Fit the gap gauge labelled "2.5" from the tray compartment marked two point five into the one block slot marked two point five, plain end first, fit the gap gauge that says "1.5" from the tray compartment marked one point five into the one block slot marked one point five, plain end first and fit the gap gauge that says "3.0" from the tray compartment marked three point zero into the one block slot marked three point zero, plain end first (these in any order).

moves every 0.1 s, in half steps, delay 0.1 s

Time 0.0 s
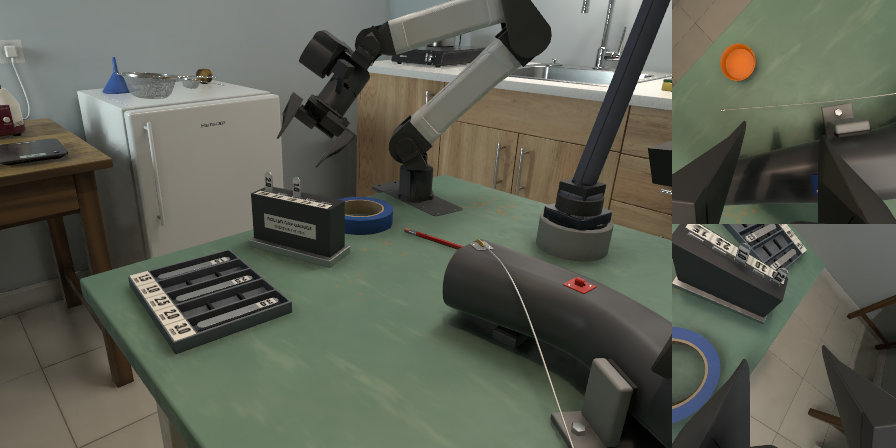C523 R482557458449569450416449515075 L552560316458591497527516595075

hold
R495500497503496502500 L496500500496504500500
R486498492506492506500 L488498498491508500500
R478496481514484512500 L475496495483516497500
R466490470522474519500 L459494496474528497500
R457482462528468527500 L447492496465534497500
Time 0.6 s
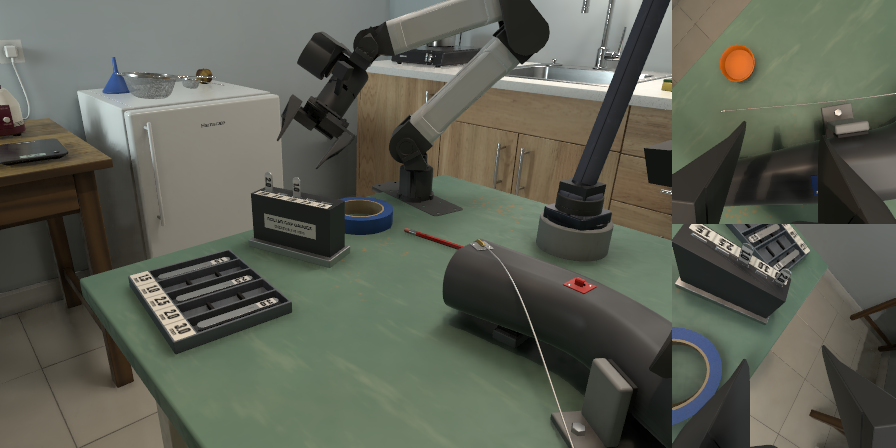C523 R482558457451571448414450512075 L552560316459591497529517594075

R447474459532464534500 L438488496460540498500
R443474459534462537500 L435484498454540500500
R444478457534462537500 L434482500454540500500
R446484457534462537500 L434482500453540502500
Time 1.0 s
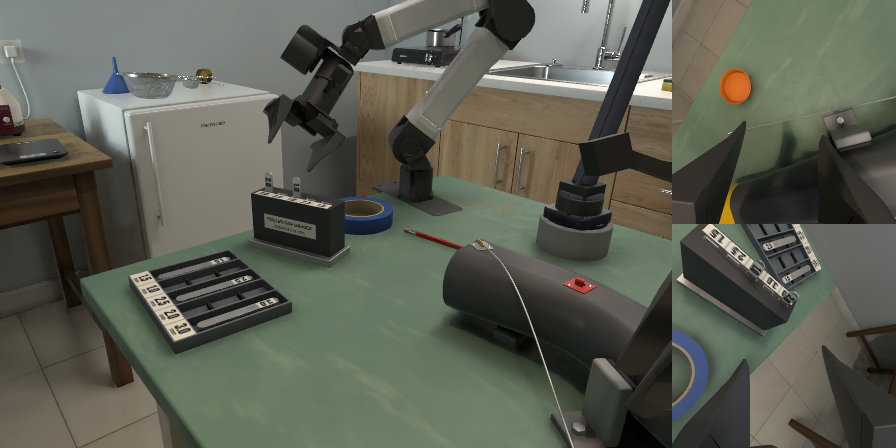C523 R478557450455572448418443491075 L545560319460591492546527585075

R449488456534462537496 L434478500453540502495
R449490456535460536500 L432478503452540503500
R449490456535460536494 L429478509452540503494
R446490457535460536500 L426476514451540505500
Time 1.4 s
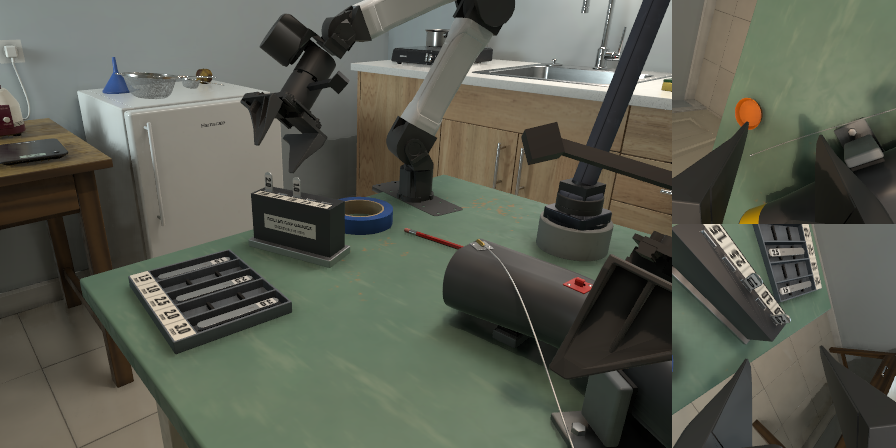C523 R474556442457574449430437468071 L537558322458589484561541568070

R446492457534460537494 L424476517451538505494
R451496457535458536500 L423474519450538507500
R454502459534458533494 L421472523450538507495
R459504459535456531500 L421470527451536510500
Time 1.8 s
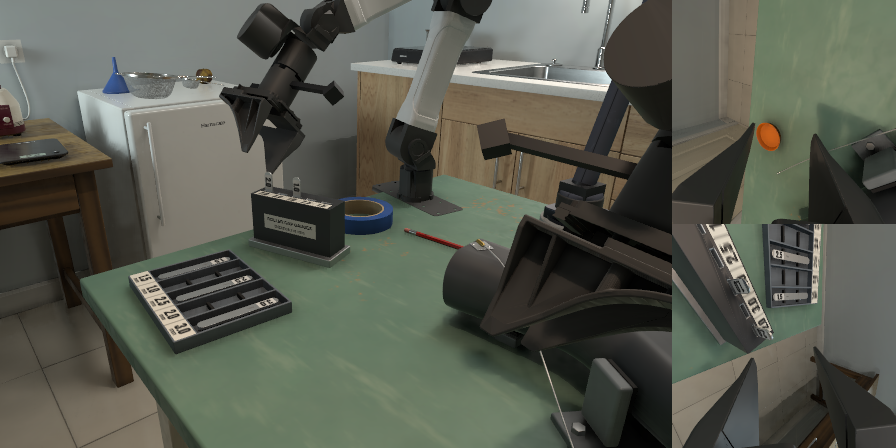C523 R468556435457576451446435446059 L528557327453585477572552546058

R461506460536456529494 L421470532450536511494
R461508460536456529500 L420468538452536512500
R462510461536456529494 L420466545451536514494
R464514462536456527500 L419464551452536517500
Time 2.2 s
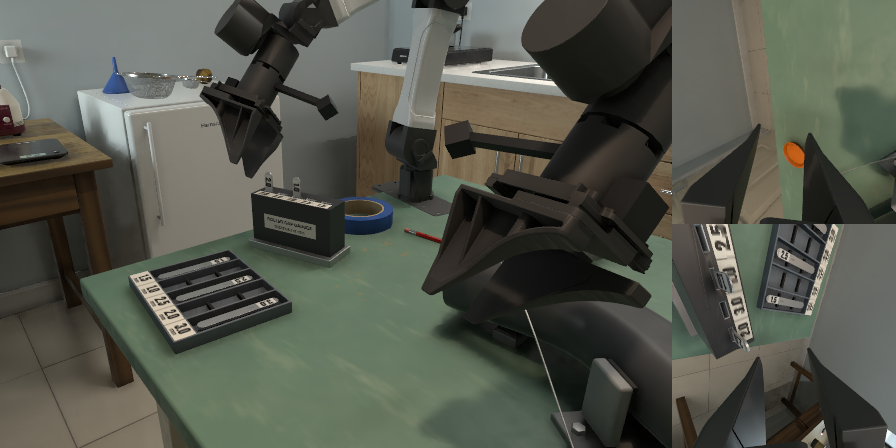C523 R463556428458578454467439428047 L519555334446579471577561521047

R466516463536456527493 L421464559451534519494
R466516463537456525500 L425464566451534519500
R466520463538456526494 L425462573453532519494
R466522463538456526500 L429462579452532521500
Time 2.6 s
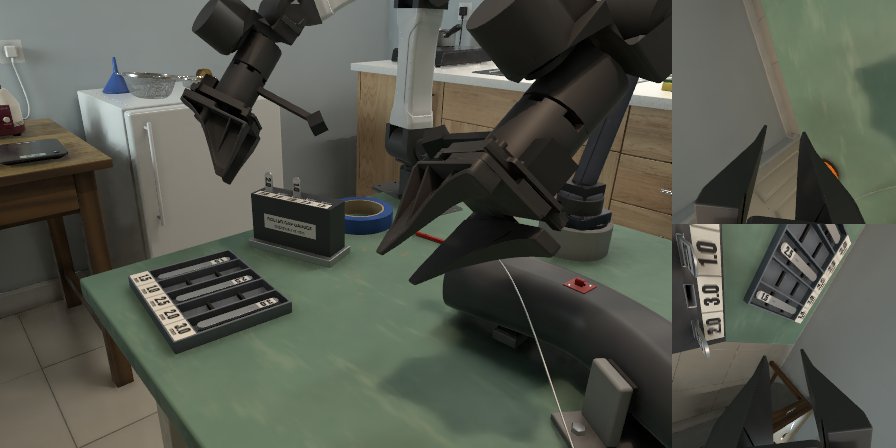C523 R459558421458579456490448415034 L510552345436570468575566494035

R464524462538456526494 L431462587452530524497
R464528462538456526500 L437464598452530524500
R464528462537456525500 L444470606451530526500
R466530463537454525500 L450474614453528527500
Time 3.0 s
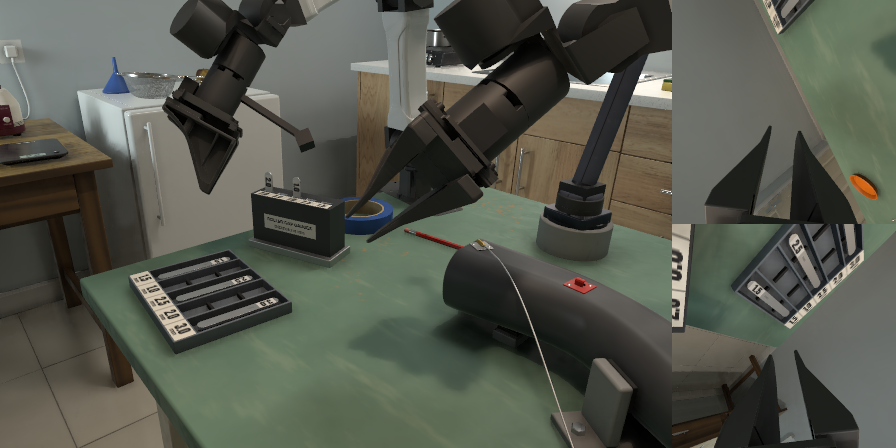C523 R454560414457581459513461409022 L503550359425558468567567468026

R466530463537454525500 L458476621455528528500
R466530463538454526500 L468478620459524528500
R463532464538454526497 L478480609462520527500
R467530465537456525500 L486480591469514524500
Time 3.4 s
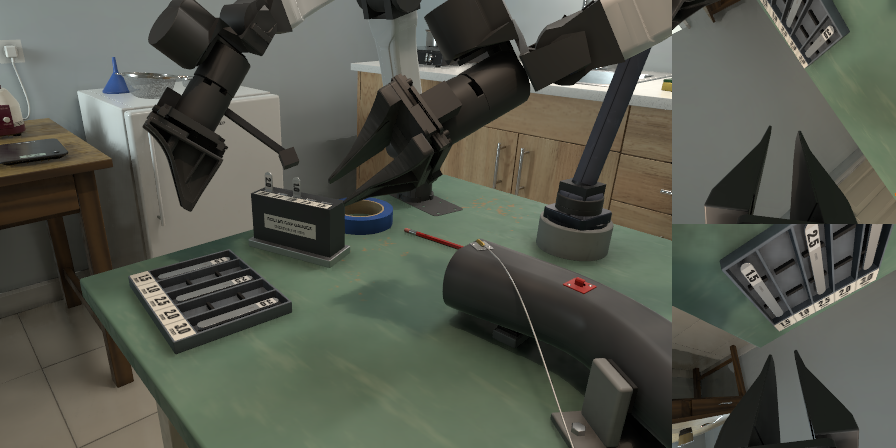C523 R449564408456581462535476409022 L498548379415545472552565445026

R469528469534460521500 L494482572474510522500
R476532477529468518500 L496486548480504516500
R485542485522476514500 L497492526
R494548494516486509500
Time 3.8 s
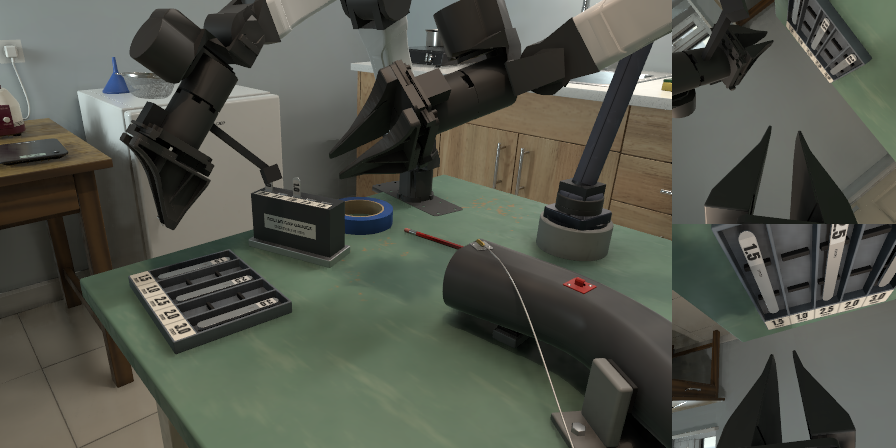C523 R445567402454581464553492415019 L498545393409533476540563433026

R495546497511492504500
R496544500
R497542501510498499500
R499540502
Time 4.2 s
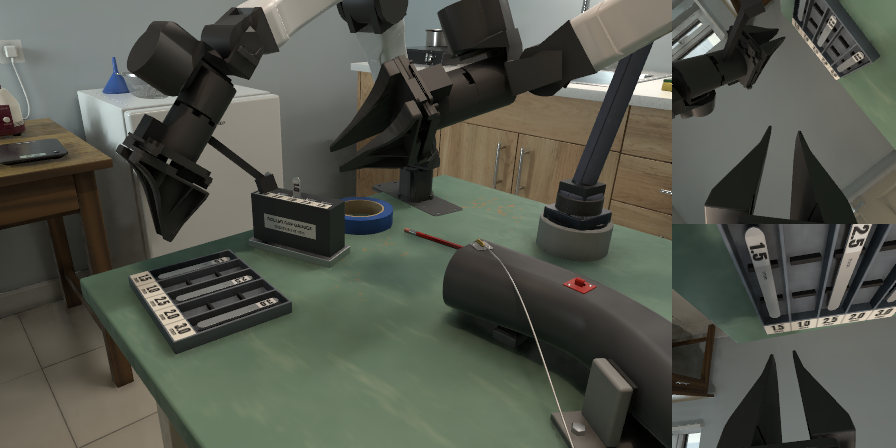C523 R444571401454582466557498418019 L498544394408530474539562432026

R501534503
R501528503
hold
R500520500504498500500
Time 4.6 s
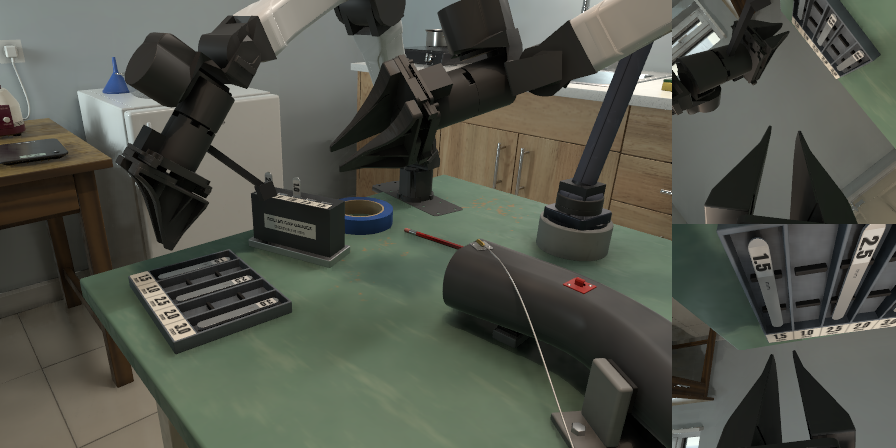C523 R444573401454583467557499418019 L498544394408530474539561432026

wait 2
R496538503505506498500
R489566508507516495500
R488582509508520493500
R492586510509520491500
R497572510508514493500
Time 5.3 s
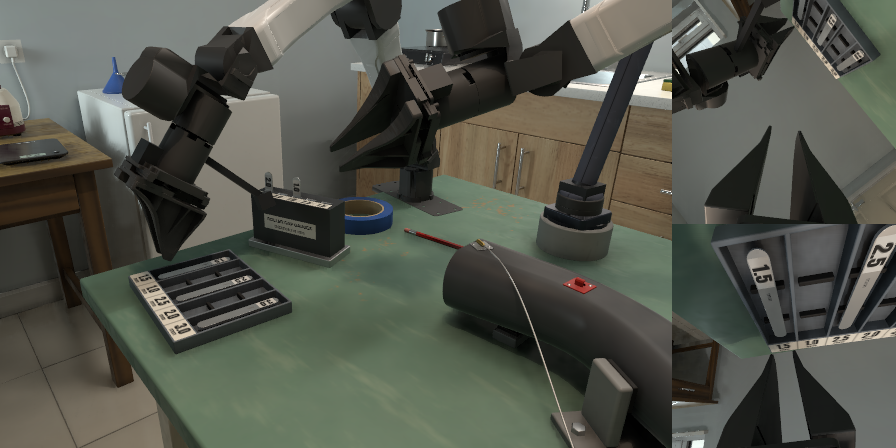C523 R443579401455584471554500416019 L498544394408530474539561432026

R501552507507510495500
R499536506
R500530504
hold
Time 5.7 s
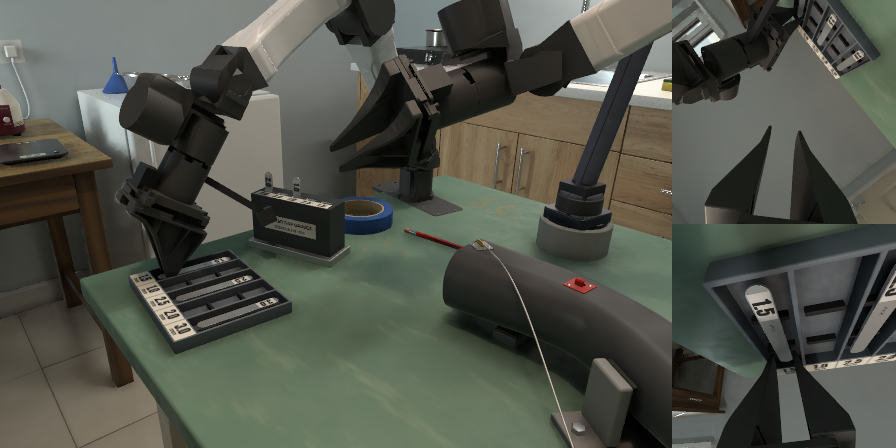C523 R443584402456586475551501414019 L498544394408530474539561432026

hold
hold
R502526505
R502526505504502497481
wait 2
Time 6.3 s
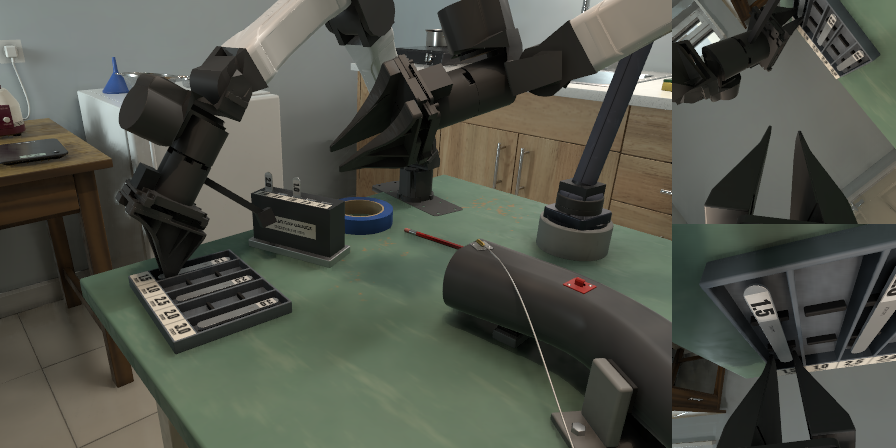C523 R443584402456586475551501414017 L498544394408530474539561432026

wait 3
R503524506
R504506505
R505484503501502498500
R508452502497506496500
R510424503492510493500
R514410503486520488500
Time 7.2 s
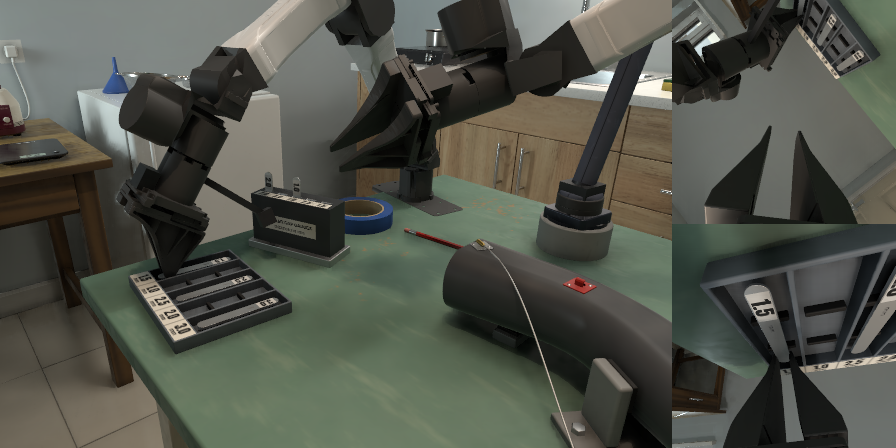C523 R443584402456586475551501414012 L498544394408530474539561432026

R516406500477530483500
R522414498471538477500
R527430501470544472500
R536448506472546468500
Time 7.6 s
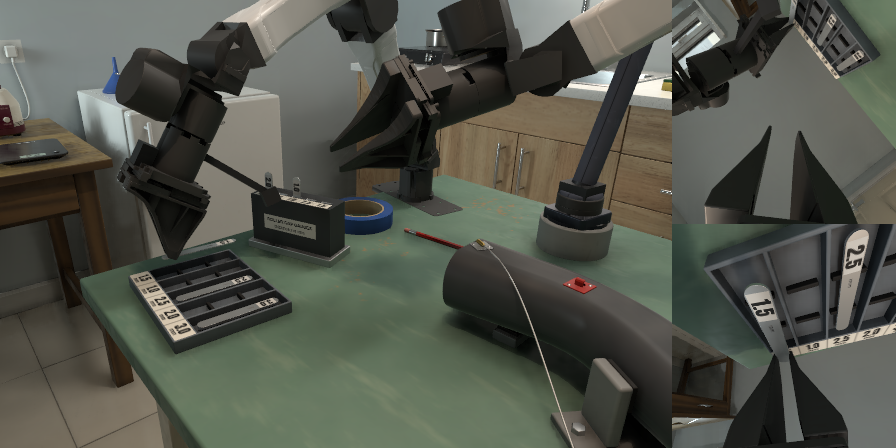C523 R445576402459587474542493410012 L498544394408530474539561432026

R540456506472546464500
R544458504472546464500
R545460505472546464500
R545460505472546464500
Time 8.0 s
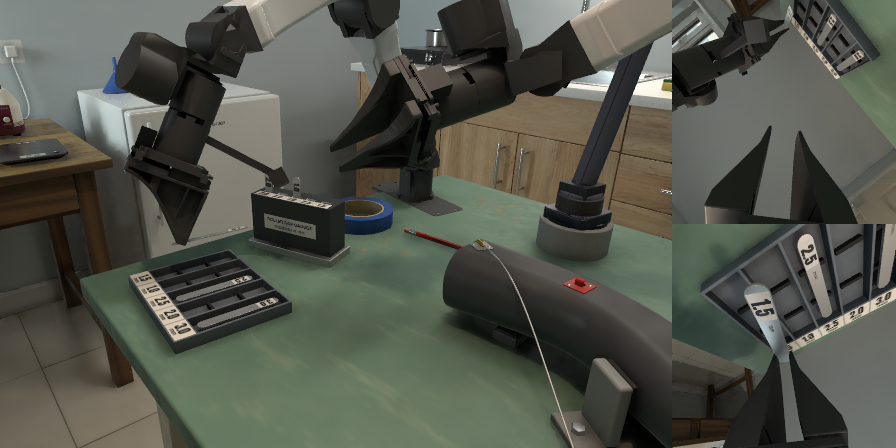C523 R449572403466590472522479405012 L498544394408530474539561432026

R548462504473546462500
R548464504473546462500
R543462501471548461500 L495508504497500501500
R538460498469548465500 L483504514496504503500
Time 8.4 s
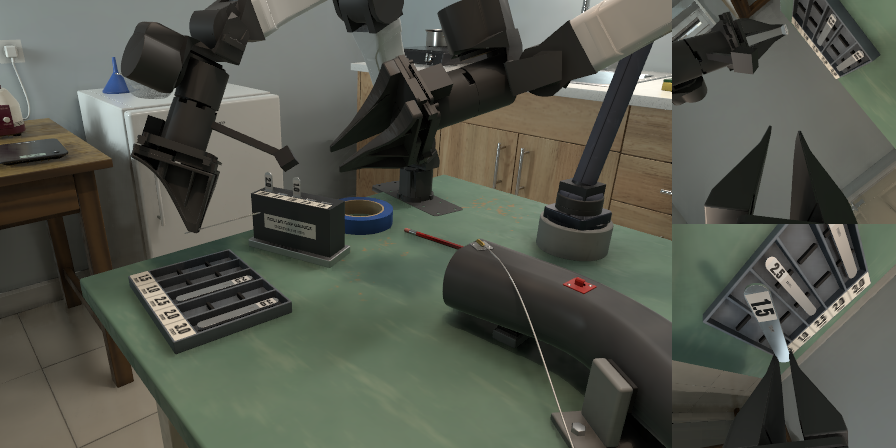C523 R453568404473591468499466406012 L498544394408530474539561432026

R532456495468548466500 L467502527493510505500
R530452491467548468500 L444502535487516507500
R525450489465548469500 L421498539483518509500
R522450489465548469500 L415492530485518510500
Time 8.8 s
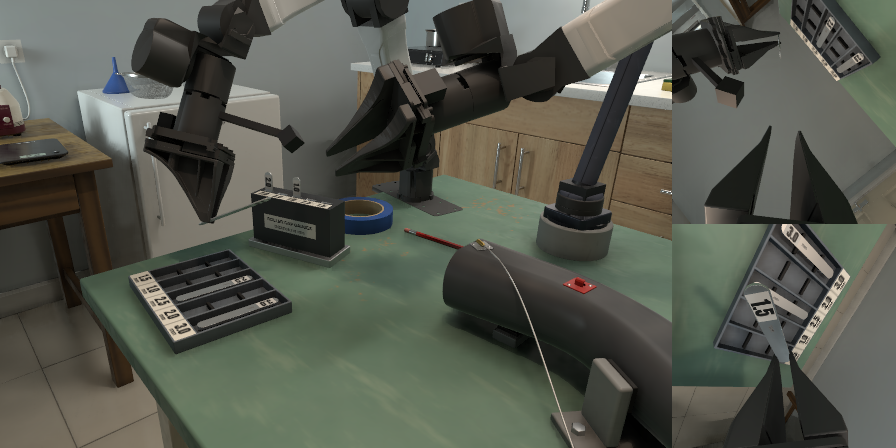C523 R458565404479590462475458413012 L496546395408529475538559429026

R519452490465546469500 L421490515
R519454490468544471500 L440490501
R517456489469540474500
R515458490473534478500
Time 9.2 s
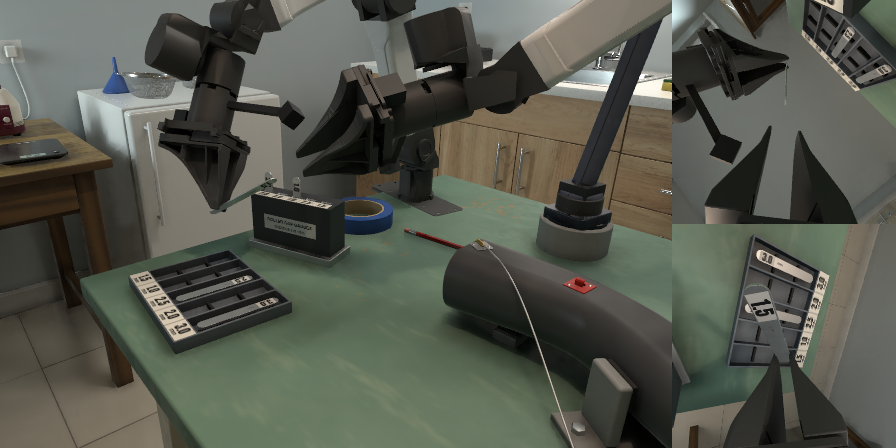C523 R461561404484588456452454426012 L486547398406526479533556424026

R512462491477528483500
R504468493482520488500
R501474494
hold
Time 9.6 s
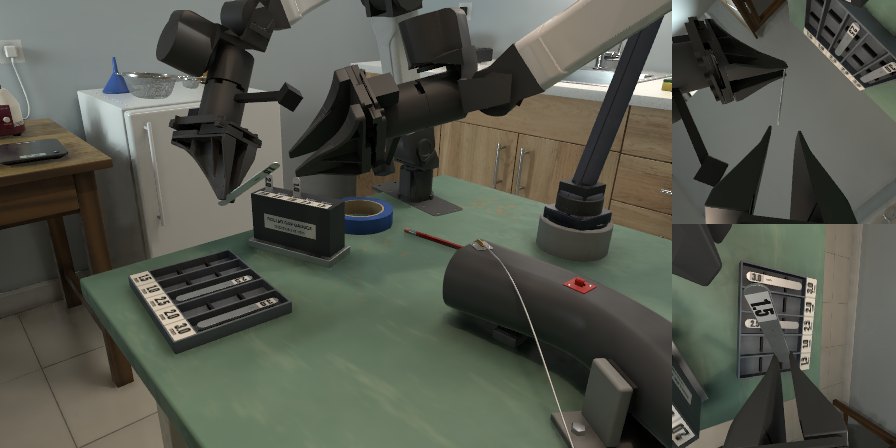C523 R463558403486586451438453437012 L485547398405525480532555423026

hold
L485492510503498506500
L482494515506496510500
L471496511507492513500
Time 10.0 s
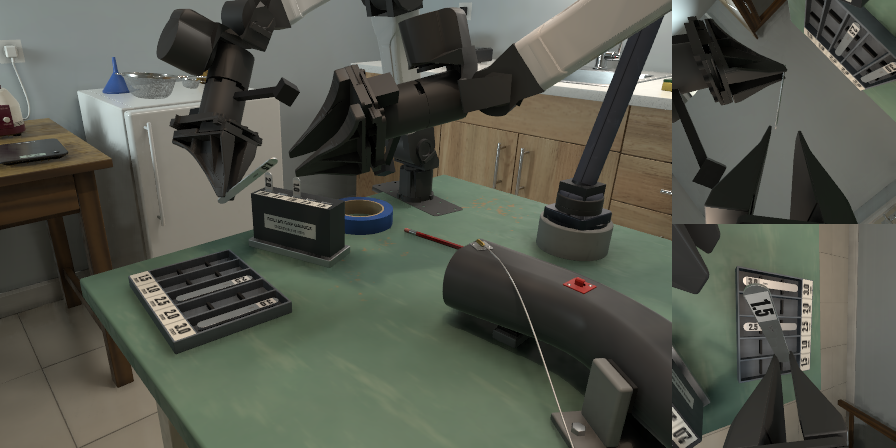C523 R463557403486585450436454439012 L485547398405525480531555423026

L460500503507490513500
L451500498
L445498492503496511500
L449494492
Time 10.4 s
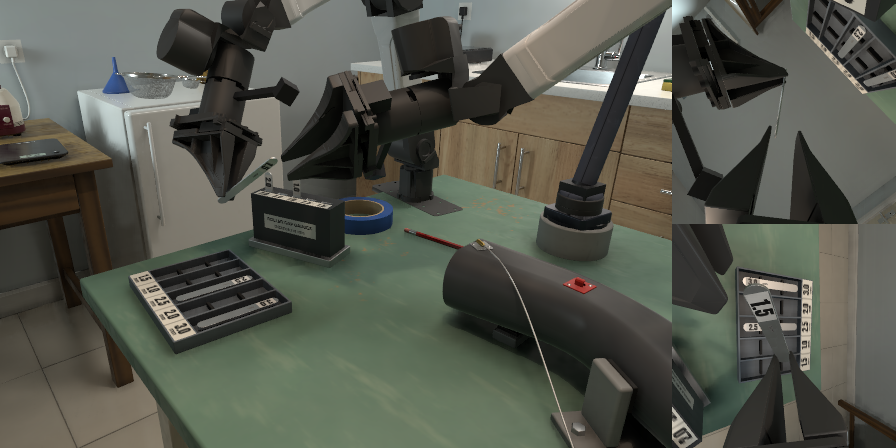C523 R463557403486585450435454439012 L481548399405523478532557424026

L454494488
hold
hold
hold
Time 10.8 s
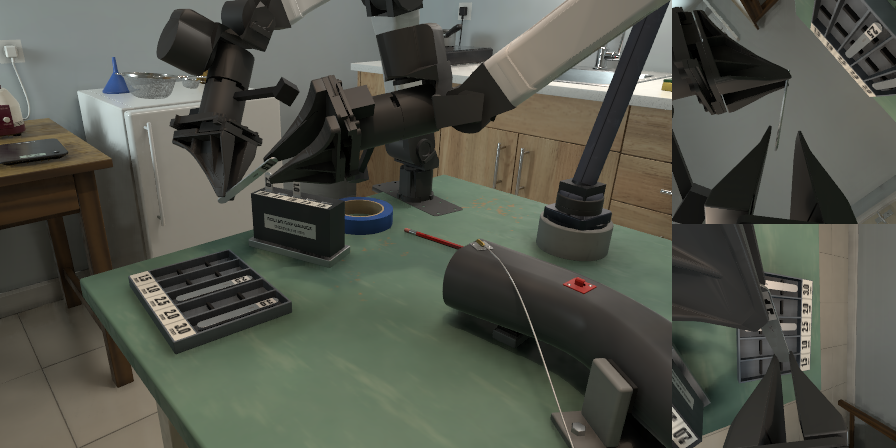C523 R463557403486585450435454439012 L476549397405521476532558425026

L485494503501502503474
hold
hold
hold
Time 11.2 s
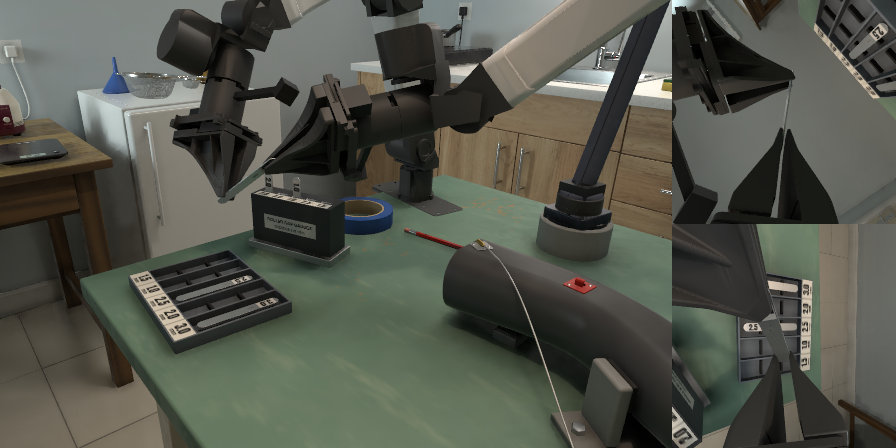C523 R463557403486585449435453440012 L476548398405521478530558425001

hold
hold
R500484500494502503510
R500484500494502503508
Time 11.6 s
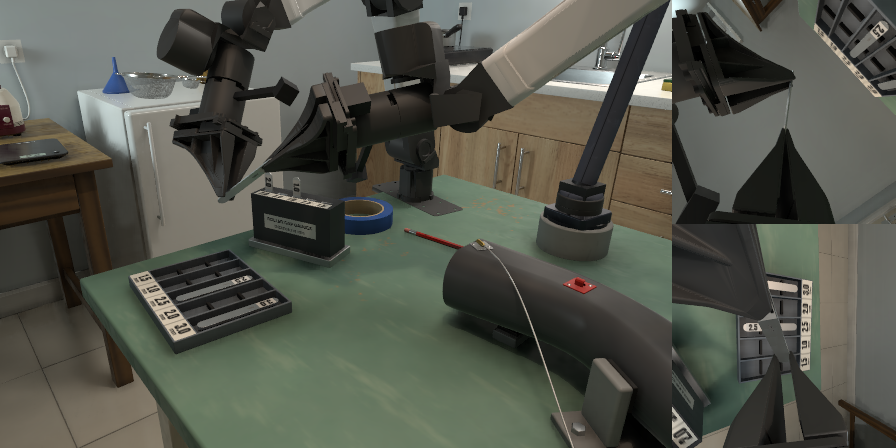C523 R463557403486585449435454440012 L476548398405521478530557424001

hold
hold
hold
hold
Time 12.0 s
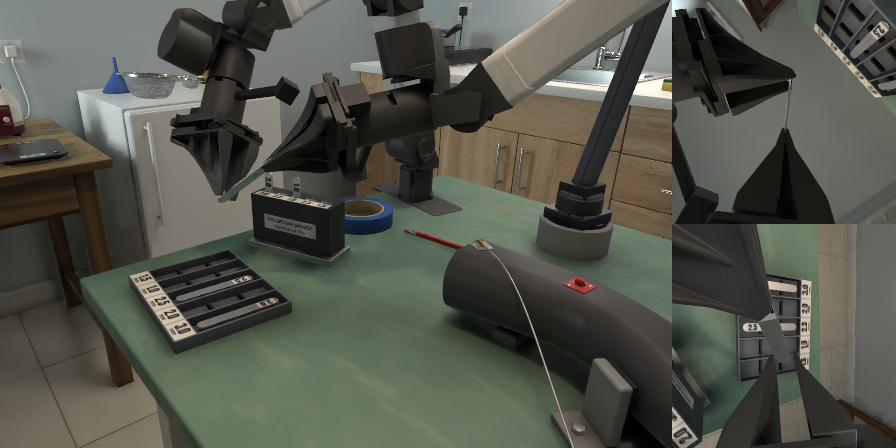C523 R463557403485585449435453440020 L476548398405521478530557424001

R499478506495500502500
R496462520
R487464532498494503500 L492492498502500501500
R479482541507488504500 L500478500498506499500
R475496537513478510500 L508466507491516495500
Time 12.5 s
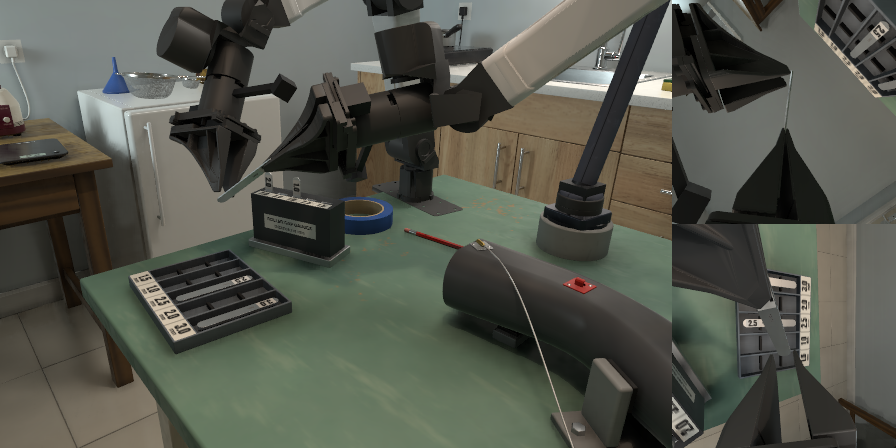C523 R462556405486585449435453440020 L476548398405521478530557424001

R478508522517466514500 L517458514483528489500
R484526512521456516500 L523446520479536484500
R489538508524450518500 L528436524476542482500
R491536509525448521500 L528436527474546481500
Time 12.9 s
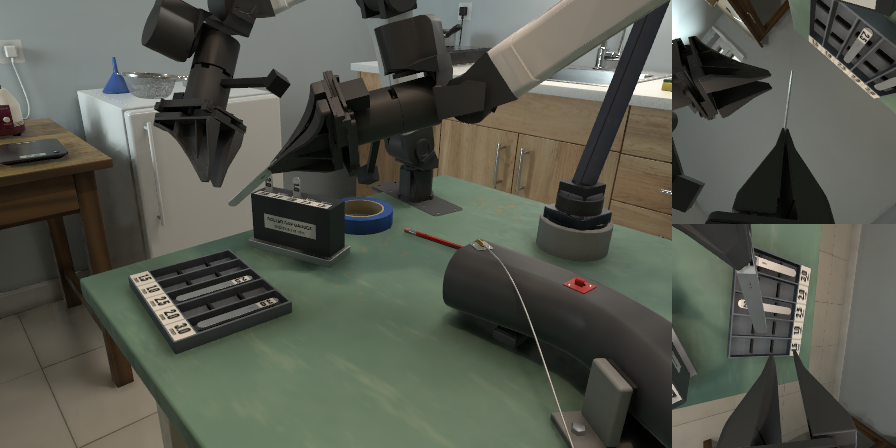C523 R458555407485586451447452430020 L478548400404526486526550417001

R488530509526448523500 L532448529473548478500
R486528508525446525500 L536468529469550474500
R485528506524446527500 L539486529468550471500
R483532509524446527500 L538500530467548468500
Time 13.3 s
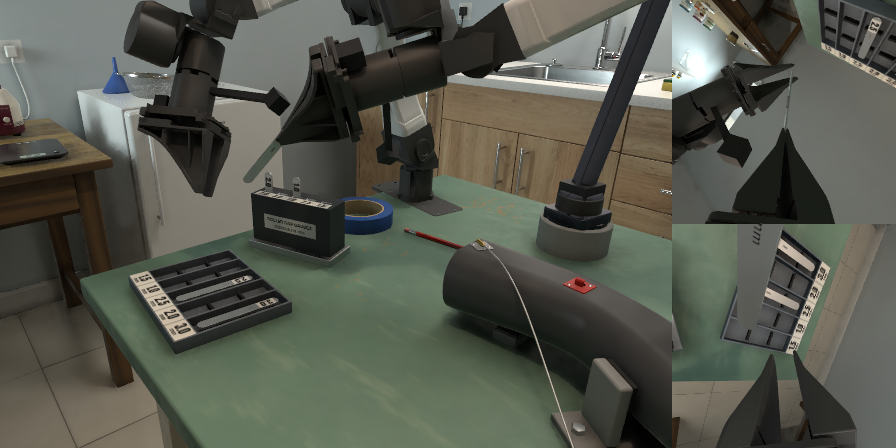C523 R456558408486589456469454417020 L481541404406533502512539409001

R483534511527446526500 L537510528468548466500
R479532513527446526500 L536512529468548466500
R477530512527446526500 L540514531468548466500
R480530512525446525500 L542520535468550464500
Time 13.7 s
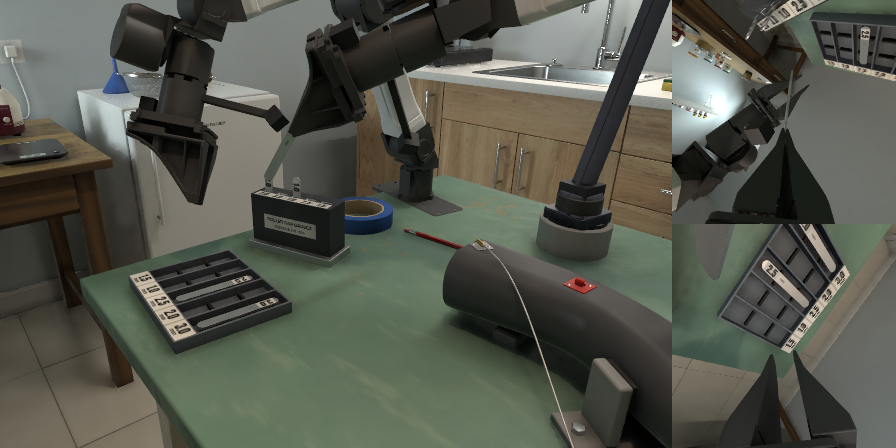C523 R453561408484591461494460409020 L485539409412545516496526404001

R483528511523450524500 L548524538466550463500
R483526509521456521500 L552524538466552463500
R484522507517464519500 L555518537466552463500
R485518503515472515500 L557516538466554463500
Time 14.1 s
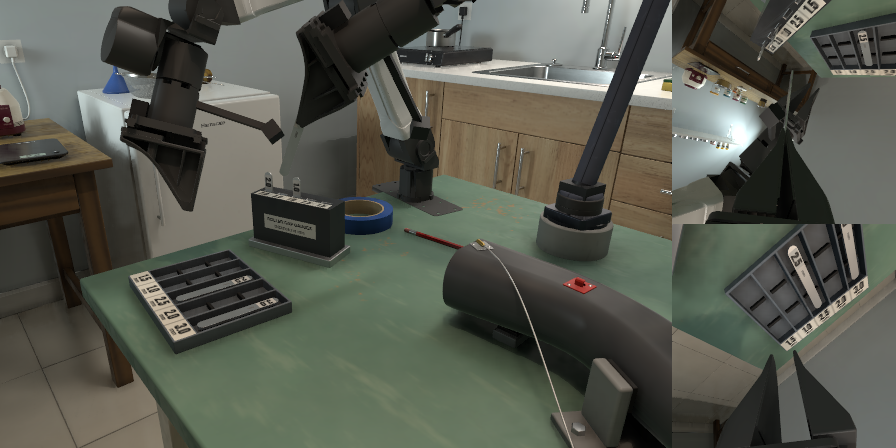C523 R450564409482592465517468407020 L488537413422557526479515403001

L558514536466554463500
L557518529466552463500
L557522520468548464500
L555524512472540468500
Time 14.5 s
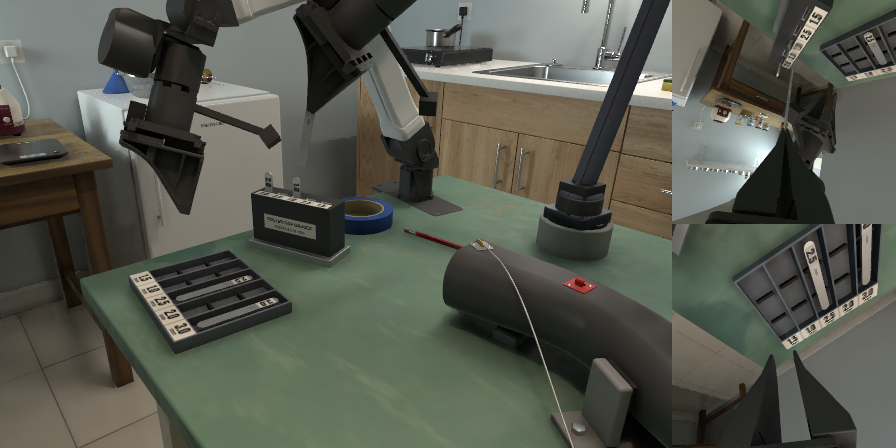C523 R449565409481592467526473407020 L491533419434568533460506409001

R497508498 L549524507480530478500
L540542502
L526572503489514483500
L513584505489508483500
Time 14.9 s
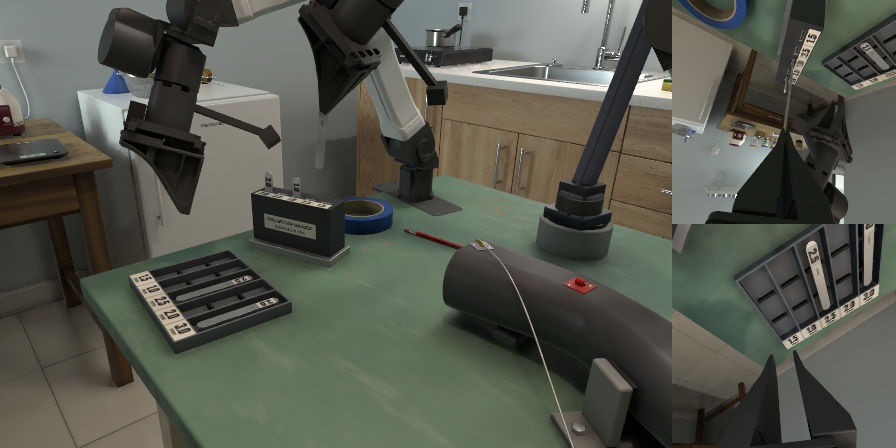C523 R449565410480592467527473408020 L496535420444575535449503414001

L505570507492506486500
L496546511
L496536511
hold
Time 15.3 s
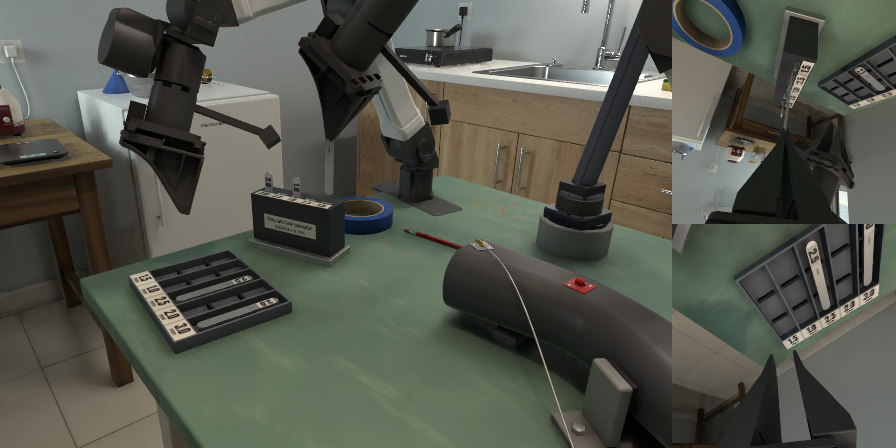C523 R449565410480592467527473408020 L497543419450580532448503414001

L497526510499504497500
hold
hold
L503520502495508497500
L508518498491512495500
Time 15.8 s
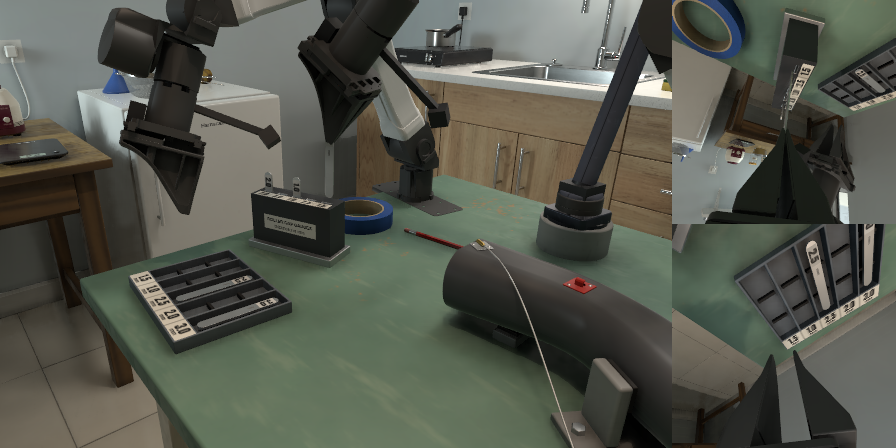C523 R449565410480592467527473408020 L497544419450581532448503414001

L509518496
L511520497
L509524500494508494500
L505530503495506493500
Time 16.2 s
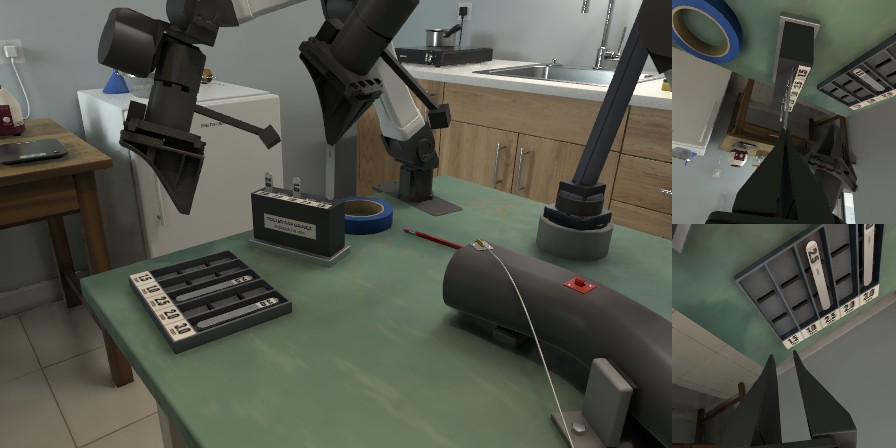C523 R449565410480592467527473408020 L498544419451581532446500416001

L505536503
L505540503494504490500
L503546504
L503550504493504487500
L503546502
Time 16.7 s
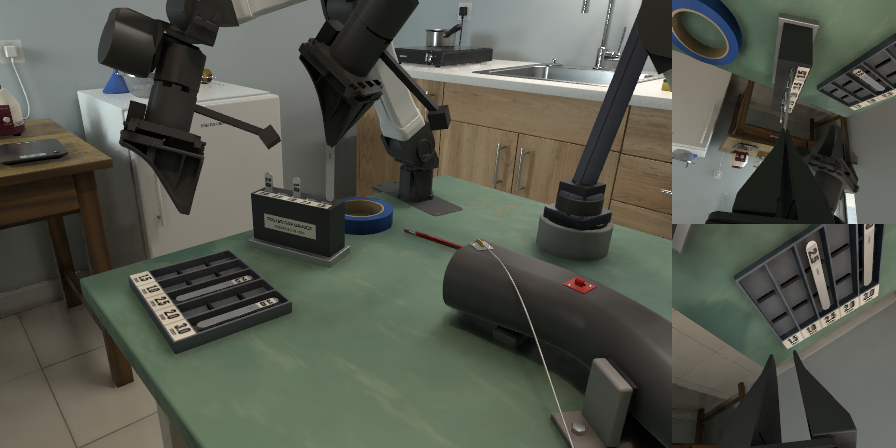C523 R449565410480592467527473408020 L498545419452582532445500416001

hold
L506540501
hold
L511530501496502491500
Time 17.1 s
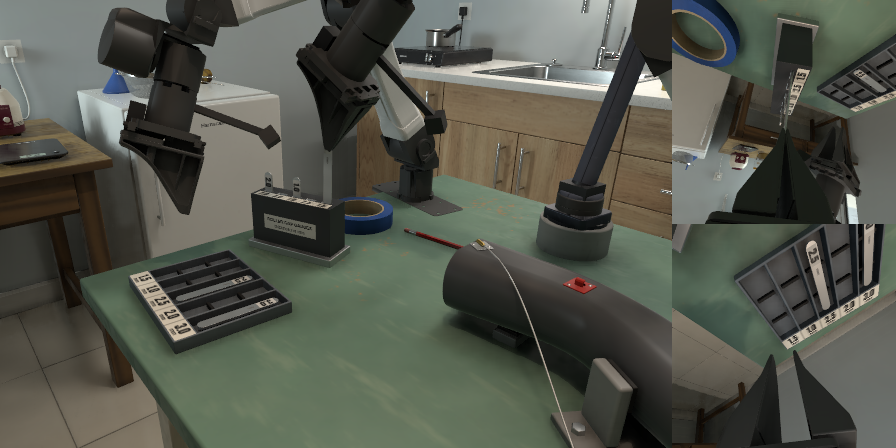C523 R449565410480592467527473408020 L497546419452582531445499417001

L513500501499502497500
L516468500503502504500
L517462498
L514464499
L513486501500502500500
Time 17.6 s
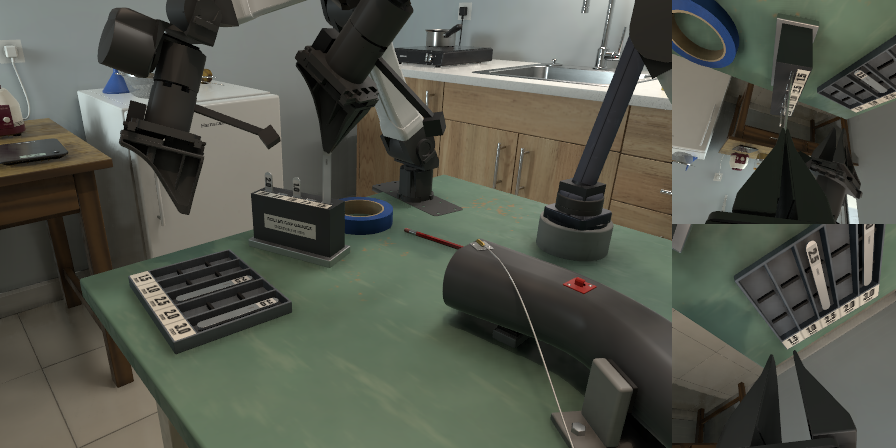C523 R449565410480592467527473408020 L497547419452582531445499417001

L512508502498502495500
L510516503
L510518503497502494500
hold
hold
L512490500500502500500
L512474500503500504500
L508492498500500500500
L505516498498500495500
L504526500497500494500
L504532500496500491500
L506532501
L506532501
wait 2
L503518499500500496500
L499508497503498499500
L498510495507496499500
L497516494511494501500
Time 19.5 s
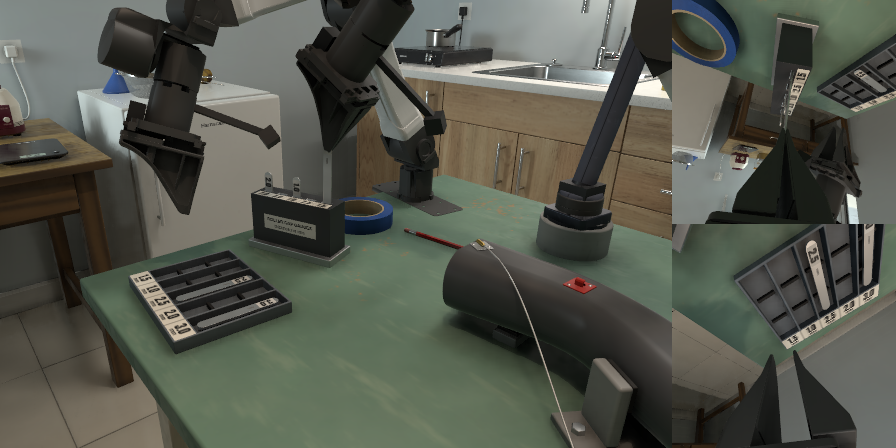C523 R449565410480592467527473408020 L497547419452582531445499416001

L498526495
L499538497510494503500
L498546499
L498548499
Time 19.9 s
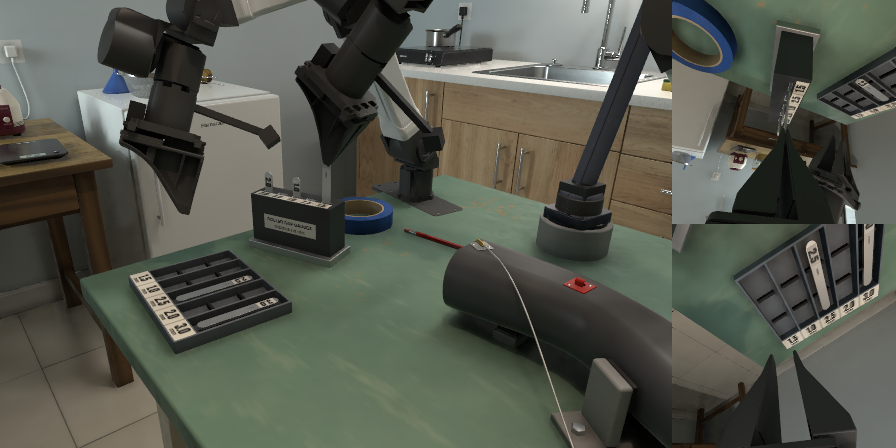C523 R449565410480592467527473408020 L496552418451581532447501415001

L500544500506498501500
L502538501
L502530501504498500500
L500522500503500499500
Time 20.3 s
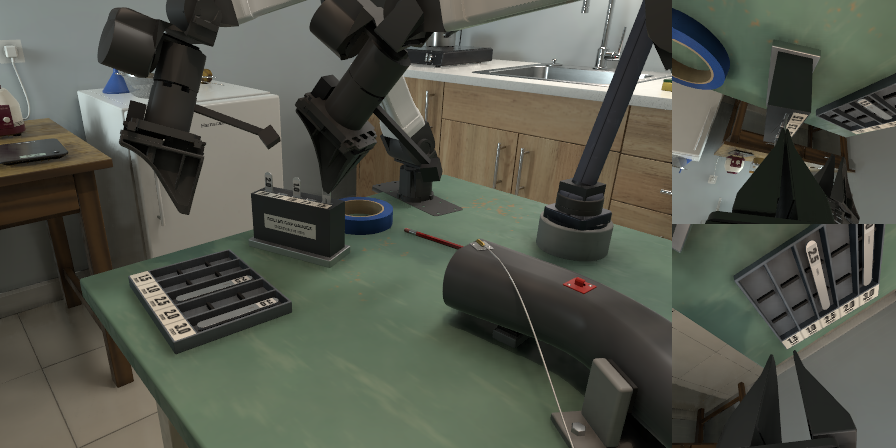C523 R449565409480592467527473408020 L496562418451581532448502415001

L501520498
L501524498502500497500
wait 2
L501524498502498497513
hold
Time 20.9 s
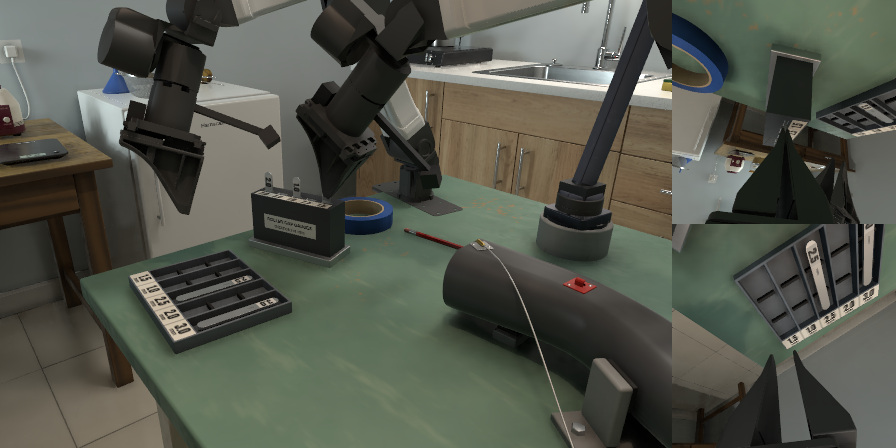C523 R449565409480592467527473408020 L496563418451581532447502415001

hold
hold
hold
hold
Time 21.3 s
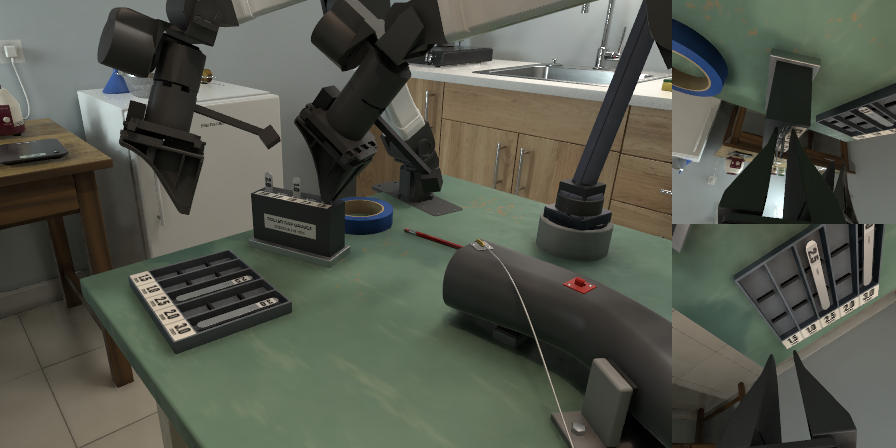C523 R449565409480592467527473408020 L496564418451581532448502415013

L499502497
L502482497
L504450493503498502500
L505414487504494505500
R497512489503496504500 L502396485509486512500
R496518475505492507500 L498402483515474518500
R499528449509486517500 L496418479521464523500
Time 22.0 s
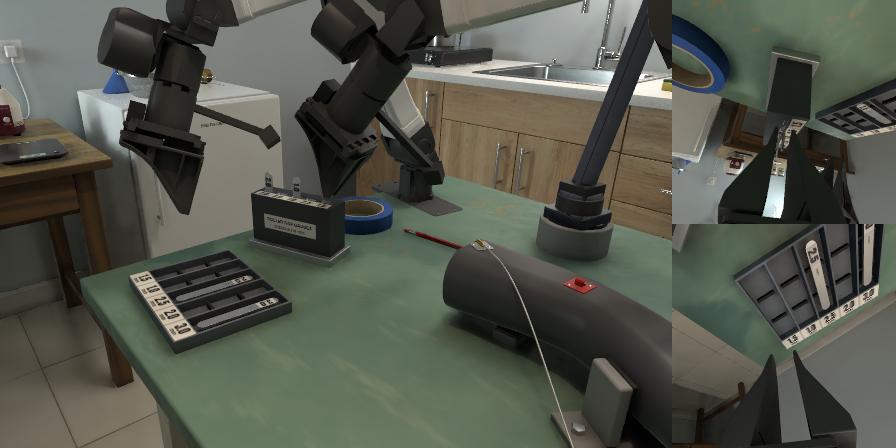C523 R449565409480592467527473408020 L497561418451581532448503414013

R502542421513478526500 L496444479525456525500
R505552400517474532500 L494470483528452524503
R505552388518470537500 L487480490528450527500
R499548394518472537500 L481474497532448529504
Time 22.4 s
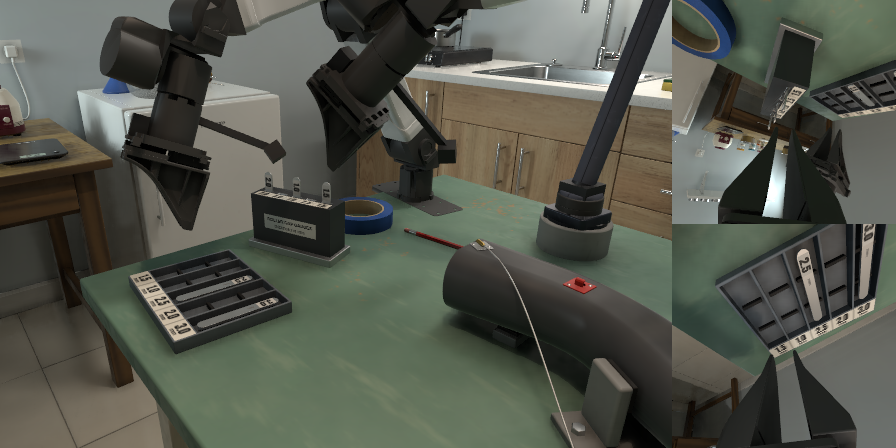C523 R452569402477593470536479409020 L498552415440574531461506408015

R494540412516476537500 L476462498533448535500
R487538440516484529500 L472450501536448538500
R488540473513490521500 L474444502536448538500
R485542494511496513500 L473446499536448538504
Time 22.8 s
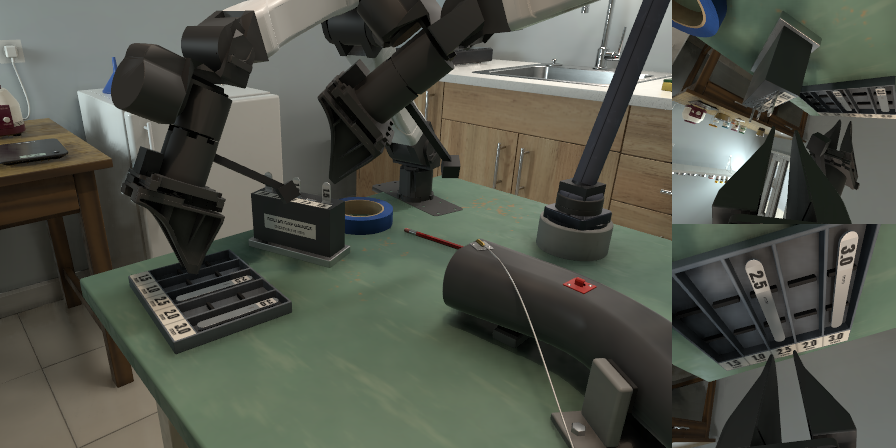C523 R455575388469591473550492414020 L498554413429566523481514403019

R484542505510498508500 L473448494536448538500
R486542508508500502500 L475452491534448537500
R492548510510500499500 L479454488535448536500
R496550511 L479452488535448536503
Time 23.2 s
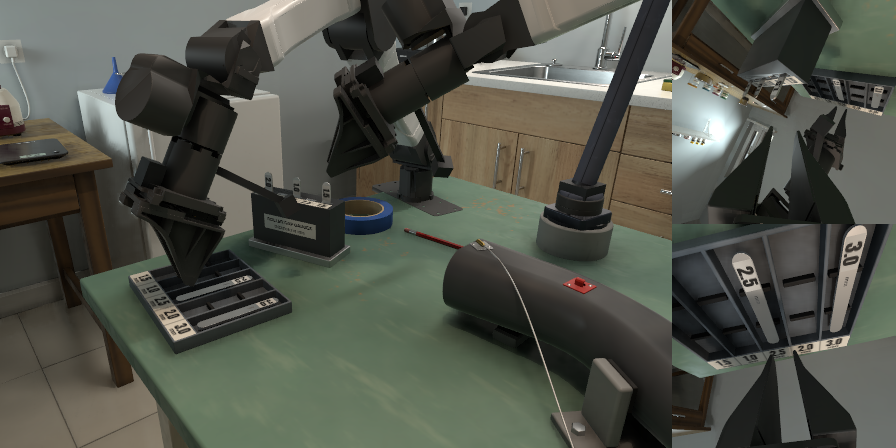C523 R454577386465590475552497415020 L496552412417554514499525403023

R498544512 L483450486535448536500
R498536512 L484454484533450535500
L485464485532452534500
R495526509 L487474486527458529500
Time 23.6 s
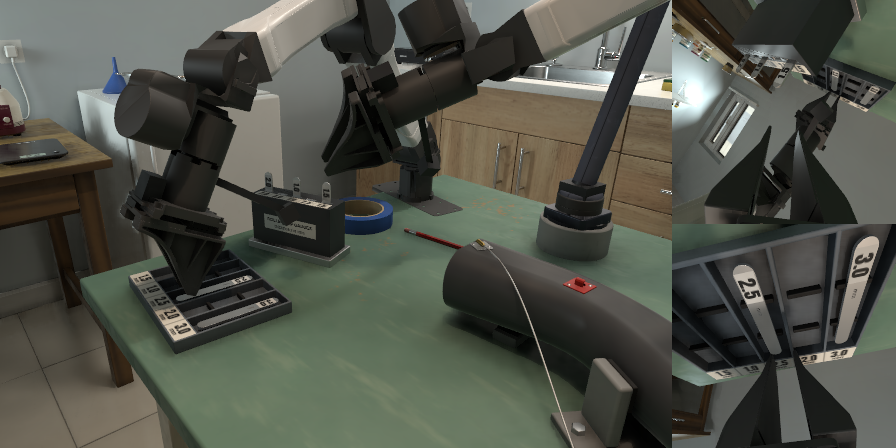C523 R454581386466591477552498415020 L494550411410543501516537408026

L489480487523462524500
L492484489519470520500
hold
hold
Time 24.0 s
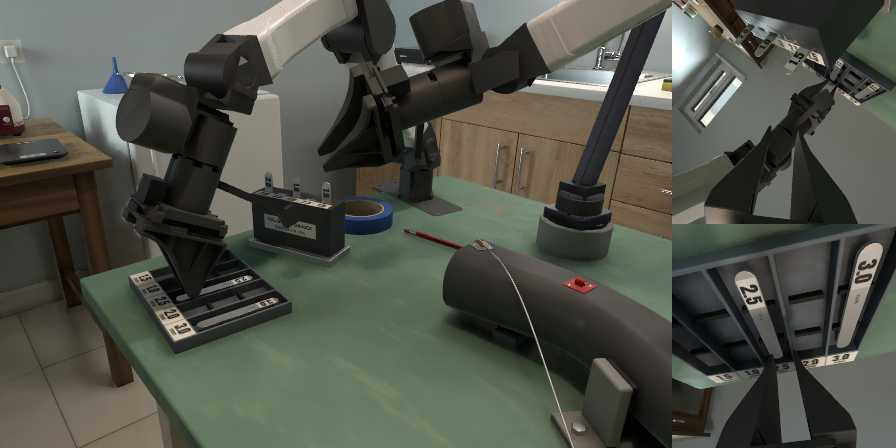C523 R455581387466591477552498415020 L493548409407534490527548416026

hold
hold
R493510508
R495500509503500502500
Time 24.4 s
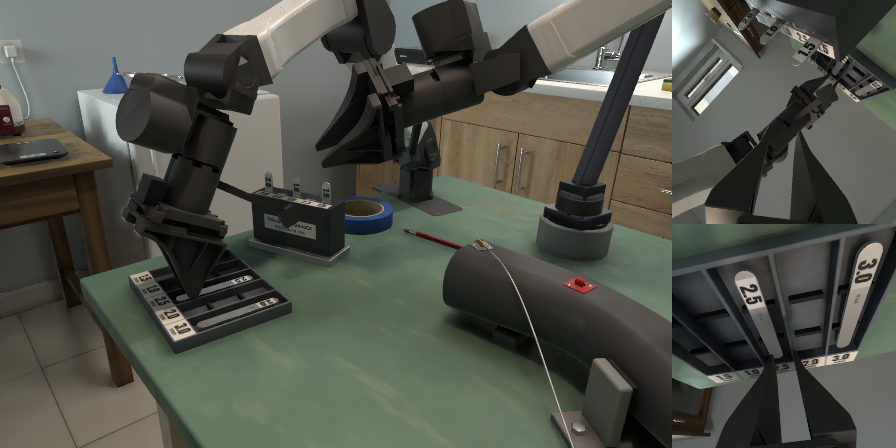C523 R455581387466591477552498415020 L493547408406532486529551419026

R494480506501500503500
R494462506499500506500
R488460509500502504500
R483462511
R476474510500504504500
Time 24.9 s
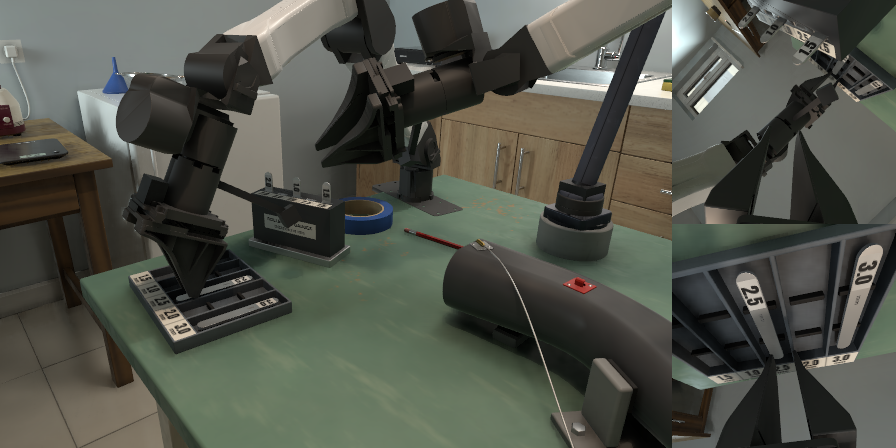C523 R455581387467591477552498415020 L493547408406531486529551419026

R471488507
R472500510500504504500
R475506511503504504500
R479508509
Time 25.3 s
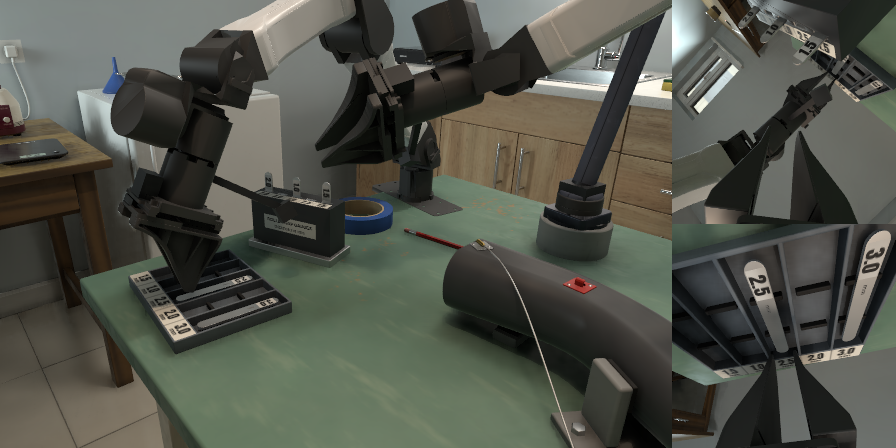C523 R453580388466591478551498414020 L493547408406531486529551419026

hold
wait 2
R490512494499498502500
R494516490497498498500
R494526490
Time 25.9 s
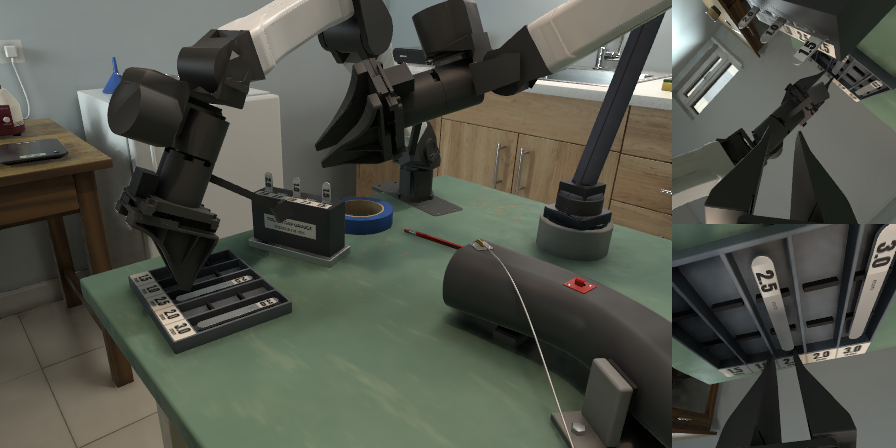C523 R452580389466591478550498413020 L493547408406531486529551419026

R495536493500498496500
R497544496
R499548502504498493500
R499540502
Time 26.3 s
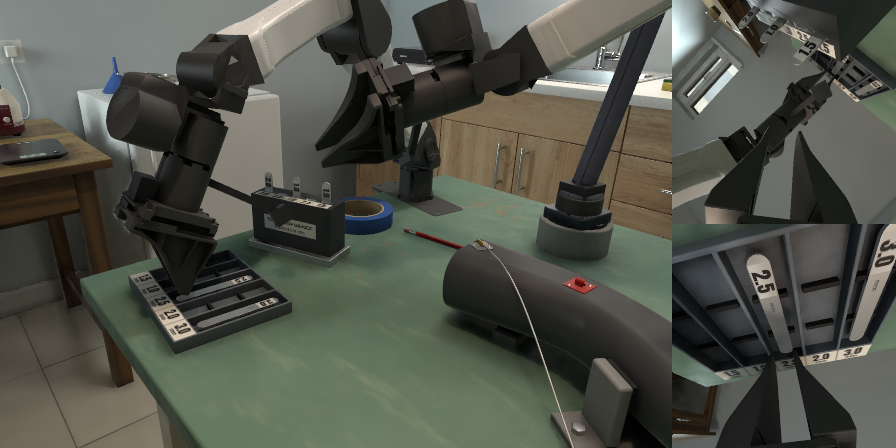C523 R452582388466591478550498414020 L493547408406531486529551419026

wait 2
R501528503
R502518505
R502500505502498497500
R501482503499498497500
R503472499498498499500
R507466495499496502500
R507472492498496503500
R506482490499496506500
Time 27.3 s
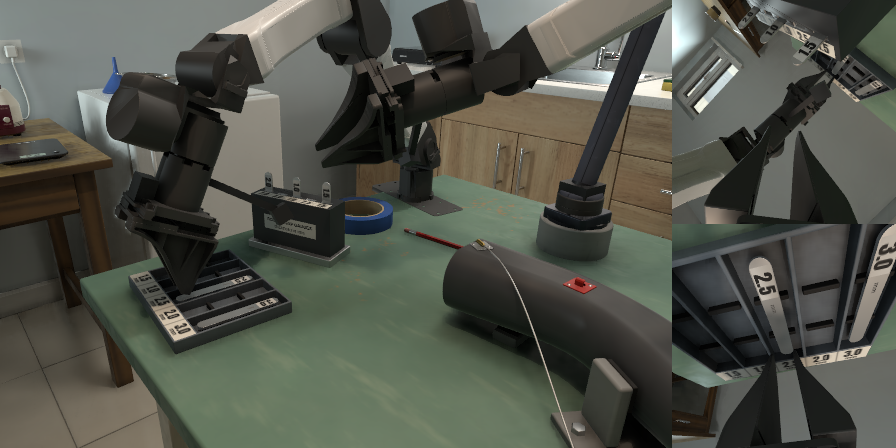C523 R452581388467592478550498414020 L493547408406531486529551419026

hold
R502484492
hold
hold
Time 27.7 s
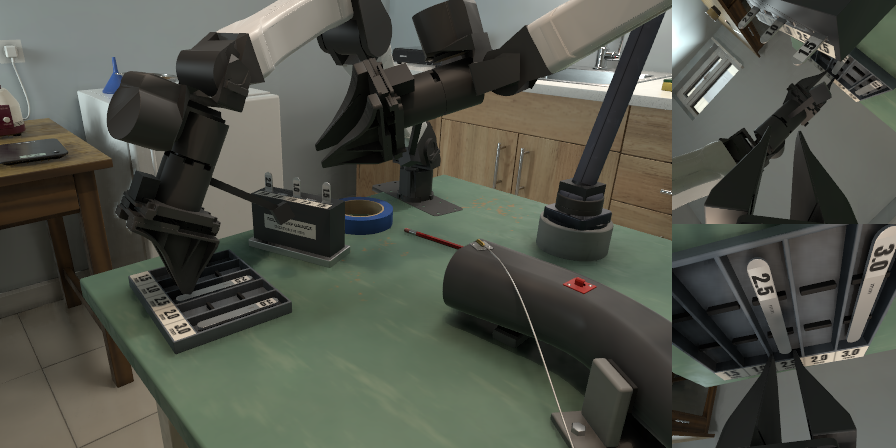C523 R453581388467592478551498414020 L493547408406532486529551419026

R497486498
R497492498500496504500
R499514502503496502500
R502536505508496498500
R503546506509498496500
R504554509
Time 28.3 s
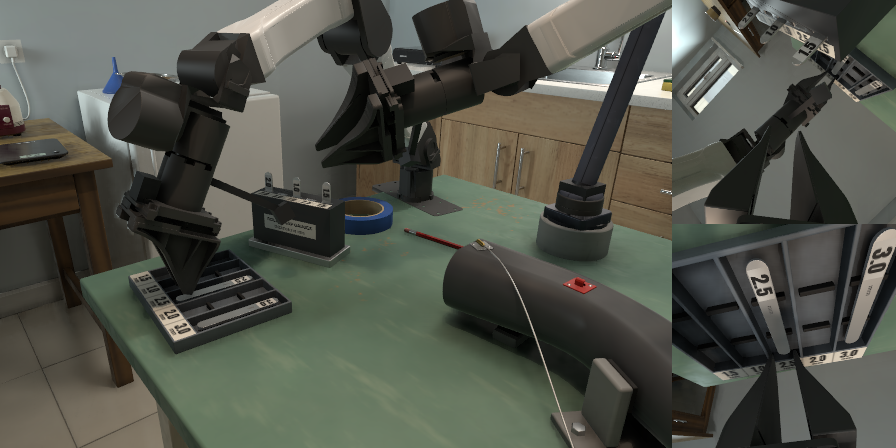C523 R453581388467592478552498415020 L493547408406532486529551419026

hold
R502542505506498497500
hold
hold
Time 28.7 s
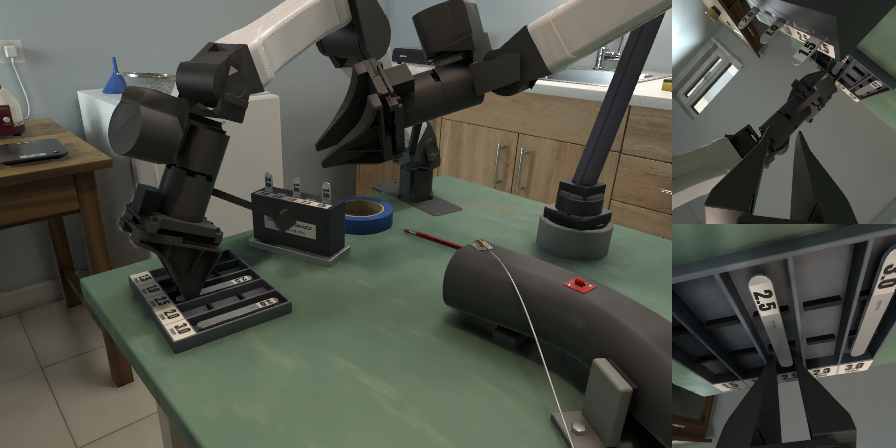C523 R454584388468593480552499415020 L493547408406532486529551419026

R501526503505498498480
hold
hold
hold
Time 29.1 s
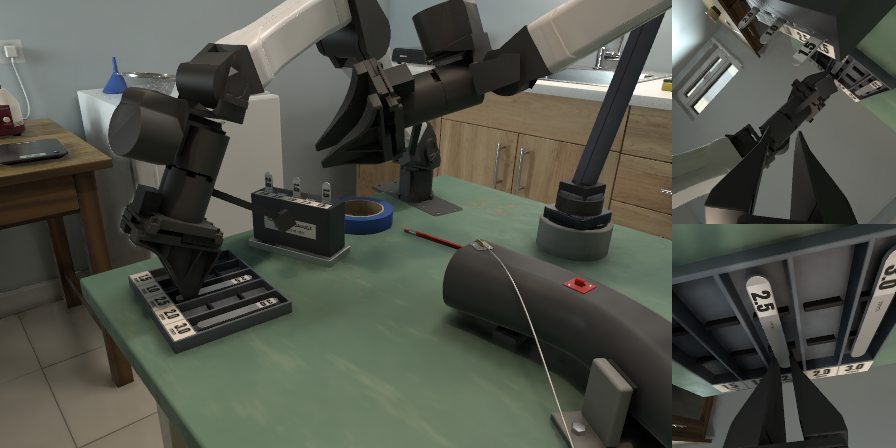C523 R454584388468593480552499415012 L493547408406532486529551419026

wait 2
R501522503
R499504502503498499500
R498480503502500501500
R501452507497504496500
R503426511492512493500
R509422517487522486500
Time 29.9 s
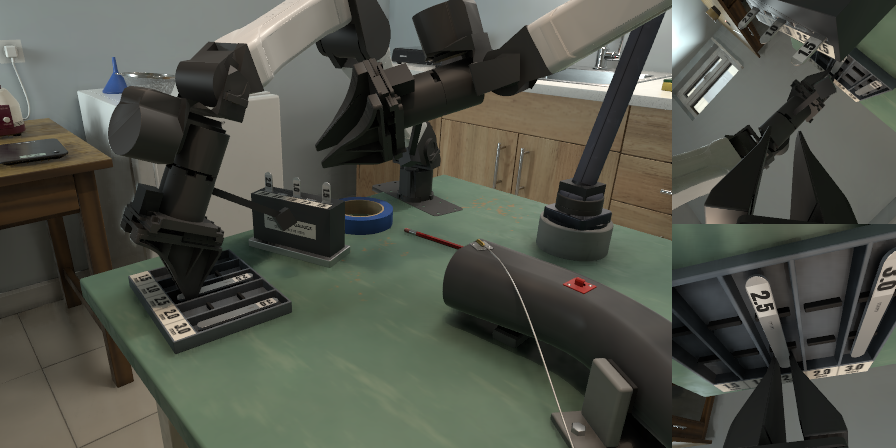C523 R454584389469593481552499414012 L493547408406532486529551419026

R515430522482532479500
R518434529479542472500
R519442527478546470500
R526448523475548468500
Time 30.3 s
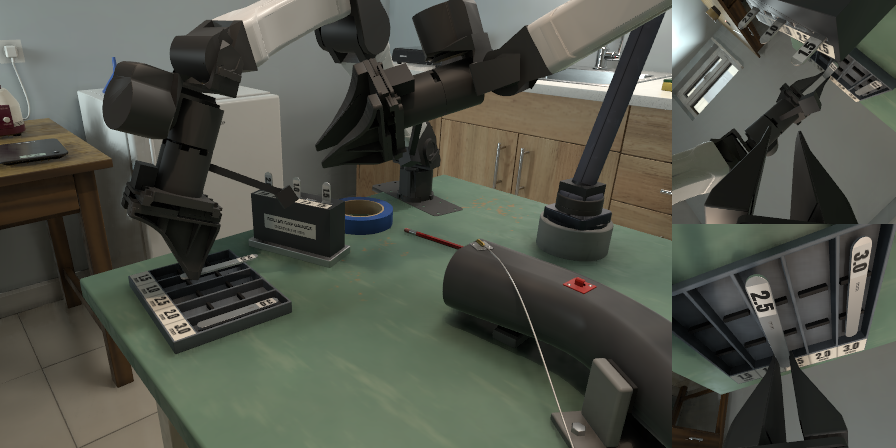C523 R455577392474594479540491409012 L493547408406532486529551419026

R531454522475548466500
R533456518474548465500
R529456514474550465500
R523454508471550466500
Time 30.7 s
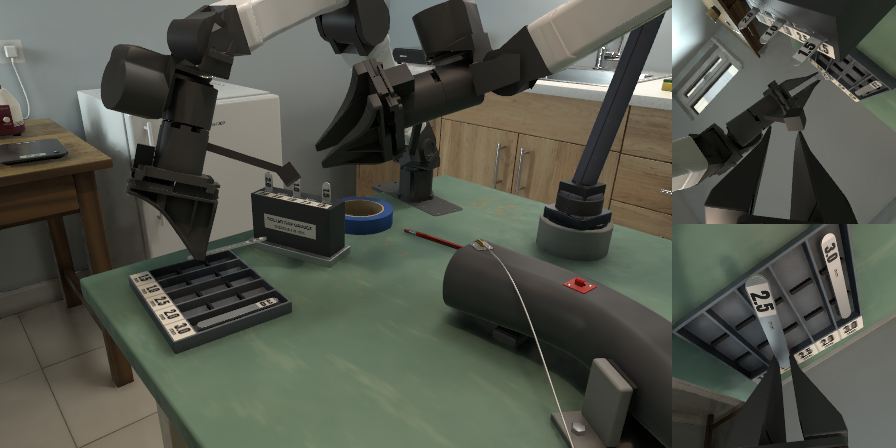C523 R457573395482595475518478404012 L493547408406532486529551419026

R521452507470550467500 L500506500501498503500
R521450507470550467500 L496500486503494506500
R521450507469550469500 L489496471506488510500
R518448505467550468500 L475496454507482516500
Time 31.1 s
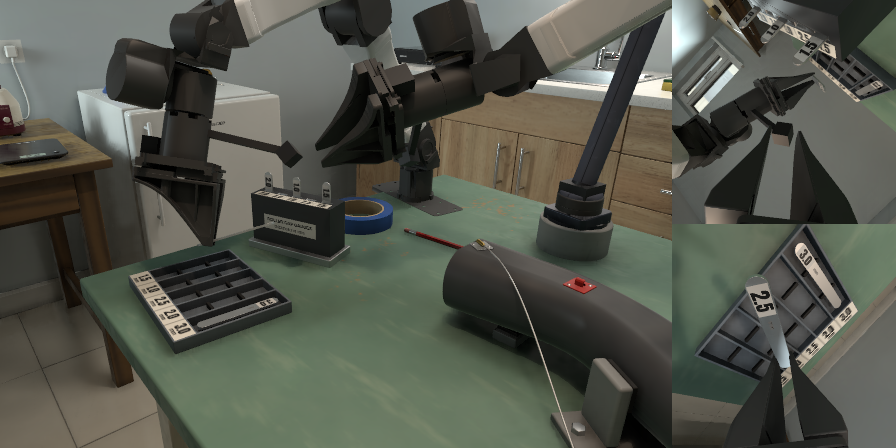C523 R459570398490594469493468406012 L492547408406531486529552420026

R516448504466550470500 L461492446509478521500
R513448505466550470500 L447492448508480523500
R513448505468550471500 L441498458
R513448505469548469500 L455508475503492511500
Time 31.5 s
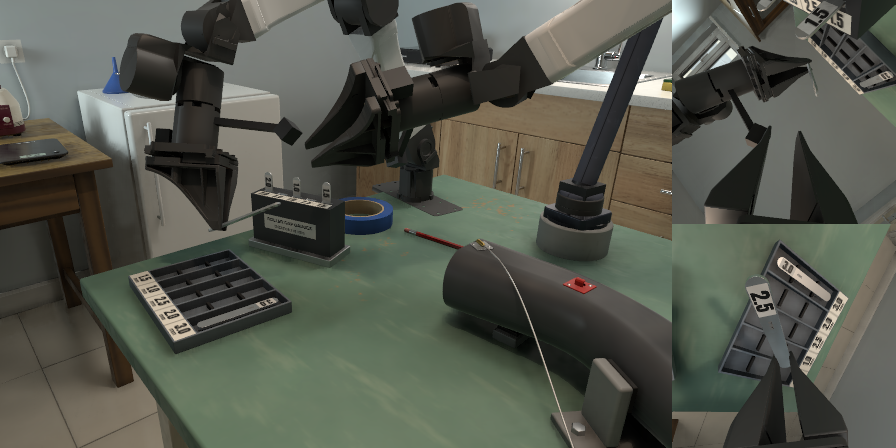C523 R462566401495592461467461414012 L488545402405524479531557424026

R510448506468548471500 L470510488
R509450505470544472500
R507452504471542475500
R504456500475534479500
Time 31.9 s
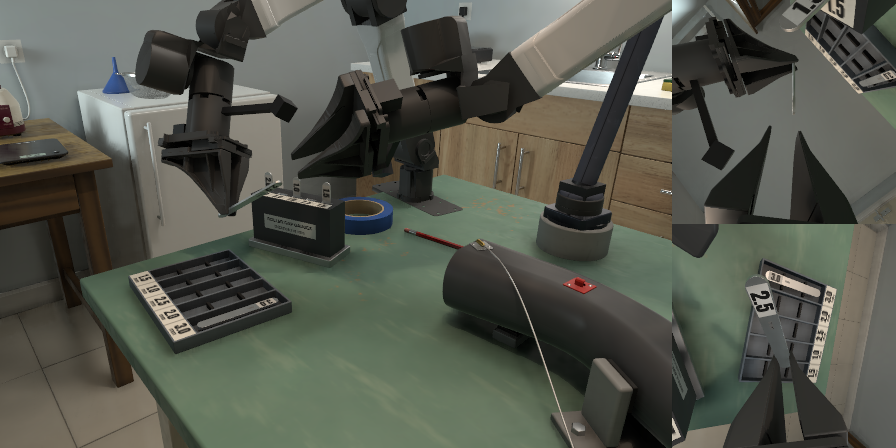C523 R464563404498588453445460427012 L485548400405523477532557425026

R504460497477528483500
R500466496482520488500
hold
hold
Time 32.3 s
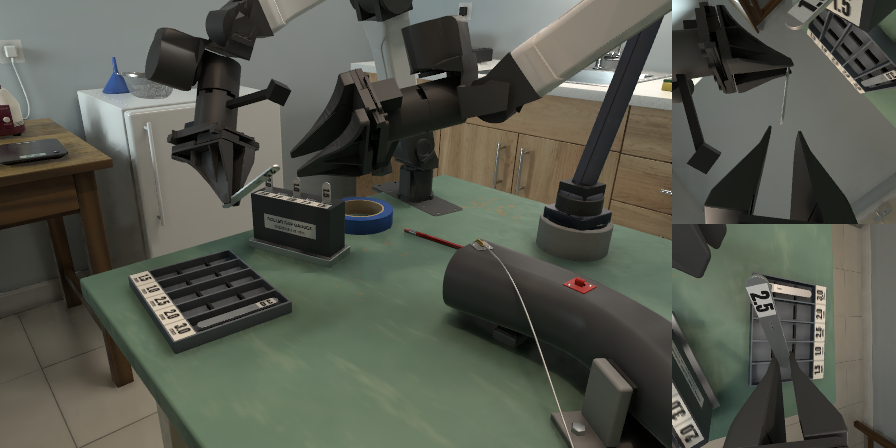C523 R465560405499585447433460437012 L485547400405523477532558425026

hold
L483496502504500505500
L476498503506500506500
R501482498 L465502501
L455504498
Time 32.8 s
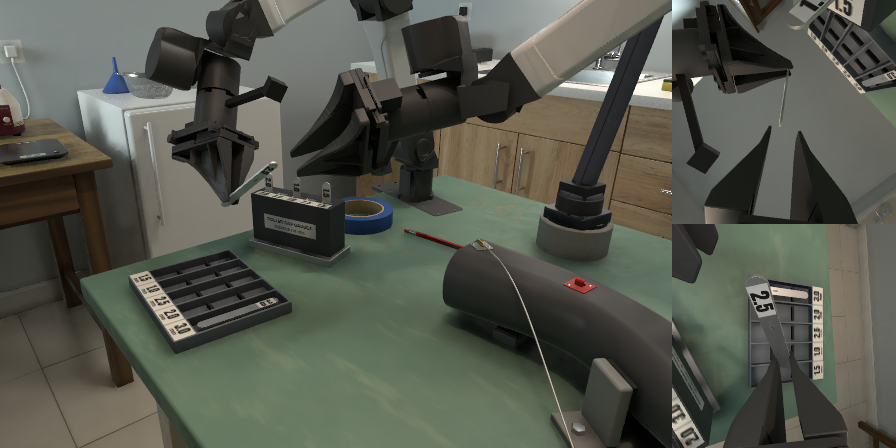C523 R464559404500584446431460439012 L485547400405523477532558425026

L448504494
L448500492503500506500
L452498492
L460498494502502505500
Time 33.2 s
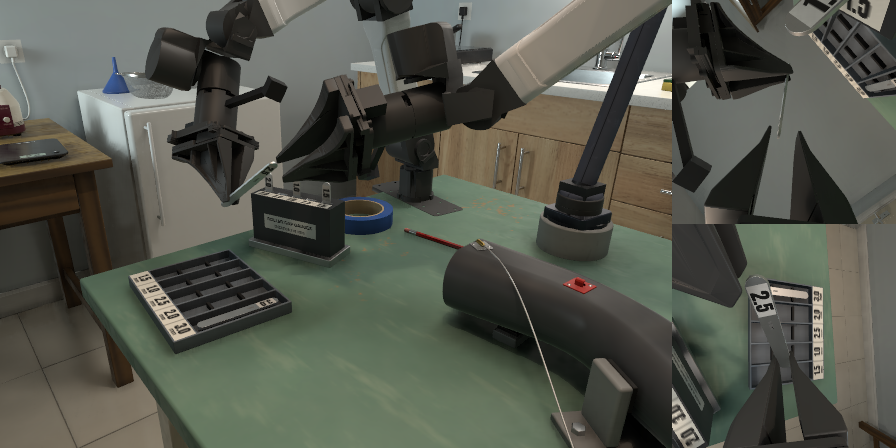C523 R464559404500584446431460439012 L480549399405522477532559426026

hold
hold
hold
L485494503501502503474
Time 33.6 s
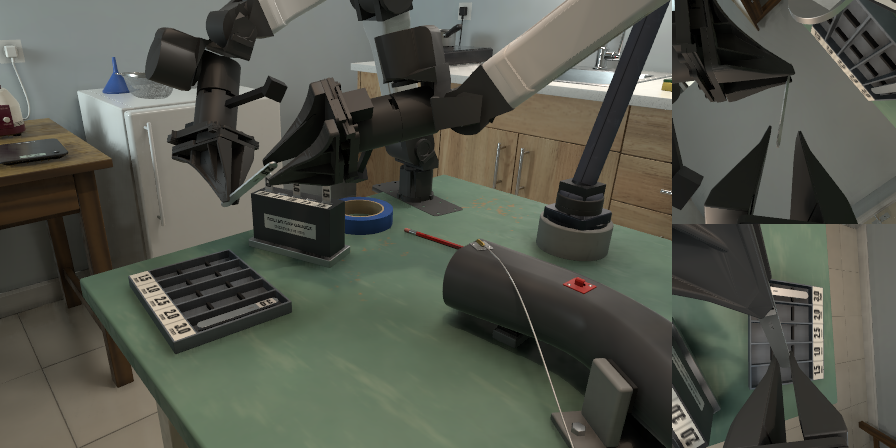C523 R464559404500584446431460439012 L476549398405522477532559426026

L486496501
L486496501
hold
hold
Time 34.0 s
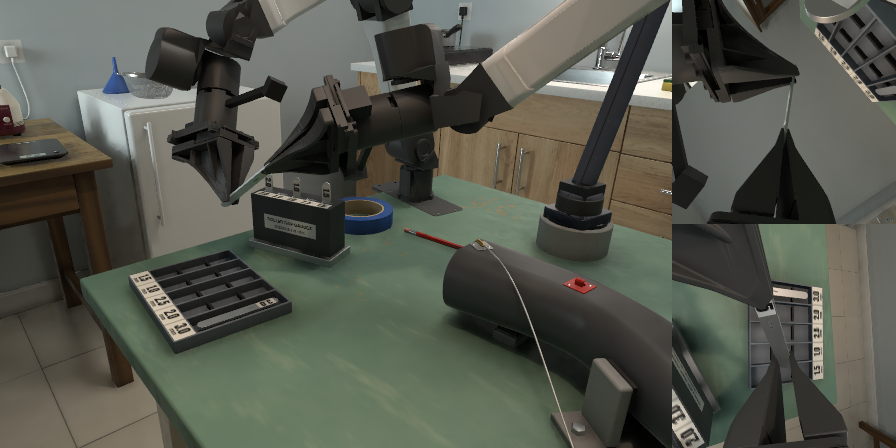C523 R464559404500584446431460439012 L476549398405521478530560426001

hold
R501482498494502503510
R501482498494502503508
hold
hold
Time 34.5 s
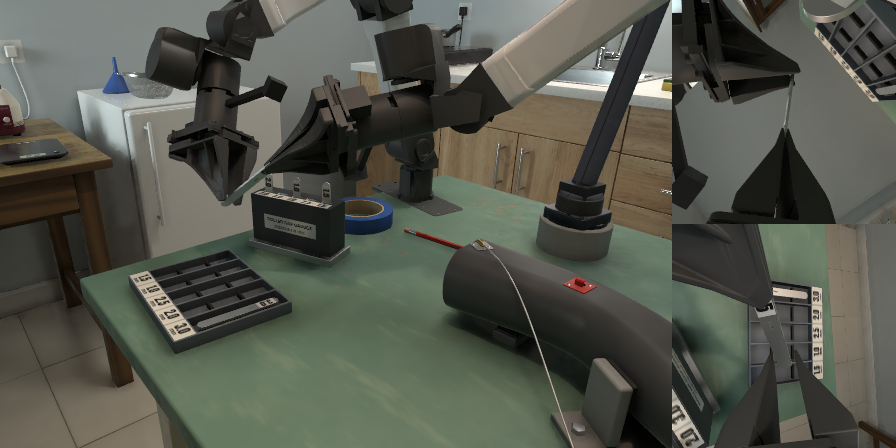C523 R464559404499584445431460440020 L476549398405521478530560426001

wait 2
R499478506
R495464518494500503500
R486464529497496505500 L492492498499502502500
R476478539503490506500 L496478500496506500500
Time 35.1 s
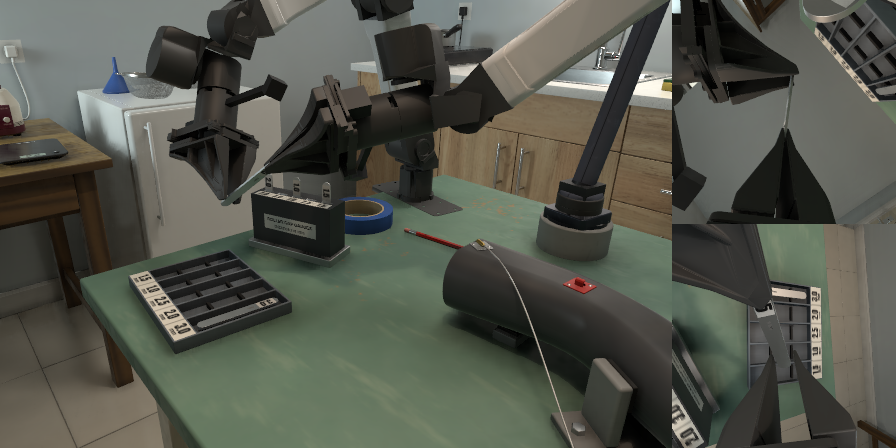C523 R464559404499584445431460440020 L476549398405521478530560426001

R470490534509480512500 L502466505491514495500
R467502518513470518500 L508458514484524491500
R468522508515462522500 L513448521480534487500
R470536504519458524500 L518438526477540487500
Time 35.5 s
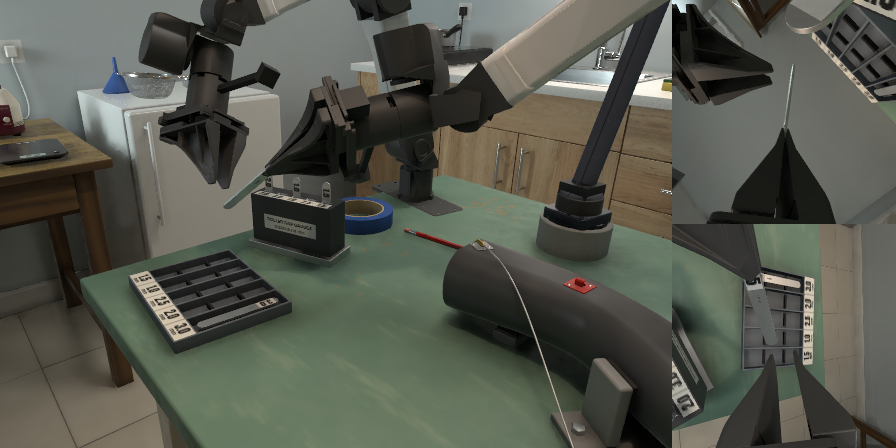C523 R460555408496584446436456437020 L476549399405524481529556423001

R469538506518456529500 L518434529476544486500
R467534507519456531500 L520440530474546485500
R463530505517454535500 L523454529471546482500
R462532502517454535500 L524470527469546478500
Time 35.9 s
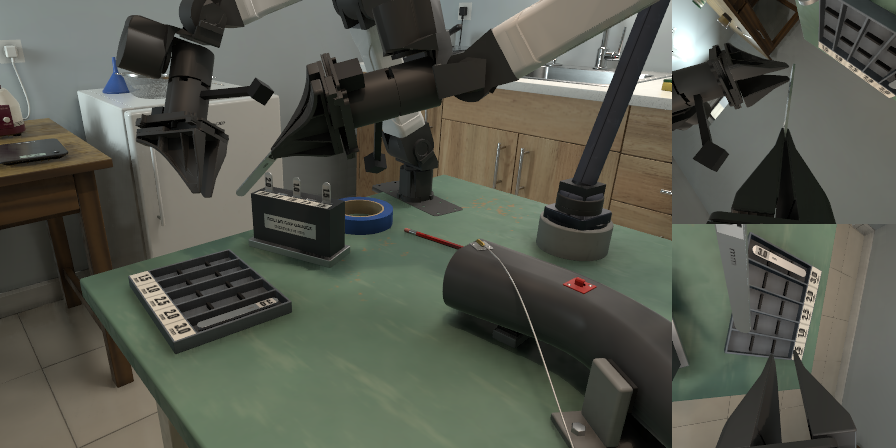C523 R455558408495586450454454424020 L478544403404529495518546413001

R462534499518456533500 L524486527468544475500
R464534498518458530500 L525500525469544474500
R468530500517464528500 L525508525470544472500
R473524503514470524500 L525514525468544471500
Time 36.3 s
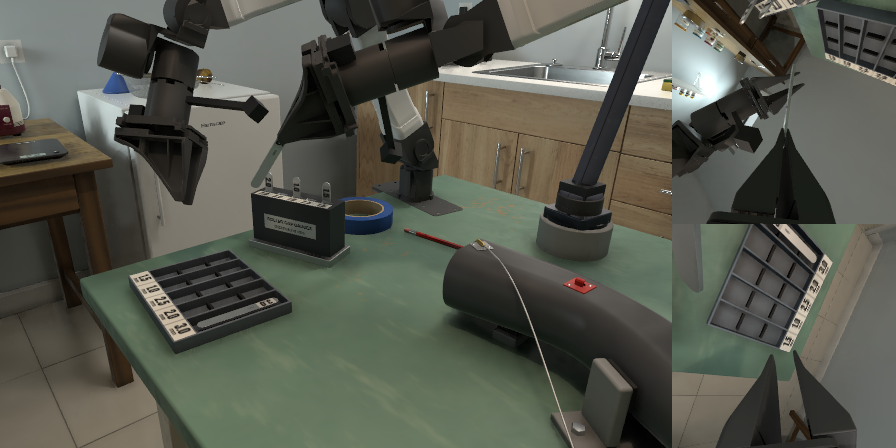C523 R449561407491588454476453415020 L480541408408538509504534406001

R479520504511476517500 L526518528468544471500
L528522532467546468500
L533522535467548468500
L539518537467550468500
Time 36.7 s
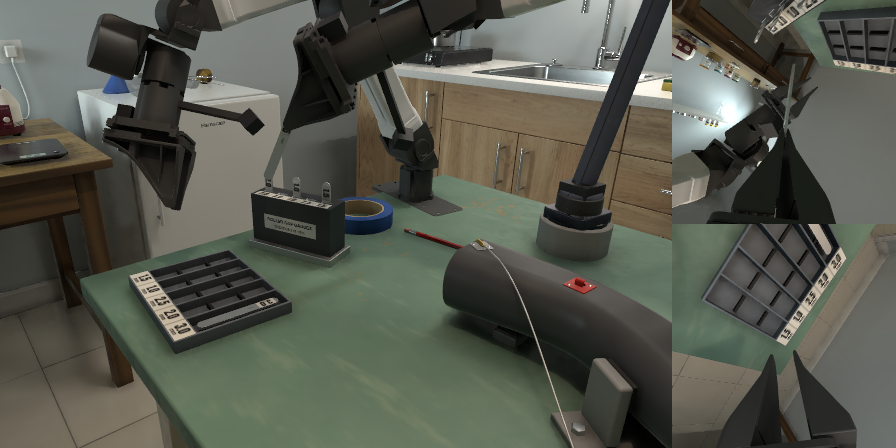C523 R446562408487589456490454412020 L482538412414547520489522403001

L541514537469550469500
L544512536469550469500
L546514537467550468500
L549518536467550468500
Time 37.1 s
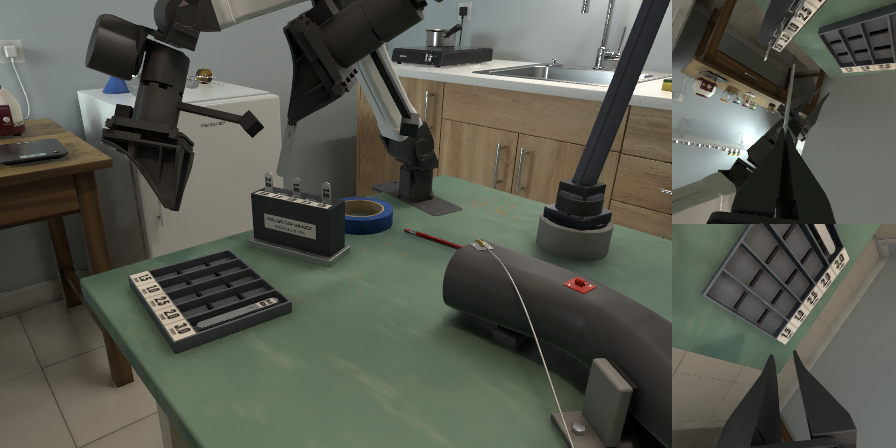C523 R445563408487589456492455411020 L485536416424558530472512405001

L549520532467548468500
L548522524471544470500
L546520516475536475500
L541516509484528484500
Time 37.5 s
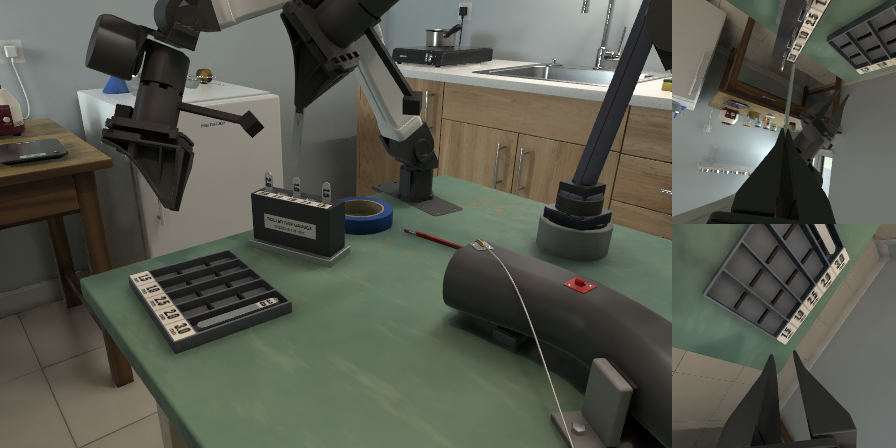C523 R445563408487589456493455411020 L487533422435567536455504411001

L534536505487518486500
L519570506488512484500
L510586508489508483500
L504582509
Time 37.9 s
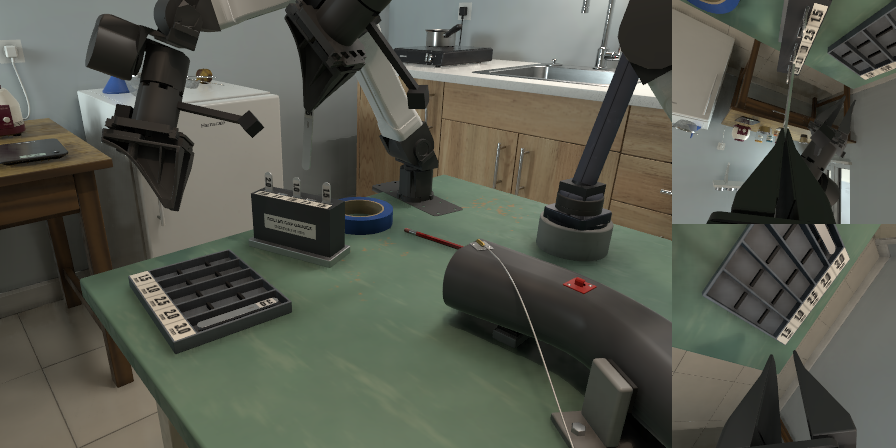C523 R445563408487589456493455411020 L491535422442573537447501415001

L500566512494506490500
L498552512
L495536513498506495500
hold
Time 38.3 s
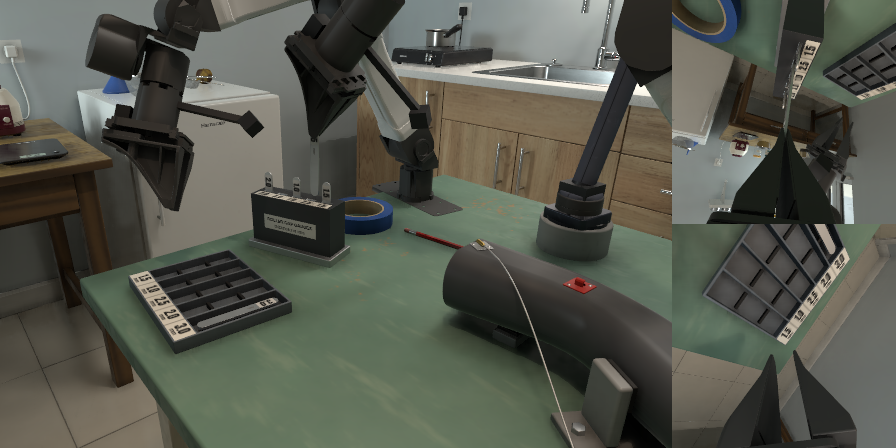C523 R445563408487589456493455411020 L492543422448578535446502416001

hold
L495516513500504500500
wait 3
L497488510503502504500
L497468505504502509500
L492482510502504508500
L485500515501506507500
L483506514499506506500
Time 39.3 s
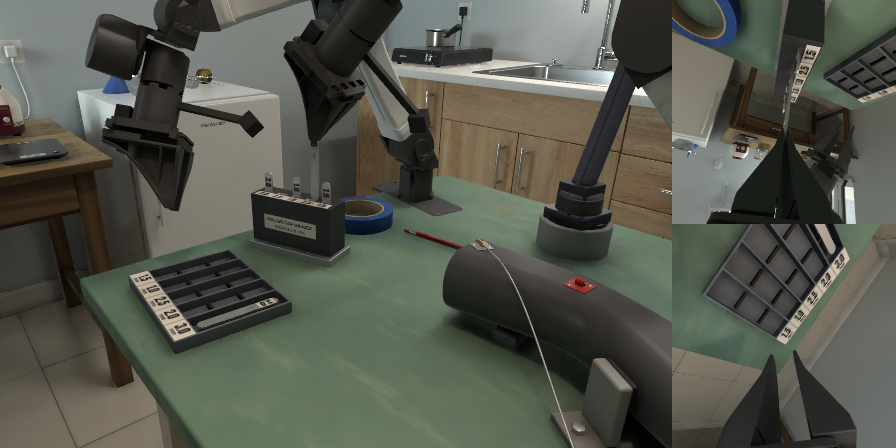C523 R445563408487589456493455411020 L492544422448578535446502416001

hold
L483510514500504504500
L486512513501504503500
L486516513
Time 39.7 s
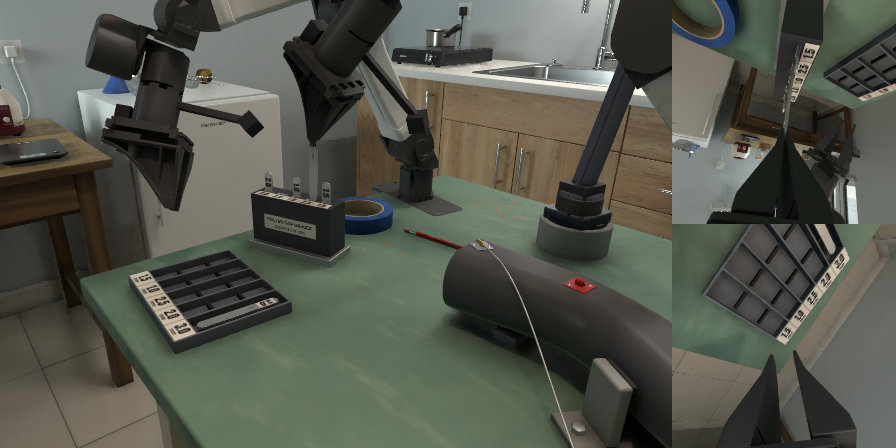C523 R445563408487589456493455411020 L491544422448578535445501416001

L487520511500502500500
L487526511
L488532509499502497500
hold
hold
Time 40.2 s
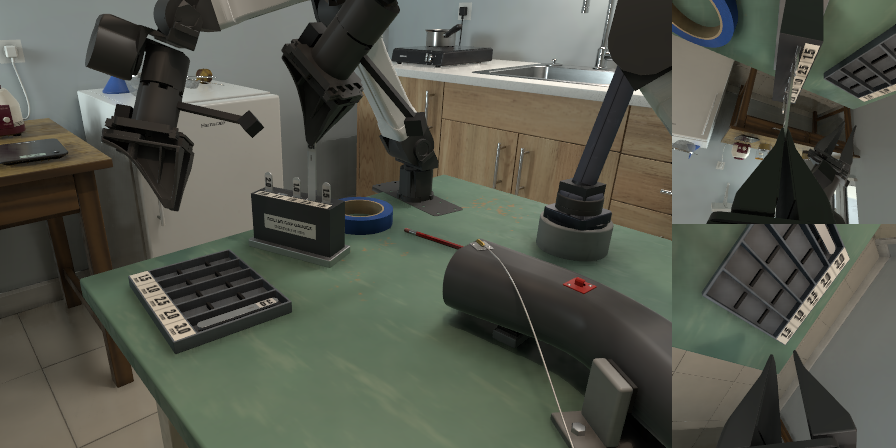C523 R445563408487589456493455411020 L491545422448578535445501417001

hold
hold
L495502504502500501500
L496494500505498503500
L494504494507494504500
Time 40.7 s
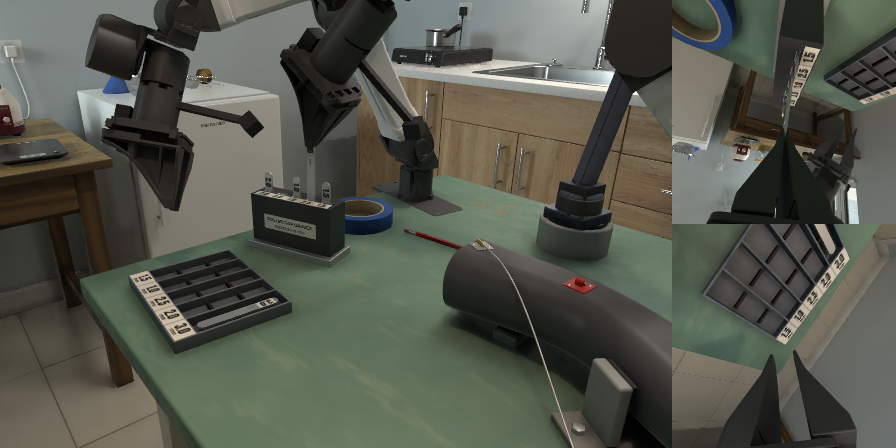C523 R445563408487589456493455411020 L490547422448578535445501417001

L493520492509492505500
L493534492
L492534493
L493530496
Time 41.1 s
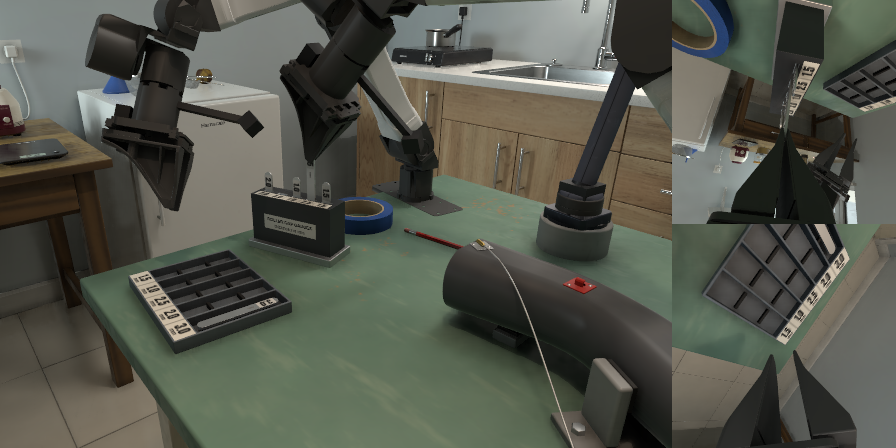C523 R445563408487589456493455411020 L490552422448579534446502416001

L492528498
L494520499
L494510499506496506500
L494500499
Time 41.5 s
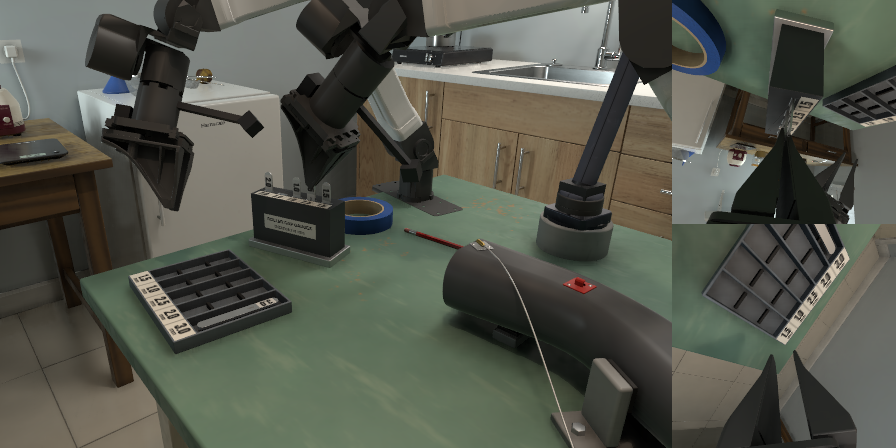C523 R445563408487589456493455411020 L490561422448578534447502415001

L494500499505496503500
L494502499
hold
hold
L494502499503498502512
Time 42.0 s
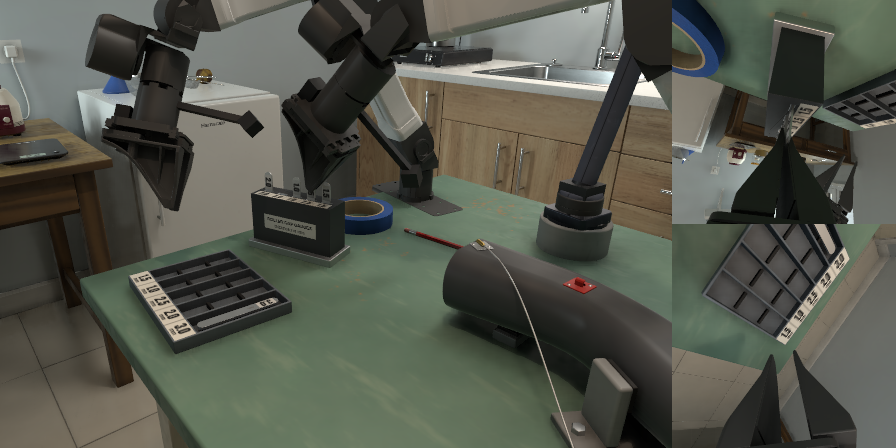C523 R445563408487589456493455411020 L490562422447578535447502415001

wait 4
L497500496
L500490496
L504470493
R497512494505496503500 L509448489501502503500
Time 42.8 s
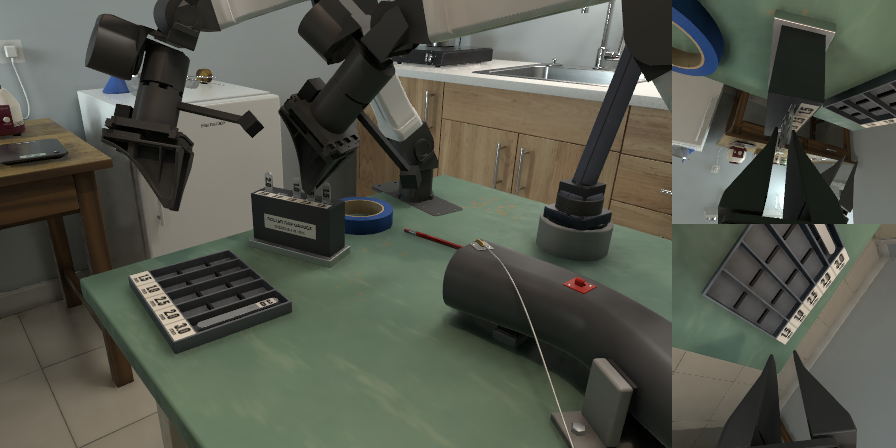C523 R445563408487589456493455411020 L489562422447577535447502415013

R499516481507492508500 L512428482497506510500
R506522464510484515500 L516416475494514519500
R515528440515476522500 L517416469492524530500
R519532424518470529500 L518428464488532539500
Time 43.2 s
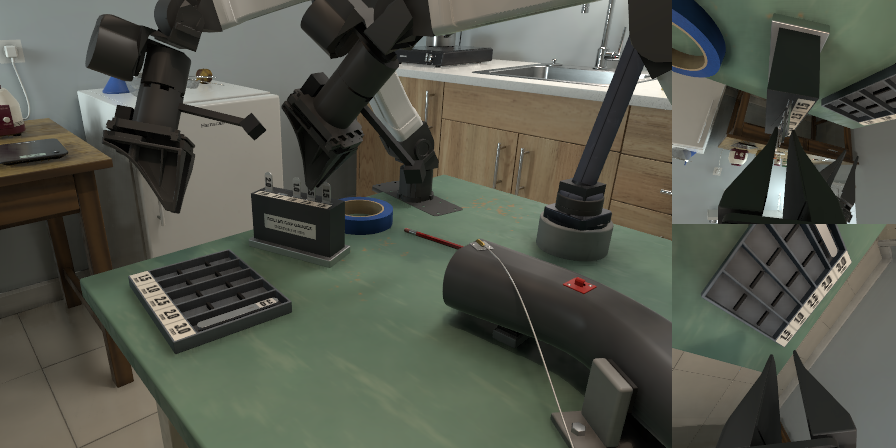C523 R447563406486590458496457410020 L491558420447577535445500416013

R523534417521466532500 L518450464486536542500
R520532418524466536500 L509470466483538543500
R519532421524468536500 L503476470484540546500
R517534425525468537500 L499472472485542549504
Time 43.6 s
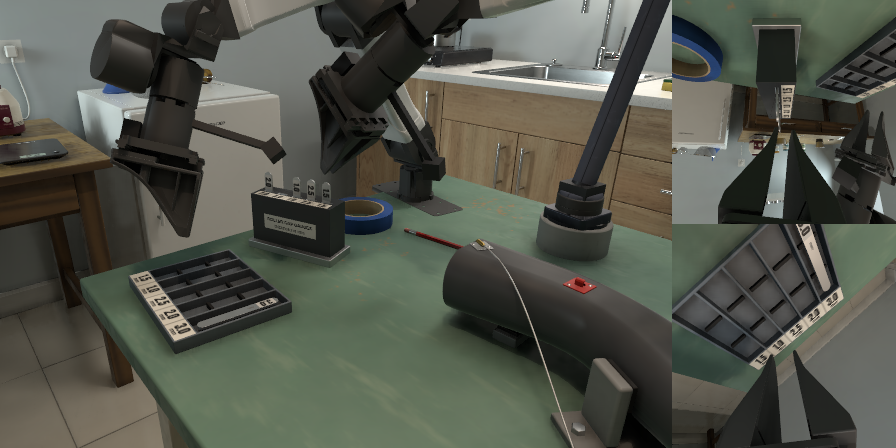C523 R453567394483591463516465408020 L496554415442572538434486426013

R517536427528468536500 L497460473485542551500
R522538432529468534500 L496452475486542554500
R528540438530468533500 L497446476486542554500
R530538446531468531500 L500448475486542554503
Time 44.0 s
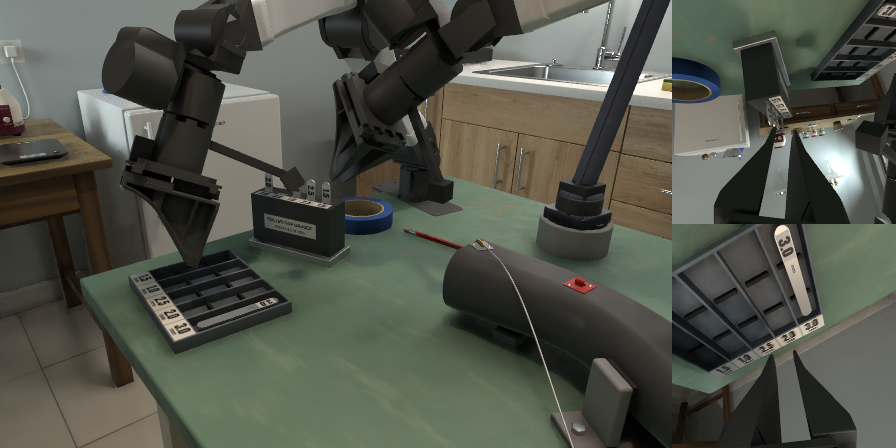C523 R458571382474591468536478409020 L499554410438566543426469440017

R530538455530470528500 L503454474484542553500
R520540468526476523500 L506458473484542553500
R510546485520484518500 L507462474484544553500
R500548500 L507464474484544553503
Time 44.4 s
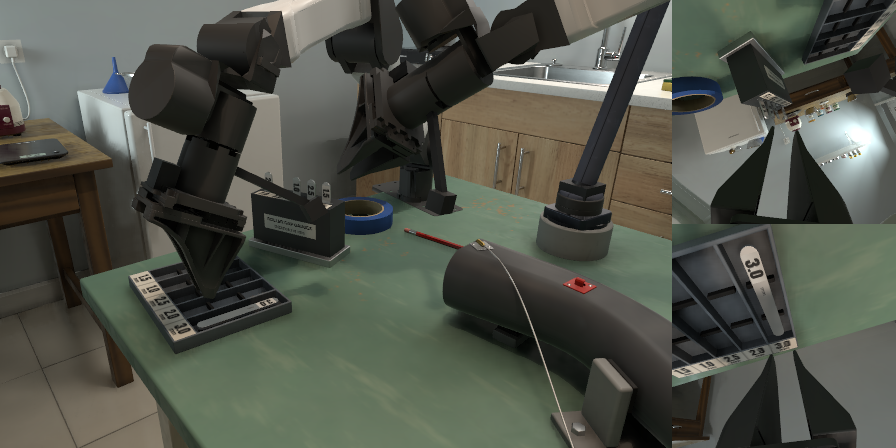C523 R464574373467590473550492414020 L502552406434557549425451456020

R493546505512496507500 L507460474484544553500
R492546507 L508458477484544553500
R492548507511500501500 L512458479484544553500
R494548506 L514458478483544552500
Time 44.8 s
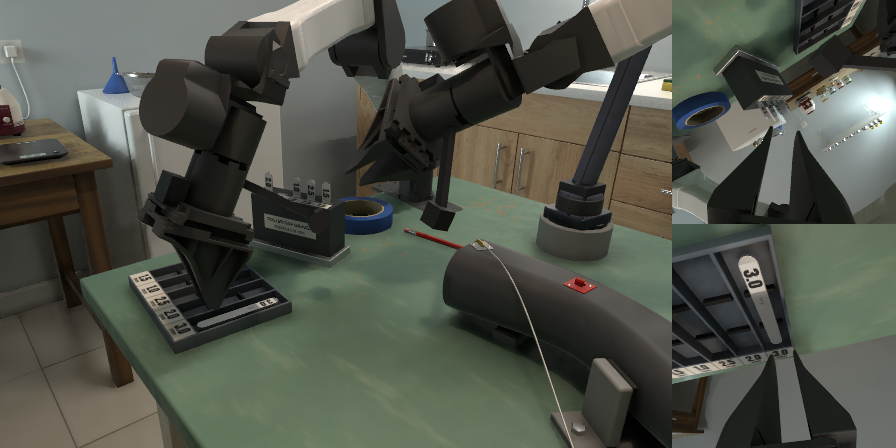C523 R464577373465590475552497415020 L504551401434549557429435473023

R494546506 L517462477483546552500
L517464477482544549503
L518466480484542546500
L517468486487538541500
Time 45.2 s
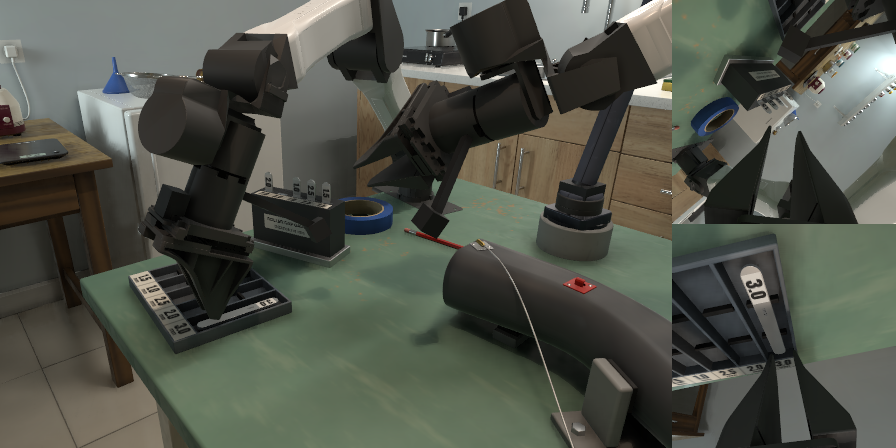C523 R464580373465591477552498415020 L506549396436542564439422491026

L516470493489532537500
R495526504 L514474496492526530500
L511478501
hold
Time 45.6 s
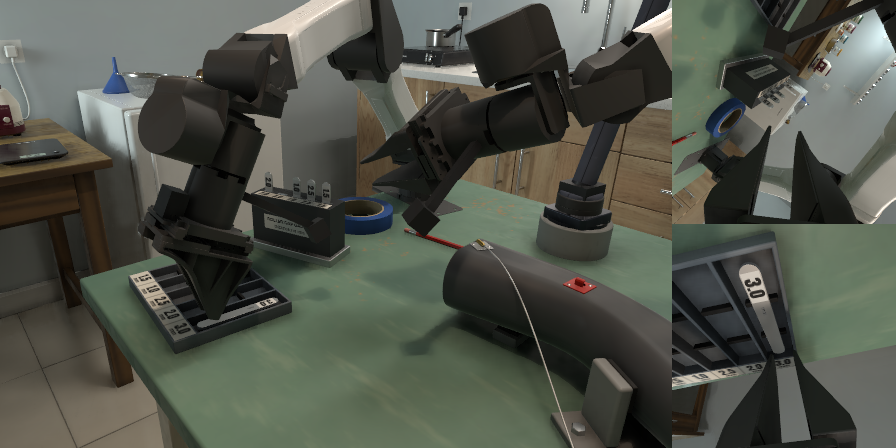C523 R464580373465591477552498415020 L508547394440538570449414502026

hold
hold
R490528510510502503500
R485532515510504506500
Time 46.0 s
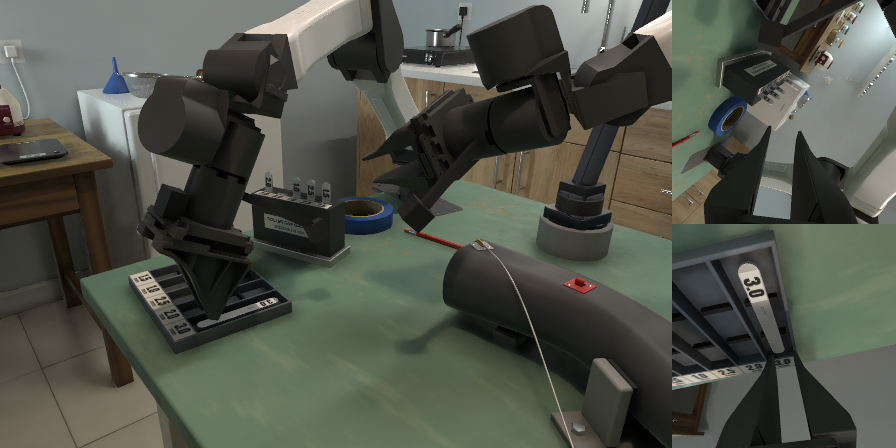C523 R464580373465591477552498415020 L508547394441537572451413505026

R485538515513504505500
R490544515514502503500
R492548514513502501500
R496546511
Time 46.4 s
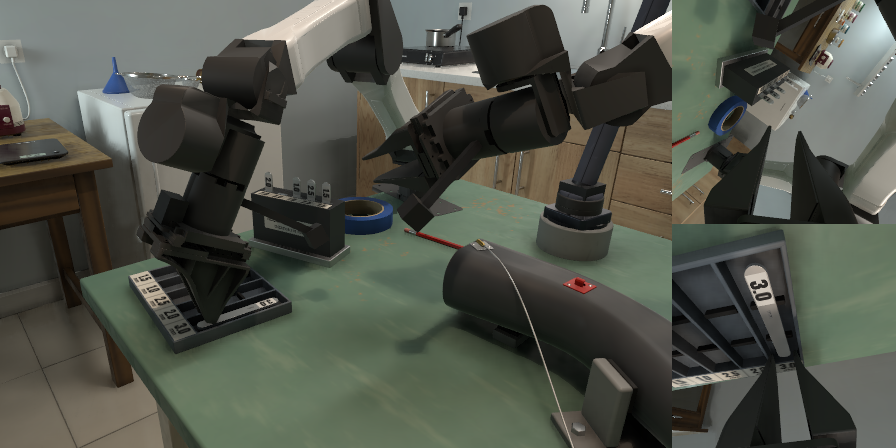C523 R463582374463591480551502414020 L508547394441537572451413505026

R495536509
hold
hold
R496526507507500499480
hold
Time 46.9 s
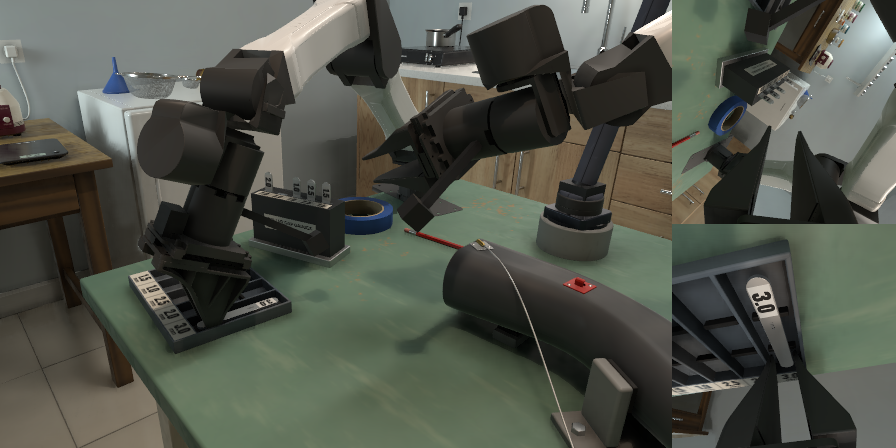C523 R463584374464591482551503414020 L508547394441537572451413505026

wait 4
R496514507506500501500
R494494506
R498466508503498499500 L499492493501504507500
R505436512500496496500 L492504482
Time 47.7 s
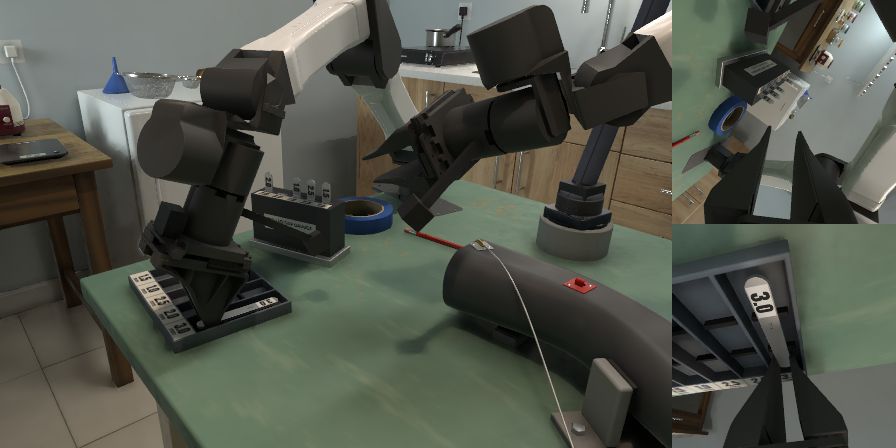C523 R463584374464591482551503414012 L508547394441537572451413505026

R522418522495492488500 L479506472503510511500
R549410536492484477500 L460504464505516519500
R570398550488476468500 L453508478505520519500
R584390558482472463500 L453510502
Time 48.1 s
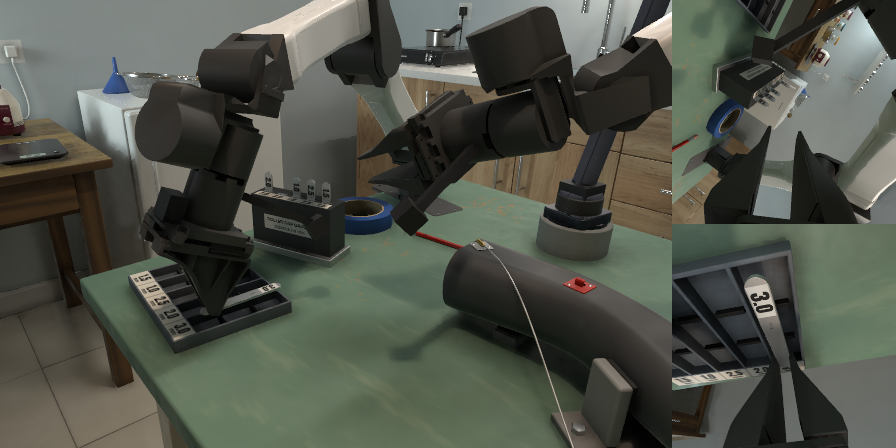C523 R464579376468593481553501415012 L506546391441534573454411504026

R594396561481468460500 L461494524503514515500
R601406558481466455500 L470476529
R601420553483466456500
R595428551485468457500
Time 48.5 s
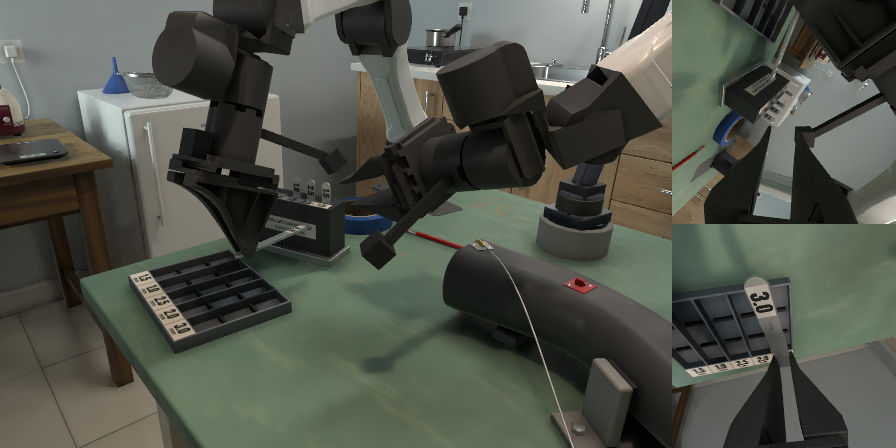C523 R475565384484594471561486422012 L502551390444533576455411506026

R585434549487470461500
R572440544487476465500
R556450535489480474500
R542464528
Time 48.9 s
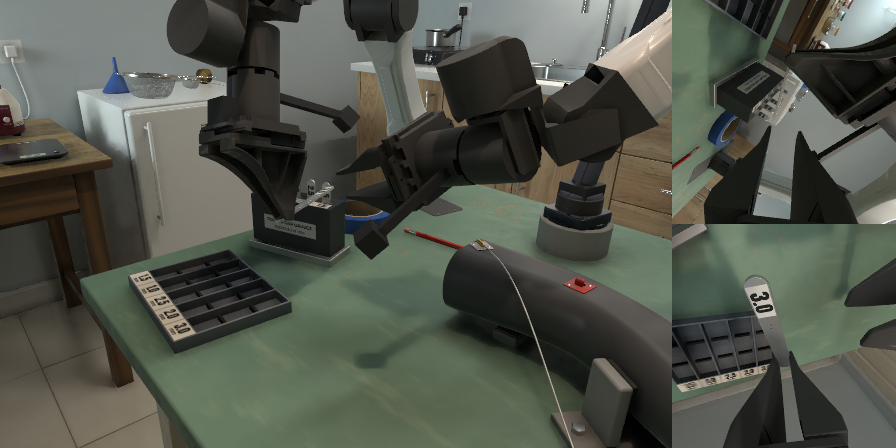C523 R485557389504594465567471431012 L501550391444531577458409506026

hold
R520482513
hold
hold
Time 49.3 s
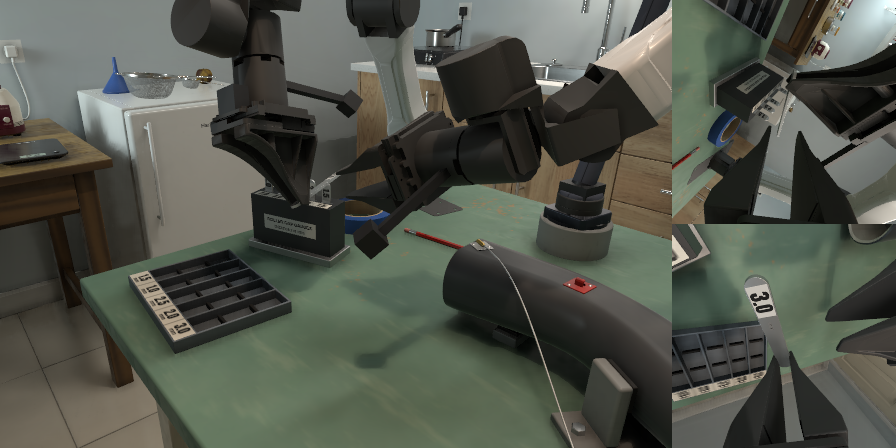C523 R489554391512592463568465435012 L501550391444531577458409506026

L485490503
L479492500501504507500
L471500511502506508500
L466504525502510508500
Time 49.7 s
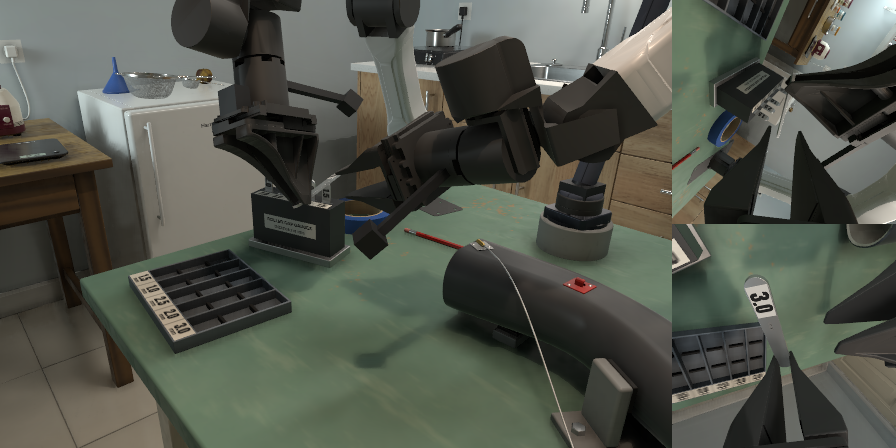C523 R489554392513592463568465436012 L500550391444531577458409506026

L459508537
L456506542501506507500
L458500547
L460498547
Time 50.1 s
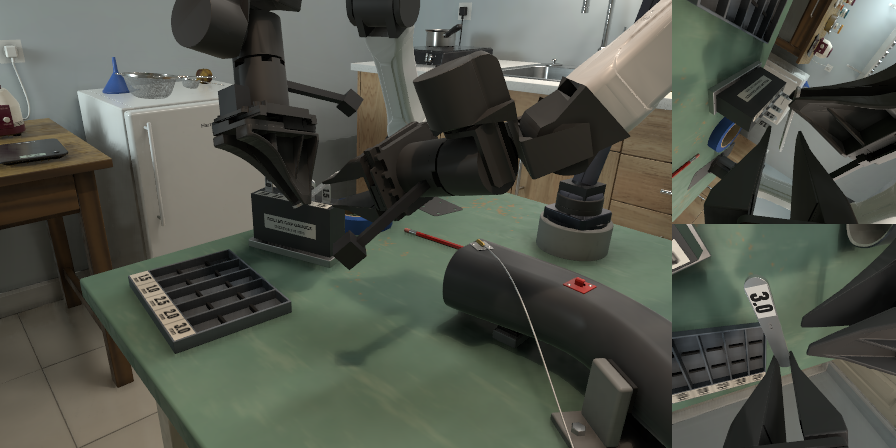C523 R489554392513592463568465436012 L496553393446531578458410506026

L464496537
L468498528502496505500
L474498518
L480496512
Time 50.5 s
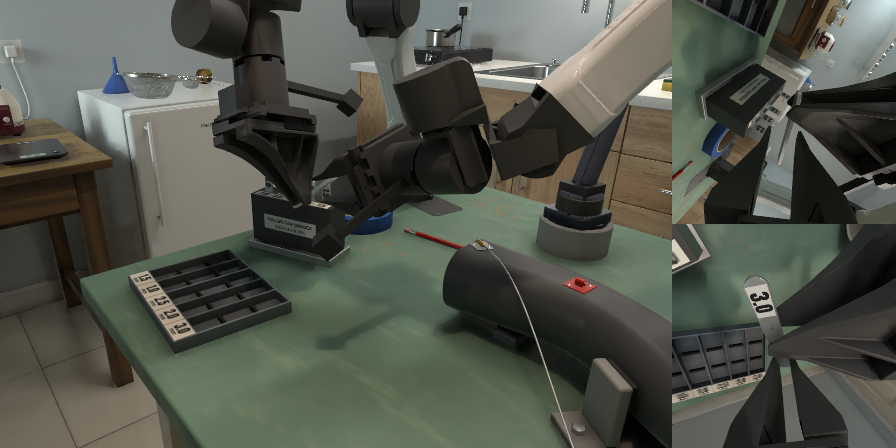C523 R489554392513592463568465436012 L493554399447530580460409507026

hold
hold
hold
L487492507501500503473
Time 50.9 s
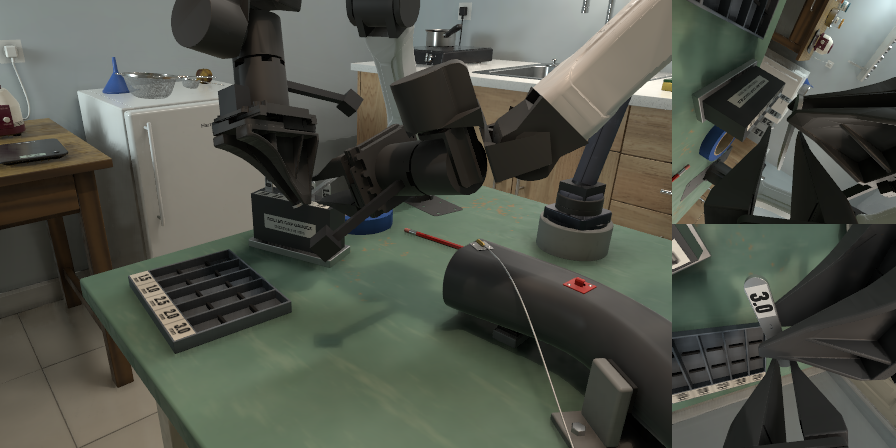C523 R489554392513592463568465436012 L492555400446530579460409507026

hold
L487494507501500503500
hold
hold
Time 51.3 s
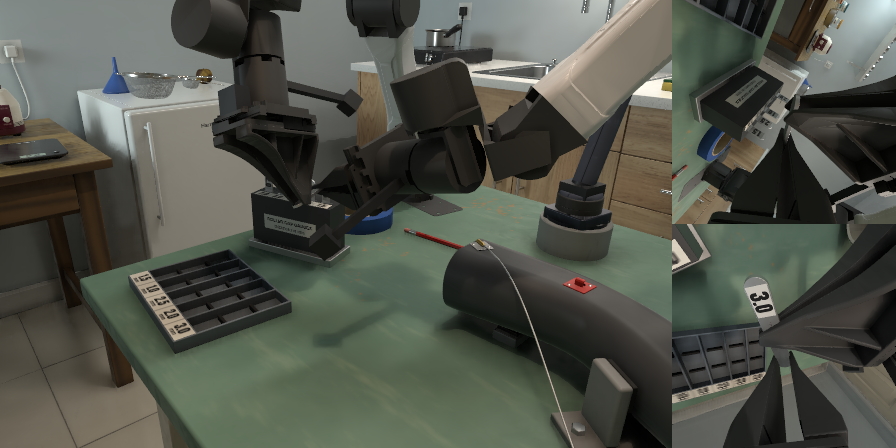C523 R489554392513592463568465436012 L492554400446529579459409506002

hold
R508486507497498498514 L490496506500500504500
hold
hold
R507486508
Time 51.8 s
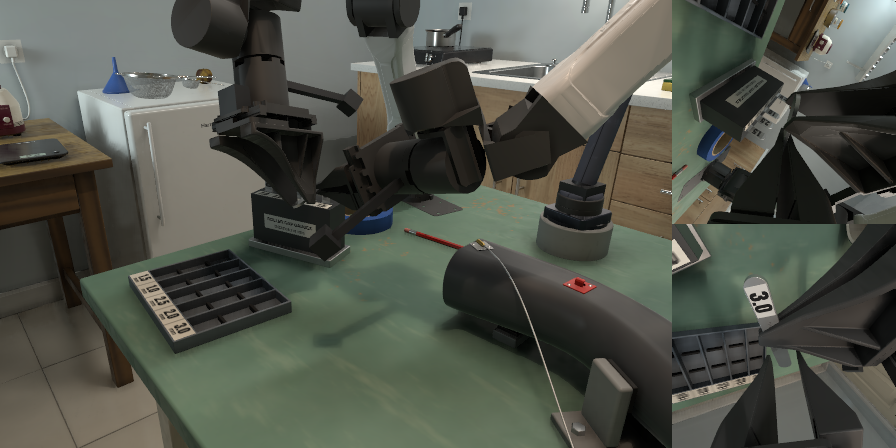C523 R489554392513592463568465436026 L492554400446529579459409506002

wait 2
R501478507
R490466506
R487452507496500503500 L494496503503500502500
R491436509489504512500 L499494502508498498500
R505436512484506521500 L504488497517494494500
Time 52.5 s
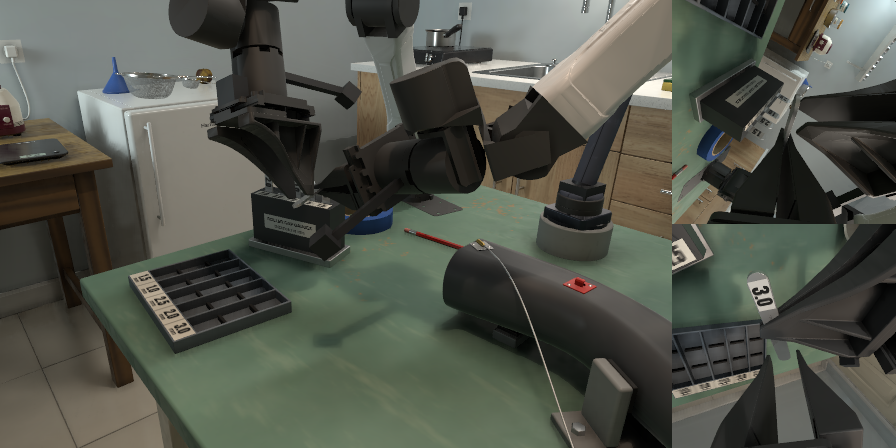C523 R488550392512592462568465436026 L492554400446529579459409506002

R524442523481508531500 L507478492528490486500
R533436527474512538500 L512470491539488483500
R534434521468514546500 L514462492546486480500
R528438516463514546500 L512450491549484481500
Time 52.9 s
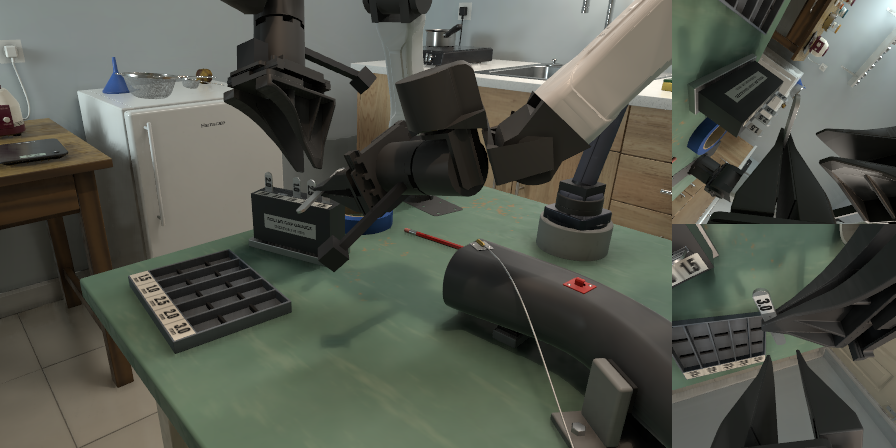C523 R493544397502590456570467437026 L493555399445526579452412495002

R518444512462516548500 L509438489551482482500
R513448514463518546500 L506434490552482485500
R514448512463520546500 L507438488553480483500
R516446513463520546500 L507444488553480483500
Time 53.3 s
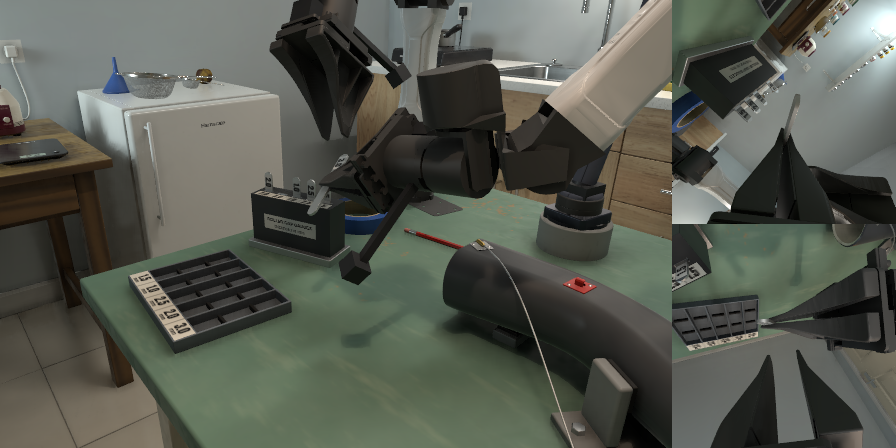C523 R499537401483580443574472439026 L494551398441516579443422474002

R516444516463520546500 L508448486552480481500
R514446517464520544500 L506448485552480481500
R508450514466520541500 L504446484552480481500
R497466505475518532500 L504444484551480482500
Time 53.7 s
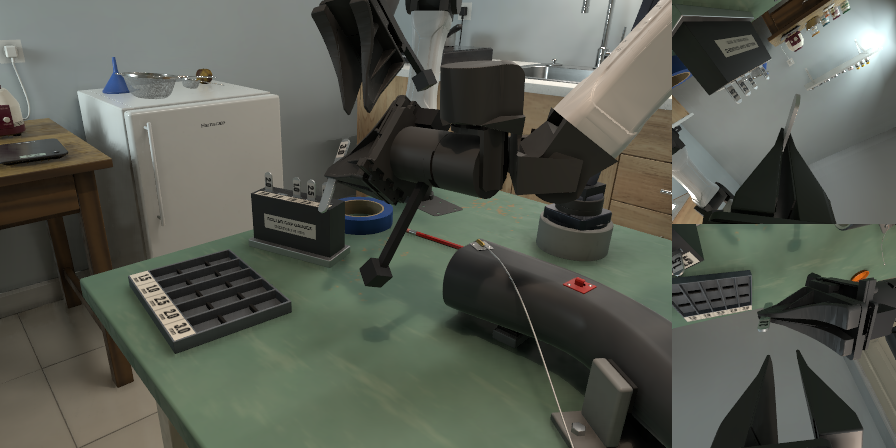C523 R505530405466566432576477440026 L495549398436507577437437454002

R480488491 L505446487548482483500
R471506482493512512500 L505452487543484488500
L504456489537486491500
L503462490529488493500
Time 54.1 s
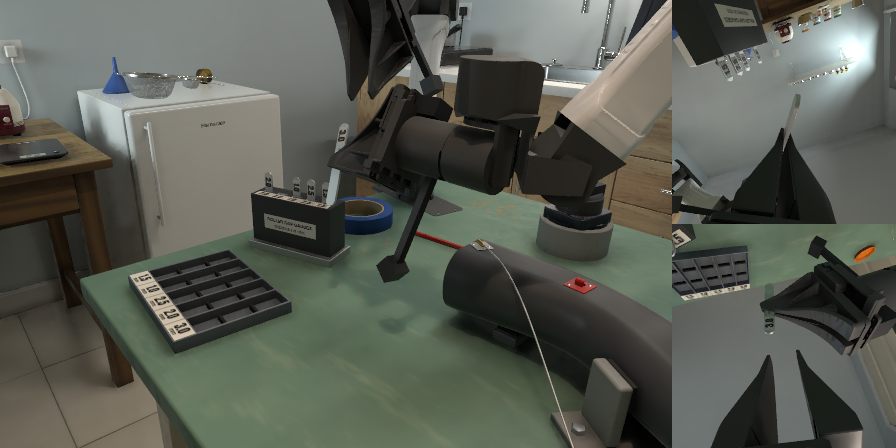C523 R504528405457556430575480438026 L496545397431500573436454439002

L503466490
R489508496
hold
hold
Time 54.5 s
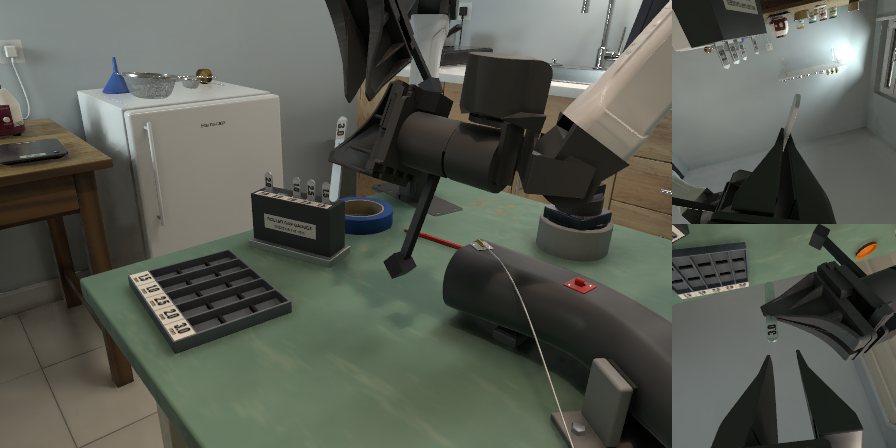C523 R504528404456556429575480437026 L496544397429497570436463433002

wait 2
R490506501499506502500
R488502505495508502500
R484510507493510501500
R481520510490512501500
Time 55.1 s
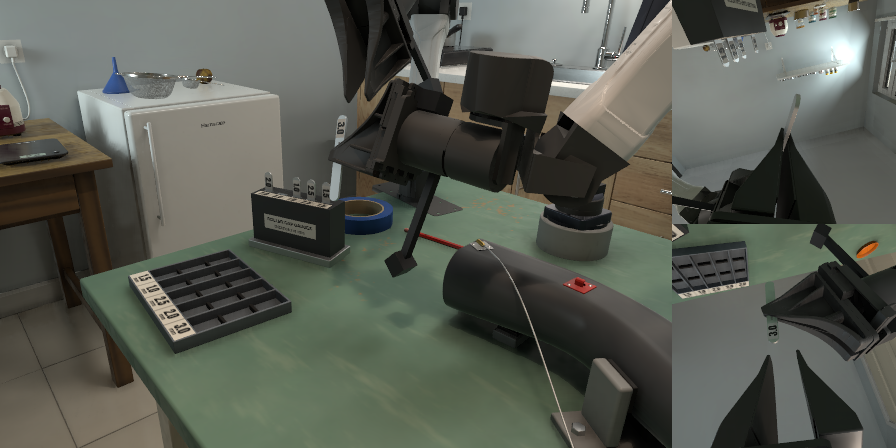C523 R503528404456555429575480437026 L496544397429496570436463433002

R478526506491510500500
R480530498492508498500
R481522489494504499500
R485514485493500501500
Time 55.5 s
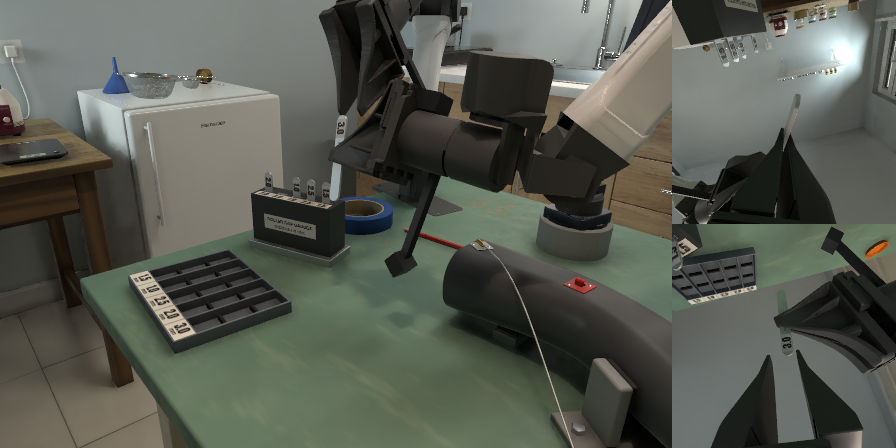C523 R501533405454555431572479434026 L496544397429496570436463433002

R490508485495498502500
hold
hold
hold
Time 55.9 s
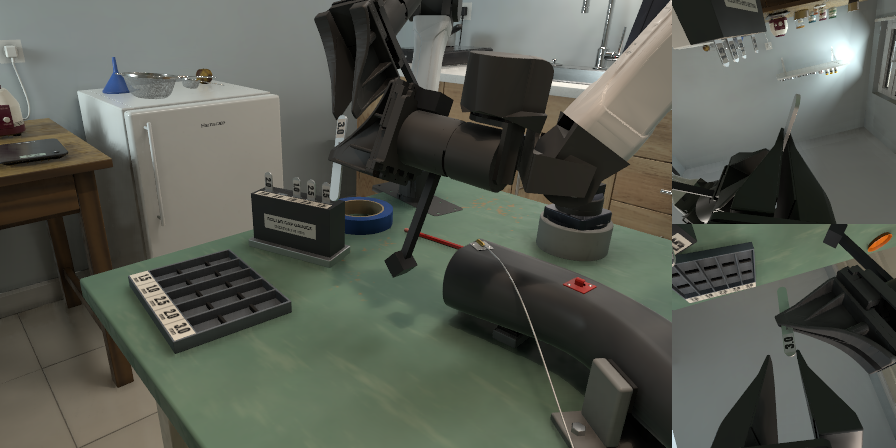C523 R500533404453553429572477435026 L496544397429496570436463433002

R500514488500496500500
R499516481500494500500
R490524472
R479528468500496500500
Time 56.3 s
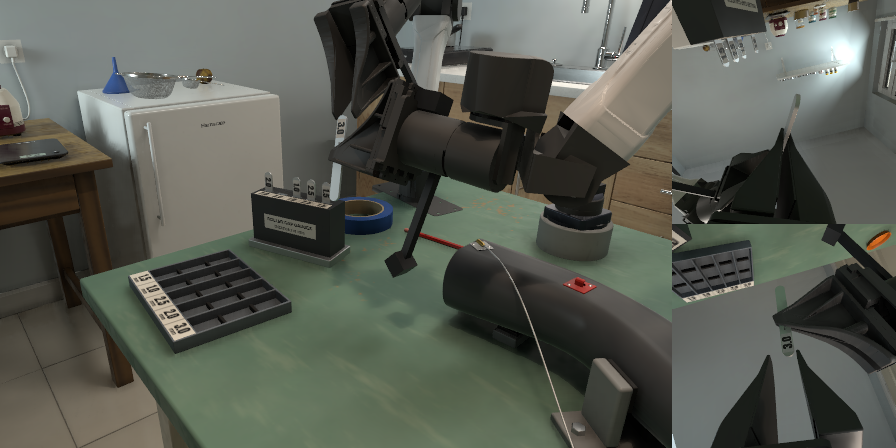C523 R500533403453552429573477435026 L496544397429496570436463433002

R476528469
R478526474
R486518481
hold
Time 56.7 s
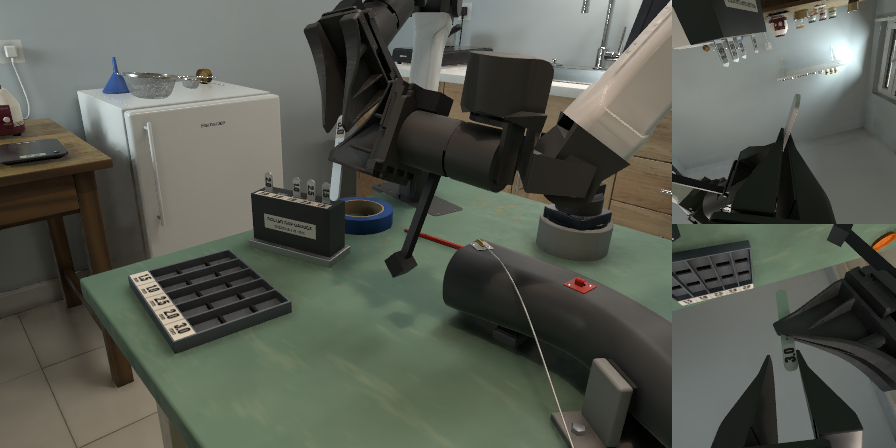C523 R497536400454553429573477435026 L496544397429496570436463433002

hold
R497508494499498502474
R497510496500498500500
hold
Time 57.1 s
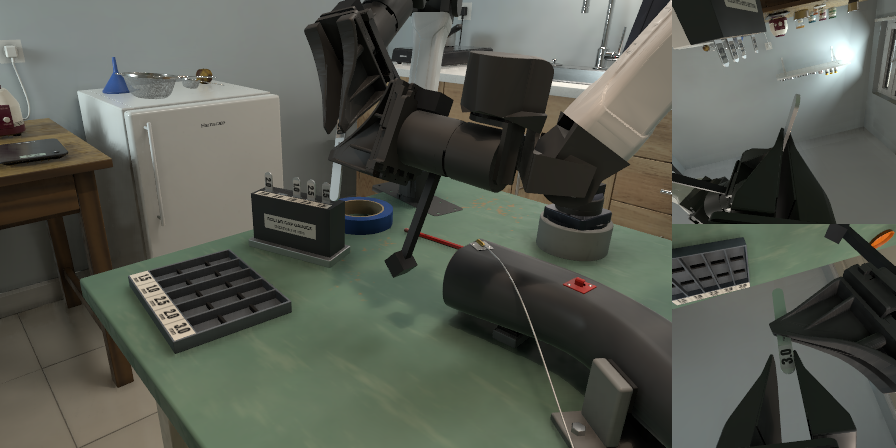C523 R498536398455552427574476437012 L496544397429496570436464433002

hold
hold
hold
L501478494503498506517
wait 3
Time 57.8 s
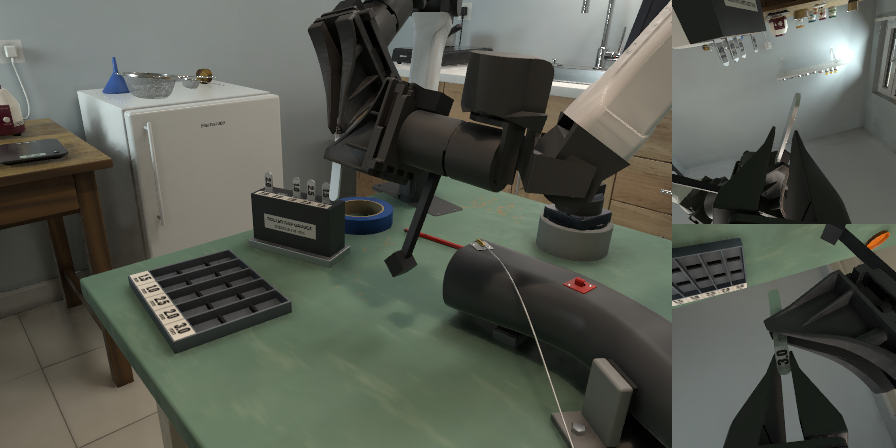C523 R497536398455552427574476437012 L496543397429496570436463433019

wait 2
L514486483
L536494465503500504500
R492508507503500502500 L546498454
R489500517506498501500 L540494461
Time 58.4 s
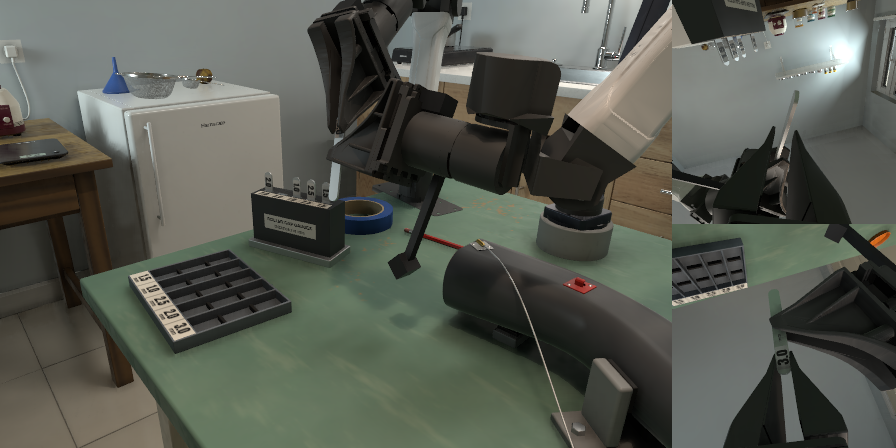C523 R497536398455552427574476437012 L498544395428496570436464432019

R477496538513494501500 L527486481502502505500
R461498563522488501500
R447500587532484500500 L511480501
R442500601537478500500
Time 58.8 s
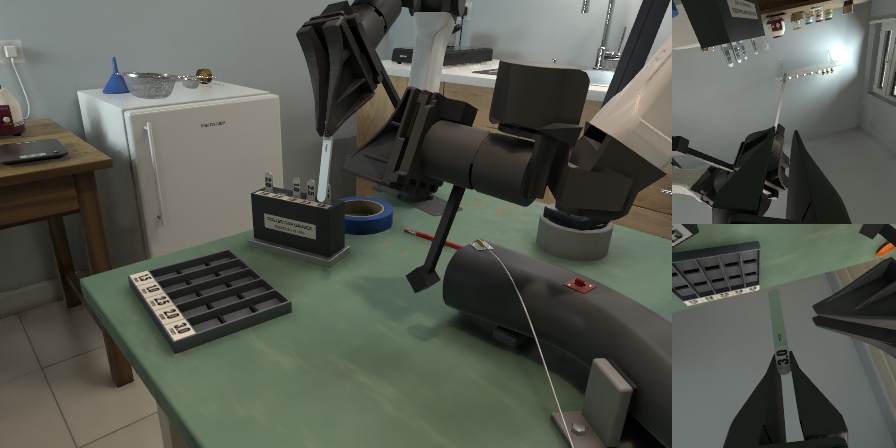C523 R493537403455557431574480435012 L501545391428496569436464432019

R444504609539474499500
R450510612543470496500
R463516608541470495500
R479520596536470493500
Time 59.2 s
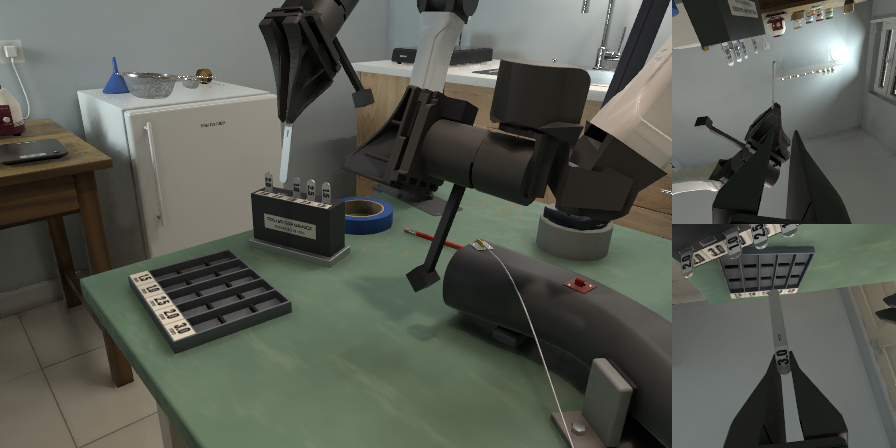C523 R481537418457567439576491436012 L501545391428496569436464432019

R504520580527474492500
R524516564517478494500
R529516543513482493500
R523522524509486491500
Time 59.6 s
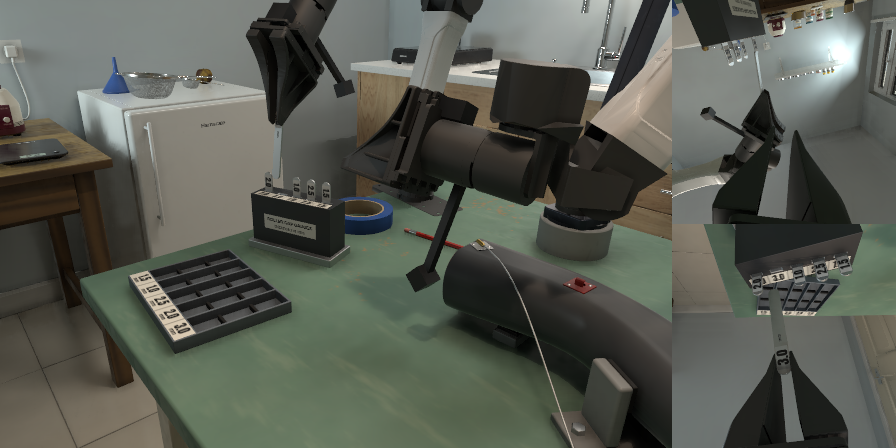C523 R478540430463576446580497441012 L501545391428496569436464432019

R516530513509490489500
R510538508510494487500
R507540504510496487500
R508536502
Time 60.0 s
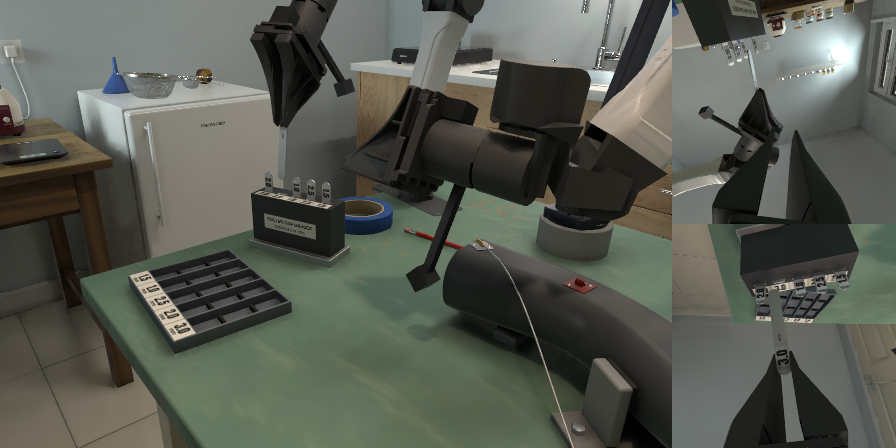C523 R479542432466578447583497444012 L501545391428496569436464432019

R508528502506498490500
hold
hold
hold
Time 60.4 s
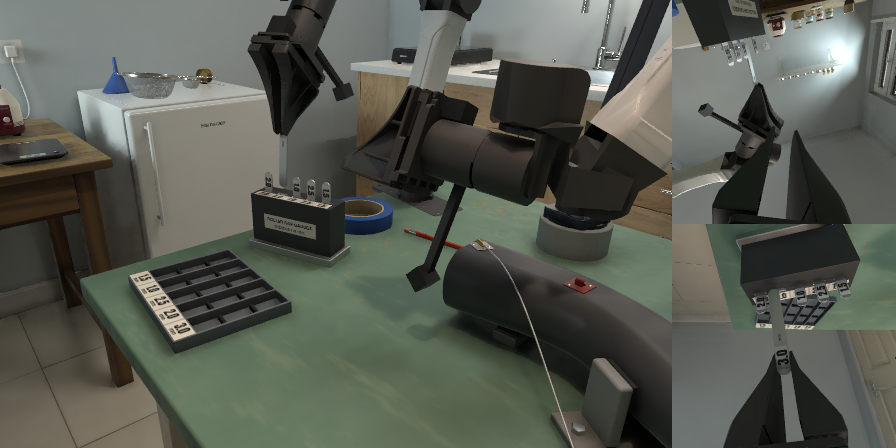C523 R479544432468580449583496444012 L501545391428496569436464432019

hold
R501510489497496496500
R496508479493494496500
R495510477
R494510478
R494508483
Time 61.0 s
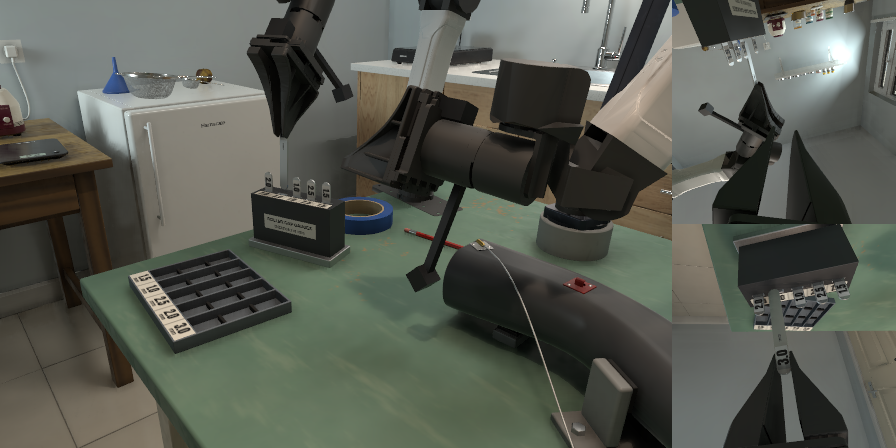C523 R479545431470580448583495444012 L501545391428496569436464432019

R496506486496496500500
hold
R498508492
R498508492
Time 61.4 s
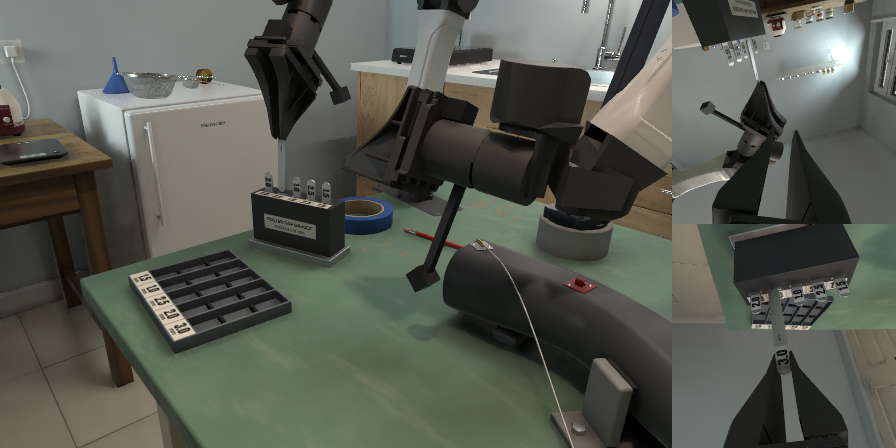C523 R479545429471579447583494445012 L501545391428496569436464432019

hold
R498506492
R502498492495492502500
R505492491494488503500
R503498490496488503500
R500508491498490499500
R498516492501492498500
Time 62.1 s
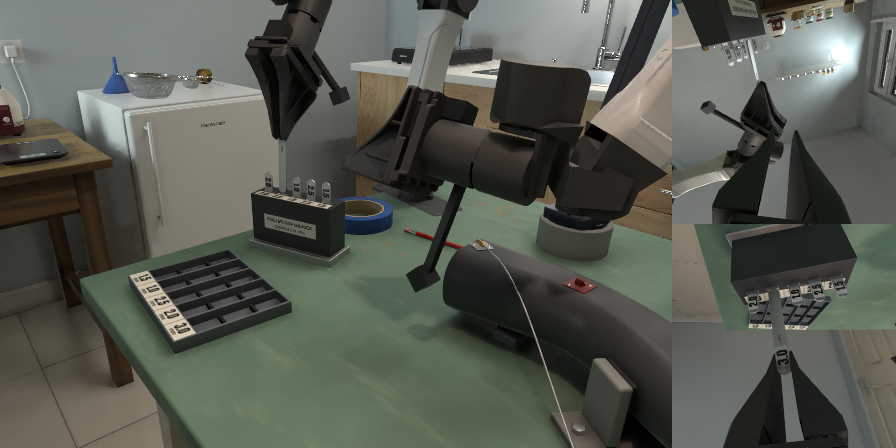C523 R479545429472579445585494447012 L501545391428496569436464432019

R498522492502494497500
R497528494503496495500
R497528494504496493500
R498524495
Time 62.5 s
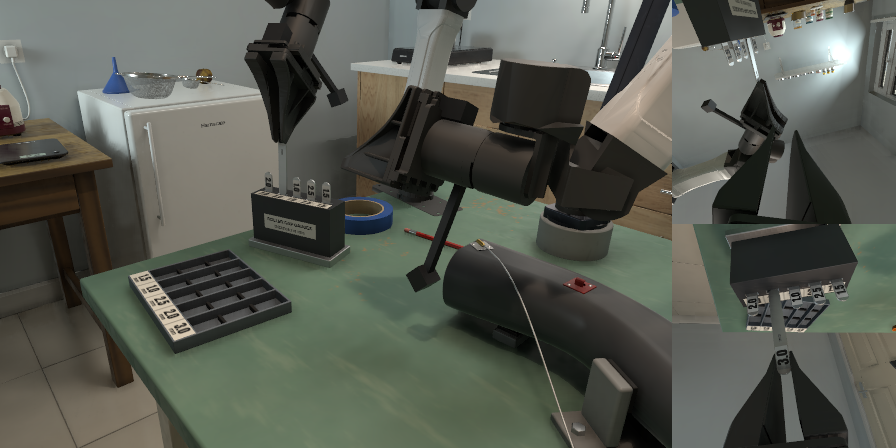C523 R479546429474580446586493449012 L501545391428496569436464432019

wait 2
R498520495502504497500
R497526494504510497500
R496542495503512499500
R497558498502514501500
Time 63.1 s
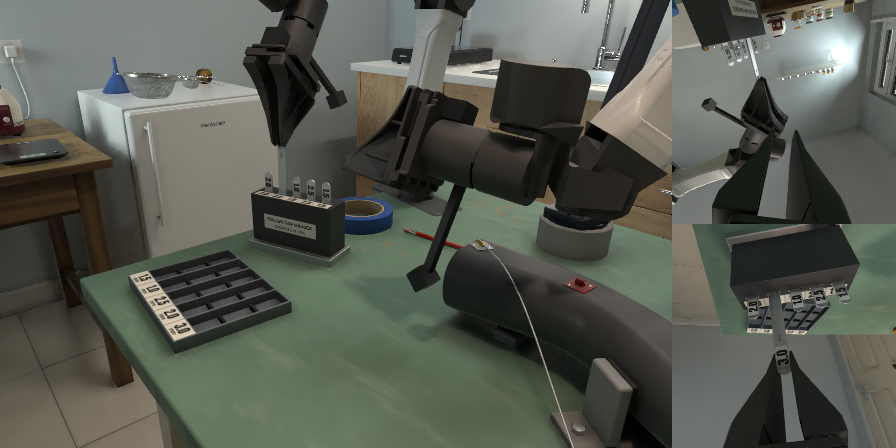C523 R479547428474580447585493448012 L501545391428496569436464432019

R497566498502512501500
R498564499503508499500
R498558499
R501556498504504497500
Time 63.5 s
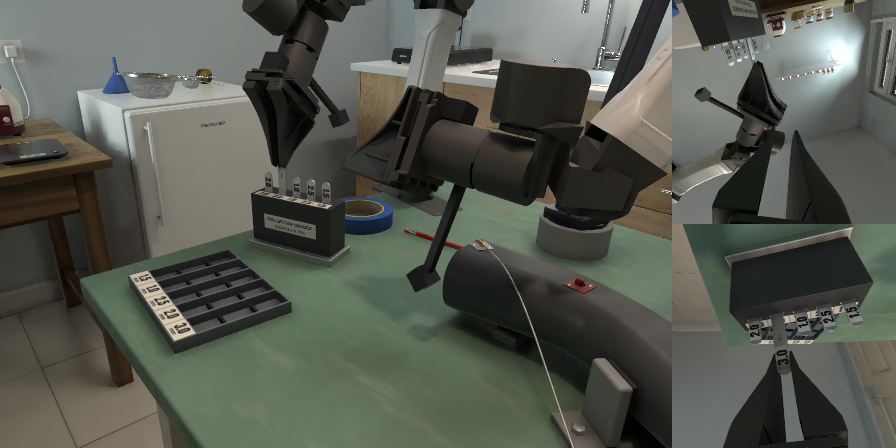C523 R479556428472581449583493445012 L501545391428496569436464432019

R501556498
R503556499
R503548499
R503536499
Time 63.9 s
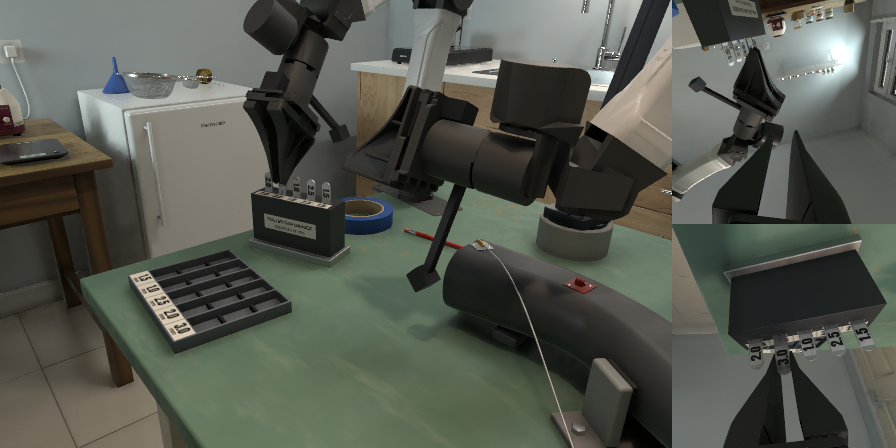C523 R479562428472582450583494444012 L501545391428496569436464432019

hold
hold
R504526500501502498510
R504526500501502498505
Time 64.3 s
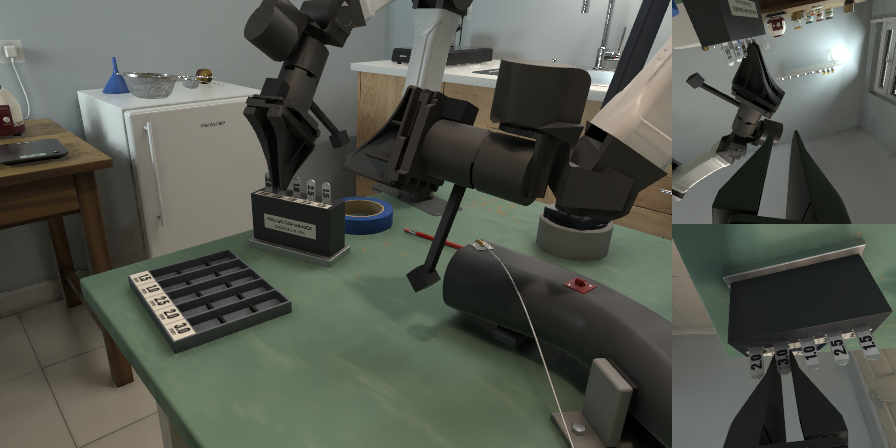C523 R479563428472582449582494444014 L501545391428496569436464432019

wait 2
R502510497
R501496498
R503474499500500500500
R502444508499500502500
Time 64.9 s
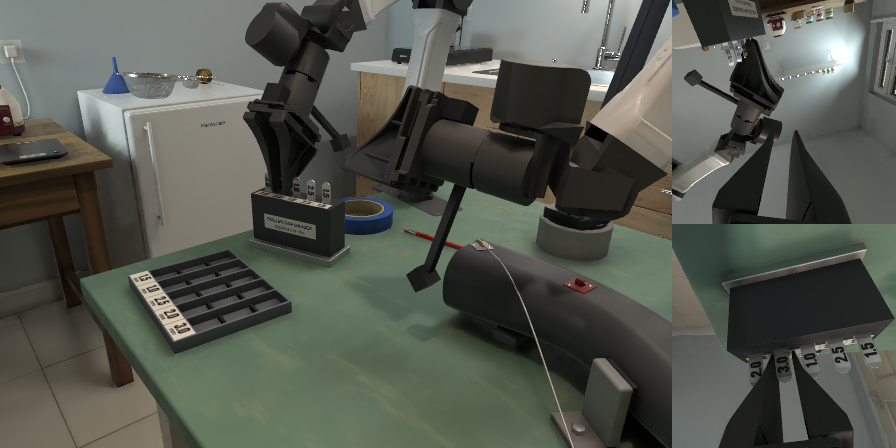C523 R479565428472582449582493443017 L501545391428496569436464432019

R504410518499498502503
R509386533
R520380546496496503500
R530400553
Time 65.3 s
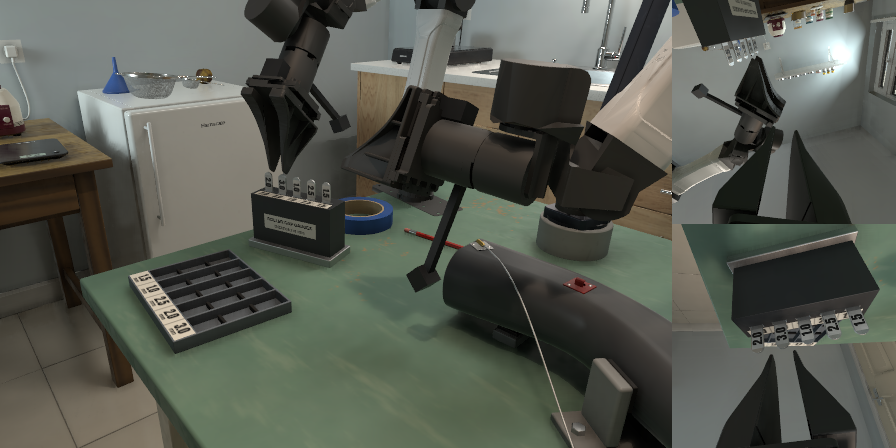C523 R478554430470580449582495443020 L501545391428496569436464432019

R539432549
R537464536
R530486521505494491503
R520492513
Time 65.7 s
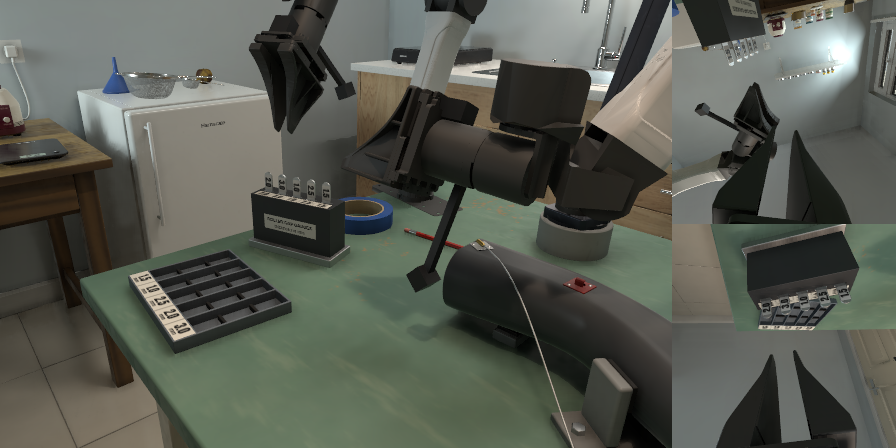C523 R481544435469580448582495443020 L501545391428496569436464432019

hold
R507488504498498499500
hold
hold
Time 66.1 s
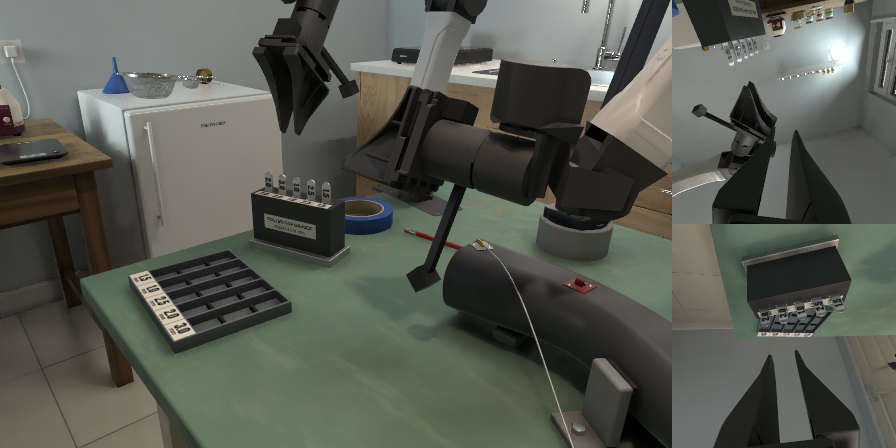C523 R483545437472582450583494444023 L501545391428496569436464432019

hold
hold
hold
hold
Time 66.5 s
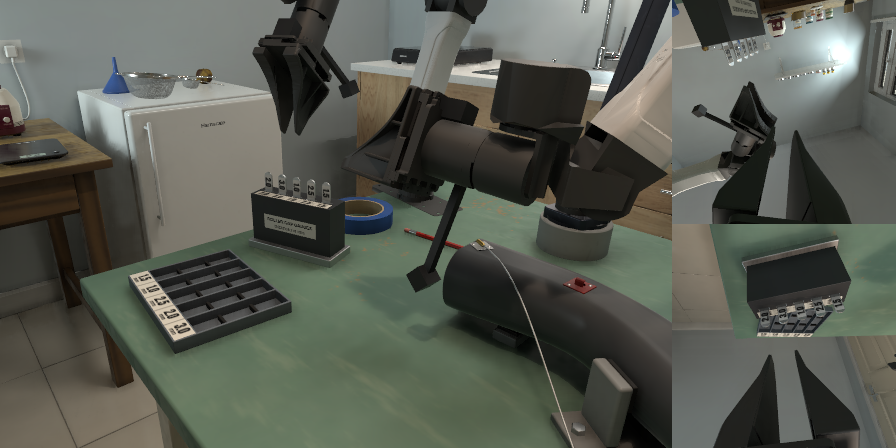C523 R483545437472582450582494444023 L501545391428496569436464432019

hold
hold
hold
hold
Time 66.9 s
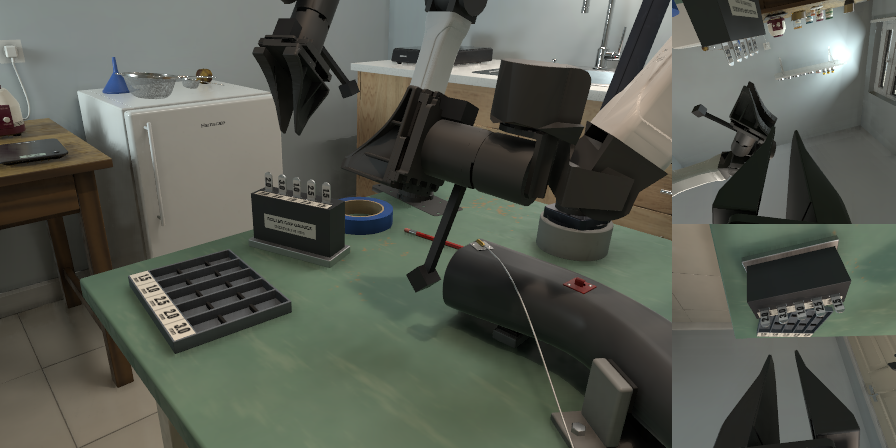C523 R483545437472582450582494444023 L501545391428496569436464432019

done
